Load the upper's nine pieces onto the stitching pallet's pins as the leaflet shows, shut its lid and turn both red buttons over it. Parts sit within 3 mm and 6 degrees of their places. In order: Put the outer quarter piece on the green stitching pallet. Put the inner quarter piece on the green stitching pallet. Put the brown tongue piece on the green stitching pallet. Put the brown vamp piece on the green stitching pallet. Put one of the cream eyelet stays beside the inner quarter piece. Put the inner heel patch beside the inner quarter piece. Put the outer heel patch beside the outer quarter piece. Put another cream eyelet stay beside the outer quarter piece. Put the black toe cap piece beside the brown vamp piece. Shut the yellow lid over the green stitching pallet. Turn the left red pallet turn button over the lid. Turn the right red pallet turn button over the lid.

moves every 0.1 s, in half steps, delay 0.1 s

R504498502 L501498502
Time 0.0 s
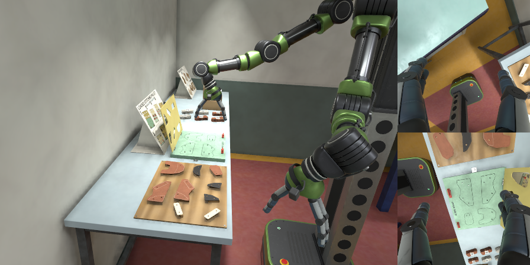C523 R523605558498600498402498518126t500425646i512574647m488574647e589524578 L568613376494600494428500570126t500575645i512426647m488426647e627557443

hold
hold
L504498502
R507496503
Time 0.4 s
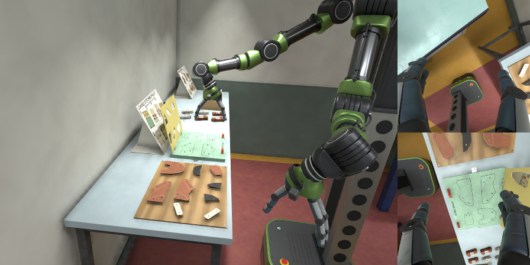C523 R523605558498600498402498518126t500425646i512574647m488574647e588523578 L568613376494600494428500570126t500575645i512426647m488426647e627557443

hold
hold
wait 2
R504498502498502501500t500501500i500499500m500499500 L501496504498502501500
R501498504492510503500t500509500i500491500m500491500 L489496518492508506500
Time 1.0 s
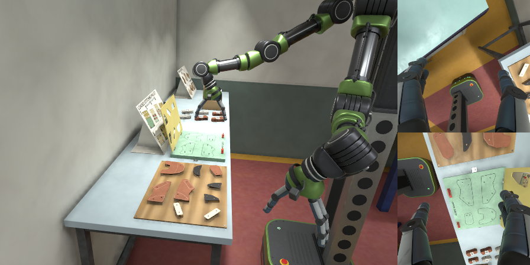C523 R523605558498600498402498518126t500425646i512574647m488574647e589524578 L568613376494600494428500570126t500575645i512426647m488426647e627557443

R497500507486522505500t500512500i500488500m500488500 L474494536484516512500
R497504510476540508500t500511500i500489500m500489500 L458486565472530520500
R498506511467554512500t500510499i500490499m500490499 L447474590461540528500
R502508513462562515500t500511500i500489500m500489500 L446462613455548533500
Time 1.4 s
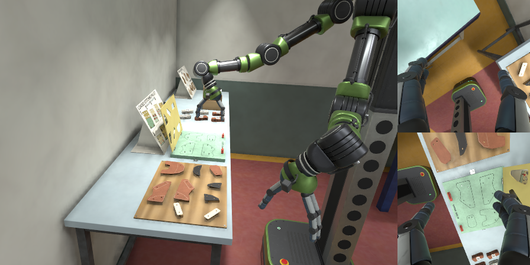C523 R522605558495600492404498529108t500436646i512562647m488562647e591529581 L564612381488598486434502575126t500575645i512426647m488426647e628560449

R505510514459566515500t500511500i500489500m500489500 L451448627453550534500
R510512510459568515500t500512500i500488500m500488500 L461436630454550536500
R512514506457568516500t500511497i500489496m500489496 L471428630456550534500
R515516504457568516500t500511492i500489491m500489491 L483420626459546532500
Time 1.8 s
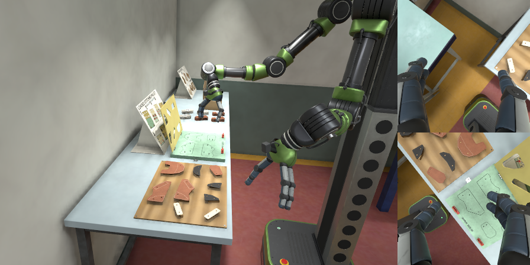C523 R521607560480594474423502564082t500450646i512549647m488549647e605546590 L554604401463587467457516589126t500575645i512426647m488426647e637568469

R518516504457568516500t500513485i500488485m500488485 L490414623462544533500
R522518504459568515500t500509497i500495500m500495500 L501416613467540529500
R524520502459568515500t500501497i500499497m500499497 L507422601470534527500
R526522501459568518500t500502499i500498499m500498499 L509436577477526519500
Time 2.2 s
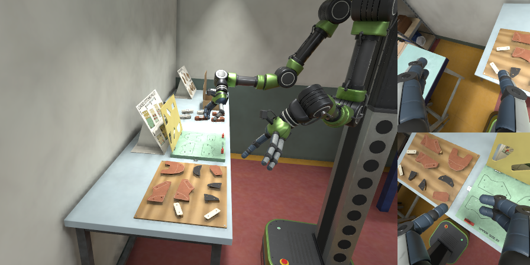C523 R523610560459584464454516588052t500465635i512535636m488535636e624559594 L550589422438568461478532592126t500575645i512426647m488426647e649570484

R527524500459568518500t500513494i500489494m500489494 L507454554485518513500
R532528499459568518500t500502495i500499496m500499496 L506474528491510509500
R536530496460568517500t500507497i500495498m500495498
R544534496462566515500t500495497i500503497m500503497
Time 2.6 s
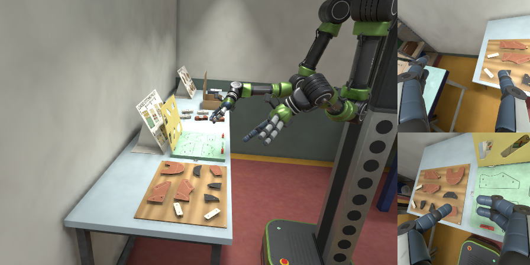C523 R527614560438570465490536593040t500472632i512529634m488529634e645567593 L551580433428558462486541590126t500575645i512426647m488426647e657569490

R551538495466560515500t500496499
R553542498475544510500
R549538499486528505500i500502500m500502500 L501498502
R533526501t500499500 L501498502
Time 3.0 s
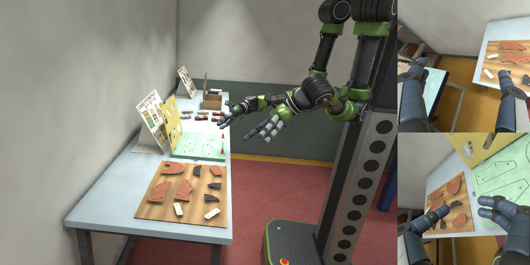C523 R534620559423559477518555581046t500468630i512531631m488531631e663569592 L551580433427557462486541590126t500575645i512426647m488426647e657569491

hold
hold
R502500499498500501500
hold
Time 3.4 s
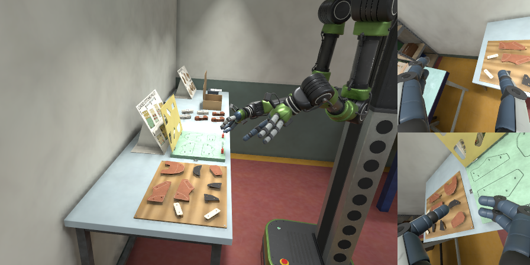C523 R538623560421558480522558579048t500467630i512532631m488532631e666570593 L551580433427557462486541590126t500575645i512426647m488426647e657569491

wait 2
R503498500
hold
R503496500 L503498500
R504496499 L504498502
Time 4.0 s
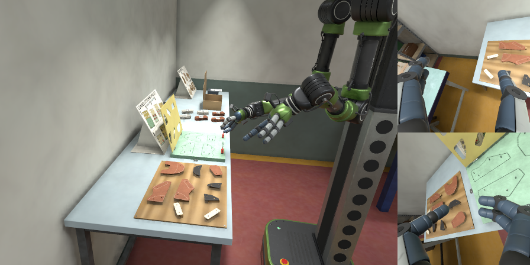C523 R538623559421557480522558578048t500467630i512532631m488532631e666570593 L551580433427557462486541590126t500575645i512426647m488426647e657569491

hold
hold
hold
L503498500
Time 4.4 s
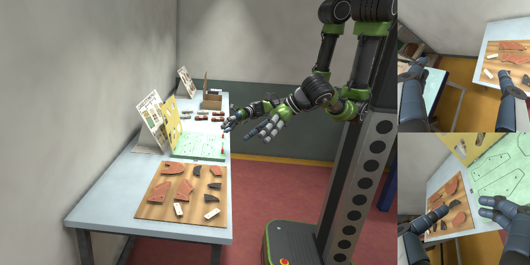C523 R539623559421557480522558578048t500467630i512532631m488532631e667570593 L551580434427557462486541590126t500575645i512426647m488426647e657569491

hold
B501502501
B506507502
B512515504
B518523507
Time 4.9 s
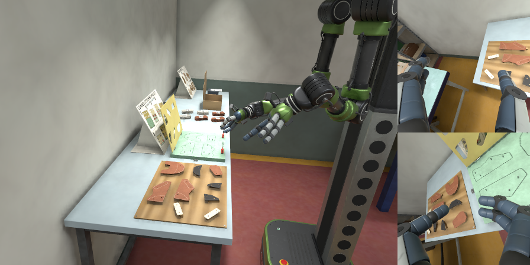C523 R537622558421557479521559578048t500467630i512532631m488532631e665570592 L550579432427557462485541590126t500575645i512426647m488426647e656569490

B524530510
B529536512
B533542514
B536547515
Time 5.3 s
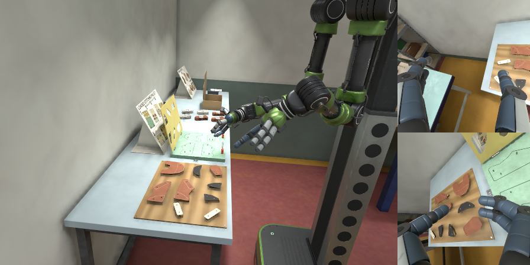C523 R523623541421557477519558579048t500467630i512532631m488532631e652570581 L540580415428557460483541589126t500575645i512426647m488426647e645569478

B539550516
R502498499 B540551516
B541552517
B541553517
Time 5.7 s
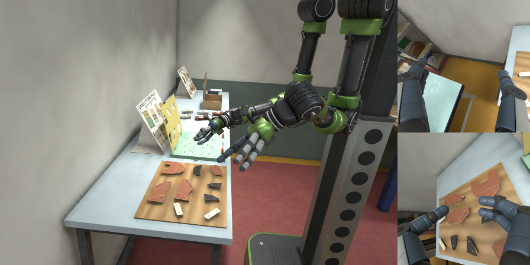C523 R502623514423557473515558580048t500467630i512532631m488532631e630570561 L525580390430557456478541589126t500575645i512426647m488426647e628569458

B540552516
B538549515
B535545515
B531540513
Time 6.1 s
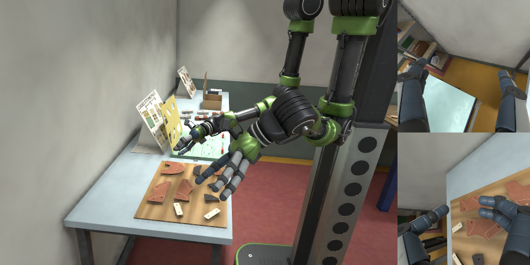C523 R482623485424558469511558581048t500467630i512532631m488532631e608570539 L511580362433557453474541587126t500575645i512426647m488426647e611569437

B527534511
B522527509
B516520507
B510513504
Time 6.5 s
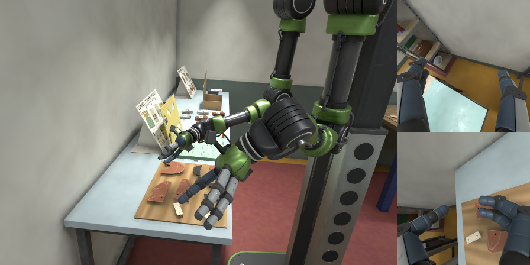C523 R471623467425558467509558581048t500467630i512532631m488532631e593570523 L504580345434557451471541587126t500575645i512426647m488426647e600569421

hold
hold
hold
hold
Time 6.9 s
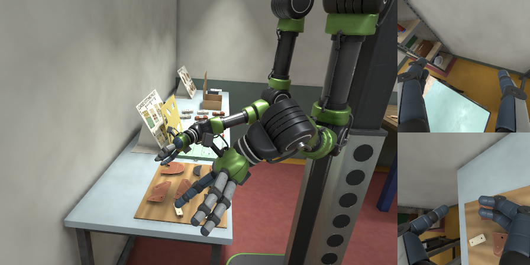C523 R469622465425557466508558581048t500467630i512532631m488532631e590570520 L503580343434557451471541586126t500575645i512426647m488426647e598569418

hold
hold
hold
hold
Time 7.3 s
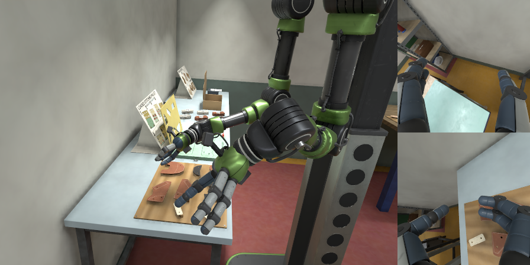C523 R469623465425557466508558581048t500467630i512532631m488532631e590570520 L503580343434557451471541586126t500575645i512426647m488426647e598569418

hold
hold
hold
hold
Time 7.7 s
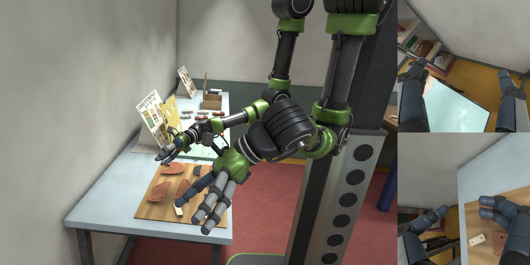C523 R469622465425557466508558581048t500467630i512532631m488532631e590570520 L503580343434557451471541586126t500575645i512426647m488426647e598569418

hold
R503504500 L503504500
R503516500e500518500 L503516500e500518500
R503532500e500536500 L504532502e500536500
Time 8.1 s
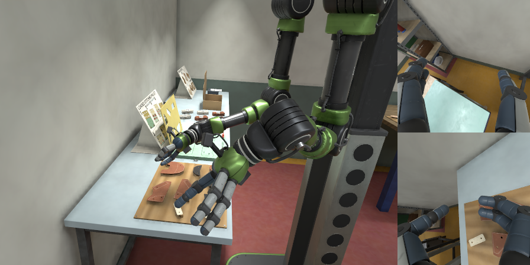C523 R469623465425557466508558581048t500467630i512532631m488532631e590570520 L503580343434557451471541586126t500575645i512426647m488426647e598569418

R501542502e500548500 L503542500e499548498
R501536502e500542500 L501536502e499542498
R501522502e500526500 L501522502e499526498
hold
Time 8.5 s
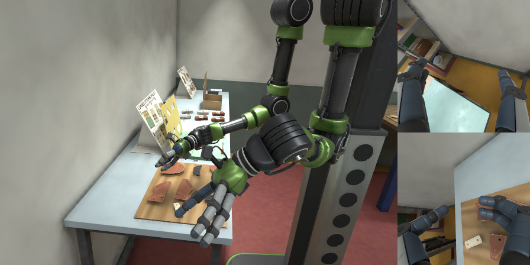C523 R469630465425557466508558581048t500467630i512532631m488532631e590576520 L503587343434557451471541586126t500575645i512426647m488426647e598576418

hold
hold
R503500500
hold
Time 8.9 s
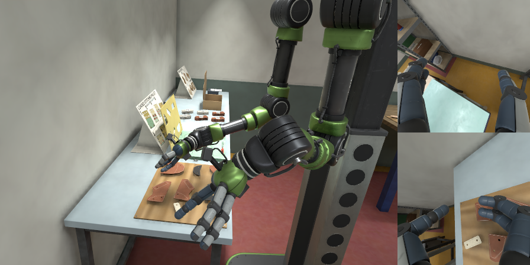C523 R469630465425557466508558581048t500467630i512532631m488532631e590578520 L503588343434557451471541586126t500575645i512426647m488426647e598577418

hold
R503510500496504495500
R503522500495510489500
R504530499486522478500 L503498500
R504530499478534469500
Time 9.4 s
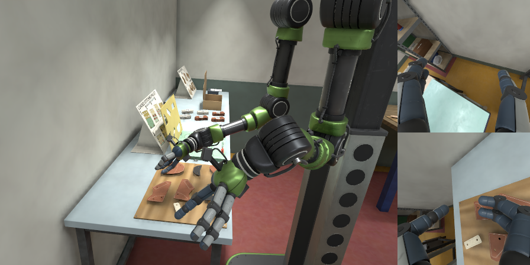C523 R469633465427560468514559579048t500467630i512532631m488532631e590578520 L503588343434557451471541586126t500575645i512426647m488426647e598577418

R504530499472544461500
R504530499471550460500
R502534499483552460500
R503540498501554460500
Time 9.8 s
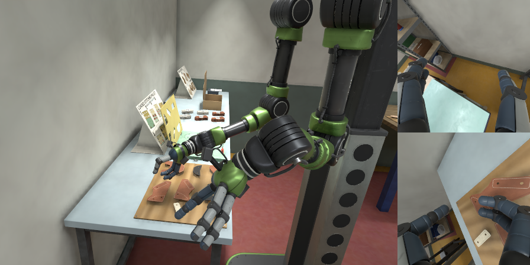C523 R470639465434571476547564561048t500467630i512532631m488532631e589577519 L503588343434557451471541586126t500575645i512426647m488426647e598577418

R503542498508554460500
R506540498504554458500
R503534498494554457500
R503530498487554455500
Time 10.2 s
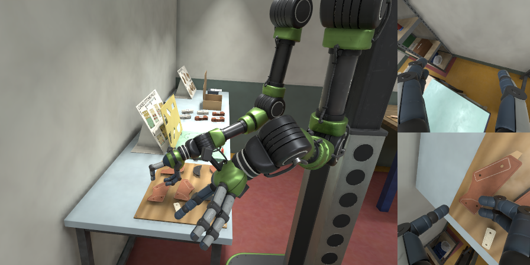C523 R470646465450586496578547542048t500467630i512532631m488532631e583577516 L503588343434557451471541586126t500575645i512426647m488426647e598577418

R500526500483556456500
R501526502482556454500
R498524501484552455500
R498524501488548457500
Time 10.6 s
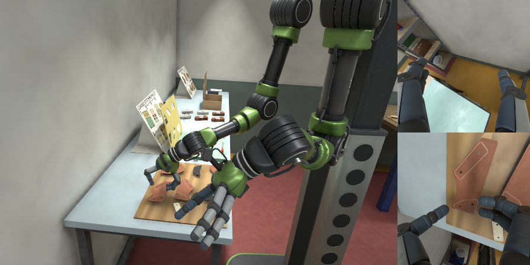C523 R471652465474597500596526508048t500467630i512532631m488532631e574575510 L503588343434557451471541586126t500575645i512426647m488426647e598577418

R498524501496536464500
R498522501499524471500
R500516500500512483500
R501508502501506492500
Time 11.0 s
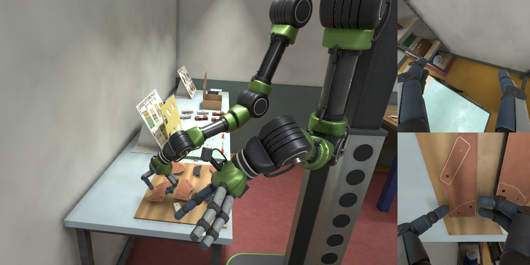C523 R470656465495600500599505488048t500467630i512532631m488532631e562571503 L503588343434557451471541586126t500575645i512426647m488426647e598577418

hold
hold
R501498502500500500500
hold
hold
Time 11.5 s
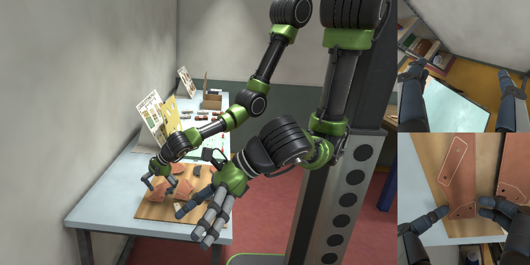C523 R471657465498600501599502486048t500467630i512532631m488532631e559570502 L503588343434557451471541586126t500575645i512426647m488426647e598577418

hold
R500508500
R497516500
R497520500
R500516500
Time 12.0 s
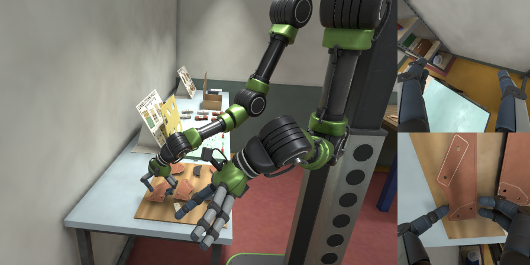C523 R470659465498600501599502486048t500467630i512532631m488532631e558570501 L503588343434557451471541586126t500575645i512426647m488426647e598577418

R503512500
Rt500504499i500496499m500496499
R502502503t500505499i500495499m500495499
hold
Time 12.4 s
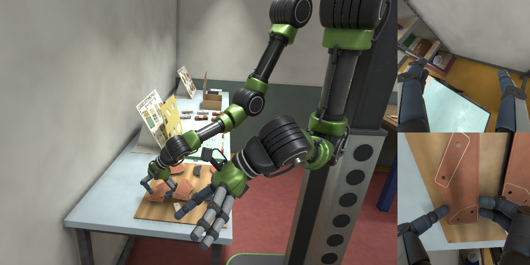C523 R470661464498600501599502486047t500467630i512532631m488532631e557569500 L503588343434557451471541586126t500575645i512426647m488426647e598577418

Rt500501500i500499500m500499500
R502500503t500503498i500498499m500498499
Rt500504498
R502498503i500497499m500497499
R502496503t500505498
R501494502t500506498i500496499m500496499
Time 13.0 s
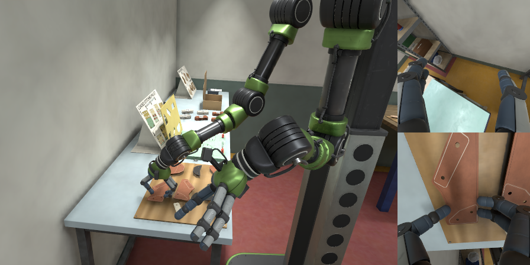C523 R470661465498600501599502486043t500470629i512529630m488529630e557569501 L503588343434557451471541586126t500575645i512426647m488426647e598577418

R501490502
R501488502
hold
hold
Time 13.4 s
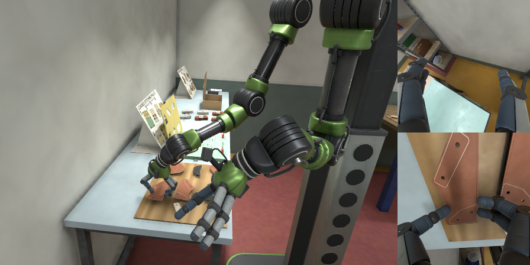C523 R470660465498600501599502486043t500470629i512529631m488529630e558569501 L503588343434557451471541586126t500575645i512426647m488426647e598577418

hold
hold
R505478511494502509500
R512458526492502523500
R523446562492500543500
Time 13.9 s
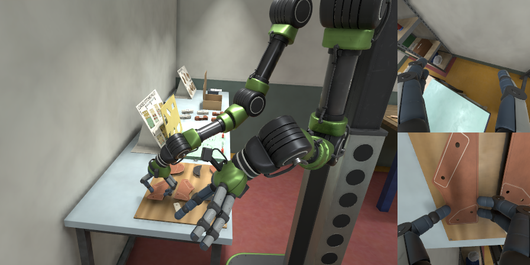C523 R470659465496600500599504486043t500470629i512529631m488529630e559570502 L503588343434557451471541586126t500575645i512426647m488426647e598577418

R533444597496498560500
R540456619501494563500
R542468625507488561500
R540480619511484549500
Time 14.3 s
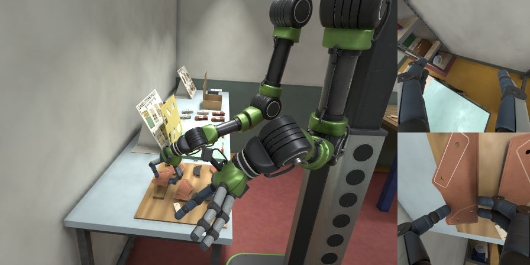C523 R473650479467594496594532486042t500470629i512530631m488529631e582577515 L503588343434557451471541586126t500575645i512426647m488426647e598577418

R537488612512482533500
R534492609509484523500
R537496619502490513500
R540500634492498503500
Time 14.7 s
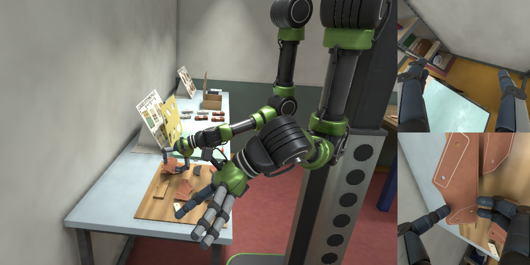C523 R478647500446584497584554497042t500470629i512529631m488529631e600577523 L503588343434557451471541586126t500575645i512426647m488426647e598577418

R543500644488502497500
R542498650489504491500
R538498641497502485500
R535502630505498476500
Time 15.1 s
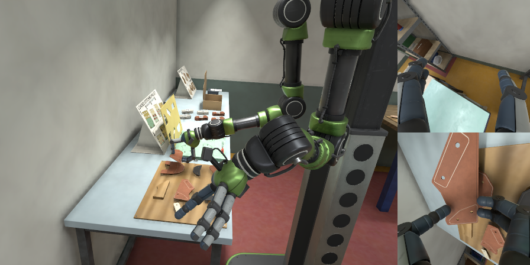C523 R484647524446584492584553494042t500470629i512530631m488529631e608576518 L503588343434557451471541586126t500575645i512426647m488426647e598577418

R532508625511496465500
R531512628514498451500
R531516635514504441500
R531524631511512440500
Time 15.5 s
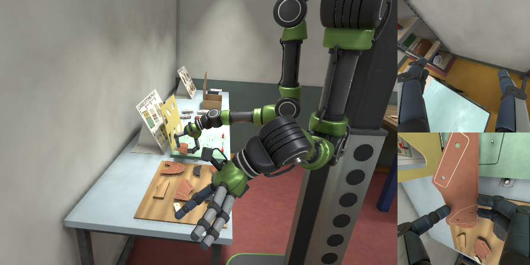C523 R490648546463593494593537498042t500470629i512529631m488529631e602577515 L503588343434557451471541586126t500575645i512426647m488426647e598577418

R526530614507516448500
R518534579503514463500
R510530545501508477500
R504520519499504488500
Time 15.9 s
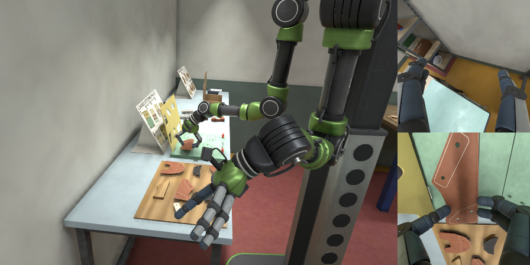C523 R495653567493600500599507492042t500470629i512529631m488529631e588577522 L503588343434557451471541586126t500575645i512426647m488426647e598577418

R502510506
hold
hold
hold
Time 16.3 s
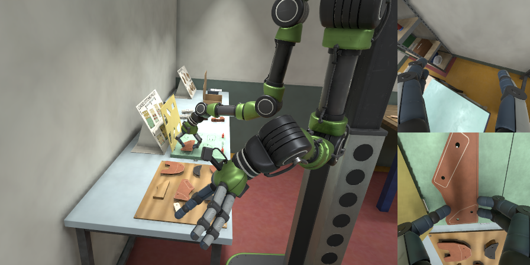C523 R496656569498600500600502490042t500470629i512530631m488530631e585577524 L503588343434557451471541586126t500575645i512426647m488426647e598577418

hold
hold
R500502503502500499500i500495498m500495498
R500506503
R498510501
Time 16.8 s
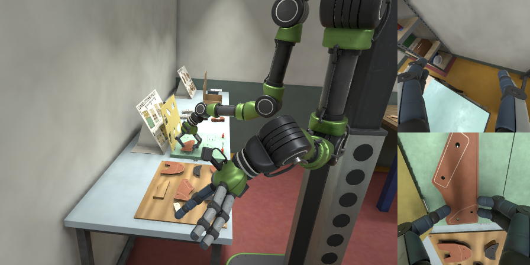C523 R496657569499600500600501490042t500470629i512530631m488530631e585577524 L503588343434557451471541586126t500575645i512426647m488426647e598577418

R500510500
R500510500
R500508500
R500508500
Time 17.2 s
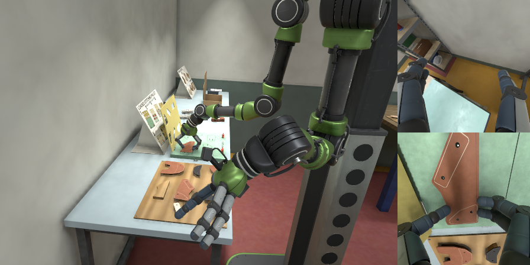C523 R495659569499600500600501490042t500470629i512529630m488529630e584577524 L503588343434557451471541586126t500575645i512426647m488426647e598577418

R501508502t500505499i500496499m500496499
Rt500501500i500499500m500499500
R500504500t500499500i500501500m500501500
Rt500497500i500502500m500502500
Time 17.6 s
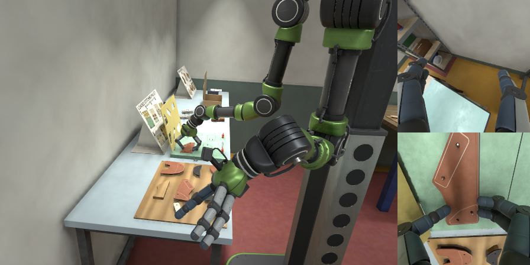C523 R495660569499600500600501490043t500470629i512530631m488530630e583577525 L503588343434557451471541586126t500575645i512426647m488426647e598577418

Ri500502500
R503500500
Rt500499501m500501501
hold
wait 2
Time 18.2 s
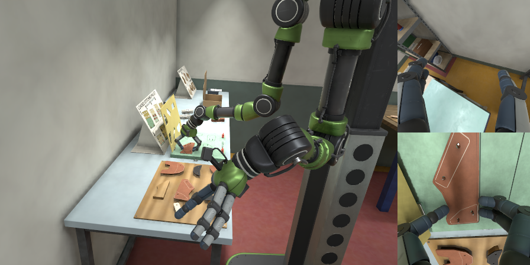C523 R495660569499600501600501490048t500467630i512532631m488532631e583577525 L503588343434557451471541586126t500575645i512426647m488426647e598577418

R502494499
R503484498501498502500
R503468490502498506500
R502456476503496515500
R503448443502494530500
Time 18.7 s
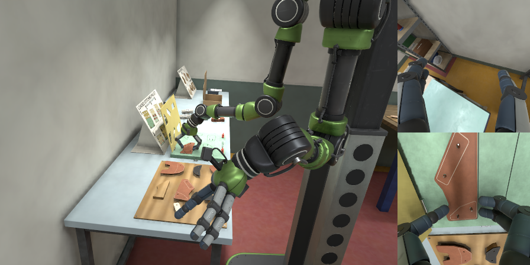C523 R495657569497600501600503491048t500467630i512532631m488532631e585577524 L503588343434557451471541586126t500575645i512426647m488426647e598577418

R504448410498492548500t500499501i500502502m500501501
R505458388494498556500
R506470382491504559500i500501501
R506480375490508551500
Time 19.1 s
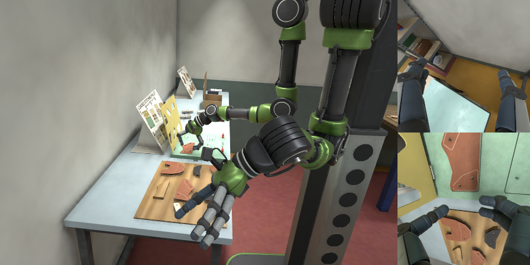C523 R495649553470595499595530494050t500466631i512533632m488533632e600577515 L503588343434557451471541586126t500575645i512426647m488426647e598577418

R504488366492510543500
R504494359500504530500
R503500354510498517500
R502500353514494509500
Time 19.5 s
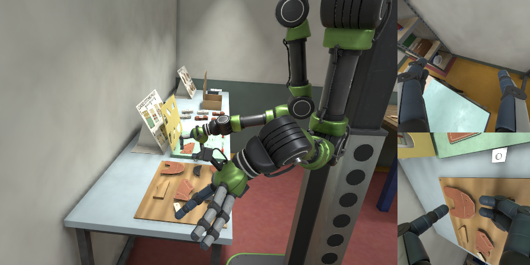C523 R495647530448586498585551490050t500466631i512533632m488533632e616574514 L503588343434557451471541586126t500575645i512426647m488426647e598577418

R501498351510496503500
R499498355500504493500
R496504362492510479500
R497510366487514465500
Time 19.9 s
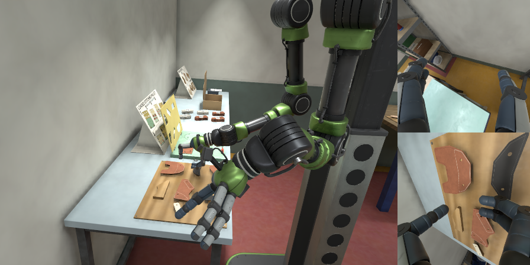C523 R495646504447585503585553492050t500466631i512533632m488533632e615574527 L503587343434557451471541586126t500575645i512426647m488426647e598577418

R495516368485516449500
R497522369487514438500
R497530376490506435500
R498534398495500445500
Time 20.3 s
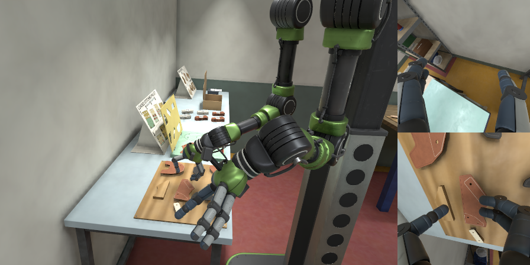C523 R495650482475597500595525481050t500466631i512533632m488533632e598577525 L503588343434557451471541586126t500575645i512426647m488426647e598577418

R496536434499498461500
R498530467502498476500
R501520487
hold
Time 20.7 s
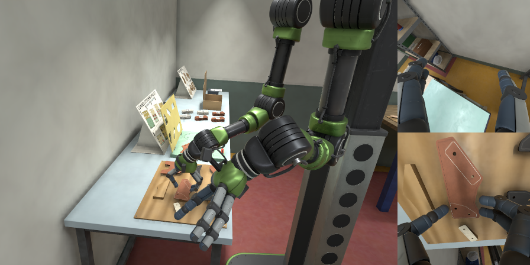C523 R495656470497600501598503482050t500466631i512533632m488533632e583577514 L503588343434557451471541586126t500575645i512426647m488426647e598577418

hold
hold
hold
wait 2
R501500502
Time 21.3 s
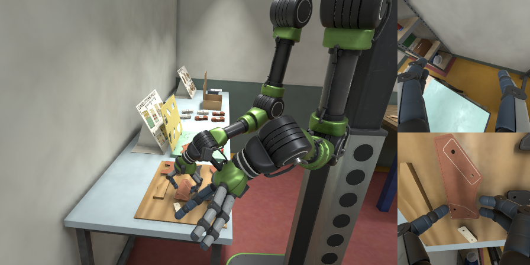C523 R495657470498600501598502482050t500466631i512533632m488533632e582577513 L503588343434557451471541586126t500575645i512426647m488426647e598577418

hold
R498506501
R496512501499500498500
R496516501
R497516502
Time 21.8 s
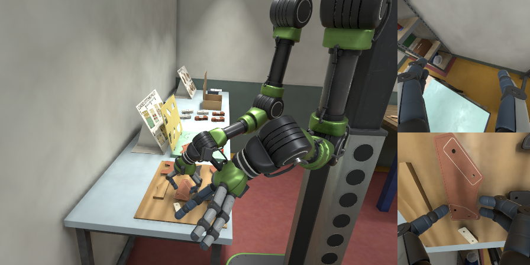C523 R495658470498600501598502482050t500466631i512533632m488533632e581577513 L503588343434557451471541586126t500575645i512426647m488426647e598577418

R501512502
R501508502
R503506500
Rt500502498i500497498m500497498
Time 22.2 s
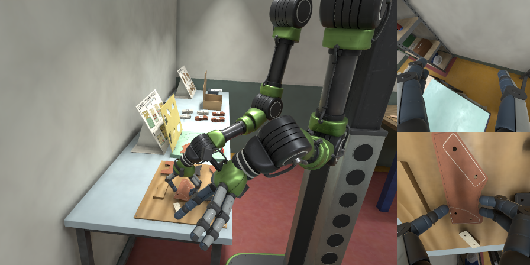C523 R494661470499600500598501482050t500466631i512533632m488533632e580577512 L503588343434557451471541586126t500575645i512426647m488426647e598577418

Rt500502500i500499500m500499500
R501500502t500504499i500497500m500497500
hold
Rt500503499i500497499m500497499
Rt500503498i500496498m500497498
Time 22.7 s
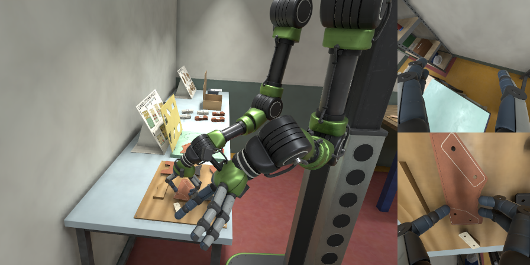C523 R494661470499600500598501482045t500469630i512532632m488531632e580577512 L503588343434557451471541586126t500575645i512426647m488426647e598577418

R502500503t500503498m500497498
R501498502t500504499i500496499m500496499
R501494502m500497499
R501490502
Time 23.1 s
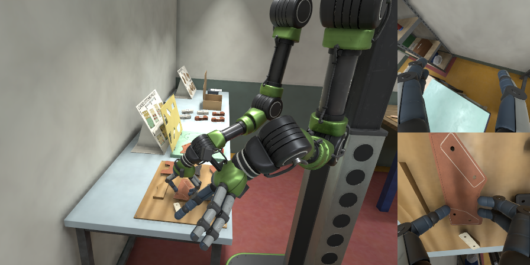C523 R494661470499600500598501482044t500469629i512530631m488530631e580577512 L503588343434557451471541586126t500575645i512426647m488426647e598577418

R501488502t500505498i500497499
hold
hold
hold
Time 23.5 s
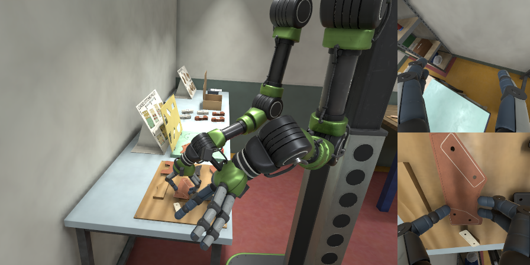C523 R494660470499600500598501482044t500469629i512531631m488530631e580577513 L503588343434557451471541586126t500575645i512426647m488426647e598577418

R504478505498498511500
R504458512495496524500
R506444528496490542500
R502442548499484557500
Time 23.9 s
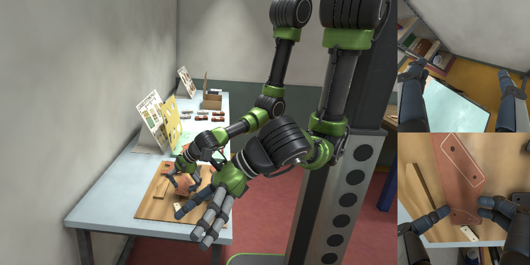C523 R494655471490600498598509483044t500469629i512531631m488530631e584577515 L503588343434557451471541586126t500575645i512426647m488426647e598577418

R502452570506476563500
R499464590509470563500
R500478602511468549500
R500490609510472535500
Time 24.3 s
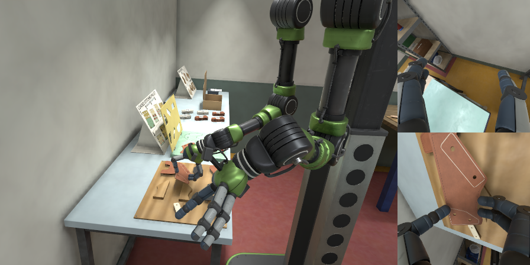C523 R492647484456590497590544497044t500469629i512531631m488531631e600577526 L503588343434557451471541586126t500575645i512426647m488426647e598577418

R501496618507478520500
R506500631496490508500
R514500643487498499500
R525498647488504494500
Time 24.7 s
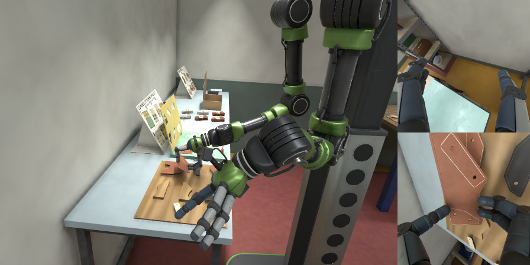C523 R492647505447584492584554508044t500469629i512531631m488530631e613575525 L503588343434557451471541586126t500575645i512426647m488426647e598577418

R537496646496504488500
R550498641506502478500
R563500637515500469500
R573500632518502460500
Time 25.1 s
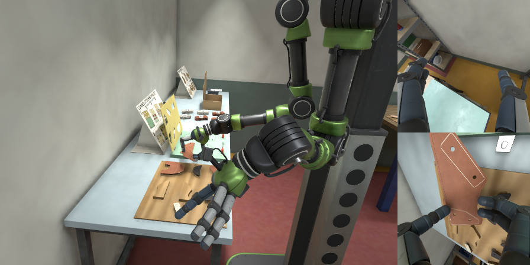C523 R498646530454588491588547506044t500469629i512531631m488530631e616574513 L503588343434557451471541586126t500575645i512426647m488426647e598577418

R583500628516508454500
R588502624513516453500
R587510620510522456500
R577524607505526462500
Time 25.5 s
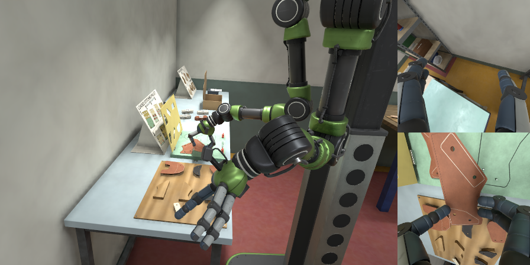C523 R512647552478597501597522504044t500469629i512531631m488530631e612574507 L503588343434557451471541586126t500575645i512426647m488426647e598577418

R562538589499524471500
R538544556496518481500
R520538530496510488500
R507524513
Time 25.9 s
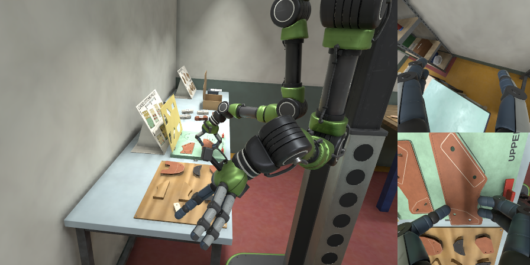C523 R522653566494600501599506491044t500469629i512531631m488530631e605576507 L503588343434557451471541586126t500575645i512426647m488426647e598577418

R502512506499500496500
hold
R500500500
hold
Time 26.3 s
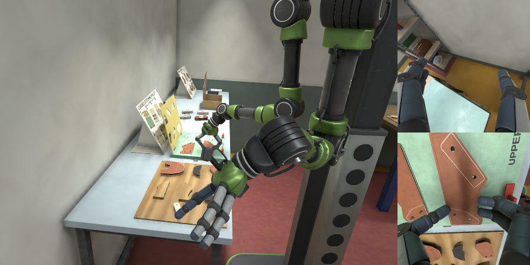C523 R523656567497600501599503490044t500469629i512531631m488530631e603576509 L503588343434557451471541586126t500575645i512426647m488426647e598577418

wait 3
R500506500
R499512498
R499514498
R502512499
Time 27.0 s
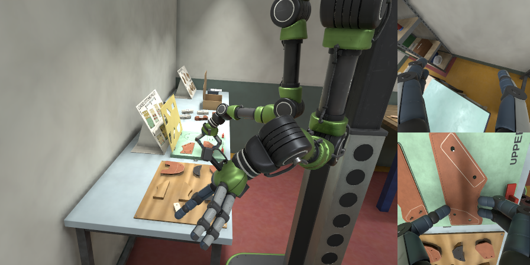C523 R523657567497600501599503490044t500469629i512531631m488531631e602576509 L503588343434557451471541586126t500575645i512426647m488426647e598577418

R502508499
R502506499
R500506500
R501508502t500504499i500497500m500498500
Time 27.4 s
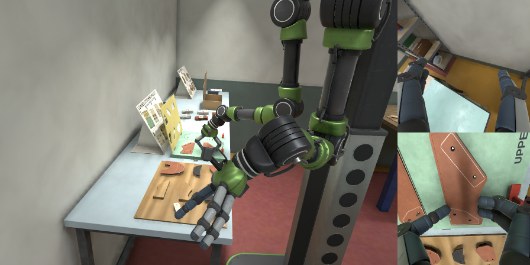C523 R522659567497600501599503490044t500469629i512531631m488531631e602576510 L503588343434557451471541586126t500575645i512426647m488426647e598577418

Rt500501500i500499500m500499500
R503504500t500499500i500501500m500501500
Rt500497501i500502501m500502501
Ri500503502m500503502
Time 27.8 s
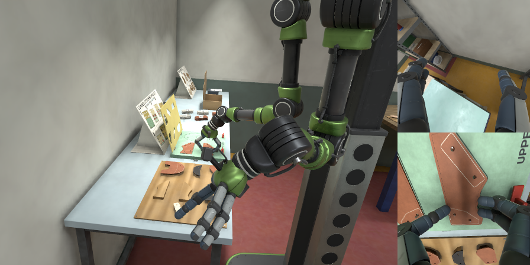C523 R522660567497600501599503490045t500469629i512531631m488531631e602576510 L503588343434557451471541586126t500575645i512426647m488426647e598577418

Rt500498501
Rt500499501i500501501
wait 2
R500494500
R500486497
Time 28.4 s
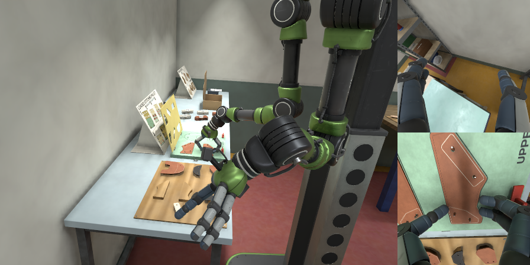C523 R522660567497600501599503490050t500466631i512534633m488533633e602576510 L503588343434557451471541586126t500575645i512426647m488426647e598577418

R496468491504498502500
R489454478506494505500
R469450443507488507500
R450458408506480508500
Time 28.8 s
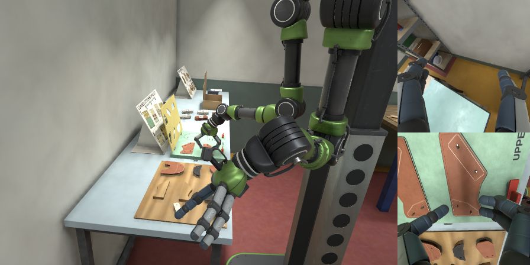C523 R521654565495600503600505492050t500466631i512534633m488533633e604576509 L503588343434557451471541586126t500575645i512426647m488426647e598577418

R435474379504476505500t500503499i500498499m500498499
R435488367501474504500t500501499i500498498m500498498
R456496357498476504500t500502500i500498500m500499500
R487498356495478504500t500504498i500497499m500497499
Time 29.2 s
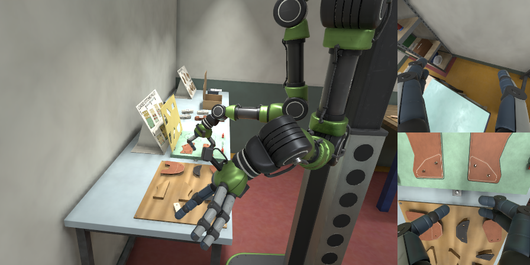C523 R511650544492600505600507506047t500467630i512532632m488532632e610575511 L503588343434557451471541586126t500575645i512426647m488426647e598577418

R543500372494486502500t500500499i500500499m500500499
R591502397494494499500t500503498i500497498m500497498
R615512424494500495500t500498500i500501499m500501499
R612524443494500492500i500501500m500501500
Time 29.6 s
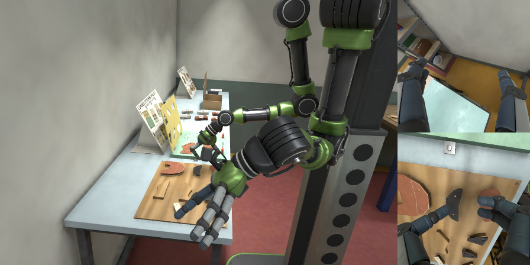C523 R519650523492600502599508514043t500470629i512530630m488530630e621573516 L503588343434557451471541586126t500575645i512426647m488426647e598577418

R580534467496500491500
R546538482496498491500
R520528493
R506516498499500496500
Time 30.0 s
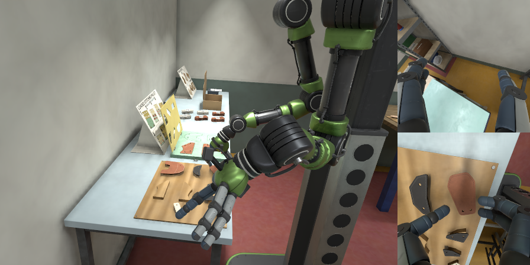C523 R532656517497600500599503514046t500468629i512531631m488531631e631568520 L504587343434557451471541586126t500575645i512426647m488426647e598577418

hold
hold
R502500499
hold
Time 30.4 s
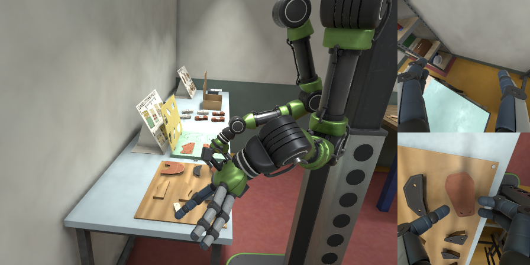C523 R532657517498600500599502514046t500468629i512531631m488531631e631569520 L503588343434557451471541586126t500575645i512426647m488426647e598577418

hold
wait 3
R501500502
hold
hold
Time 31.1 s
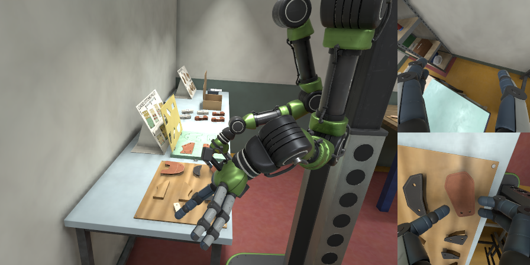C523 R532657517498600500599502514046t500468629i512531631m488531631e630569520 L503588343434557451471541586126t500575645i512426647m488426647e598577418

R500500500
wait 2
R502510499498498501500
R502518499
R503522500
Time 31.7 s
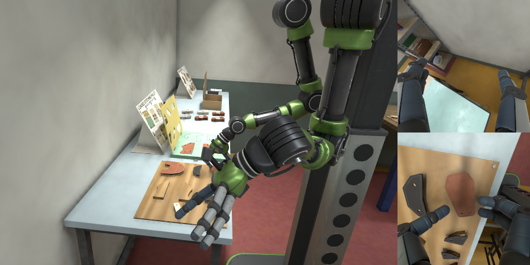C523 R532658517498600500599502514046t500468629i512531631m488531631e630569520 L503588343434557451471541586126t500575645i512426647m488426647e598577418

R503518500
R502512499
R500506500t500504500i500496500m500496500
Ri500495500m500495500
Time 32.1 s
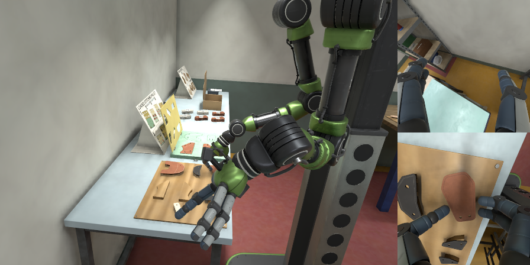C523 R533661517498600499599502514046t500468629i512531631m488531631e629569520 L503588343434557451471541586126t500575645i512426647m488426647e598577418

R500500503t500505500i500495500m500495500
Rt500505500i500495500m500495500
Rt500502500i500499500m500499500
Ri500499499m500499499
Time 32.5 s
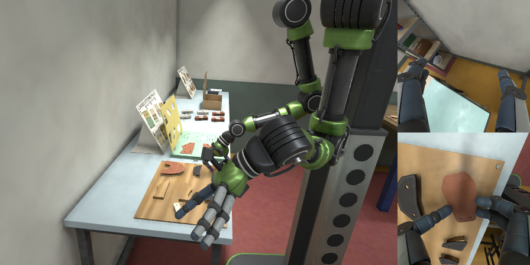C523 R532661517498600499599502515036t500473629i512526631m488526631e629569520 L503588343434557451471541586126t500575645i512426647m488426647e598577418

R501500502t500502498i500498499m500498499
R501498502
R501494502t500504499i500497500m500497500
R500490500t500505499i500496499m500497499
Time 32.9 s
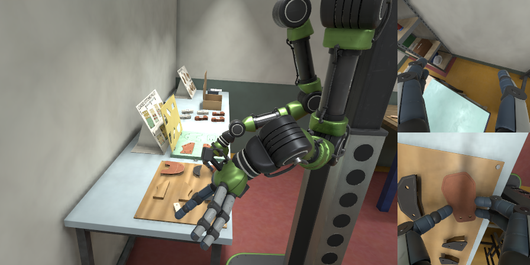C523 R532661517498600499599502515035t500473628i512526630m488526630e629569519 L503588343434557451471541586126t500575645i512426647m488426647e598577418

R502490499m500496499
R502492499t500506498
R503496500t500505498
Rt500504499m500497499
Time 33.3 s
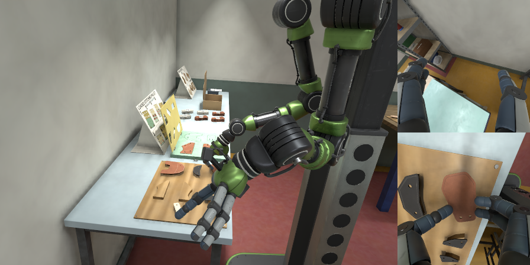C523 R532660517498600500599502514035t500473629i512526631m488526631e630569520 L503588343434557451471541586126t500575645i512426647m488426647e598577418

hold
hold
R495478504501502504500t500504498
R485458511501502509500
R456446527502506513500
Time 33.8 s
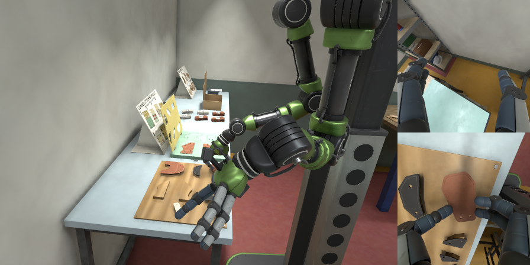C523 R532659517497600500599503514035t500473629i512526631m488526631e630569520 L503588343434557451471541586126t500575645i512426647m488426647e598577418

R425450547502508513500
R397466565504508509500
R388482581506506505500
R400494600506506501500
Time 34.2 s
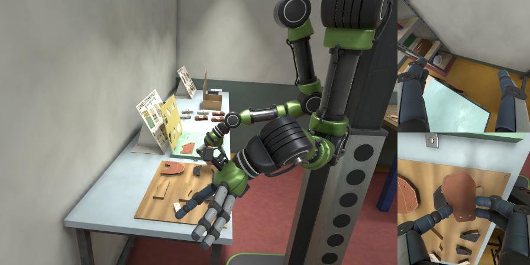C523 R521651524490600501599510511035t500473629i512526631m488526631e625571516 L504587343434557451471541586126t500575645i512426647m488426647e598577418

R424498620506510498500
R455498636505514496500t500505498m500496499
R486498644504516495500t500506498
R513498644504516495500i500495499
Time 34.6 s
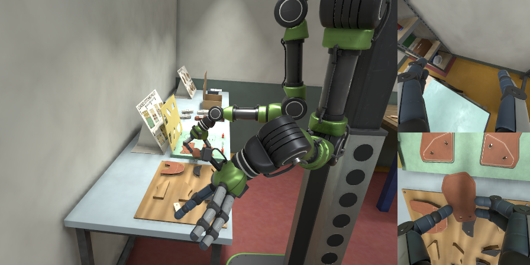C523 R505650543491599504599509505035t500473629i512526631m488526631e608576514 L503588343434557451471541586126t500575645i512426647m488426647e598577418

R532498643504516495500
R548498641502516496500i500495498
R558500638502516496500m500495498
R564500636500514497500
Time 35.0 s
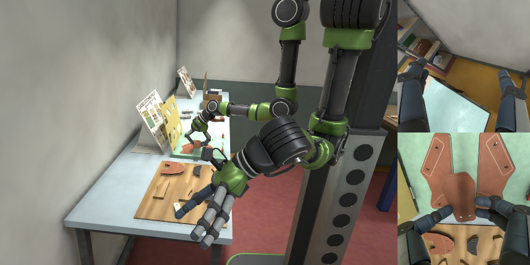C523 R509650568494600506600506496035t500473629i512526631m488526631e598577515 L503588343434557451471541586126t500575645i512426647m488426647e598577418

R566502632500512497500
R568502631500510497500
R567506630499510498500
R564512622496510498500
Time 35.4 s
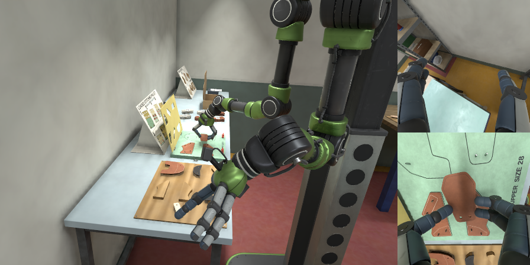C523 R519650592496600506599505488035t500473629i512526631m488525631e591578520 L503588343434557451471541586126t500575645i512426647m488426647e598577418

R555520606495512496500
R539524578492510496500
R524524547492506496500
R512518521495504496500
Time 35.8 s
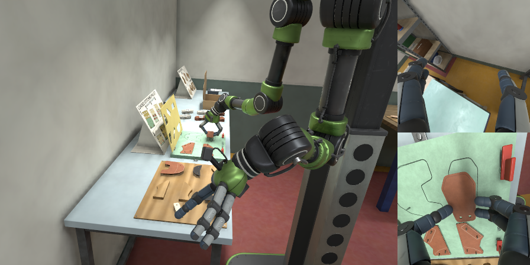C523 R528653611497600503598503482035t500473629i512526631m488525631e585577532 L503587343434557451471541586126t500575645i512426647m488426647e598577418

R506510508t500505498i500496499m500496499
Rt500504498i500497499m500497499
hold
hold
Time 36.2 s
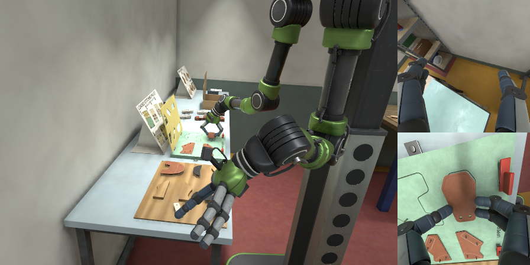C523 R529656615499600500598501480035t500473629i512526631m488525631e583576536 L503587343434557451471541586126t500575645i512426647m488426647e598577418

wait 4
R503498498
hold
R503498498
hold
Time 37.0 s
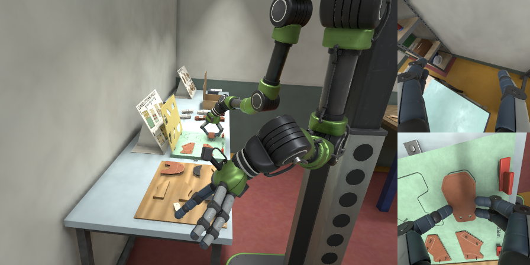C523 R530656614499600500598501480035t500473629i512526631m488525631e583576536 L503588343434557451471541586126t500575645i512426647m488426647e598577418

hold
R503504498
R506508498
R506512498
R503512500
R500510500
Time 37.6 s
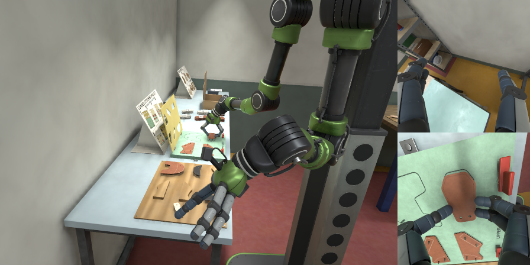C523 R530657614499600500598501480035t500473629i512526631m488525631e583576536 L503588343434557451471541586126t500575645i512426647m488426647e598577418

R502508499
R502508499
R502506499t500503499m500498499
R502506499t500501500i500499500m500499500
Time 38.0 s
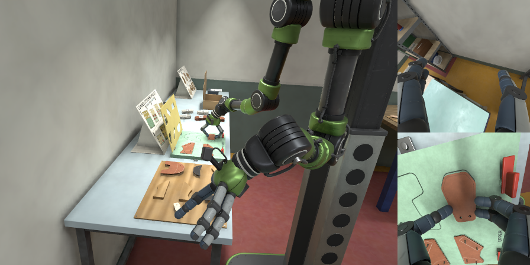C523 R530659614499600500598501480035t500473629i512526631m488525631e583576536 L503587343434557451471541586126t500575645i512426647m488426647e598577418

Rt500499500i500501500m500501500
Rt500498500i500503500m500503500
Rt500496500i500504500m500504500
Rt500495500i500505500m500505500
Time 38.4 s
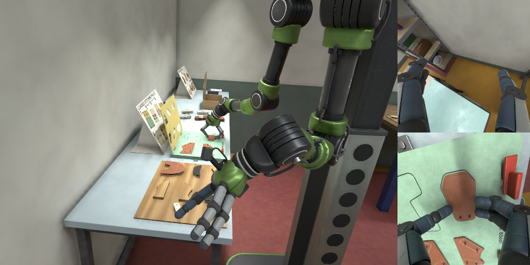C523 R530660614499600500598501480037t500472629i512526631m488526631e583576537 L503587343434557451471541586126t500575645i512426647m488426647e598577418

hold
hold
R502494499
R502484499
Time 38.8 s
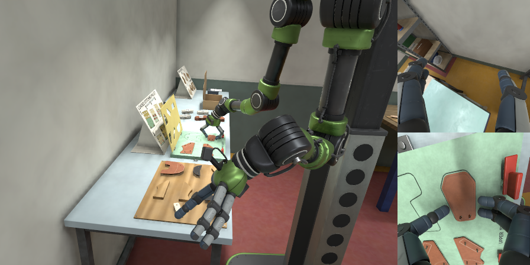C523 R530660614499600500598501480046t500468629i512531631m488531631e583576537 L503587343434557451471541586126t500575645i512426647m488426647e598577418

R504466495500496500500
R503446488500490500500
R505426462500470500500
R508418433500450500500t500503501i500497500m500497500
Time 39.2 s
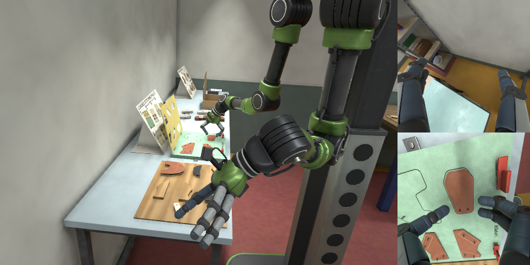C523 R530654613499600501599501484046t500467629i512531631m488531631e584576535 L503587343434557450471541586126t500575645i512426647m488426647e598577418

R512434397498434501500t500502499i500498499m500498499
R512456373498424501500t500503500i500497500m500497500
R503480357498422501500t500502499i500498499m500498499
R488492351498424501500t500500501i500500501m500500501
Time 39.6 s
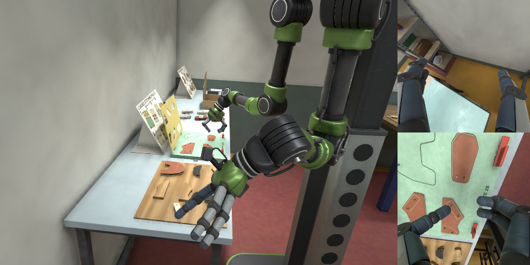C523 R532643595499600500597501523041t500470629i512529630m488529630e589577525 L503588343434557450471541586126t500575645i512426647m488426647e598577418

R466498351498428501500t500500501i500499500m500500501
R444500358497432500500m500500501
R419500371497436500500m500499500
R401500384496438501500
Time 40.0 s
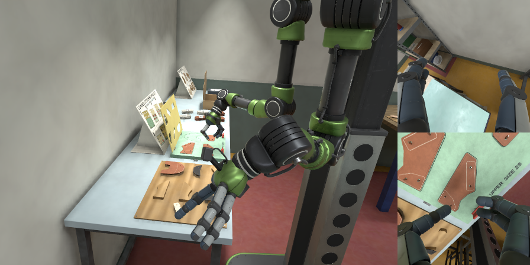C523 R526643570499600500579501561041t500470630i512528631m488529631e595577515 L503588343434557451471541586126t500575645i512426647m488426647e598577418

R386500397497442502500
R376500407497446502500
R371500413497450502500
R367500416498454501500
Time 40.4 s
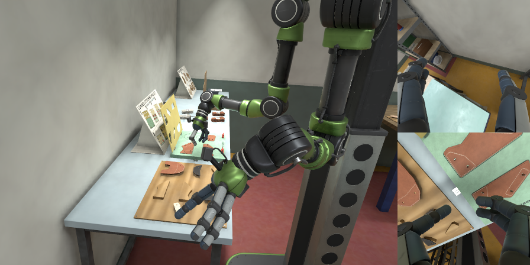C523 R506643552499600499554501584040t500470630i512528631m488528631e590578520 L503588343434557451471541586126t500575645i512426647m488426647e598577418

R369506417498460501500
R371518421498466501500
R391542431497476502500
R414562446497484502500
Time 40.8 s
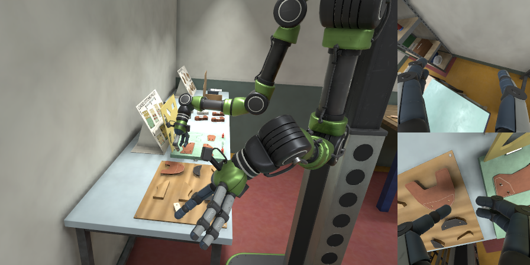C523 R484645538500600498533501595040t500470630i512528631m488528631e573575527 L503588343434557451471541586126t500575645i512426647m488426647e598577418

R448566466
R474554482
R493534493
R499516498
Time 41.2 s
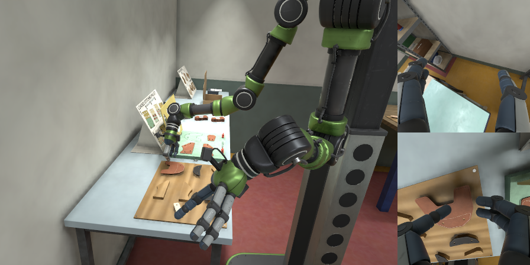C523 R475656532500600497528503596040t500470630i512528631m488528631e559572529 L503588343434557451471541586126t500575645i512426647m488426647e598577418

R500504500501500502500
hold
hold
hold
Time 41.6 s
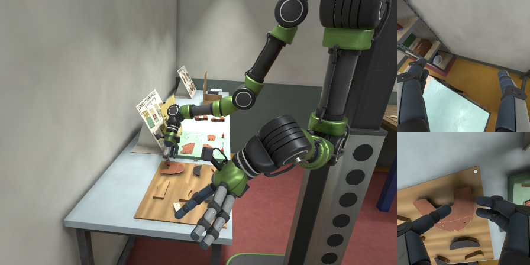C523 R474657532499600498528503596040t500470630i512528631m488528631e558571529 L503588343434557451471541586126t500575645i512426647m488426647e598577418

hold
R501508502
R500518503
R500520503
R500516503
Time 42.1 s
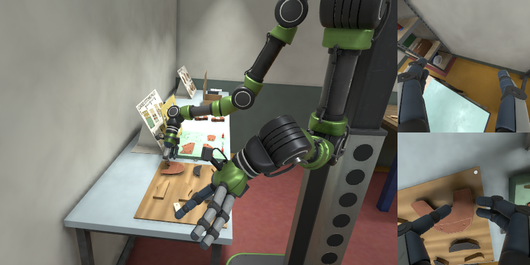C523 R474659532499600498528502596040t500470630i512528631m488528631e557571529 L503588343434557451471541586126t500575645i512426647m488426647e598577418

R501512502
R503508500
R502504499
R502502499t500505500i500496500m500495500
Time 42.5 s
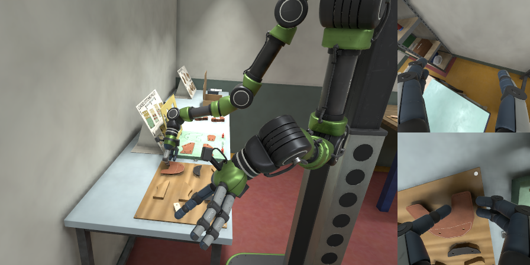C523 R474661532499600498528502596040t500470630i512528631m488528631e556570530 L503588343434557451471541586126t500575645i512426647m488426647e598577418

R500500500i500495500
R498500501t500505500i500495500m500494500
Rt500505500i500495500m500494500
Rt500500499i500495500m500500499
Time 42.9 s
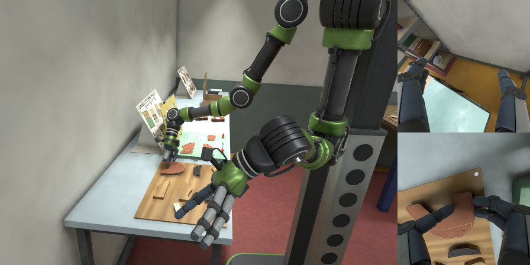C523 R474661532499600498528503596031t500475630i512523630m488523631e555570530 L503588343434557451471541586126t500575645i512426647m488426647e598577418

R503498500t500502499i500500499m500499499
R503498500t500503498i500500499m500497498
R503496500t500504498i500500499
R502494499i500499500m500497499
R502490499t500504499i500498500m500496499
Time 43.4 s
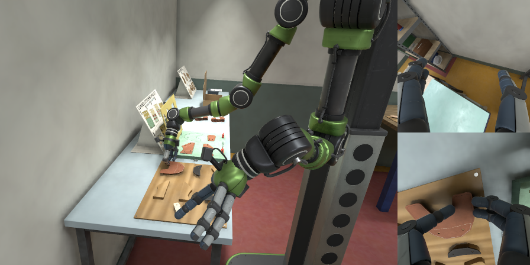C523 R474661532499600498528503596027t500477629i512521630m488522630e555570530 L503588343434557451471541586126t500575645i512426647m488426647e598577418

R502488499
hold
Rt500505498i500497499m500495498
hold
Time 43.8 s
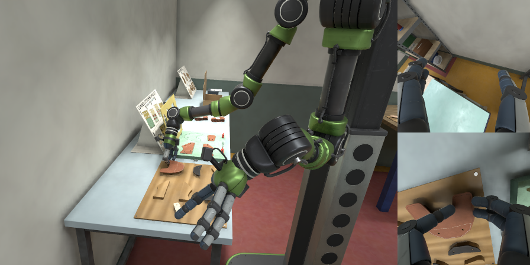C523 R474660532499600498528502596027t500477629i512521630m488522631e556570529 L503588343434557451471541586126t500575645i512426647m488426647e598577418

hold
R504480502501502512500
R509462506502508523500
R522446514500522537500
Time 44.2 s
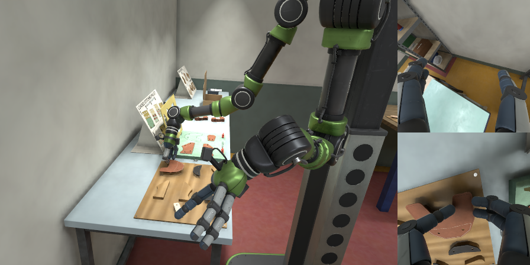C523 R474658532496600498528503596027t500477629i512521630m488522631e557571529 L503588343434557451471541586126t500575645i512426647m488426647e598577418

R534440523496538545500i500496498
R543448533488552545500
R547462538481562541500
R547478540477568536500
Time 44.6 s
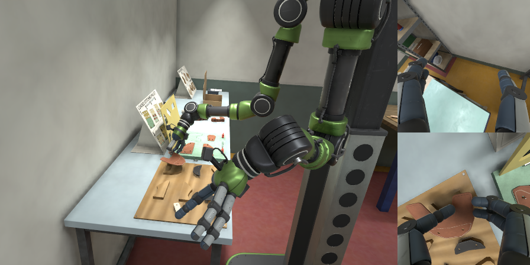C523 R479649537471596498547516587027t500477629i512521630m488522631e579577524 L503587343434557451471541586126t500575645i512426647m488426647e598577418

R548488542475570530500
R549494544474572526500
R552498544472572523500
R552500544472572520500
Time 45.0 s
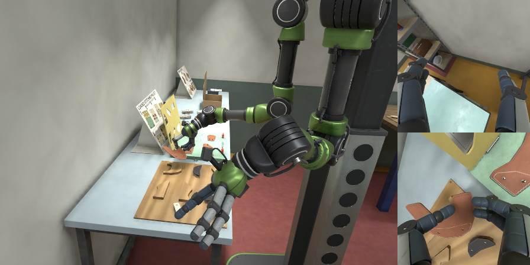C523 R486646544454589499573539556027t500477629i512521630m488522631e596577517 L503588343434557451471541586126t500575645i512426647m488426647e598577418

R552500544473574517500
R552502544473574514500
R552502548475574513500
R554502554481574508500
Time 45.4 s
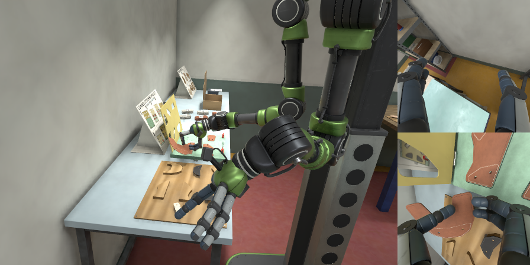C523 R494646552446584506584553513027t500477629i512521630m488522631e606576511 L503588343434557451471541586126t500575645i512426647m488426647e598577418

R556500563490574503500
R555500576504574495500
R552500586515574489500
R541498591513574488500
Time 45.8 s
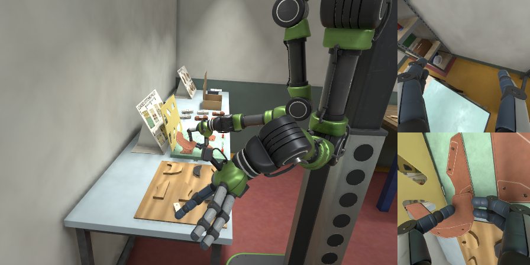C523 R503647564452584525580553473027t500477629i512521630m488522631e613574507 L503588343434557451471541586126t500575645i512426647m488426647e598577418

R532498588506576491500
R519498580492574499500
R510498572479574505500
R502498568473572510500
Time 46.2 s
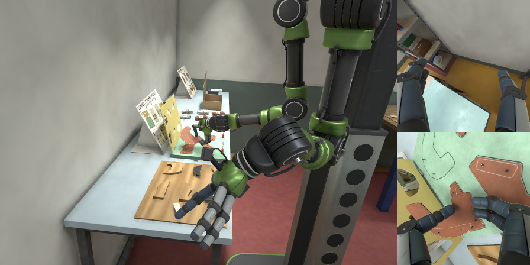C523 R509647578469585542566551445027t500477629i512521630m488522631e610575511 L503588343434557451471541586126t500575645i512426647m488426647e598577418

R498498566468572511500
R495498565465570510500
R493498565463570510500
R493502565460568507500
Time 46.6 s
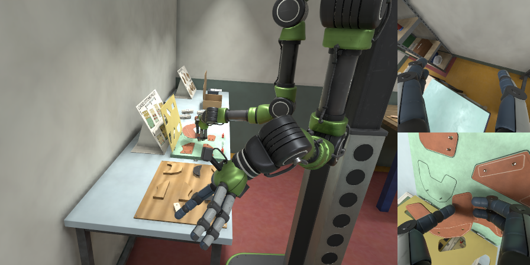C523 R509647591482592535527538412027t500477629i512521630m488522631e598577516 L503588343434557451471541586126t500575645i512426647m488426647e598577418

R493506565458566503500
R495520568458562496500
R495532565457554489500
R498538548465538486500
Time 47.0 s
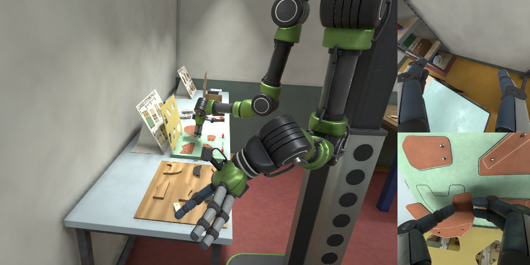C523 R507650602492598515489515402027t500477629i512521630m488522631e581577526 L503588343434557451471541586126t500575645i512426647m488426647e598577418

R498534528475520486500
R501524512487508489500
R501512504
R503504500499502498500
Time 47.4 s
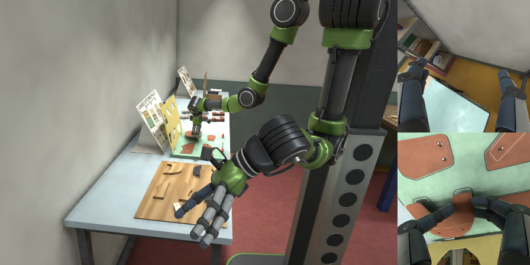C523 R507656607501600502477502403027t500477629i512521630m488522631e568573538 L503587344434557451471541586126t500575645i512426647m488426647e598577418

R502500499
hold
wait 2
R502502499503500500500
R500508497504498502500
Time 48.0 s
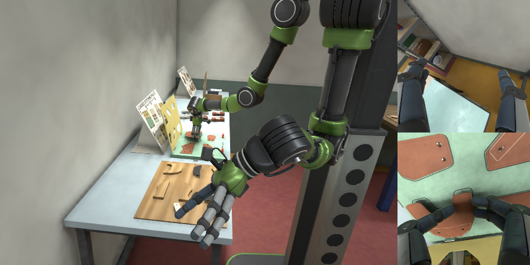C523 R507656607501600501476502403027t500477629i512521630m488522631e567572539 L503588343434557451471541586126t500575645i512426647m488426647e598577418

R502512496
R502512499
R502510499
R502508499
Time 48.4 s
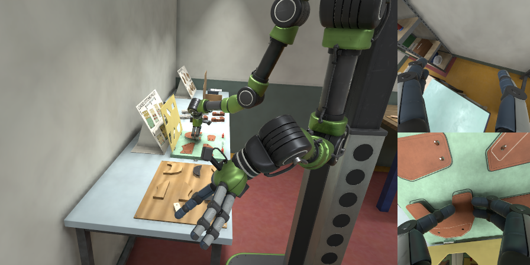C523 R507658607500600503477503403027t500477629i512521630m488522631e567572539 L503587343434557451471541586126t500575645i512426647m488426647e598577418

R502508499
R502506499t500504498i500497499m500496499
R502504499t500502500i500499500m500499500
R502502499t500499500i500501500m500501500
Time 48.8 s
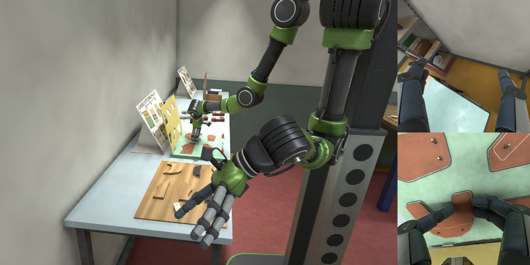C523 R507660607500600503477503403027t500477629i512521630m488522631e566572539 L503587343434557451471541586126t500575645i512426647m488426647e598577418

Rt500498500i500502500m500502500
Rt500496500i500504500m500504500
Rt500495500i500505500m500504500
hold
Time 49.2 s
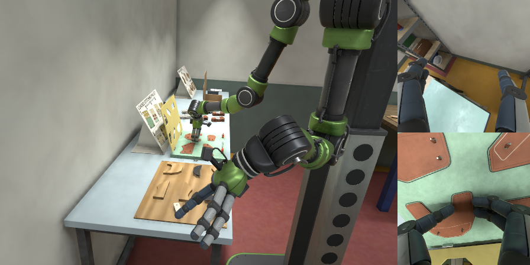C523 R507660607500600503477503403031t500475629i512523630m488524631e566572539 L503587343434557451471541586126t500575645i512426647m488426647e598577418

Rm500502500
Ri500502501
R503494500
R500486497
R500474483
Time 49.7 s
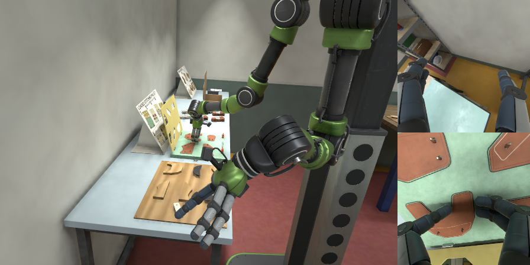C523 R507660607500600503477503403038t500471629i512527631m488527631e566572539 L503588343434557451471541586126t500575645i512426647m488426647e598577418

R497464462500498500500
R493462426500490500500
R490464391500480500500t500504500i500495500m500496500
R489472365500464500500t500505500m500495500
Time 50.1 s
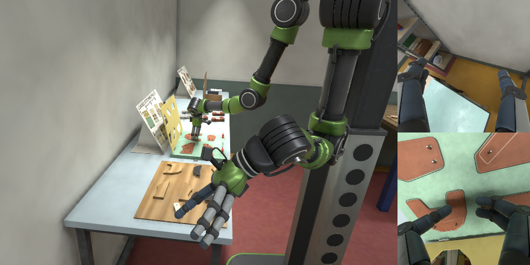C523 R506655601500600503479503402039t500471629i512527631m488527631e570574535 L503587344434557450471541586126t500575645i512426647m488426647e598577418

R486480355500452500500t500505500i500495500m500495500
R485486350500442500500t500501500i500499500m500499500
R484490349500436500500t500503499i500497499m500498499
R486494347500434500500t500501500i500499500m500499500
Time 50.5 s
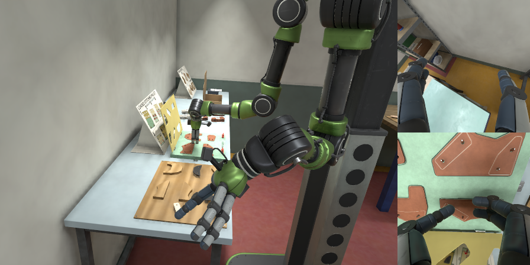C523 R504651577499600504504504400029t500476629i512522631m488523631e582577524 L503588343434557450471541586126t500575645i512426647m488426647e598577418

R484496349498434501500t500503499i500497499m500497499
R484498349498434501500t500499500i500499500m500500501
R484498349498434501500t500502500i500498500m500499500
R486500347497434500500t500500501i500501500
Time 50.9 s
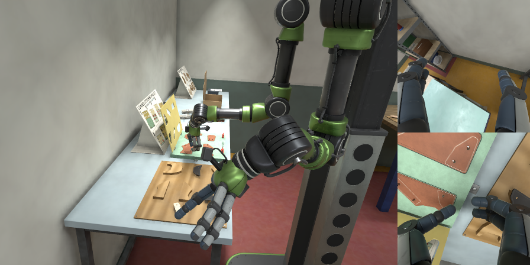C523 R501650550498600504542505410025t500478629i512520630m488521630e593577519 L503588343434557451471541586126t500575645i512426647m488426647e598577418

R484500349497434500500i500501500
R484500349497432500500i500501500
R483500347498432501500
R483502347498432501500
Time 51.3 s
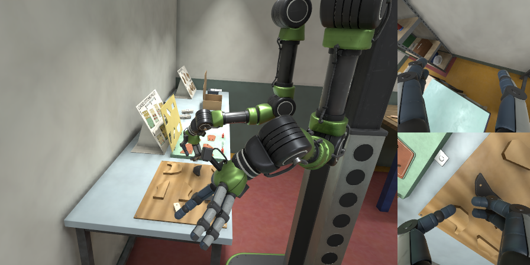C523 R499650524497600504574504433025t500478630i512521630m488521630e597577521 L503588343434557451471541586126t500575645i512426647m488426647e598577418

R483502347497434500500
R484502349497434500500
R484504349497434500500
R483506347498434501500
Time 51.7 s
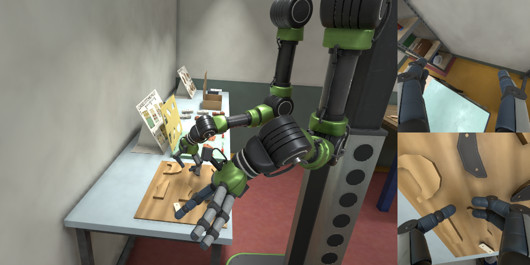C523 R496650497496600503594504467025t500478630i512521630m488521630e594577521 L503588343434557451471541586126t500575645i512426647m488426647e598577418

R483508347497434500500
R485508346497436500500
R484512349497442500500
R485516360497456500500
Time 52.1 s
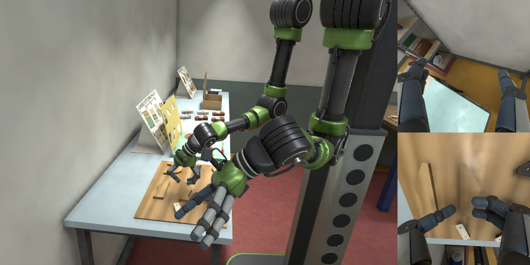C523 R494652471496600501600504506025t500478630i512521630m488521630e585577516 L503588343435557451471541586126t500575645i512426647m488426647e598577418

R487520376497470500500
R490524408498482501500
R495524442
R497518472
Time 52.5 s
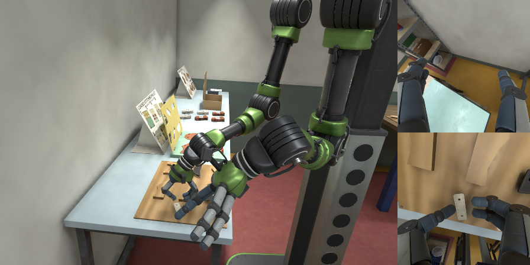C523 R491655448496600500596504527025t500478630i512521630m488521630e574575506 L503588343434557451471541586126t500575645i512426647m488426647e598577418

R499508488
R500502497497500500500
hold
hold
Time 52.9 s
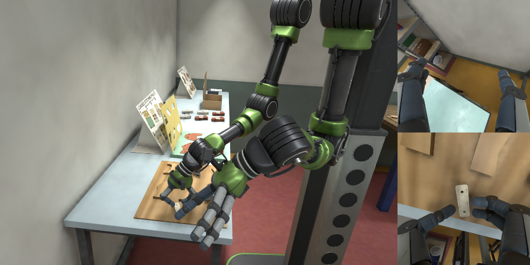C523 R491658445496600500596504529025t500478630i512521630m488521630e572574503 L503588343434557451471541586126t500575645i512426647m488426647e598577418

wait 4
R502500503
hold
hold
R502498503
hold
hold
R502506503
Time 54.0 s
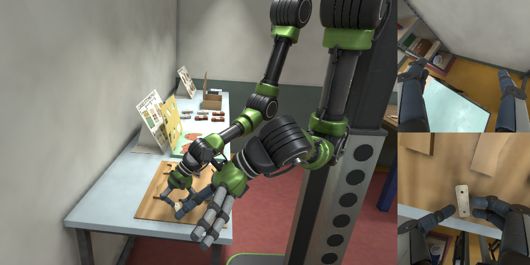C523 R491658445496600499596504529025t500478630i512521630m488521630e572574504 L503588343434557451471541586126t500575645i512426647m488426647e598577418

R504512505
R504516505
R502514503
R501510502
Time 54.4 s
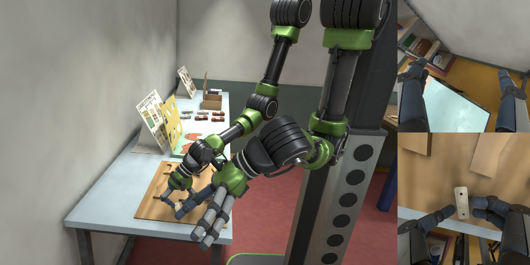C523 R491660445496600499596504529025t500478630i512521630m488521630e572574504 L503588343434557451471541586126t500575645i512426647m488426647e598577418

Rt500504500i500496500m500496500
R502500499t500505500i500490500m500490500
Rt500505500i500495500m500495500
Rt500505500i500495500m500495500
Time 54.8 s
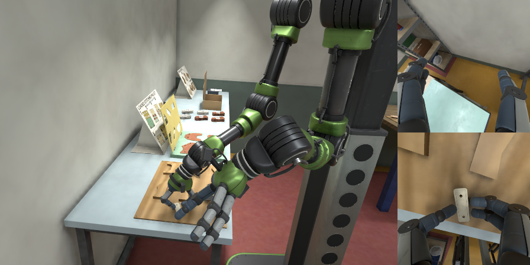C523 R491661445496600499596504529019t500481630i512517631m488517631e571574503 L503588343434557451471541586126t500575645i512426647m488426647e598577418

Rt500505500i500496500m500496500
Rt500501500i500499500m500499500
R503498500t500503498i500497499m500497499
R501496502t500505496i500496497m500496497
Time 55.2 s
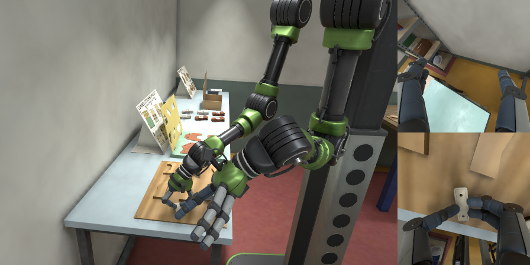C523 R491661445496600499596504529011t500485630i512513631m488513631e571574503 L503588343434557451471541586126t500575645i512426647m488426647e598577418

R501494502t500506496
R501490502i500495498m500495498
R503488500
hold
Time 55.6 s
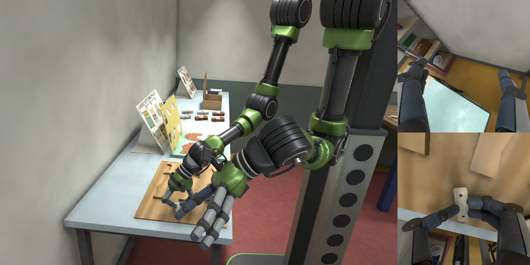C523 R491660445496600499596504529011t500484630i512513630m488513630e572574503 L503588343434557451471541586126t500575645i512426647m488426647e598577418

hold
hold
R502480513495498511500
R506462528494496522500
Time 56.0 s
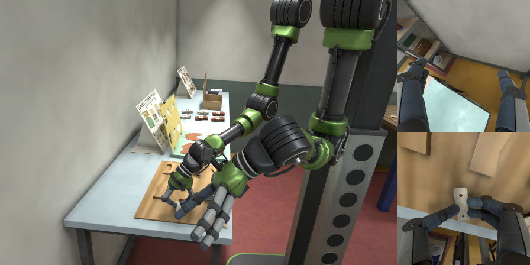C523 R491659445496600499596504529011t500484630i512513631m488513631e572574504 L503588343434557451471541586126t500575645i512426647m488426647e598577418

R513454555496488542500
R518458579501480556500
R520470596506470563500
R520480606509464560500
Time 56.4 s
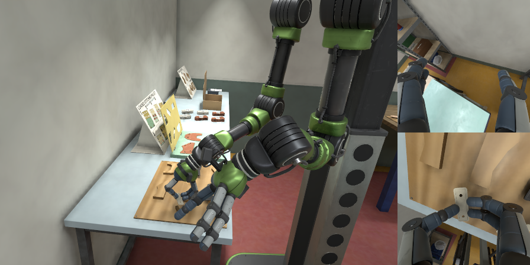C523 R492653452476597496591524534011t500484630i512513631m488513631e585577514 L503588343434557451471541586126t500575645i512426647m488426647e598577418

R520490624497470547500
R525498640484480529500
R527500653477490519500
R528498658479496515500
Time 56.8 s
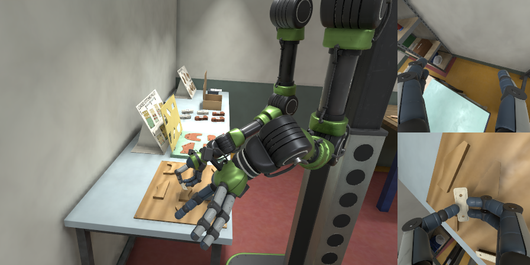C523 R494650473450586488573549547011t500484630i512513631m488513631e603576527 L503588343434557451471541586126t500575645i512426647m488426647e598577418

R529494657492496513500
R533496654505494511500
R536498652516492501500
R538502651520494493500
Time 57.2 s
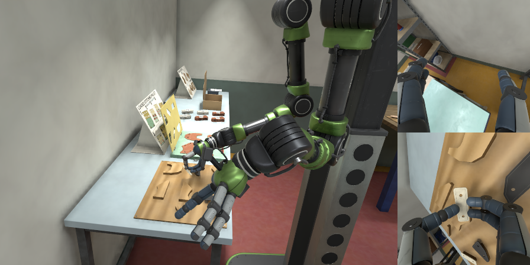C523 R498649500444580480567558546011t500484630i512513631m488513631e617574520 L503587343434557451471541586126t500575645i512426647m488426647e598577418

R539502649523494484500
R542502650522494476500
R545500650522494469500
R549500650522494462500
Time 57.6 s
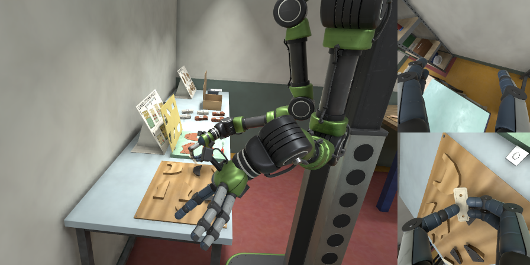C523 R504650526450586487568548556011t500484630i512513631m488513631e614574508 L503588343434557451471541586126t500575645i512426647m488426647e598577418

R554498649521494458500
R554498649519496454500
R555500648513502456500
R554502646508510460500
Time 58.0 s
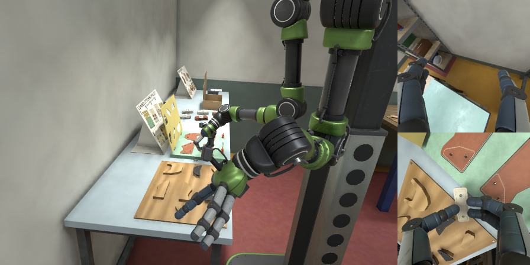C523 R513650552471596497574525563011t500484630i512513631m488513631e603576509 L503588343434557451471541586126t500575645i512426647m488426647e598577418

R553508637504516468500
R546514625500520476500
R535520593495518484500
R522524561495512489500
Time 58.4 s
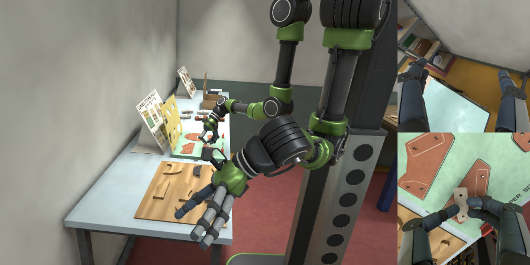C523 R523652576491600500582507557011t500484630i512513631m488513631e592577518 L503588343434557451471541586126t500575645i512426647m488426647e598577418

R510520530495506494500
R502512513
R501504504
hold
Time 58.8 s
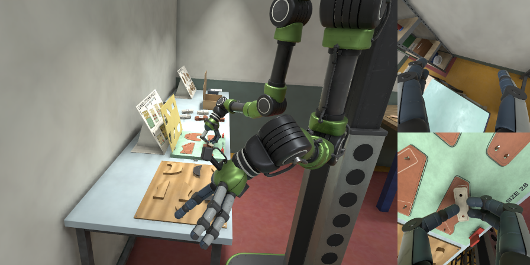C523 R526656584496600497585505552011t500484630i512513631m488513631e588577525 L503587343434557451471541586126t500575645i512426647m488426647e598577418

hold
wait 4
R500498497
hold
hold
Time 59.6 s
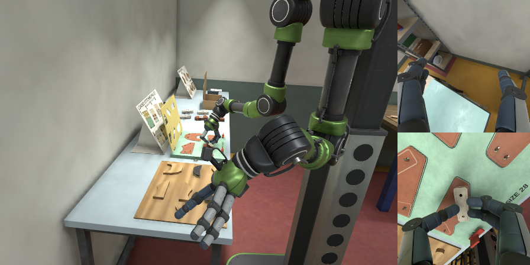C523 R526656584496600498585505552011t500484630i512513631m488513631e588577525 L503588343434557451471541586126t500575645i512426647m488426647e598577418

hold
R504500499502502496500
R506500498504504495500
R506504498504502495500t500505498i500495497m500495497
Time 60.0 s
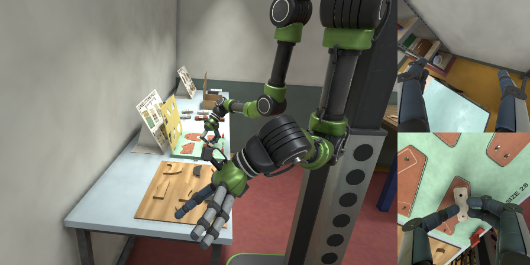C523 R526656584497600498586503552011t500484630i512513631m488513631e588577525 L503588343434557451471541586126t500575645i512426647m488426647e598577418

R504506499
R502508499
R502510499
R502510499
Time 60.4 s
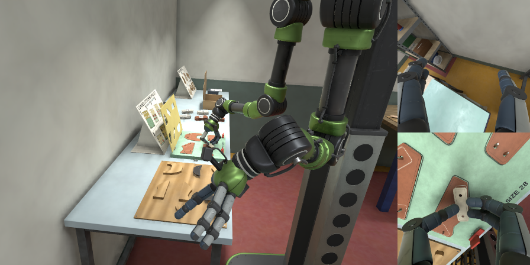C523 R526657584499600500586501551011t500484630i512512630m488512630e588577524 L503588343434557451471541586126t500575645i512426647m488426647e598577418

R503510500
R503508500
R502506499i500497498m500497498
R502506499t500502499i500499499m500499499
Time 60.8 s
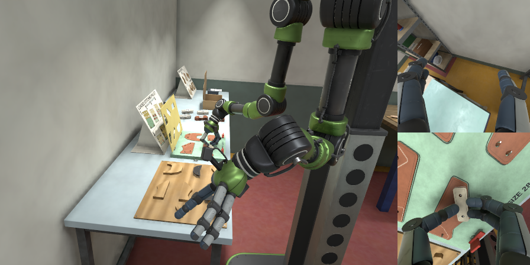C523 R526659584499600499586501551011t500484630i512512630m488512630e588577525 L503588343434557451471541586126t500575645i512426647m488426647e598577418

Rt500499500i500501500m500501500
Rt500497500i500502500m500502500
Rt500496500i500504500m500504500
R502500499t500495500i500506500m500506500
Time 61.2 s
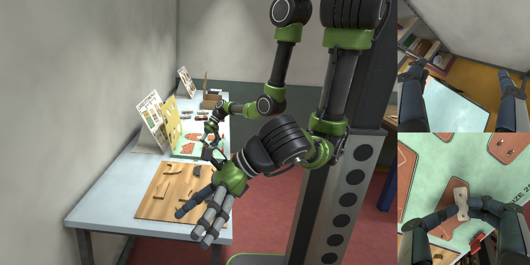C523 R526660584499600499586501551014t500482630i512514630m488514630e588577525 L503588343434557451471541586126t500575645i512426647m488426647e598577418

Rt500497499
hold
hold
R502494499
R500486497
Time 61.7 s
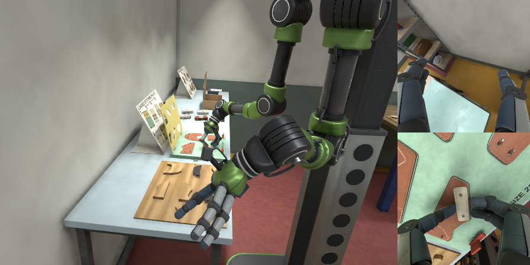C523 R526660584499600500586501551023t500479629i512519630m488519630e588577525 L503588343434557451471541586126t500575645i512426647m488426647e598577418

R501472484504498502500t500501500
R500462466506496505500
R498460430508490504500
R495464395508486504500t500496500i500505500m500505500
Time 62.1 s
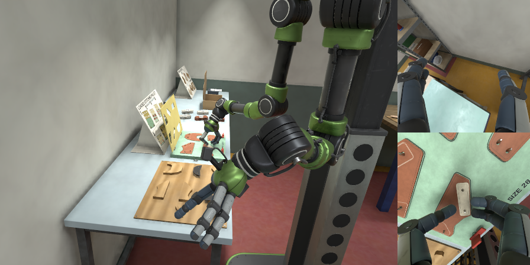C523 R526656581498600501585501552022t500479629i512519630m488519630e590577521 L503587343434557450471541586126t500575645i512426647m488426647e598577418

R493472367504484502500t500490500i500510500m500510500
R492480355501484502500
R492488353500482500500
R492492353499478498500i500503500m500503500
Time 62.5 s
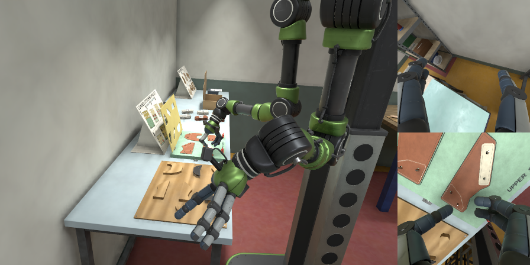C523 R525651561496600505581500559038t500472629i512527630m488527630e601576510 L503588343434557450471541586126t500575645i512426647m488426647e598577418

R492496353497474500500
R492498353494470499500
R491500351496468501500
R491500351496466501500
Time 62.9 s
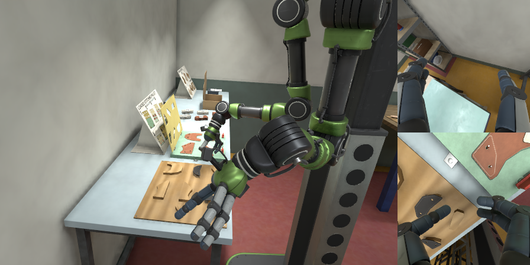C523 R524650535497600504571499570042t500470629i512529630m488529630e614574509 L503588343434557451471541586126t500575645i512426647m488426647e598577418

R491500351496464501500
R491502351494464502500
R491504351492464503500
R491506351492466503500
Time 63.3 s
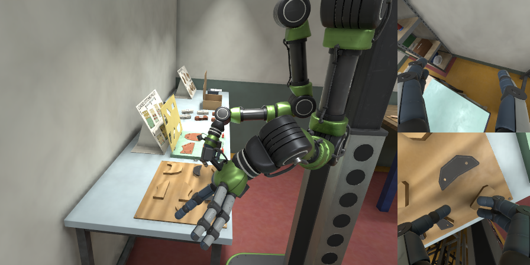C523 R522650509497600502555500584043t500470629i512529630m488529630e618574519 L503588343434557451471541586126t500575645i512426647m488426647e598577418

R491508351491468501500
R489512352493472500500
R491516361494474499500
R491522378495476496500
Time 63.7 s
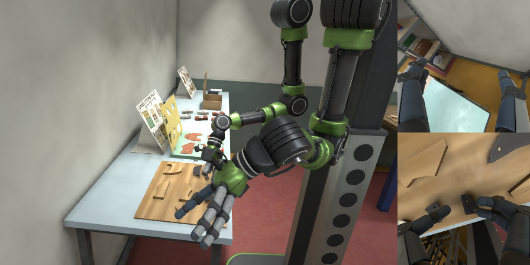C523 R521651483496600498538503593043t500470629i512529630m488529630e610575526 L503588343434557451471541586126t500575645i512426647m488426647e598577418

R494526413496482495500
R496526446498488494500
R497520472
hold
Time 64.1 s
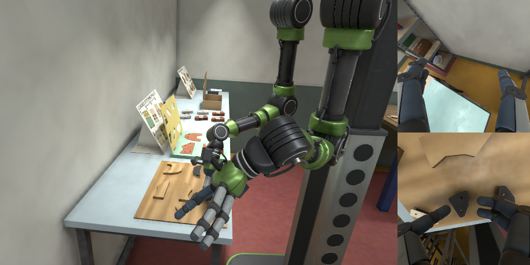C523 R520655466498600497527503596043t500470629i512529630m488529630e599577524 L503588343434557451471541586126t500575645i512426647m488426647e598577418

R502504496
hold
hold
hold
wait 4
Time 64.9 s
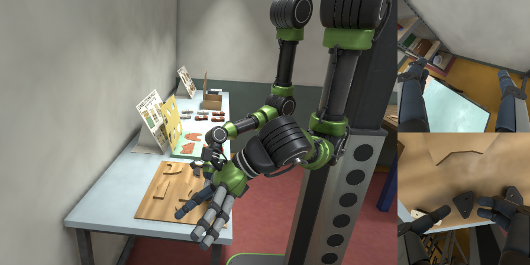C523 R520657464499600497526503597043t500470629i512529630m488529630e597577523 L503588343434557451471541586126t500575645i512426647m488426647e598577418

R502500503
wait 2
R501498502
hold
R500500500
R501510502500498500500
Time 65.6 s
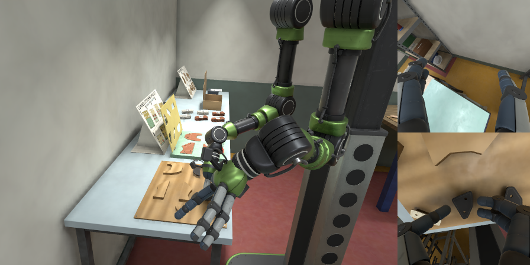C523 R520657465499600497526503597043t500470629i512529630m488529630e597577523 L503588343434557451471541586126t500575645i512426647m488426647e598577418

R501520502
R501522502
R501518502
R501510502
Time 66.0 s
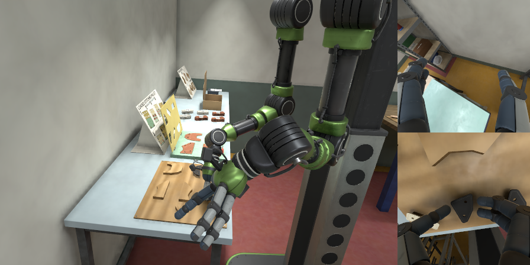C523 R520660465499600497525503597043t500470629i512529630m488529630e596577523 L503588343434557451471541586126t500575645i512426647m488426647e598577418

R501506502501500502500t500504500i500496500m500496500
R503502500t500505500
Rt500503499i500498500m500498500
Rt500503500i500497500m500497500
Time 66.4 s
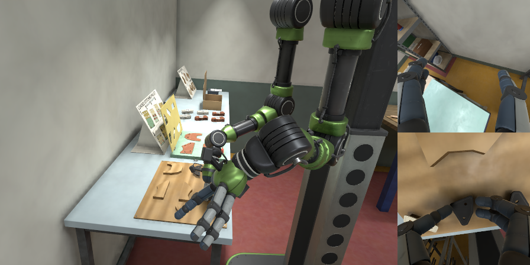C523 R520661465499600497525503597036t500473629i512526630m488526630e596577523 L503588343434557451471541586126t500575645i512426647m488426647e598577418

Rt500505500i500495500m500495500
R503498500
R503496500t500504500i500495500m500495500
R503496500t500501500i500499500m500499500
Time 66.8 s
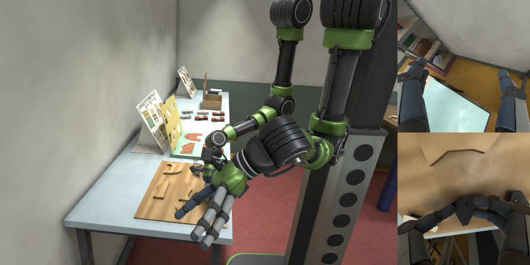C523 R520661465499600497525503597029t500477630i512523631m488523630e596577523 L503588343434557451471541586126t500575645i512426647m488426647e598577418

R503494500t500504498i500498499m500499499
R501492502t500506496i500496498m500497498
R501490502t500506497
R501492502i500495498m500496499
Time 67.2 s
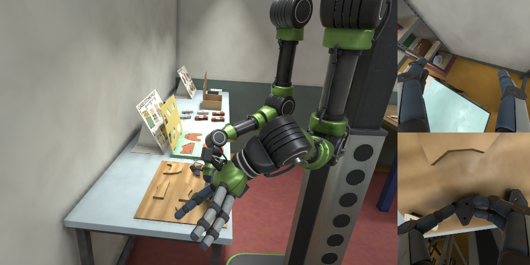C523 R520660465499600497525503597029t500477629i512523631m488523630e597577523 L503588343434557451471541586126t500575645i512426647m488426647e598577418

hold
hold
hold
R502480513
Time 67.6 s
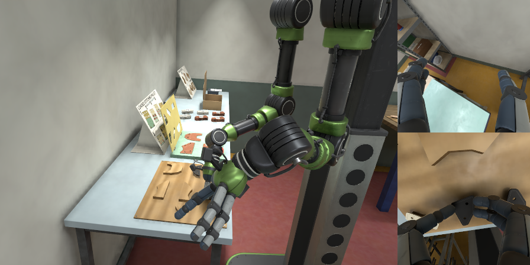C523 R520660465499600497525503597029t500477629i512523631m488523631e597577523 L503588343434557451471541586126t500575645i512426647m488426647e598577418

R501462532
R502452570500502500500
R501456608500504500500
R501468635500508500500
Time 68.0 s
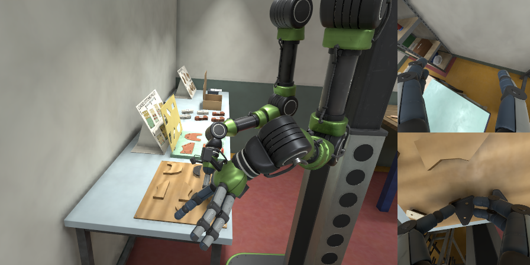C523 R520655470499600497525503597029t500477629i512523631m488523631e600577524 L503588343434557451471541586126t500575645i512426647m488426647e598577418

R502478649501508502500
R503488654503508500500
R501492655504508502500
R501496655503510500500
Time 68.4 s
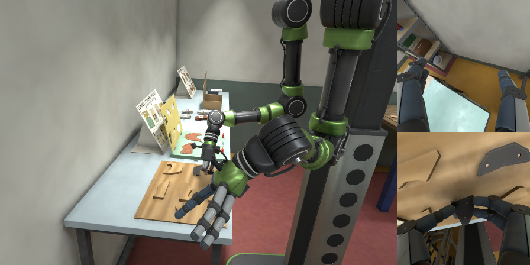C523 R519650498498600497530504595029t500477629i512523631m488523631e609576522 L503588343434557451471541586126t500575645i512426647m488426647e598577418

R499498656503510500500
R501502658503508500500
R501504658506508501500
R501506658506508501500
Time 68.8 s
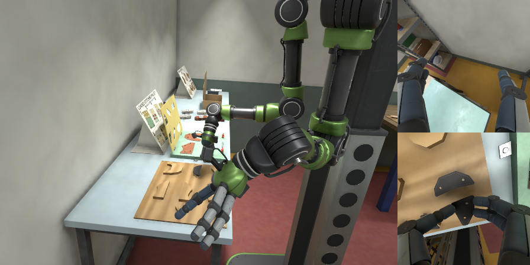C523 R519650525497600497535504594029t500477629i512523631m488523631e607576515 L503588343434557451471541586126t500575645i512426647m488426647e598577418

R499508656504508499500
R501512645503508500500
R502518629
R500522596503504500500
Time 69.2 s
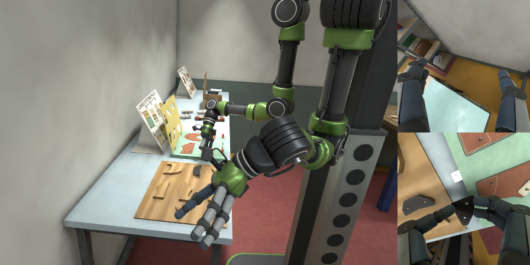C523 R518651551496600498539503592029t500477629i512523631m488523631e596577516 L503588343434557451471541586126t500575645i512426647m488426647e598577418

R500524562
R501518532
R502510513
hold
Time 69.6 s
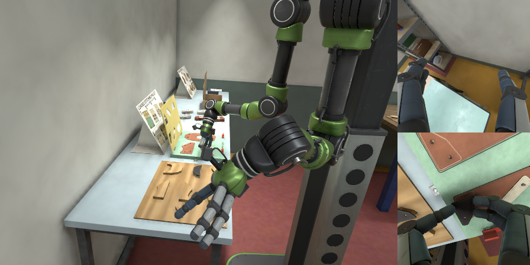C523 R518655561496600499540503591029t500477629i512523631m488523631e589577522 L503587343434557451471541586126t500575645i512426647m488426647e598577418

hold
hold
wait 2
R501504502500500497500
R503510500
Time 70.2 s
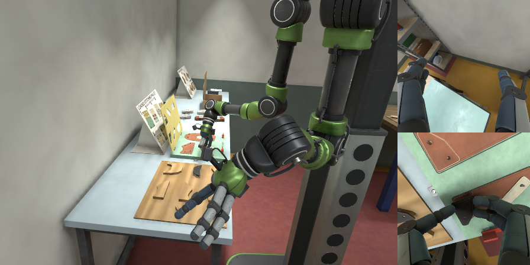C523 R518656562496600499541502591029t500477629i512523631m488523631e589577522 L503588343434557451471541586126t500575645i512426647m488426647e598577418

R501514502500500497500
R503514500
R503512500
R502508499
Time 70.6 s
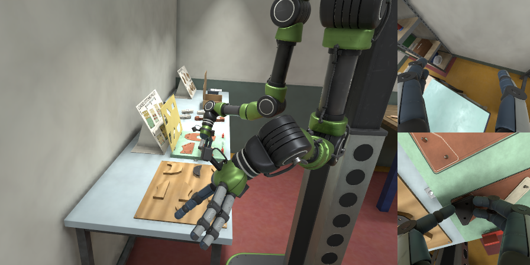C523 R518658562498600500541501591029t500477629i512523631m488523631e588577523 L503588343434557451471541586126t500575645i512426647m488426647e598577418

R502508499t500505498i500494497m500495498
R502506499t500504499i500495498m500496498
R501506502t500501500i500499500m500499500
Rt500499500i500501500m500501500
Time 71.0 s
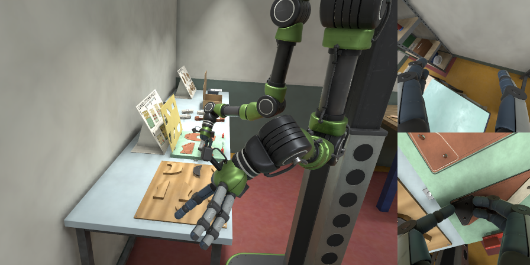C523 R518659562498600500541501591029t500477629i512523631m488522631e587577523 L503588343434557451471541586126t500575645i512426647m488426647e598577418

Rt500498499i500503500m500503500
R502500499t500496499i500504500m500504500
Rt500495500i500505500m500505500
hold
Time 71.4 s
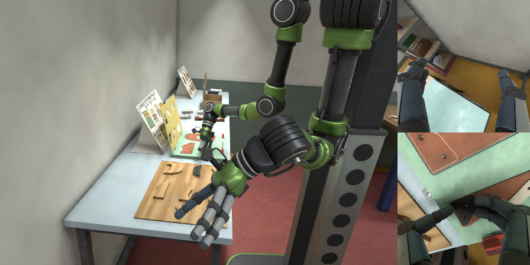C523 R518660562498600500541501591035t500474629i512526631m488525631e587577523 L503588343434557451471541586126t500575645i512426647m488426647e598577418

Ri500502500
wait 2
R503494500
R503486498
R505472489
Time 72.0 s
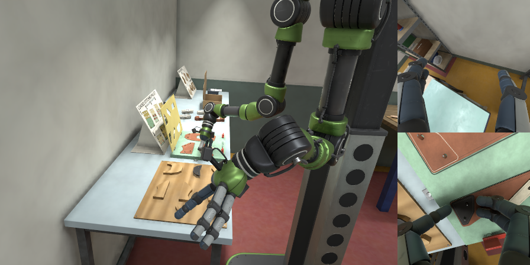C523 R518660562498600500541501591040t500471629i512529631m488528631e587577523 L503588343434557451471541586126t500575645i512426647m488426647e598577418

R506460474500498500500
R511456437500492500500
R518460403500486500500t500498501i500501500m500501500
R521470376497480500500
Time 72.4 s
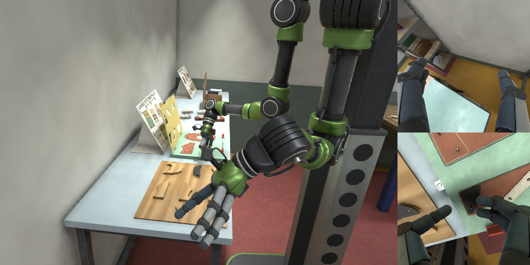C523 R519653555498600500538501592040t500471629i512529631m488528631e591578520 L503588343434557451471541586126t500575645i512426647m488426647e598577418

R525480364497476500500t500499500
R524488359497472500500
R524494356497472500500
R524498356497472500500
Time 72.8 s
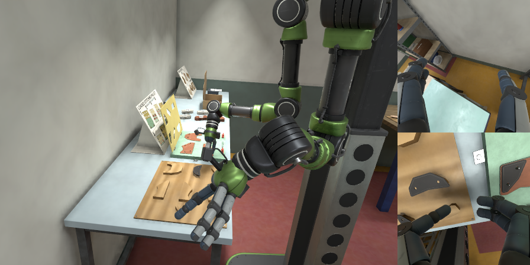C523 R523650532499600499524501597042t500470629i512529631m488529631e603577514 L503588343434557451471541586126t500575645i512426647m488426647e598577418

R524502356496472501500
R526506358496472501500
R527510360496472501500
R522518370497476500500
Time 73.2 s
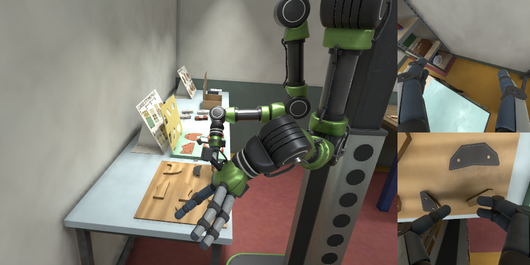C523 R528650507499600499508501600042t500470629i512529631m488529631e612575517 L503588343434557451471541586126t500575645i512426647m488426647e598577418

R519526387496482498500
R514530421
R508530453496496501500
R504522478
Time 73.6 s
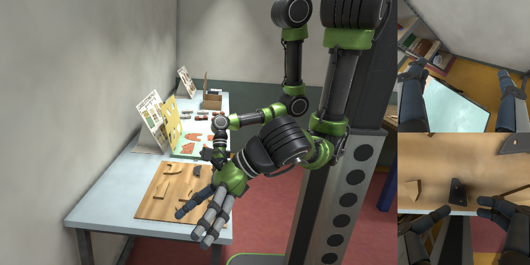C523 R531655489501600498497502600042t500470629i512529631m488529631e612575524 L503588343434557451471541586126t500575645i512426647m488426647e598577418

R501514492
hold
hold
hold
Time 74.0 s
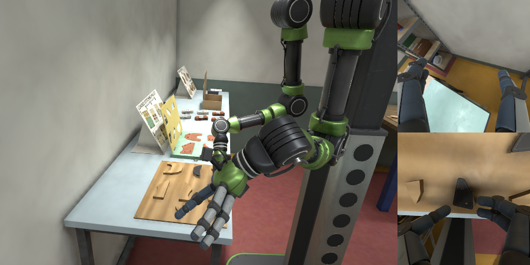C523 R531657487500600497497503600042t500470629i512529631m488529631e611575524 L503588343434557451471541586126t500575645i512426647m488426647e598577418

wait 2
R503510500
R503520500500498500500
R503522500
R503518500
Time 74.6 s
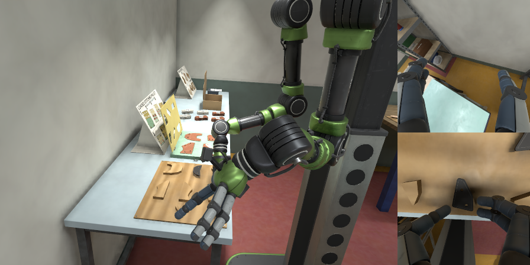C523 R531659487500600497497503600042t500470629i512529631m488529631e610575524 L503588343434557451471541586126t500575645i512426647m488426647e598577418

R503512500
R500506500t500504500i500496500m500496500
Rt500505500i500495500m500495500
R498500501t500505500i500495500m500495500
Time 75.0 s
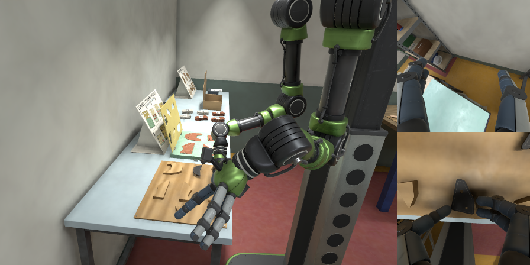C523 R531661487500600497496503600039t500472629i512528631m488528631e609576524 L503588343434557451471541586126t500575645i512426647m488426647e598577418

Rt500505500i500495500m500499500
Rt500505500i500495500m500500499
Rt500501500i500499500m500498499
R502498499t500501499i500499499m500496499
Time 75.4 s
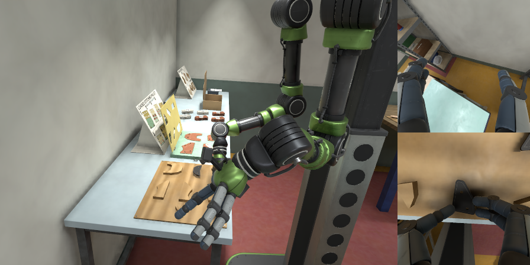C523 R531661487500600497496503600031t500477630i512523631m488527631e609576524 L503588343434557451471541586126t500575645i512426647m488426647e598577418

R502496499t500503497i500497498m500494498
R502494499t500504497
R502492499t500505498i500496498m500493498
R501490502m500496499
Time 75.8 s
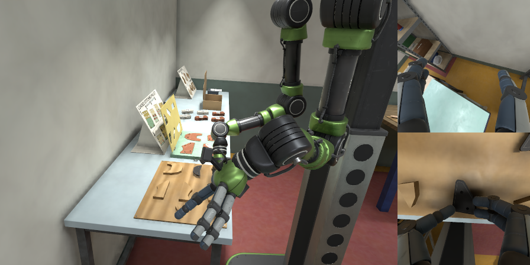C523 R531661487500600497496503600029t500477628i512523630m488524630e609576524 L503588343434557451471541586126t500575645i512426647m488426647e598577418

R501492502
hold
hold
hold
R497480512
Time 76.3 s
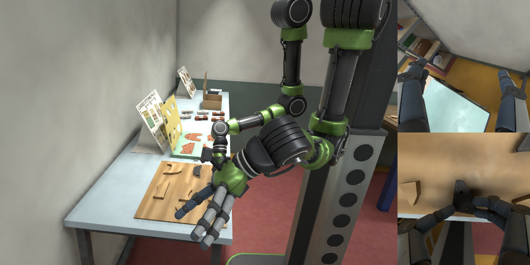C523 R531660487500600497496503600029t500477629i512523630m488524630e610576524 L503588343434557451471541586126t500575645i512426647m488426647e598577418

R491460529
R475452565500498500500
R461456600500494500500
R448466626501492502500
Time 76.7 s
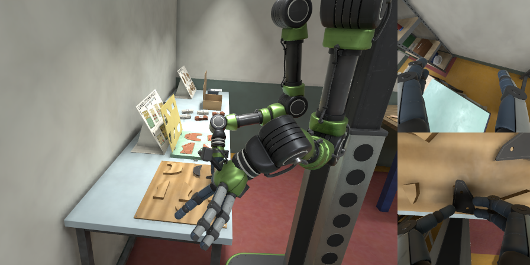C523 R528654493500600496496504600029t500477629i512523630m488524630e610575523 L503588343434557451471541586126t500575645i512426647m488426647e598577418

R443478640503490500500
R441488644503490500500
R442494645502490499500
R444498647502490499500
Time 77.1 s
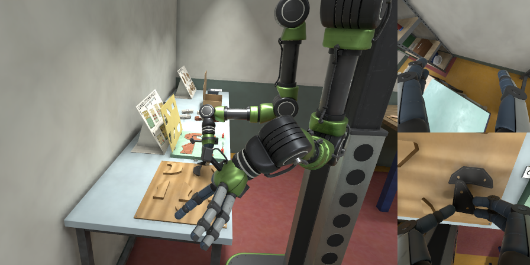C523 R518650517499600496490504599029t500477629i512523630m488524630e601577518 L503588343434557451471541586126t500575645i512426647m488426647e598577418

R442500648504490499500
R442502648504490499500
R442504645503490500500
R447510635503492500500
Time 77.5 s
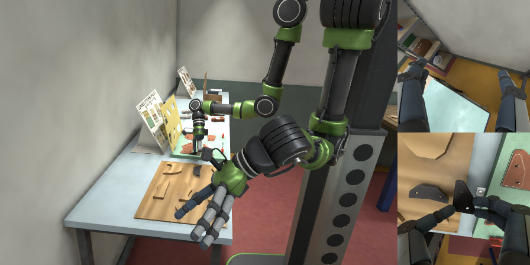C523 R507650542500600497484503599029t500477629i512523630m488524630e583577523 L503588343434557451471541586126t500575645i512426647m488426647e598577418

R454516620503494500500
R465522587
R478522555
R490518527
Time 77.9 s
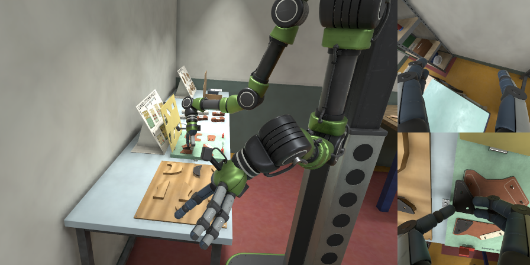C523 R499654561500600497481503598029t500477629i512523630m488524630e567573535 L503588343434557451471541586126t500575645i512426647m488426647e598577418

R498508511
hold
hold
R502500499
hold
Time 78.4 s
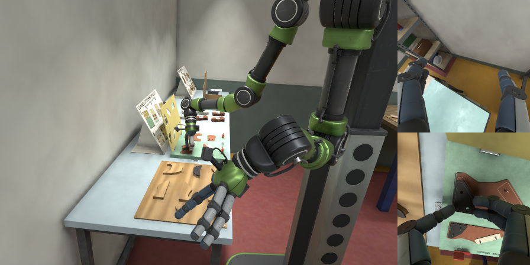C523 R498655564499600498481502598029t500477629i512523630m488524630e563572538 L503588343434557451471541586126t500575645i512426647m488426647e598577418

hold
R500498500500498500500
hold
hold
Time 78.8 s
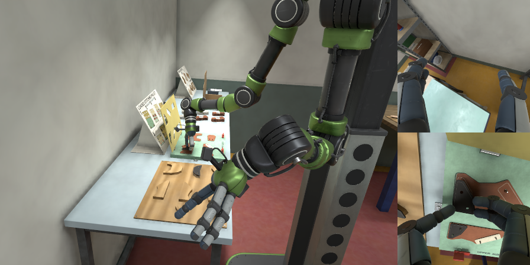C523 R498655564500600498480502598029t500477629i512523630m488524630e563572538 L503588343434557451471541586126t500575645i512426647m488426647e598577418

hold
hold
hold
R503498498
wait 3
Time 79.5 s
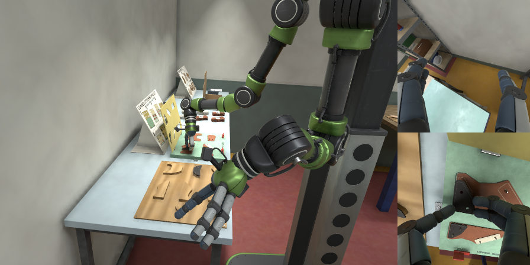C523 R498655563500600498480502598029t500477629i512523630m488524630e563572538 L503588343434557451471541586126t500575645i512426647m488426647e598577418

R502506499
R502512499499502498500
R502514499
R500512500
R500512500
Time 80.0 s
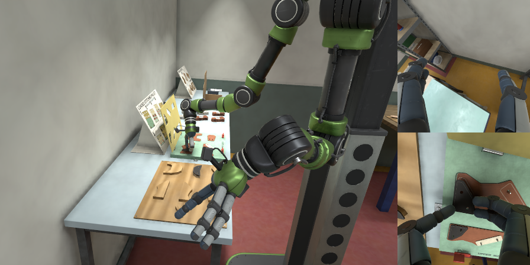C523 R498657563500600497481503598029t500477629i512523630m488524630e562571538 L503588343434557451471541586126t500575645i512426647m488426647e598577418

R500510500
R502508499
R502506499t500503499i500497499
R502506499t500501500i500499500m500499500
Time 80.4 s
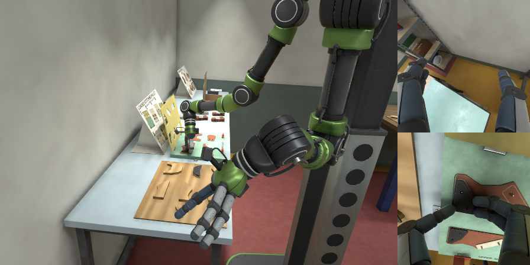C523 R498659563500600497481503598029t500477629i512523630m488524630e561571539 L503588343434557451471541586126t500575645i512426647m488426647e598577418

Rt500499500i500501500m500501500
Rt500498500i500502500m500502500
Rt500496500i500504500m500504500
Rt500495500i500505500
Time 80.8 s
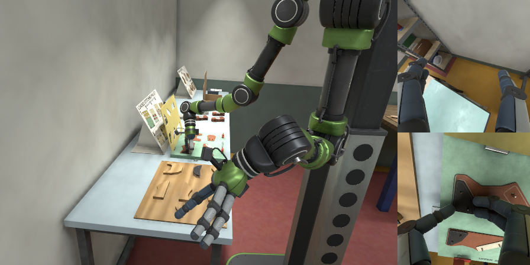C523 R498660563500600497481503598031t500476629i512524630m488525630e561570539 L503588343434557451471541586126t500575645i512426647m488426647e598577418

Rt500496500
Rt500497500
hold
R503494500
R503486498501498502500
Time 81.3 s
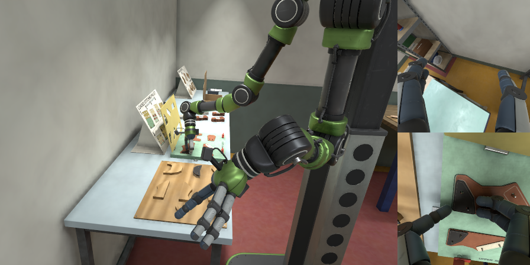C523 R498660563500600497481503598040t500471629i512528630m488528630e561570539 L503588343434557451471541586126t500575645i512426647m488426647e598577418

R505474486506496508500
R509466471511492515500
R517464438518476524500
R523466409522458531500t500504500i500496500m500496500
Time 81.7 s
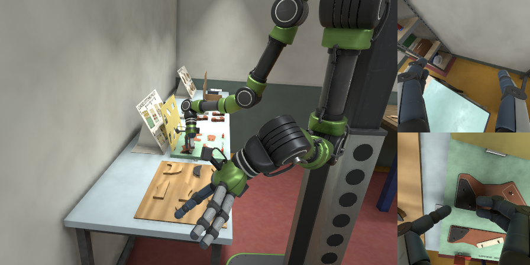C523 R498657562496600500479499598040t500471629i512528630m488528630e566573536 L503588343434557450471541586126t500575645i512426647m488426647e598577418

R525472395524442530500i500495500m500495500
R525480398524434527500t500504500i500495500m500495500
R522488408524428522500t500504500i500495500m500495500
R522492415521426519500t500501500i500499500m500499500
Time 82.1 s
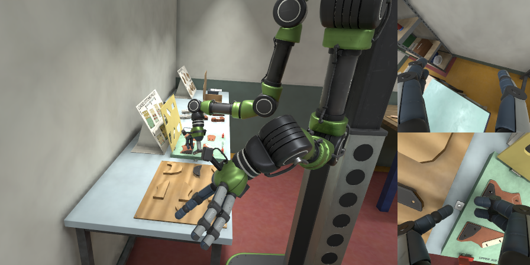C523 R501651546478597510452481586033t500474629i512524630m488524630e584577523 L503588343434557451471541586126t500575645i512426647m488426647e598577418

R520494419519426516500t500503499i500498499m500498499
R522496418518426514500t500500501i500499500m500499500
R520496419517424513500t500502499i500498499m500498499
R520496419518424511500t500501501i500499501m500499501
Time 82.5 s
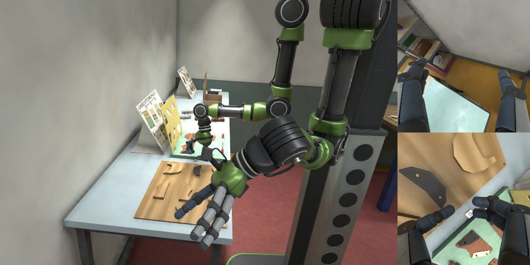C523 R505650531463593508423465554027t500477629i512522630m488521630e595577519 L503588343434557451471541586126t500575645i512426647m488426647e598577418

R520498422517424510500t500502500i500499500m500499500
R520498422516424508500t500501501i500500501m500500501
R518498423515422507500
R516500424515422507500
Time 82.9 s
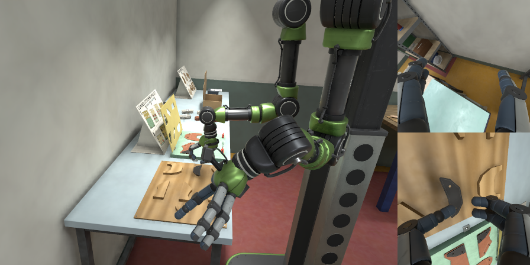C523 R508650516456590499411456510025t500478629i512521630m488520630e602577520 L503588343434557451471541586126t500575645i512426647m488426647e598577418

R518500425516424505500
R518498425515424504500
R516498424515424504500
R515500425515422504500
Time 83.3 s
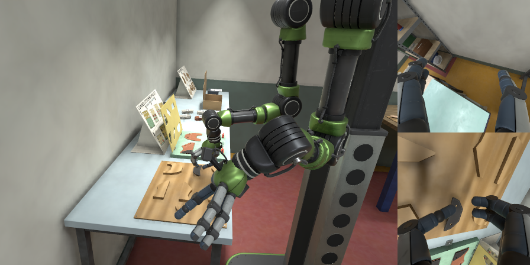C523 R511650503456589487418454465025t500478630i512521631m488521631e604577523 L503588343434557451471541586126t500575645i512426647m488426647e598577418

R515500425517422503500
R515500425517424503500
R516498424517424503500
R516500424518424502500
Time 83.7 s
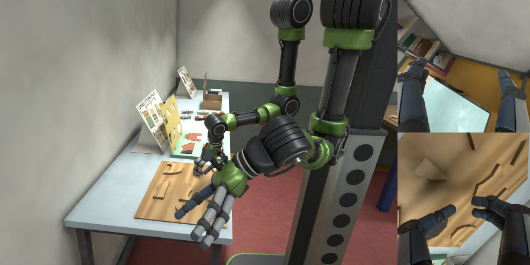C523 R514650489463590476445459427025t500478630i512521631m488521631e602577525 L503588343434557451471541586126t500575645i512426647m488426647e598577418

R515500422521424502500
R515500422521424502500
R514500421523426501500
R517502421524426500500
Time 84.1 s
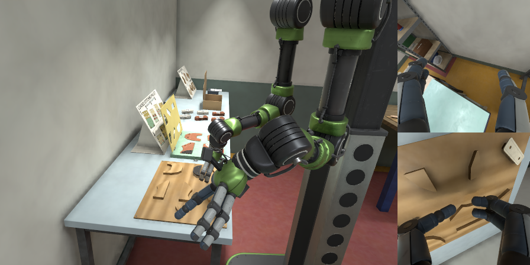C523 R516650475474593473485469406025t500478630i512521631m488521631e597577524 L503588343434557451471541586126t500575645i512426647m488426647e598577418

R516502419526426501500
R516504419527426500500
R516506417530428498500
R517508411532430497500
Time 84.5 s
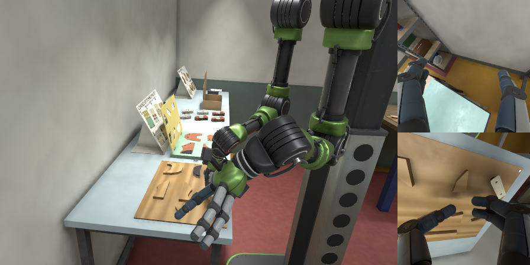C523 R520651462485597479528484405025t500478630i512521631m488521631e590578519 L503588343434557451471541586126t500575645i512426647m488426647e598577418

R518514405534438495500
R520520404531446495500
R516522424524462492500
R511524450519478492500
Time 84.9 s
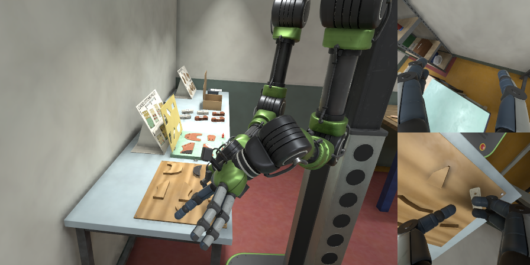C523 R523654446493600495562501422025t500478630i512521631m488521631e582576506 L503588343435557451471541586126t500575645i512426647m488426647e598577418

R507518475
R503510490505496496500
hold
hold
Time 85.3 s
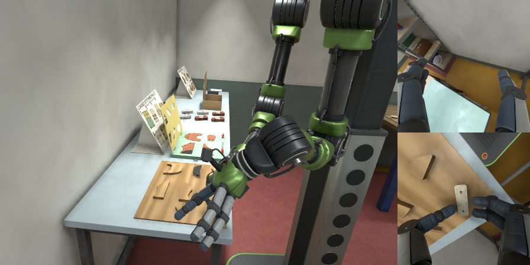C523 R524657439496600503570505429025t500478630i512521631m488521631e578574496 L503588343434557451471541586126t500575645i512426647m488426647e598577418

hold
hold
hold
hold
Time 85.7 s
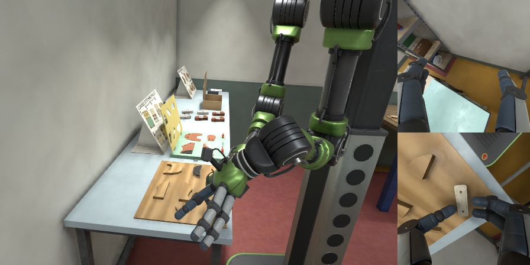C523 R524657439497600503570504429025t500478630i512521631m488521631e578573496 L503588343434557451471541586126t500575645i512426647m488426647e598577418

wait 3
R504508505500502500500
R502516506
R502518506
R500516503
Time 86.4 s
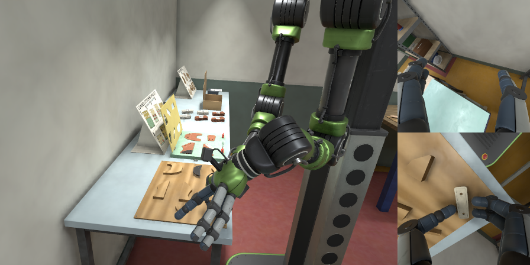C523 R524659440497600503570504428025t500478630i512521631m488521631e578573496 L503588343434557451471541586126t500575645i512426647m488426647e598577418

R501510502
R501506502t500504500i500496500m500496500
R501502502501502502500t500505500i500489500m500495500
R500500500t500505500i500495500m500495500
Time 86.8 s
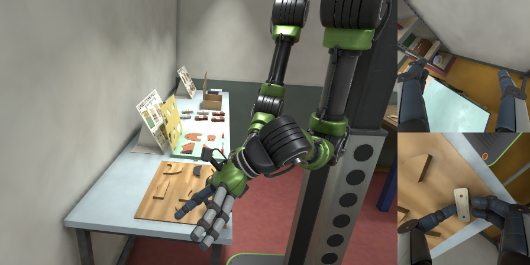C523 R524661440497600503570504428022t500480630i512519631m488519631e577573495 L503588343434557451471541586126t500575645i512426647m488426647e598577418

Rt500505500i500494500m500495500
Rt500505500i500496500m500495500
Rt500501499i500499499m500499499
R502498503t500503498i500497498m500498499
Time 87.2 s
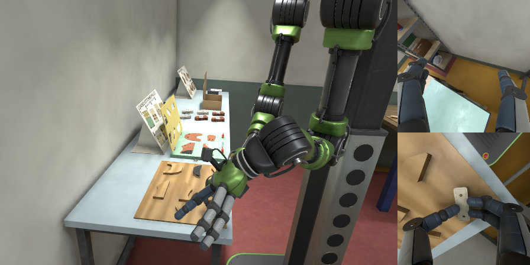C523 R524661439496600504569505428011t500485630i512513632m488514631e577573494 L503588343434557451471541586126t500575645i512426647m488426647e598577418

R502496503t500505496i500495497m500497498
R501494502
R503490500t500506496
R503490500t500506497
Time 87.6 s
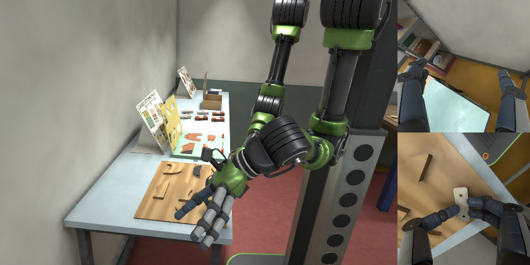C523 R524661439497600504569505428012t500485629i512513631m488514631e577573494 L503588343434557451471541586126t500575645i512426647m488426647e598577418

R503492500
R501494502
hold
R501498502
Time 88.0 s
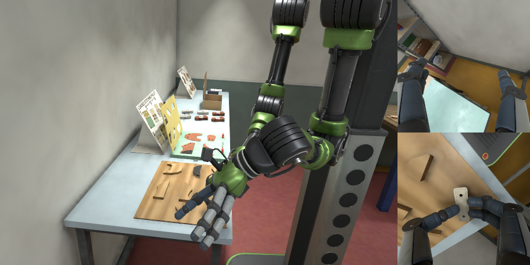C523 R524659439497600504569505428012t500485629i512514631m488514631e577573495 L503588343434557451471541586126t500575645i512426647m488426647e598577418

hold
R501496504
R499482516
R496468535
R490462574
R483464609500498500500
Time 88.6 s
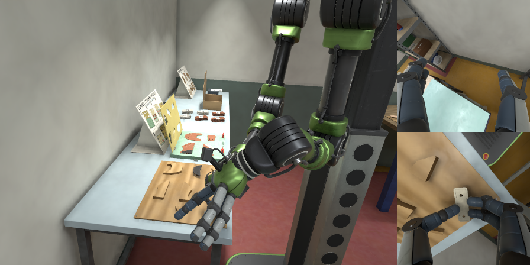C523 R523657441496600504569505428012t500485629i512514631m488514631e578574498 L503588343434557451471541586126t500575645i512426647m488426647e598577418

R477472635
R475480646
R476486651501498502500
R476490651
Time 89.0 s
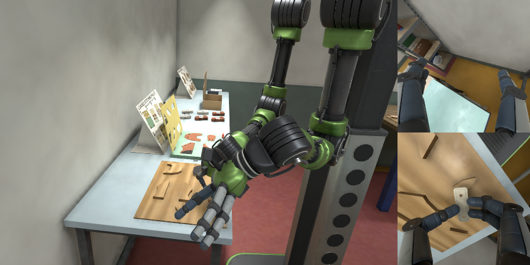C523 R519652462497600503570504428012t500485629i512514631m488514631e586577513 L503588343434557451471541586126t500575645i512426647m488426647e598577418

R476492651501496502500
R474496652
R474498652
R474498652501498502500
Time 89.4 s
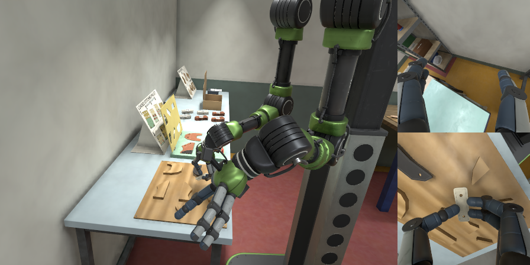C523 R514650485497600503571504430012t500485629i512514631m488514631e596577524 L503588343434557451471541586126t500575645i512426647m488426647e598577418

R476500651502498503500
R475500649502496503500
R473500650
R473500650
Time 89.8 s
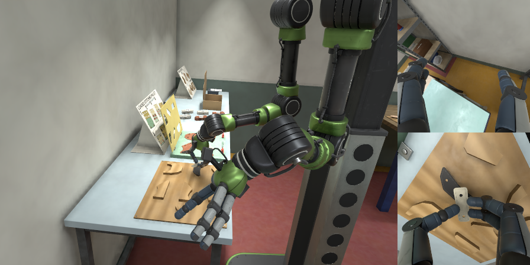C523 R509650515497600503572504431012t500485629i512514631m488514631e604576524 L503588343434557451471541586126t500575645i512426647m488426647e598577418

R474502652502498503500
R474504652
R473504653501498502500
R472504652503498500500
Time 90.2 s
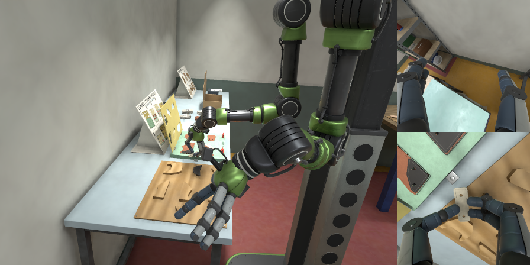C523 R504650541496600502573505432012t500485629i512514631m488514631e602577519 L503588343434557451471541586126t500575645i512426647m488426647e598577418

R472506652503496500500
R473510650
R474514642
R477516625
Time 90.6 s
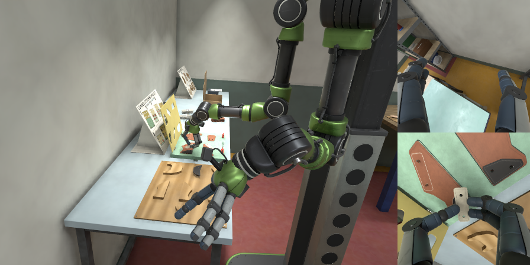C523 R498652567496600503574505433012t500485629i512514631m488514631e591578520 L503588343434557451471541586126t500575645i512426647m488426647e598577418

R484518593501500502500
R491520559
R497514530
R499508513i500494497
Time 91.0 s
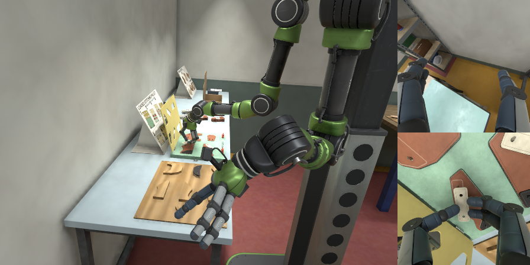C523 R494655585496600503575505433012t500485629i512514631m488514631e580577527 L503588343434557451471541586126t500575645i512426647m488426647e598577418

hold
hold
hold
hold
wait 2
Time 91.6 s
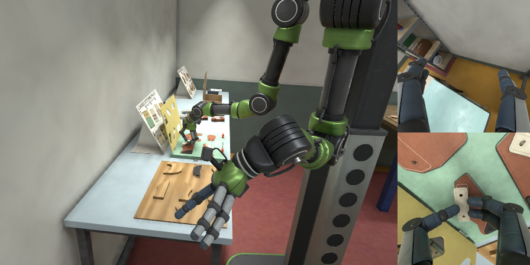C523 R494656586495600503574505434012t500485629i512514631m488514631e579576528 L503588343434557451471541586126t500575645i512426647m488426647e598577418

hold
R502498499
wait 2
R503502498
R505506496503500500500
R505508496
R504510499
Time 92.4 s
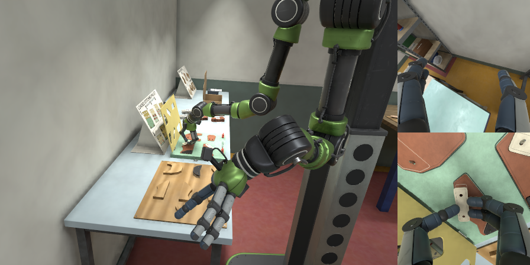C523 R494657586495600504574506433012t500485629i512514631m488514631e579576527 L503588343434557451471541586126t500575645i512426647m488426647e598577418

R503510500500500500500
R503508500
R500508500
R502508499t500504498i500495497m500498499
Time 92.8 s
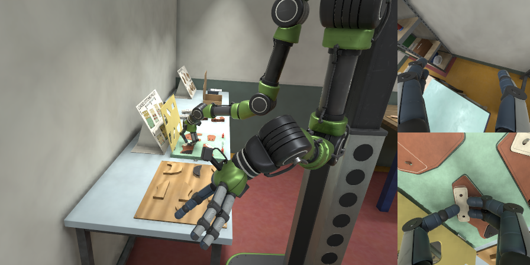C523 R495659586496600504574506434012t500485629i512514631m488514630e579576527 L503588343434557451471541586126t500575645i512426647m488426647e598577418

Rt500501499i500498499m500499499
R502504499t500499500i500501500m500501500
Rt500498500i500503500m500503500
Rt500496500i500504500m500504500
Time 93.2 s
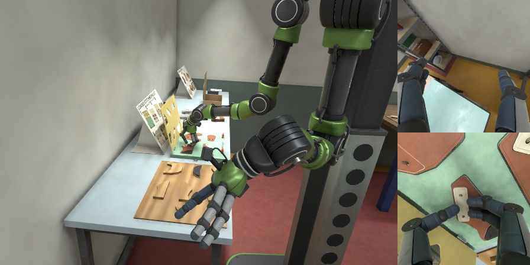C523 R495660586495600504574506434012t500484629i512514631m488514630e579576528 L503588343434557451471541586126t500575645i512426647m488426647e598577418

Rt500496500i500506500m500505500
Rt500497500
hold
R502498499i500503500
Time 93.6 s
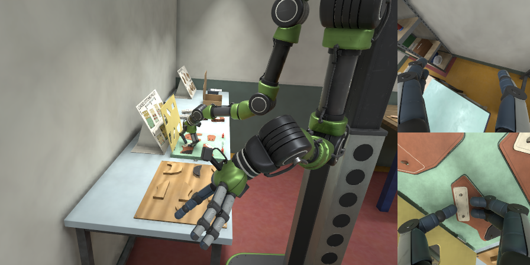C523 R495660586495600504574506434022t500480629i512519631m488519630e579576528 L503588343434557451471541586126t500575645i512426647m488426647e598577418

R502494499
R500486497
R503470488502498503500i500499500
R508456470506494508500
R516452429505486511500
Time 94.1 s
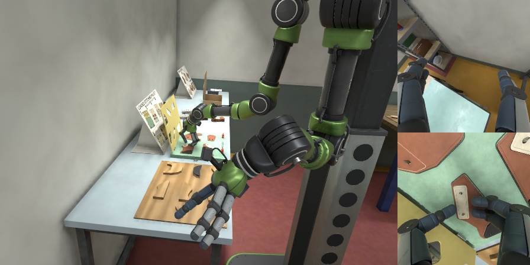C523 R495658585495600504575507434023t500480629i512521631m488519630e580577527 L503588343434557451471541586126t500575645i512426647m488426647e598577418

R523458392504478509500t500495500i500504500m500504500
R529470363502472506500t500492500i500507500m500507500
R531482352501468502500
R531492349499464498500
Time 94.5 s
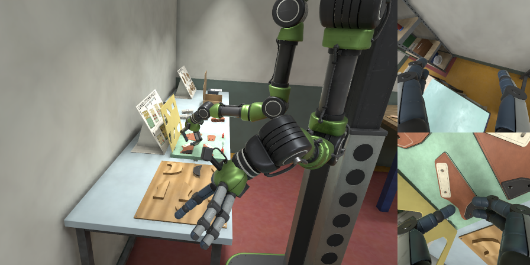C523 R498651569489599507581513443030t500476629i512523631m488522630e593577519 L503588343434557450471541586126t500575645i512426647m488426647e598577418

R530498347498460497500t500499500m500502500
R530502347496456495500
R530508347495454494500
R528518358496454491500
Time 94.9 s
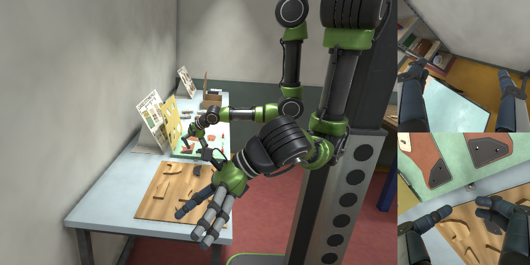C523 R503650543490599504592511463037t500472629i512527631m488526631e607576516 L503588343434557451471541586126t500575645i512426647m488426647e598577418

R526526375496458491500
R519532410497470490500
R512534445497482492500
R504524472498490494500
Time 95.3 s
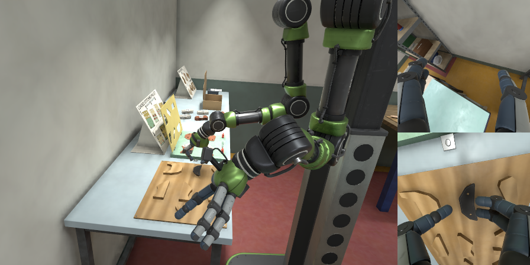C523 R508654521495600501599506486037t500472629i512527631m488527631e612575521 L503588343434557451471541586126t500575645i512426647m488426647e598577418

R503514488
hold
R502502499
hold
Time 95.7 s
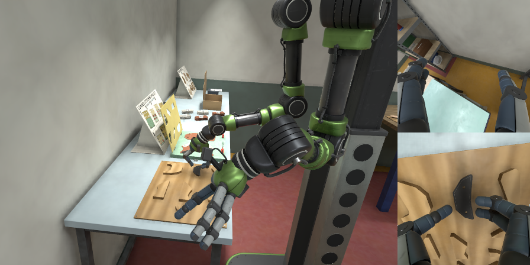C523 R509657517497600501599503490037t500472629i512527631m488527631e610576521 L503588343434557451471541586126t500575645i512426647m488426647e598577418

hold
hold
R500510500
R502522499
R502524499
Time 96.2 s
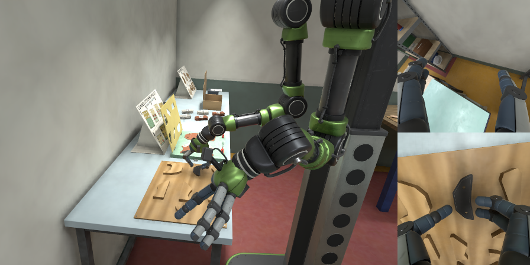C523 R508658517497600501599503490037t500472629i512527631m488527631e610576521 L503588343434557451471541586126t500575645i512426647m488426647e598577418

R503520500
R501512502
Rt500504500i500496500m500496500
Rt500510500i500495500m500495500
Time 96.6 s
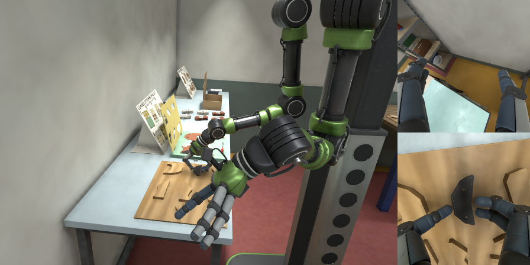C523 R509661517497600500599503490037t500472629i512527631m488527631e608576521 L503588343434557451471541586126t500575645i512426647m488426647e598577418

R501500502t500505500i500495500m500495500
Rt500505500i500495500m500495500
Rt500501500i500499500m500499500
R501498502t500503499i500499499m500499499
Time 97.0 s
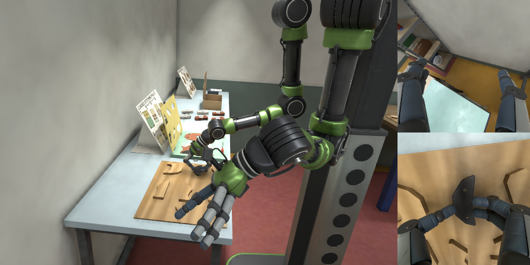C523 R508661517497600501599503490025t500479630i512522631m488522631e608576521 L503588343434557451471541586126t500575645i512426647m488426647e598577418

Rt500503498i500498499m500498499
R501498502
R503494500t500503498
R503490500498502501500t500503499
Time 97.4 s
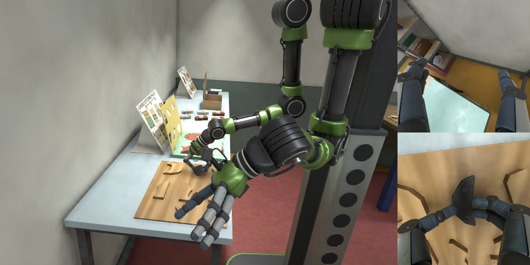C523 R508661518497600501599503490023t500481629i512521630m488521630e608576521 L503588343434557451471541586126t500575645i512426647m488426647e598577418

R503490500
R503492500i500498499
R500494500500500500500m500497499
hold
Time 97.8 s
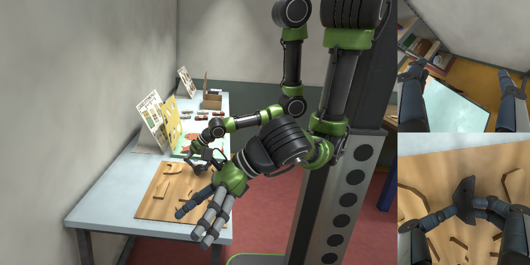C523 R509660518497600500599503489023t500481629i512521630m488521630e609576521 L503588343434557451471541586126t500575645i512426647m488426647e598577418

R500498500
hold
R501496502
R501476504500500507500
R499454516503504515500
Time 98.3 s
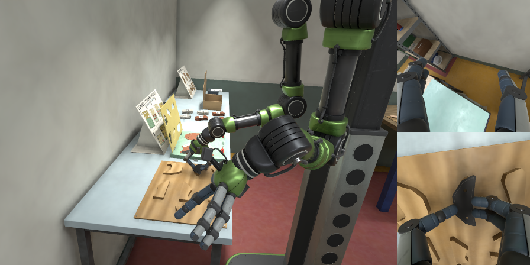C523 R508660518497600500599503490022t500481629i512521630m488520630e609576521 L503588343434557451471541586126t500575645i512426647m488426647e598577418

R491438546511510529500
R480434578522518541500
R471450603528520546500
R466470613530518545500
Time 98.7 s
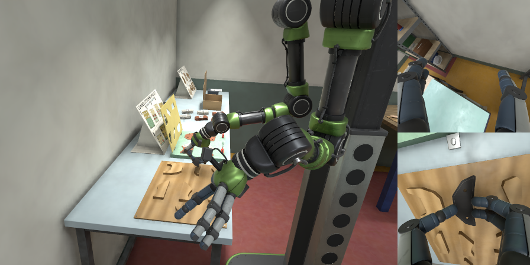C523 R506650524483598506597518485022t500481629i512521630m488520630e616574520 L503588343434557451471541586126t500575645i512426647m488426647e598577418

R467490615527512540500
R469498614521508532500
R470500616514508529500
R473500623507508527500
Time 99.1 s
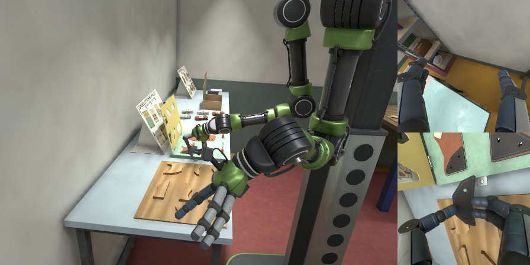C523 R499647544461589523588544481022t500481629i512521630m488520630e617574516 L503588343434557451471541586126t500575645i512426647m488426647e598577418

R476500631502508526500
R480498636501504522500
R484496638505498516500
R489496639505492506500
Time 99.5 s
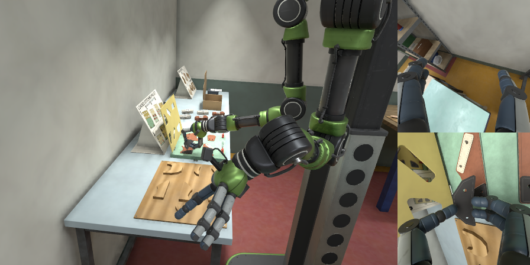C523 R494647566448581526579557479022t500481629i512521630m488520630e607576512 L503588343434557451471541586126t500575645i512426647m488426647e598577418

R494496642504484495500
R500498646500478483500
R505502650494474467500
R509510649487476458500
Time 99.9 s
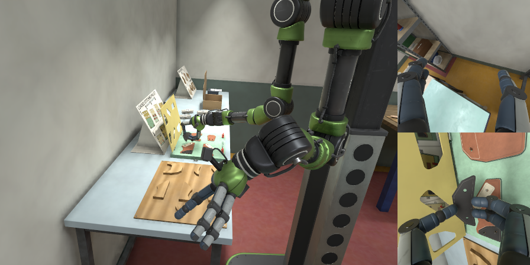C523 R491646590446581523580558487022t500481629i512521630m488520630e592578519 L503588343434557451471541586126t500575645i512426647m488426647e598577418

R509520639480482455500
R509528612478490459500
R507530571479496471500
R506526535484498482500
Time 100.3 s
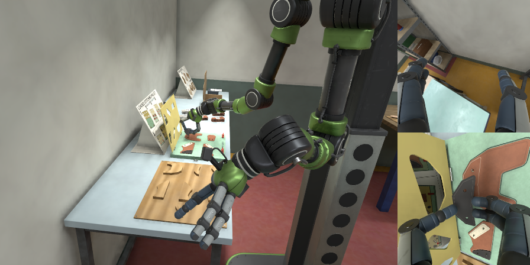C523 R492650614465593509593536493022t500481629i512521630m488520630e575573542 L503587343434557451471541586126t500575645i512426647m488426647e598577418

R504516512
R502506503
hold
hold
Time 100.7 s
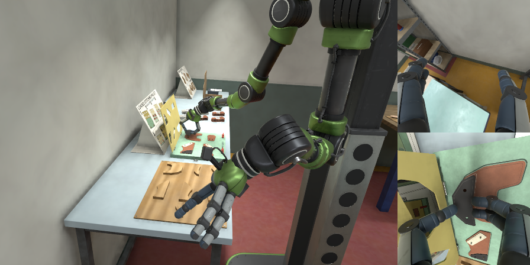C523 R493654619472596502596528491022t500481629i512521630m488520630e570570551 L503587344434557451471541586126t500575645i512426647m488426647e598577418

hold
hold
hold
R503504500499500498500
R503510500499500496500
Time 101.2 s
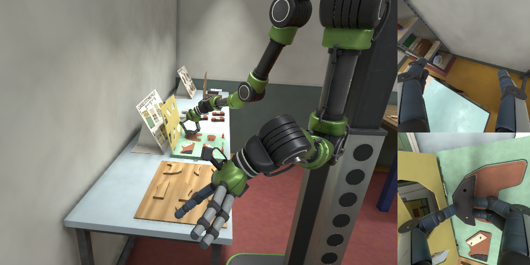C523 R493654619472596503596528492023t500481629i512521630m488520630e570570551 L503587344434557451471541586126t500575645i512426647m488426647e598577418

R501512502
R500512500
R500508500
R502508499
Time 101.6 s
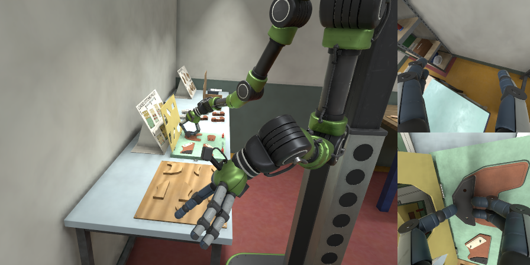C523 R493657619474597502596526491023t500481629i512521630m488520630e568569553 L503587343434557451471541586126t500575645i512426647m488426647e598577418

R503506498
R503506498m500499500
R502504499t500501500i500499500
R502504499t500499500i500501500m500501500
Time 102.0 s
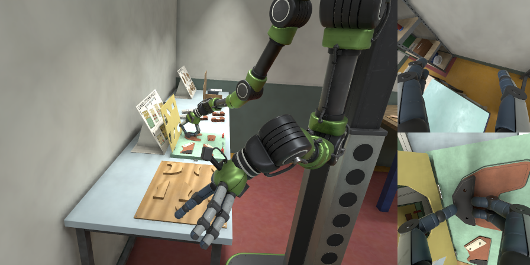C523 R493658619474597502596526492023t500481629i512521630m488521630e568568554 L503587343434557451471541586126t500575645i512426647m488426647e598577418

Rt500498500i500502500m500502500
Rt500496500i500504500m500504500
Rt500495500i500505500m500505500
hold
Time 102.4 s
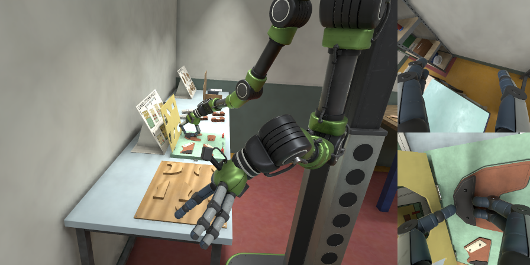C523 R493659619474597502596526491028t500478629i512523630m488523630e567568554 L503587343434557451471541586126t500575645i512426647m488426647e598577418

Rt500496500i500501500m500502500
Rt500496500i500502500m500502500
Rm500502500
Rt500498500
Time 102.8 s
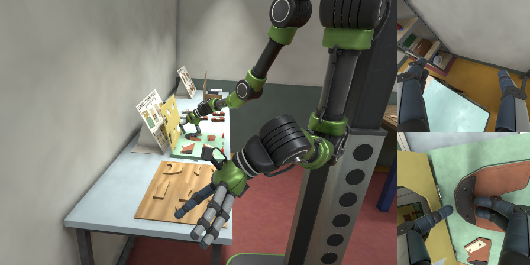C523 R493659619474597502596526491036t500473629i512526630m488526630e567568554 L503587343434557451471541586126t500575645i512426647m488426647e598577418

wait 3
R502492499
R502484499501500502500
R502470499506504505500
R501456494515510511500
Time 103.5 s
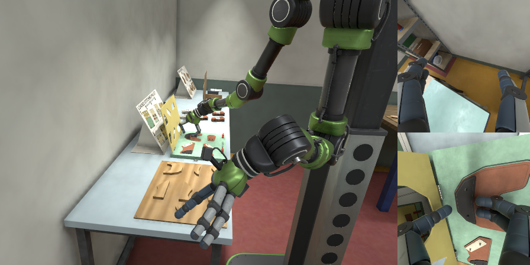C523 R493658619474597502596526492038t500472629i512527630m488527630e568568553 L503587344434557451471541586126t500575645i512426647m488426647e598577418

R499444491526524523500
R498438487533540533500
R495434484536554536500t500503499i500498500m500498500
R493432483535562534500t500500501i500500501m500500501
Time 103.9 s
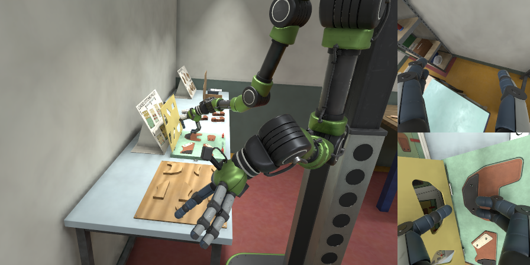C523 R492649619465592518591538484039t500472629i512527630m488527630e576574541 L503587344434557450471541586126t500575645i512426647m488426647e598577418

R490426483537566527500t500503499i500498500m500498500
R486420481538568522500t500500501i500499500m500499500
R482412479534572520500
R479406478524574522500
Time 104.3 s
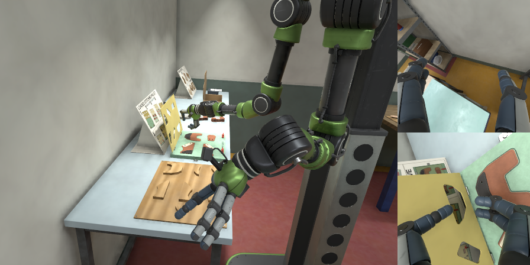C523 R490637617463578551572559463035t500474629i512526630m488526631e584577527 L503588343434557450471541586126t500575645i512426647m488426647e598577418

R478406476512576526500
R476408478502576526500
R474410477492578526500
R472410478482576523500
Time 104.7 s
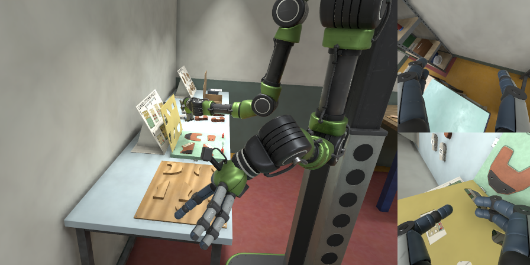C523 R486620614480568571541572444036t500473630i512526630m488526630e580577526 L503588343434557451471541586126t500575645i512426647m488426647e598577418

R468406476477572516500
R462400475474564509500
R448390466477548489500
R431382459483530473500
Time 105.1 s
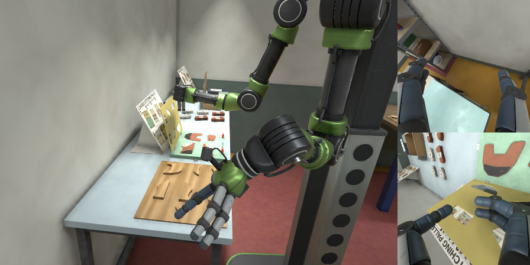C523 R481605610502575567504566425036t500473630i512526630m488526630e562573530 L503588343434557451471541586126t500575645i512426647m488426647e598577418

R408396451486518463500
R390426447489512464500
R393478451493508473500
R408522458495504484500
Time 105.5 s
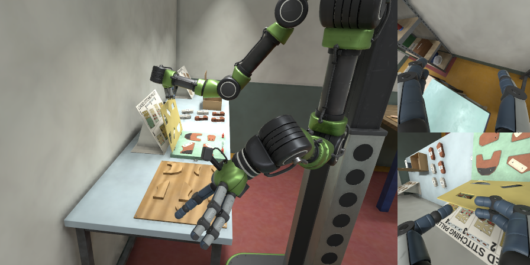C523 R467588601525578558504559419036t500473630i512526630m488526630e538560533 L503587343434557451471541586126t500575645i512426647m488426647e598577418

R440552475497502490500
R474562494
R501562512
R515556524
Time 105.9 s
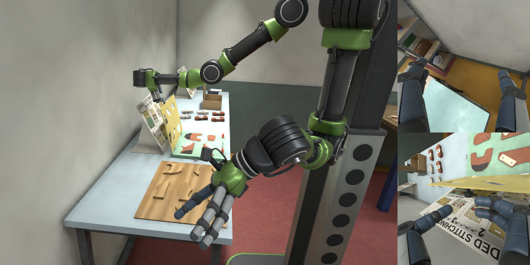C523 R454594596534576556508557418036t500473630i512526630m488526630e521544534 L503588343434557451471541586126t500575645i512426647m488426647e598577418

R519544526
R520536525
R521524519t500506499i500495500m500495500
R521516512
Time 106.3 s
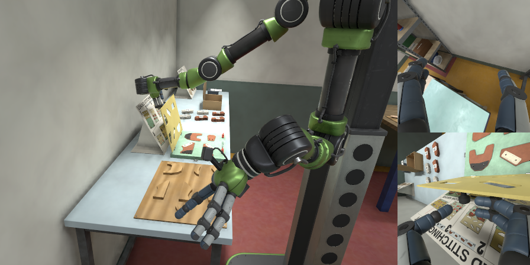C523 R457603600534576556507557418036t500473630i512526630m488526630e519542536 L503587343434557451471541586126t500575645i512426647m488426647e598577418

R517508507i500495500m500495500
R512502503t500505500i500495500m500495500
Rt500505500i500495500m500495500
Ri500495500m500495500
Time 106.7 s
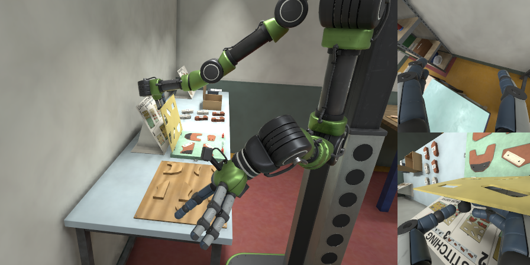C523 R459605602533576556508557418024t500479629i512520630m488520630e522545537 L503588343434557451471541586126t500575645i512426647m488426647e598577418

Rt500505500i500495500m500495500
Rt500505500i500499500m500495500
R504498499t500499500i500501500m500495500
R509498499500502503500t500501499i500499499m500500499
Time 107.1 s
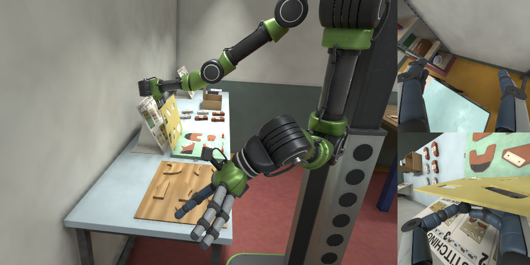C523 R459605602533576556508557418014t500484630i512517631m488514630e522545537 L503588343434557451471541586126t500575645i512426647m488426647e598577418

R516496498501502504500t500503498i500496498m500499499
R526492498503502508500t500506497i500495498m500499499
R541488495505504514500t500505498i500496499
R556484492507504520500m500498499
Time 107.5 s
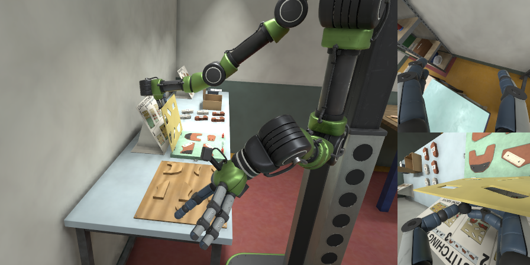C523 R461605602532577556505557418013t500484629i512516630m488513630e526549536 L503588343434557451471541586126t500575645i512426647m488426647e598577418

R572484490508506524500t500505498i500496499
R585486488510508527500t500506497i500495498m500498499
R597490487511510532500m500498499
R605498485512512533500
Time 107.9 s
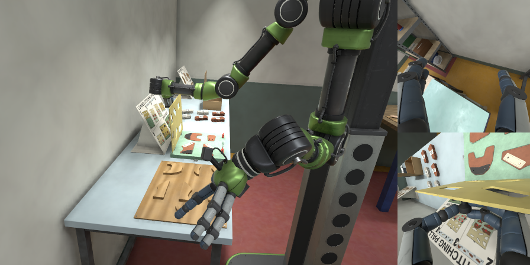C523 R472602601523578558495560420011t500485629i512515630m488512629e541562533 L503587343434557451471541586126t500575645i512426647m488426647e598577418

R613506485511514536500
R617516484509516540500
R621528484509516543500
R621538484508516546500
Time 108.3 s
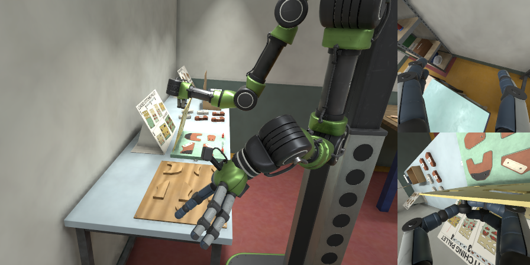C523 R490603599510579561475561425010t500485629i512515630m488510628e563573528 L503587343434557451471541586126t500575645i512426647m488426647e598577418

R619550483508518546500
R614562484506518545500
R607572484504518546500
R601582486502518548500
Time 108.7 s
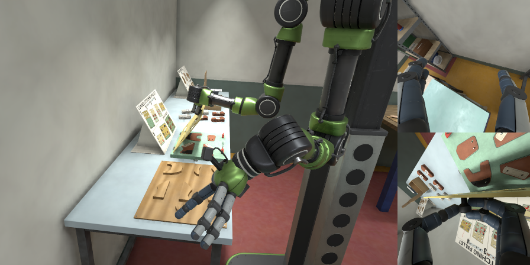C523 R510611597495577564452554431010t500485629i512515630m488510628e586577521 L503587343434557451471541586126t500575645i512426647m488426647e598577418

R591590486500518547500
R581594489497516547500m500501501
R568596488496514545500
R557594491496512542500
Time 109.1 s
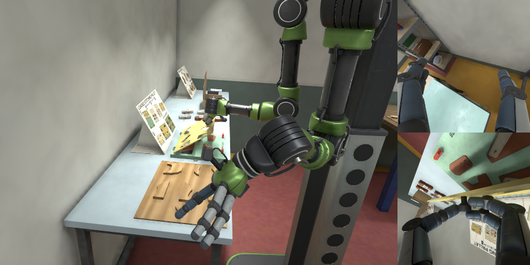C523 R526626596480573565432537437011t500485629i512515631m488510628e604576514 L503587343434557451471541586126t500575645i512426647m488426647e598577418

R546590492495512538500
R534582493495510534500
R525570494494508529500
R518558494495506524500t500507496i500494496m500501503
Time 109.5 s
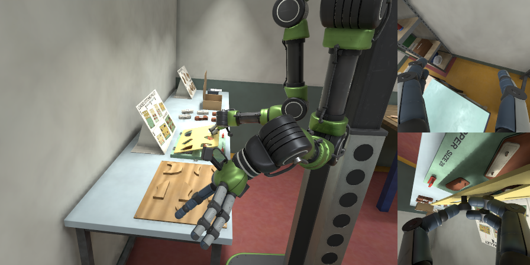C523 R534642595467569565422518441011t500485629i512516632m488510628e610575510 L503587343434557451471541586126t500575645i512426647m488426647e598577418

R514548495494506519500
R509538496496504515500
R508528497497502512500
R503520498497502510500i500492495
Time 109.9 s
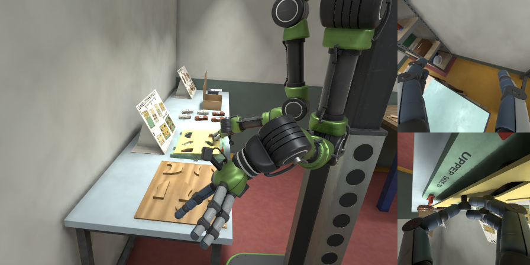C523 R537651594460566564418506443011t500485629i512517632m488510628e609575508 L503587343434557451471541586126t500575645i512426647m488426647e598577418

R503514498
R502510499498502504500
R502506499
R502504499500500503500
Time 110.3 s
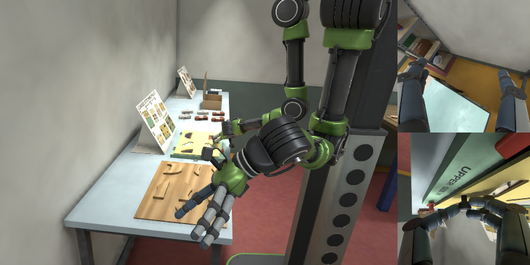C523 R537654594458565563418502443011t500485629i512517632m488511629e609575508 L503587343434557451471541586126t500575645i512426647m488426647e598577418

R502504499500500503500
R502504499
R502504499t500507496i500491495
hold
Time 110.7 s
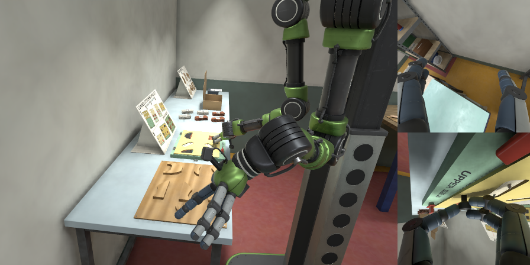C523 R537655594457564563417500444011t500485629i512517631m488510629e609575508 L503587343434557451471541586126t500575645i512426647m488426647e598577418

hold
R500500500500500500500
hold
Ri500491494
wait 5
Ri500491495m500502503
Rt500503498i500496498m500501501
R502502499t500499500i500501500m500501500
Rt500498500i500502500m500502500
Rt500497500i500503500m500503500
Rt500497500i500504500m500505501
Rt500492500i500508500m500513502
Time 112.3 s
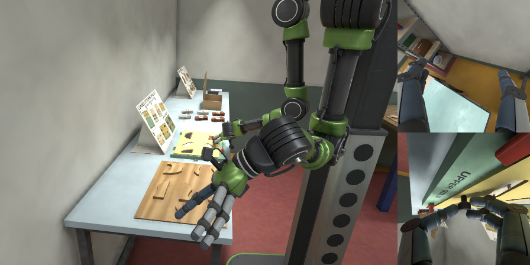C523 R537655594457564564417500444015t500483629i512518631m488511628e609575508 L503588343434557451471541586126t500575645i512426647m488426647e598577418

Rt500491500m500517503
Ri500505499m500518503
Ri500502499m500507501
Rt500499500m500501500
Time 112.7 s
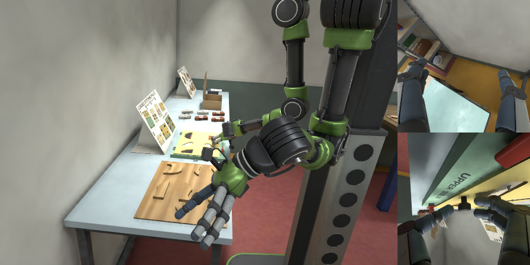C523 R537655594457564563417500444035t500474630i512526631m488526630e609575508 L503588343434557451471541586126t500575645i512426647m488426647e598577418

Rm500497500
hold
R500494500
R500490500
R503480500
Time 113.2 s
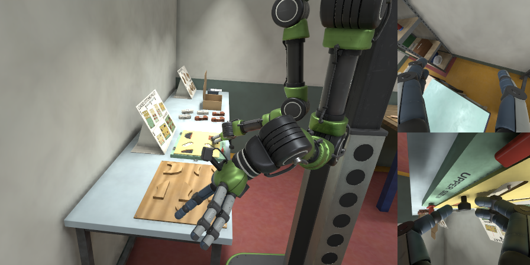C523 R537655594457564564417500444036t500473630i512526630m488526630e609575508 L503588343434557451471541586126t500575645i512426647m488426647e598577418

R503470500
R503468488496502501500
R505478466490504500500t500501500i500499500m500499500
R508488450477514502500t500505500i500495500m500495500
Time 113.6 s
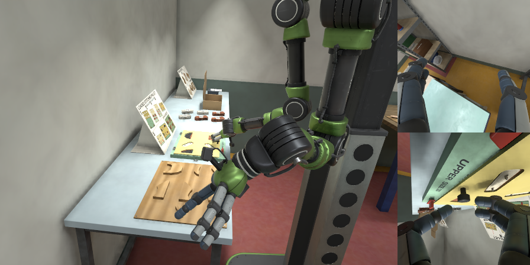C523 R537651594457564563417500444036t500473630i512526630m488526630e611574507 L503588343434557451471541586126t500575645i512426647m488426647e598577418

R510494439460528502500
R510498436445538503500t500505500i500495500m500495500
R507500435436542504500t500505500i500495500m500495500
R505500439432544505500t500501500i500499500m500499500
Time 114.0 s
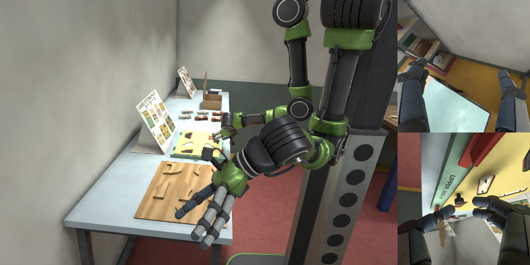C523 R540650584465576555410489457027t500478629i512522630m488521630e614574507 L503588343434557451471541586126t500575645i512426647m488426647e598577418

R505500442429542504500t500503499i500498500m500498500
R504498448429540504500t500501500i500500501m500500501
R505498452430538506500t500502499i500498499m500498499
R507504458439530505500t500504498i500497498m500497498
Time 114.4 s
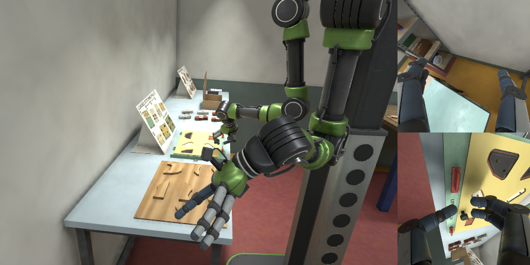C523 R541650573474592528404476489021t500481629i512519631m488519631e608575508 L503588343434557451471541586126t500575645i512426647m488426647e598577418

R506512461455518503500t500501500i500499500m500499500
R506522471474508502500t500502500i500498500m500498500
R505530484t500498501i500501501m500501501
R504530495t500501500i500499500m500499500
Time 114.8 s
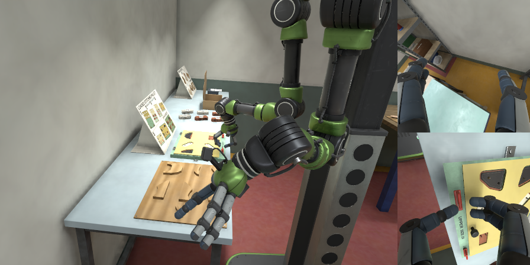C523 R542652565474596504404474509017t500483628i512517630m488517630e603576509 L503588343434557451471541586126t500575645i512426647m488426647e598577418

R502526499t500503501i500497501m500497501
R500518500t500504501i500496501m500496501
Rt500504500i500495500m500495500
Rt500505500i500495500m500495500
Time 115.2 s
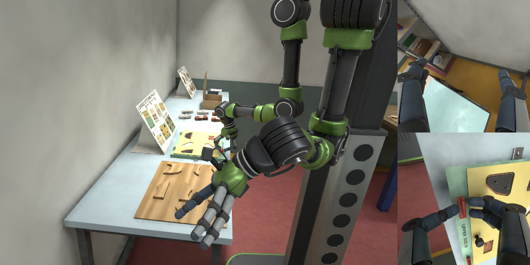C523 R542657564474597503404474510013t500485629i512515631m488515631e602576510 L503588343434557451471541586126t500575645i512426647m488426647e598577418

Rt500505500i500495500m500495500
Rt500500501i500495500m500495500
Rt500499500i500495500m500497500
R501500502500490500500t500502499i500499499m500499499
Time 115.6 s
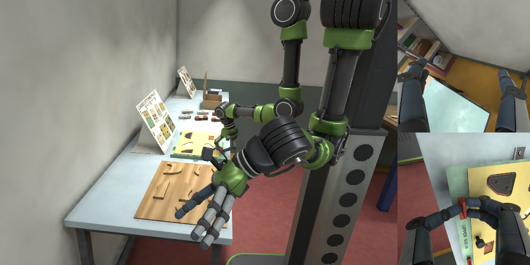C523 R542657564474597503404474510005t500488630i512510631m488510631e602576510 L503587343434557451471541586126t500575645i512426647m488426647e598577418

R501500502500474500500t500506497i500499498m500498498
R502498503500450500500t500508495i500497497m500497497
R500498503500426500500t500507496
R500498503500400500500
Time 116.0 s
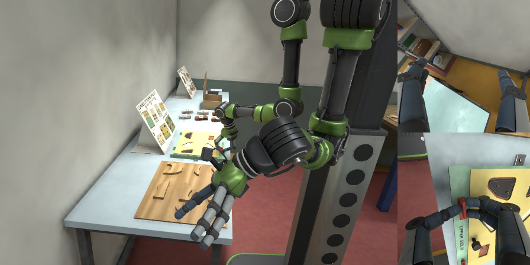C523 R542657564474597499403474497004t500488630i512510631m488510631e602576510 L503588343434557451471541586126t500575645i512426647m488426647e598577418

R498498501501382502500
R498498501501370502500
R498498501501368502500
R498498501501376502500
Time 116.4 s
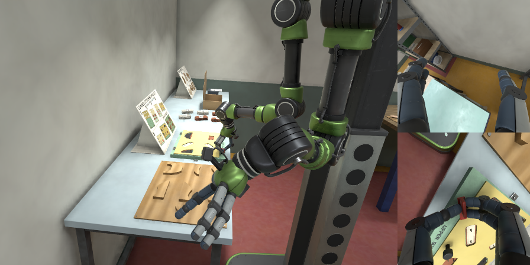C523 R542657564480596483425474439004t500488630i512510631m488510630e604576509 L503587343434557451471541586126t500575645i512426647m488426647e598577418

R498498501501392502500
R498498501501414502500
R498498501501436502500
R498496501501458502500
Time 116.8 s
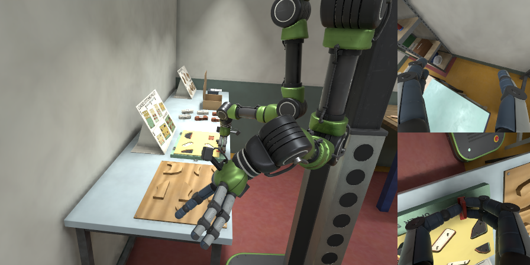C523 R543657564495596474480473406004t500488630i512510631m488510631e605576508 L503587343434557451471541586126t500575645i512426647m488426647e598577418

R498496501501476502500
hold
R500498500t500504498i500495497
hold
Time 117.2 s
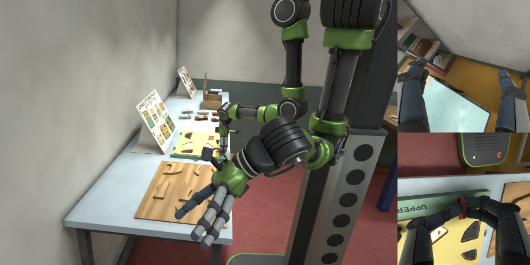C523 R543657564500597474499474403002t500490629i512510631m488509630e605576507 L503588343434557451471541586126t500575645i512426647m488426647e598577418

Rm500497499
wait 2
Rt500502499i500497499m500499499
R500496500t500499500i500501500m500500499
R500490500t500498500i500502500m500502500
R500482500t500497500i500503500m500503500
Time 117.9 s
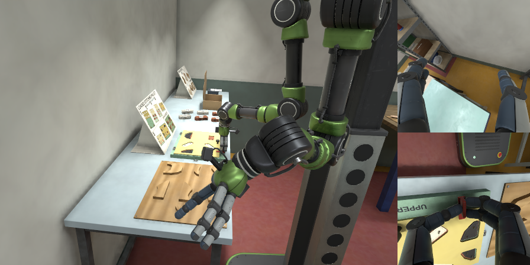C523 R543657564500597474499474403004t500489629i512511631m488509630e606575507 L503588343434557451471541586126t500575645i512426647m488426647e598577418

R500472500t500496500i500504500m500504500
R502464499t500495500i500505500m500506500
R504466512500502500500t500496500i500504499
R507476534500506500500t500497500
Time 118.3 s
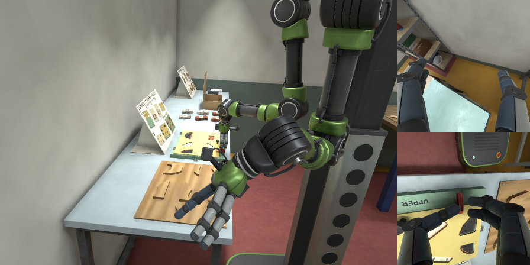C523 R542652564500597474499474403013t500484629i512516631m488514630e606575507 L503588343434557451471541586126t500575645i512426647m488426647e598577418

R508486556502524496500m500502500
R509494570505546494500
R508496576507562490500
R511498576509572489500
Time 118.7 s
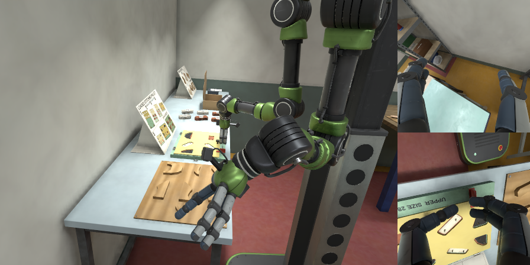C523 R543650573497597476481476405017t500482629i512517630m488517631e602576509 L503588343434557451471541586126t500575645i512426647m488426647e598577418

R510498575509576489500
R511498573510576490500
R511498573509576489500
R510500572509576489500
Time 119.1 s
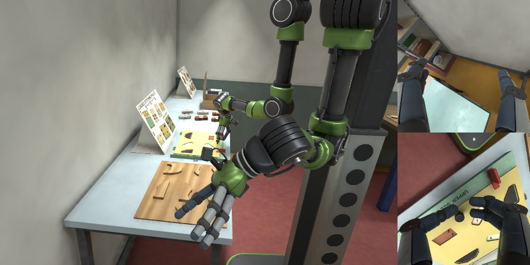C523 R545650587494598483440483422018t500482629i512517630m488517631e594577517 L503588343434557451471541586126t500575645i512426647m488426647e598577418

R508500573509576489500
R510498572509576489500
R510498572509576489500
R510498572509576489500
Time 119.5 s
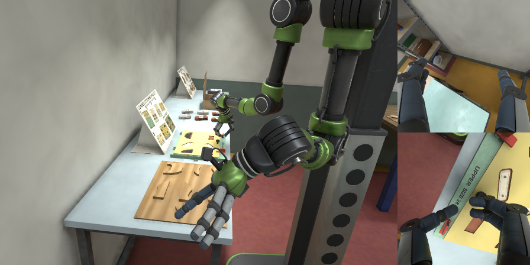C523 R546650600494599491410491457018t500482629i512517630m488517631e585577527 L503588343434557451471541586126t500575645i512426647m488426647e598577418

R510498575509574489500
R509498577509570489500
R509504570507554493500
R508514556504534495500
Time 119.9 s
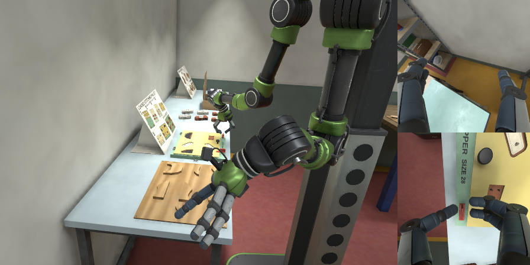C523 R547650613499600499400499499018t500482629i512517630m488517631e577574542 L503588343434557451471541586126t500575645i512426647m488426647e598577418

R506522535
R505528516i500499500m500499500
R502526503t500505500i500495500m500495500
R502524499
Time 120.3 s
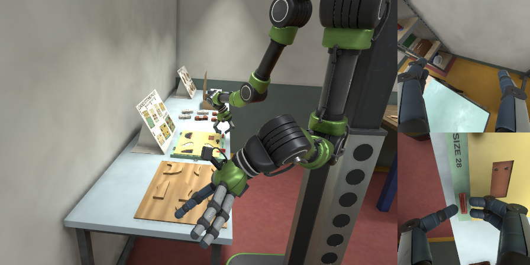C523 R548654619500600499400500510017t500482629i512517630m488517631e572570551 L503587344434557451471541586126t500575645i512426647m488426647e598577418

R500514500i500495500m500495500
R502508499t500505500i500495500m500495500
Ri500495500m500495500
Rt500499500i500495500m500495500
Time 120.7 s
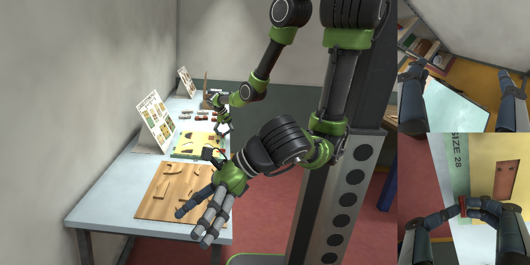C523 R548657619500600500400500509005t500488629i512511631m488510631e571570552 L503587343434557451471541586126t500575645i512426647m488426647e598577418

Ri500495500m500495500
Rt500502499i500499499m500499499
Rt500506498m500499499
R503500498500498500500t500508497i500499498m500498498
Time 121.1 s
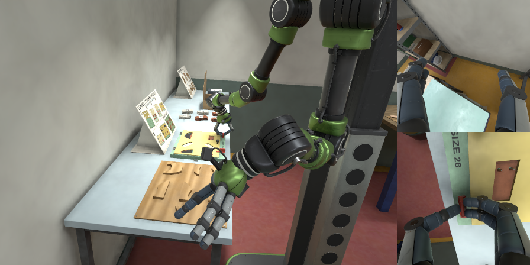C523 R547657619500600500400500509003t500487629i512508631m488508631e571570552 L503588343434557451471541586126t500575645i512426647m488426647e598577418

R503500498501486502500i500497498
R503500498503466500500m500496498
R503500498503438500500
R503500498500414500500
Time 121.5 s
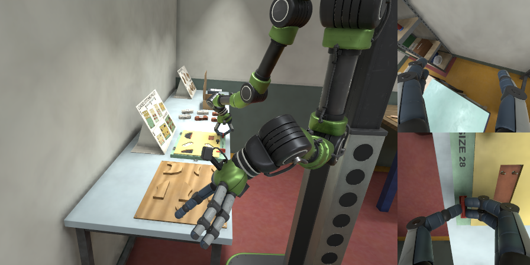C523 R548657619500600500400500497001t500490629i512509630m488508630e572570550 L503587344434557451471541586126t500575645i512426647m488426647e598577418

R503500498500390500500
R503500498502376499500
R503500498502368499500
R503500498502370499500
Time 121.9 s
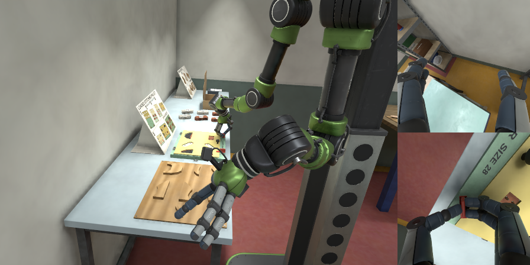C523 R548657619499600499422499437001t500490629i512509630m488508630e578574541 L503588343434557451471541586126t500575645i512426647m488426647e598577418

R503500498503382500500
R503498498503402500500
R504498499503426500500
R503500500503448500500
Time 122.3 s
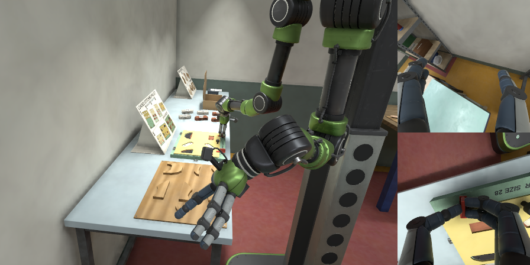C523 R548657619500600499479499402001t500490629i512509630m488508630e585577531 L503588343434557451471541586126t500575645i512426647m488426647e598577418

R503500500503468500500
R502500499501482502500
hold
hold
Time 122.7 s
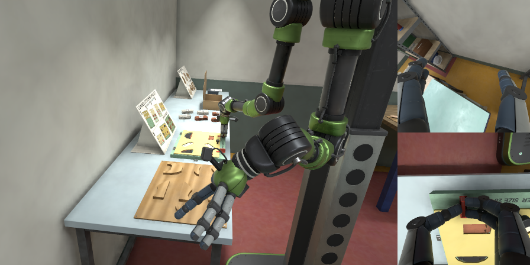C523 R548657619500600500498500400001t500490629i512509630m488508630e586577528 L503588343434557451471541586126t500575645i512426647m488426647e598577418

hold
Rt500504498i500495498m500497498
R503498500t500502499i500498499m500499499
R503496500t500499500i500500501m500501500
R503488500t500498500i500502500m500502500
R502480499t500497500i500503500m500503500
R502468499t500496500i500504499m500504500
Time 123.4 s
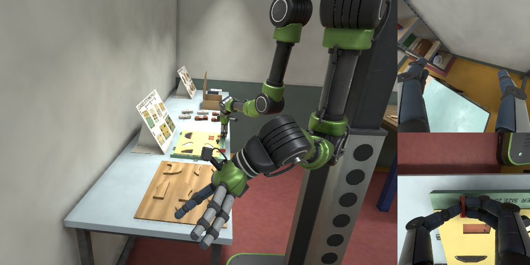C523 R548657619500600500498500400004t500488629i512511631m488509631e587577528 L503588343434557451471541586126t500575645i512426647m488426647e598577418

R503458500t500499500i500501500m500502500
R499448506504500502500t500491500i500509500m500510500
R496438515511500505500t500483500i500517500m500518500
R488424528528502514500t500476509i500524508m500524508
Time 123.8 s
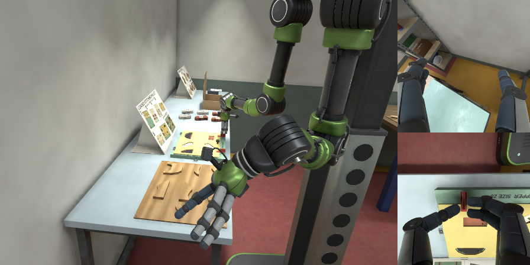C523 R548650619500600501498501400012t500484629i512514631m488513631e587577527 L503587343434557451471541586126t500575645i512426647m488426647e598577418

R485410541546506523500t500483508i500518508
R480404551561508530500t500490506m500511506
R479402557568508532500
R479408557568506532500
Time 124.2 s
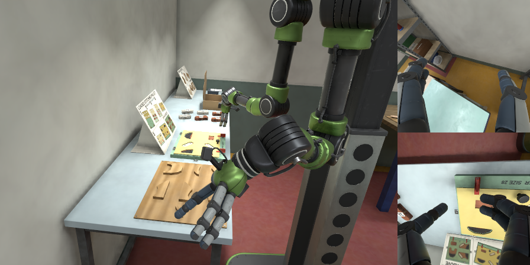C523 R545636627489596524494523403057t500462637i512537638m488536638e591578520 L503587343434557450471541586126t500575645i512426647m488426647e598577418

R478414555565506532500
R476422552561504530500
R475428550556504526500
R475436548548502522500
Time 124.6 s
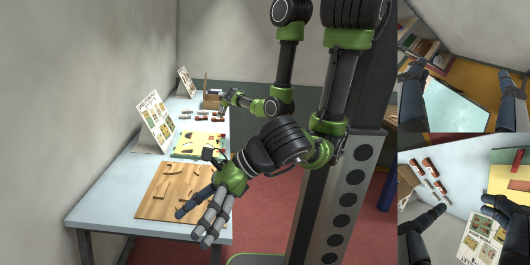C523 R541620637474576559482556419060t500461638i512538639m488538639e594577515 L503588343434557451471541586126t500575645i512426647m488426647e598577418

R478444541533502515500
R485456531520500510500
R493472517
hold
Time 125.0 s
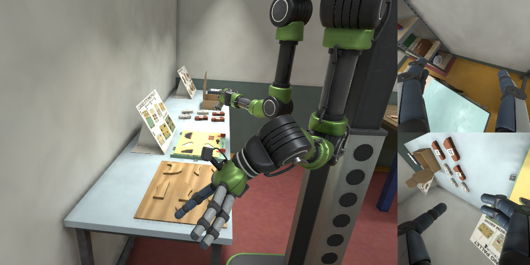C523 R537609645468558574474570434060t500461638i512538639m488538639e592577517 L503588343434557451471541586126t500575645i512426647m488426647e598577418

hold
hold
R503500500
hold
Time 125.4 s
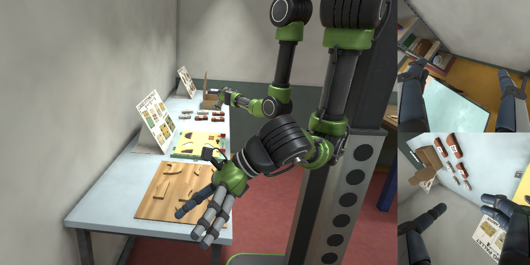C523 R536608646467557575474571435060t500461638i512538639m488538639e592577518 L503588343434557451471541586126t500575645i512426647m488426647e598577418

hold
hold
hold
hold
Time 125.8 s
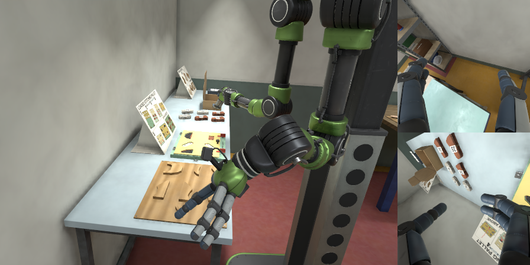C523 R537608646467557575474571435060t500461638i512538639m488538639e592577518 L503588343434557451471541586126t500575645i512426647m488426647e598577418

hold
hold
hold
hold
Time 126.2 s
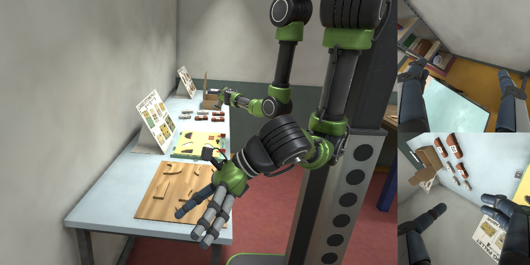C523 R537608646467557575474571435060t500461638i512538639m488538639e592577518 L503587343434557451471541586126t500575645i512426647m488426647e598577418

done
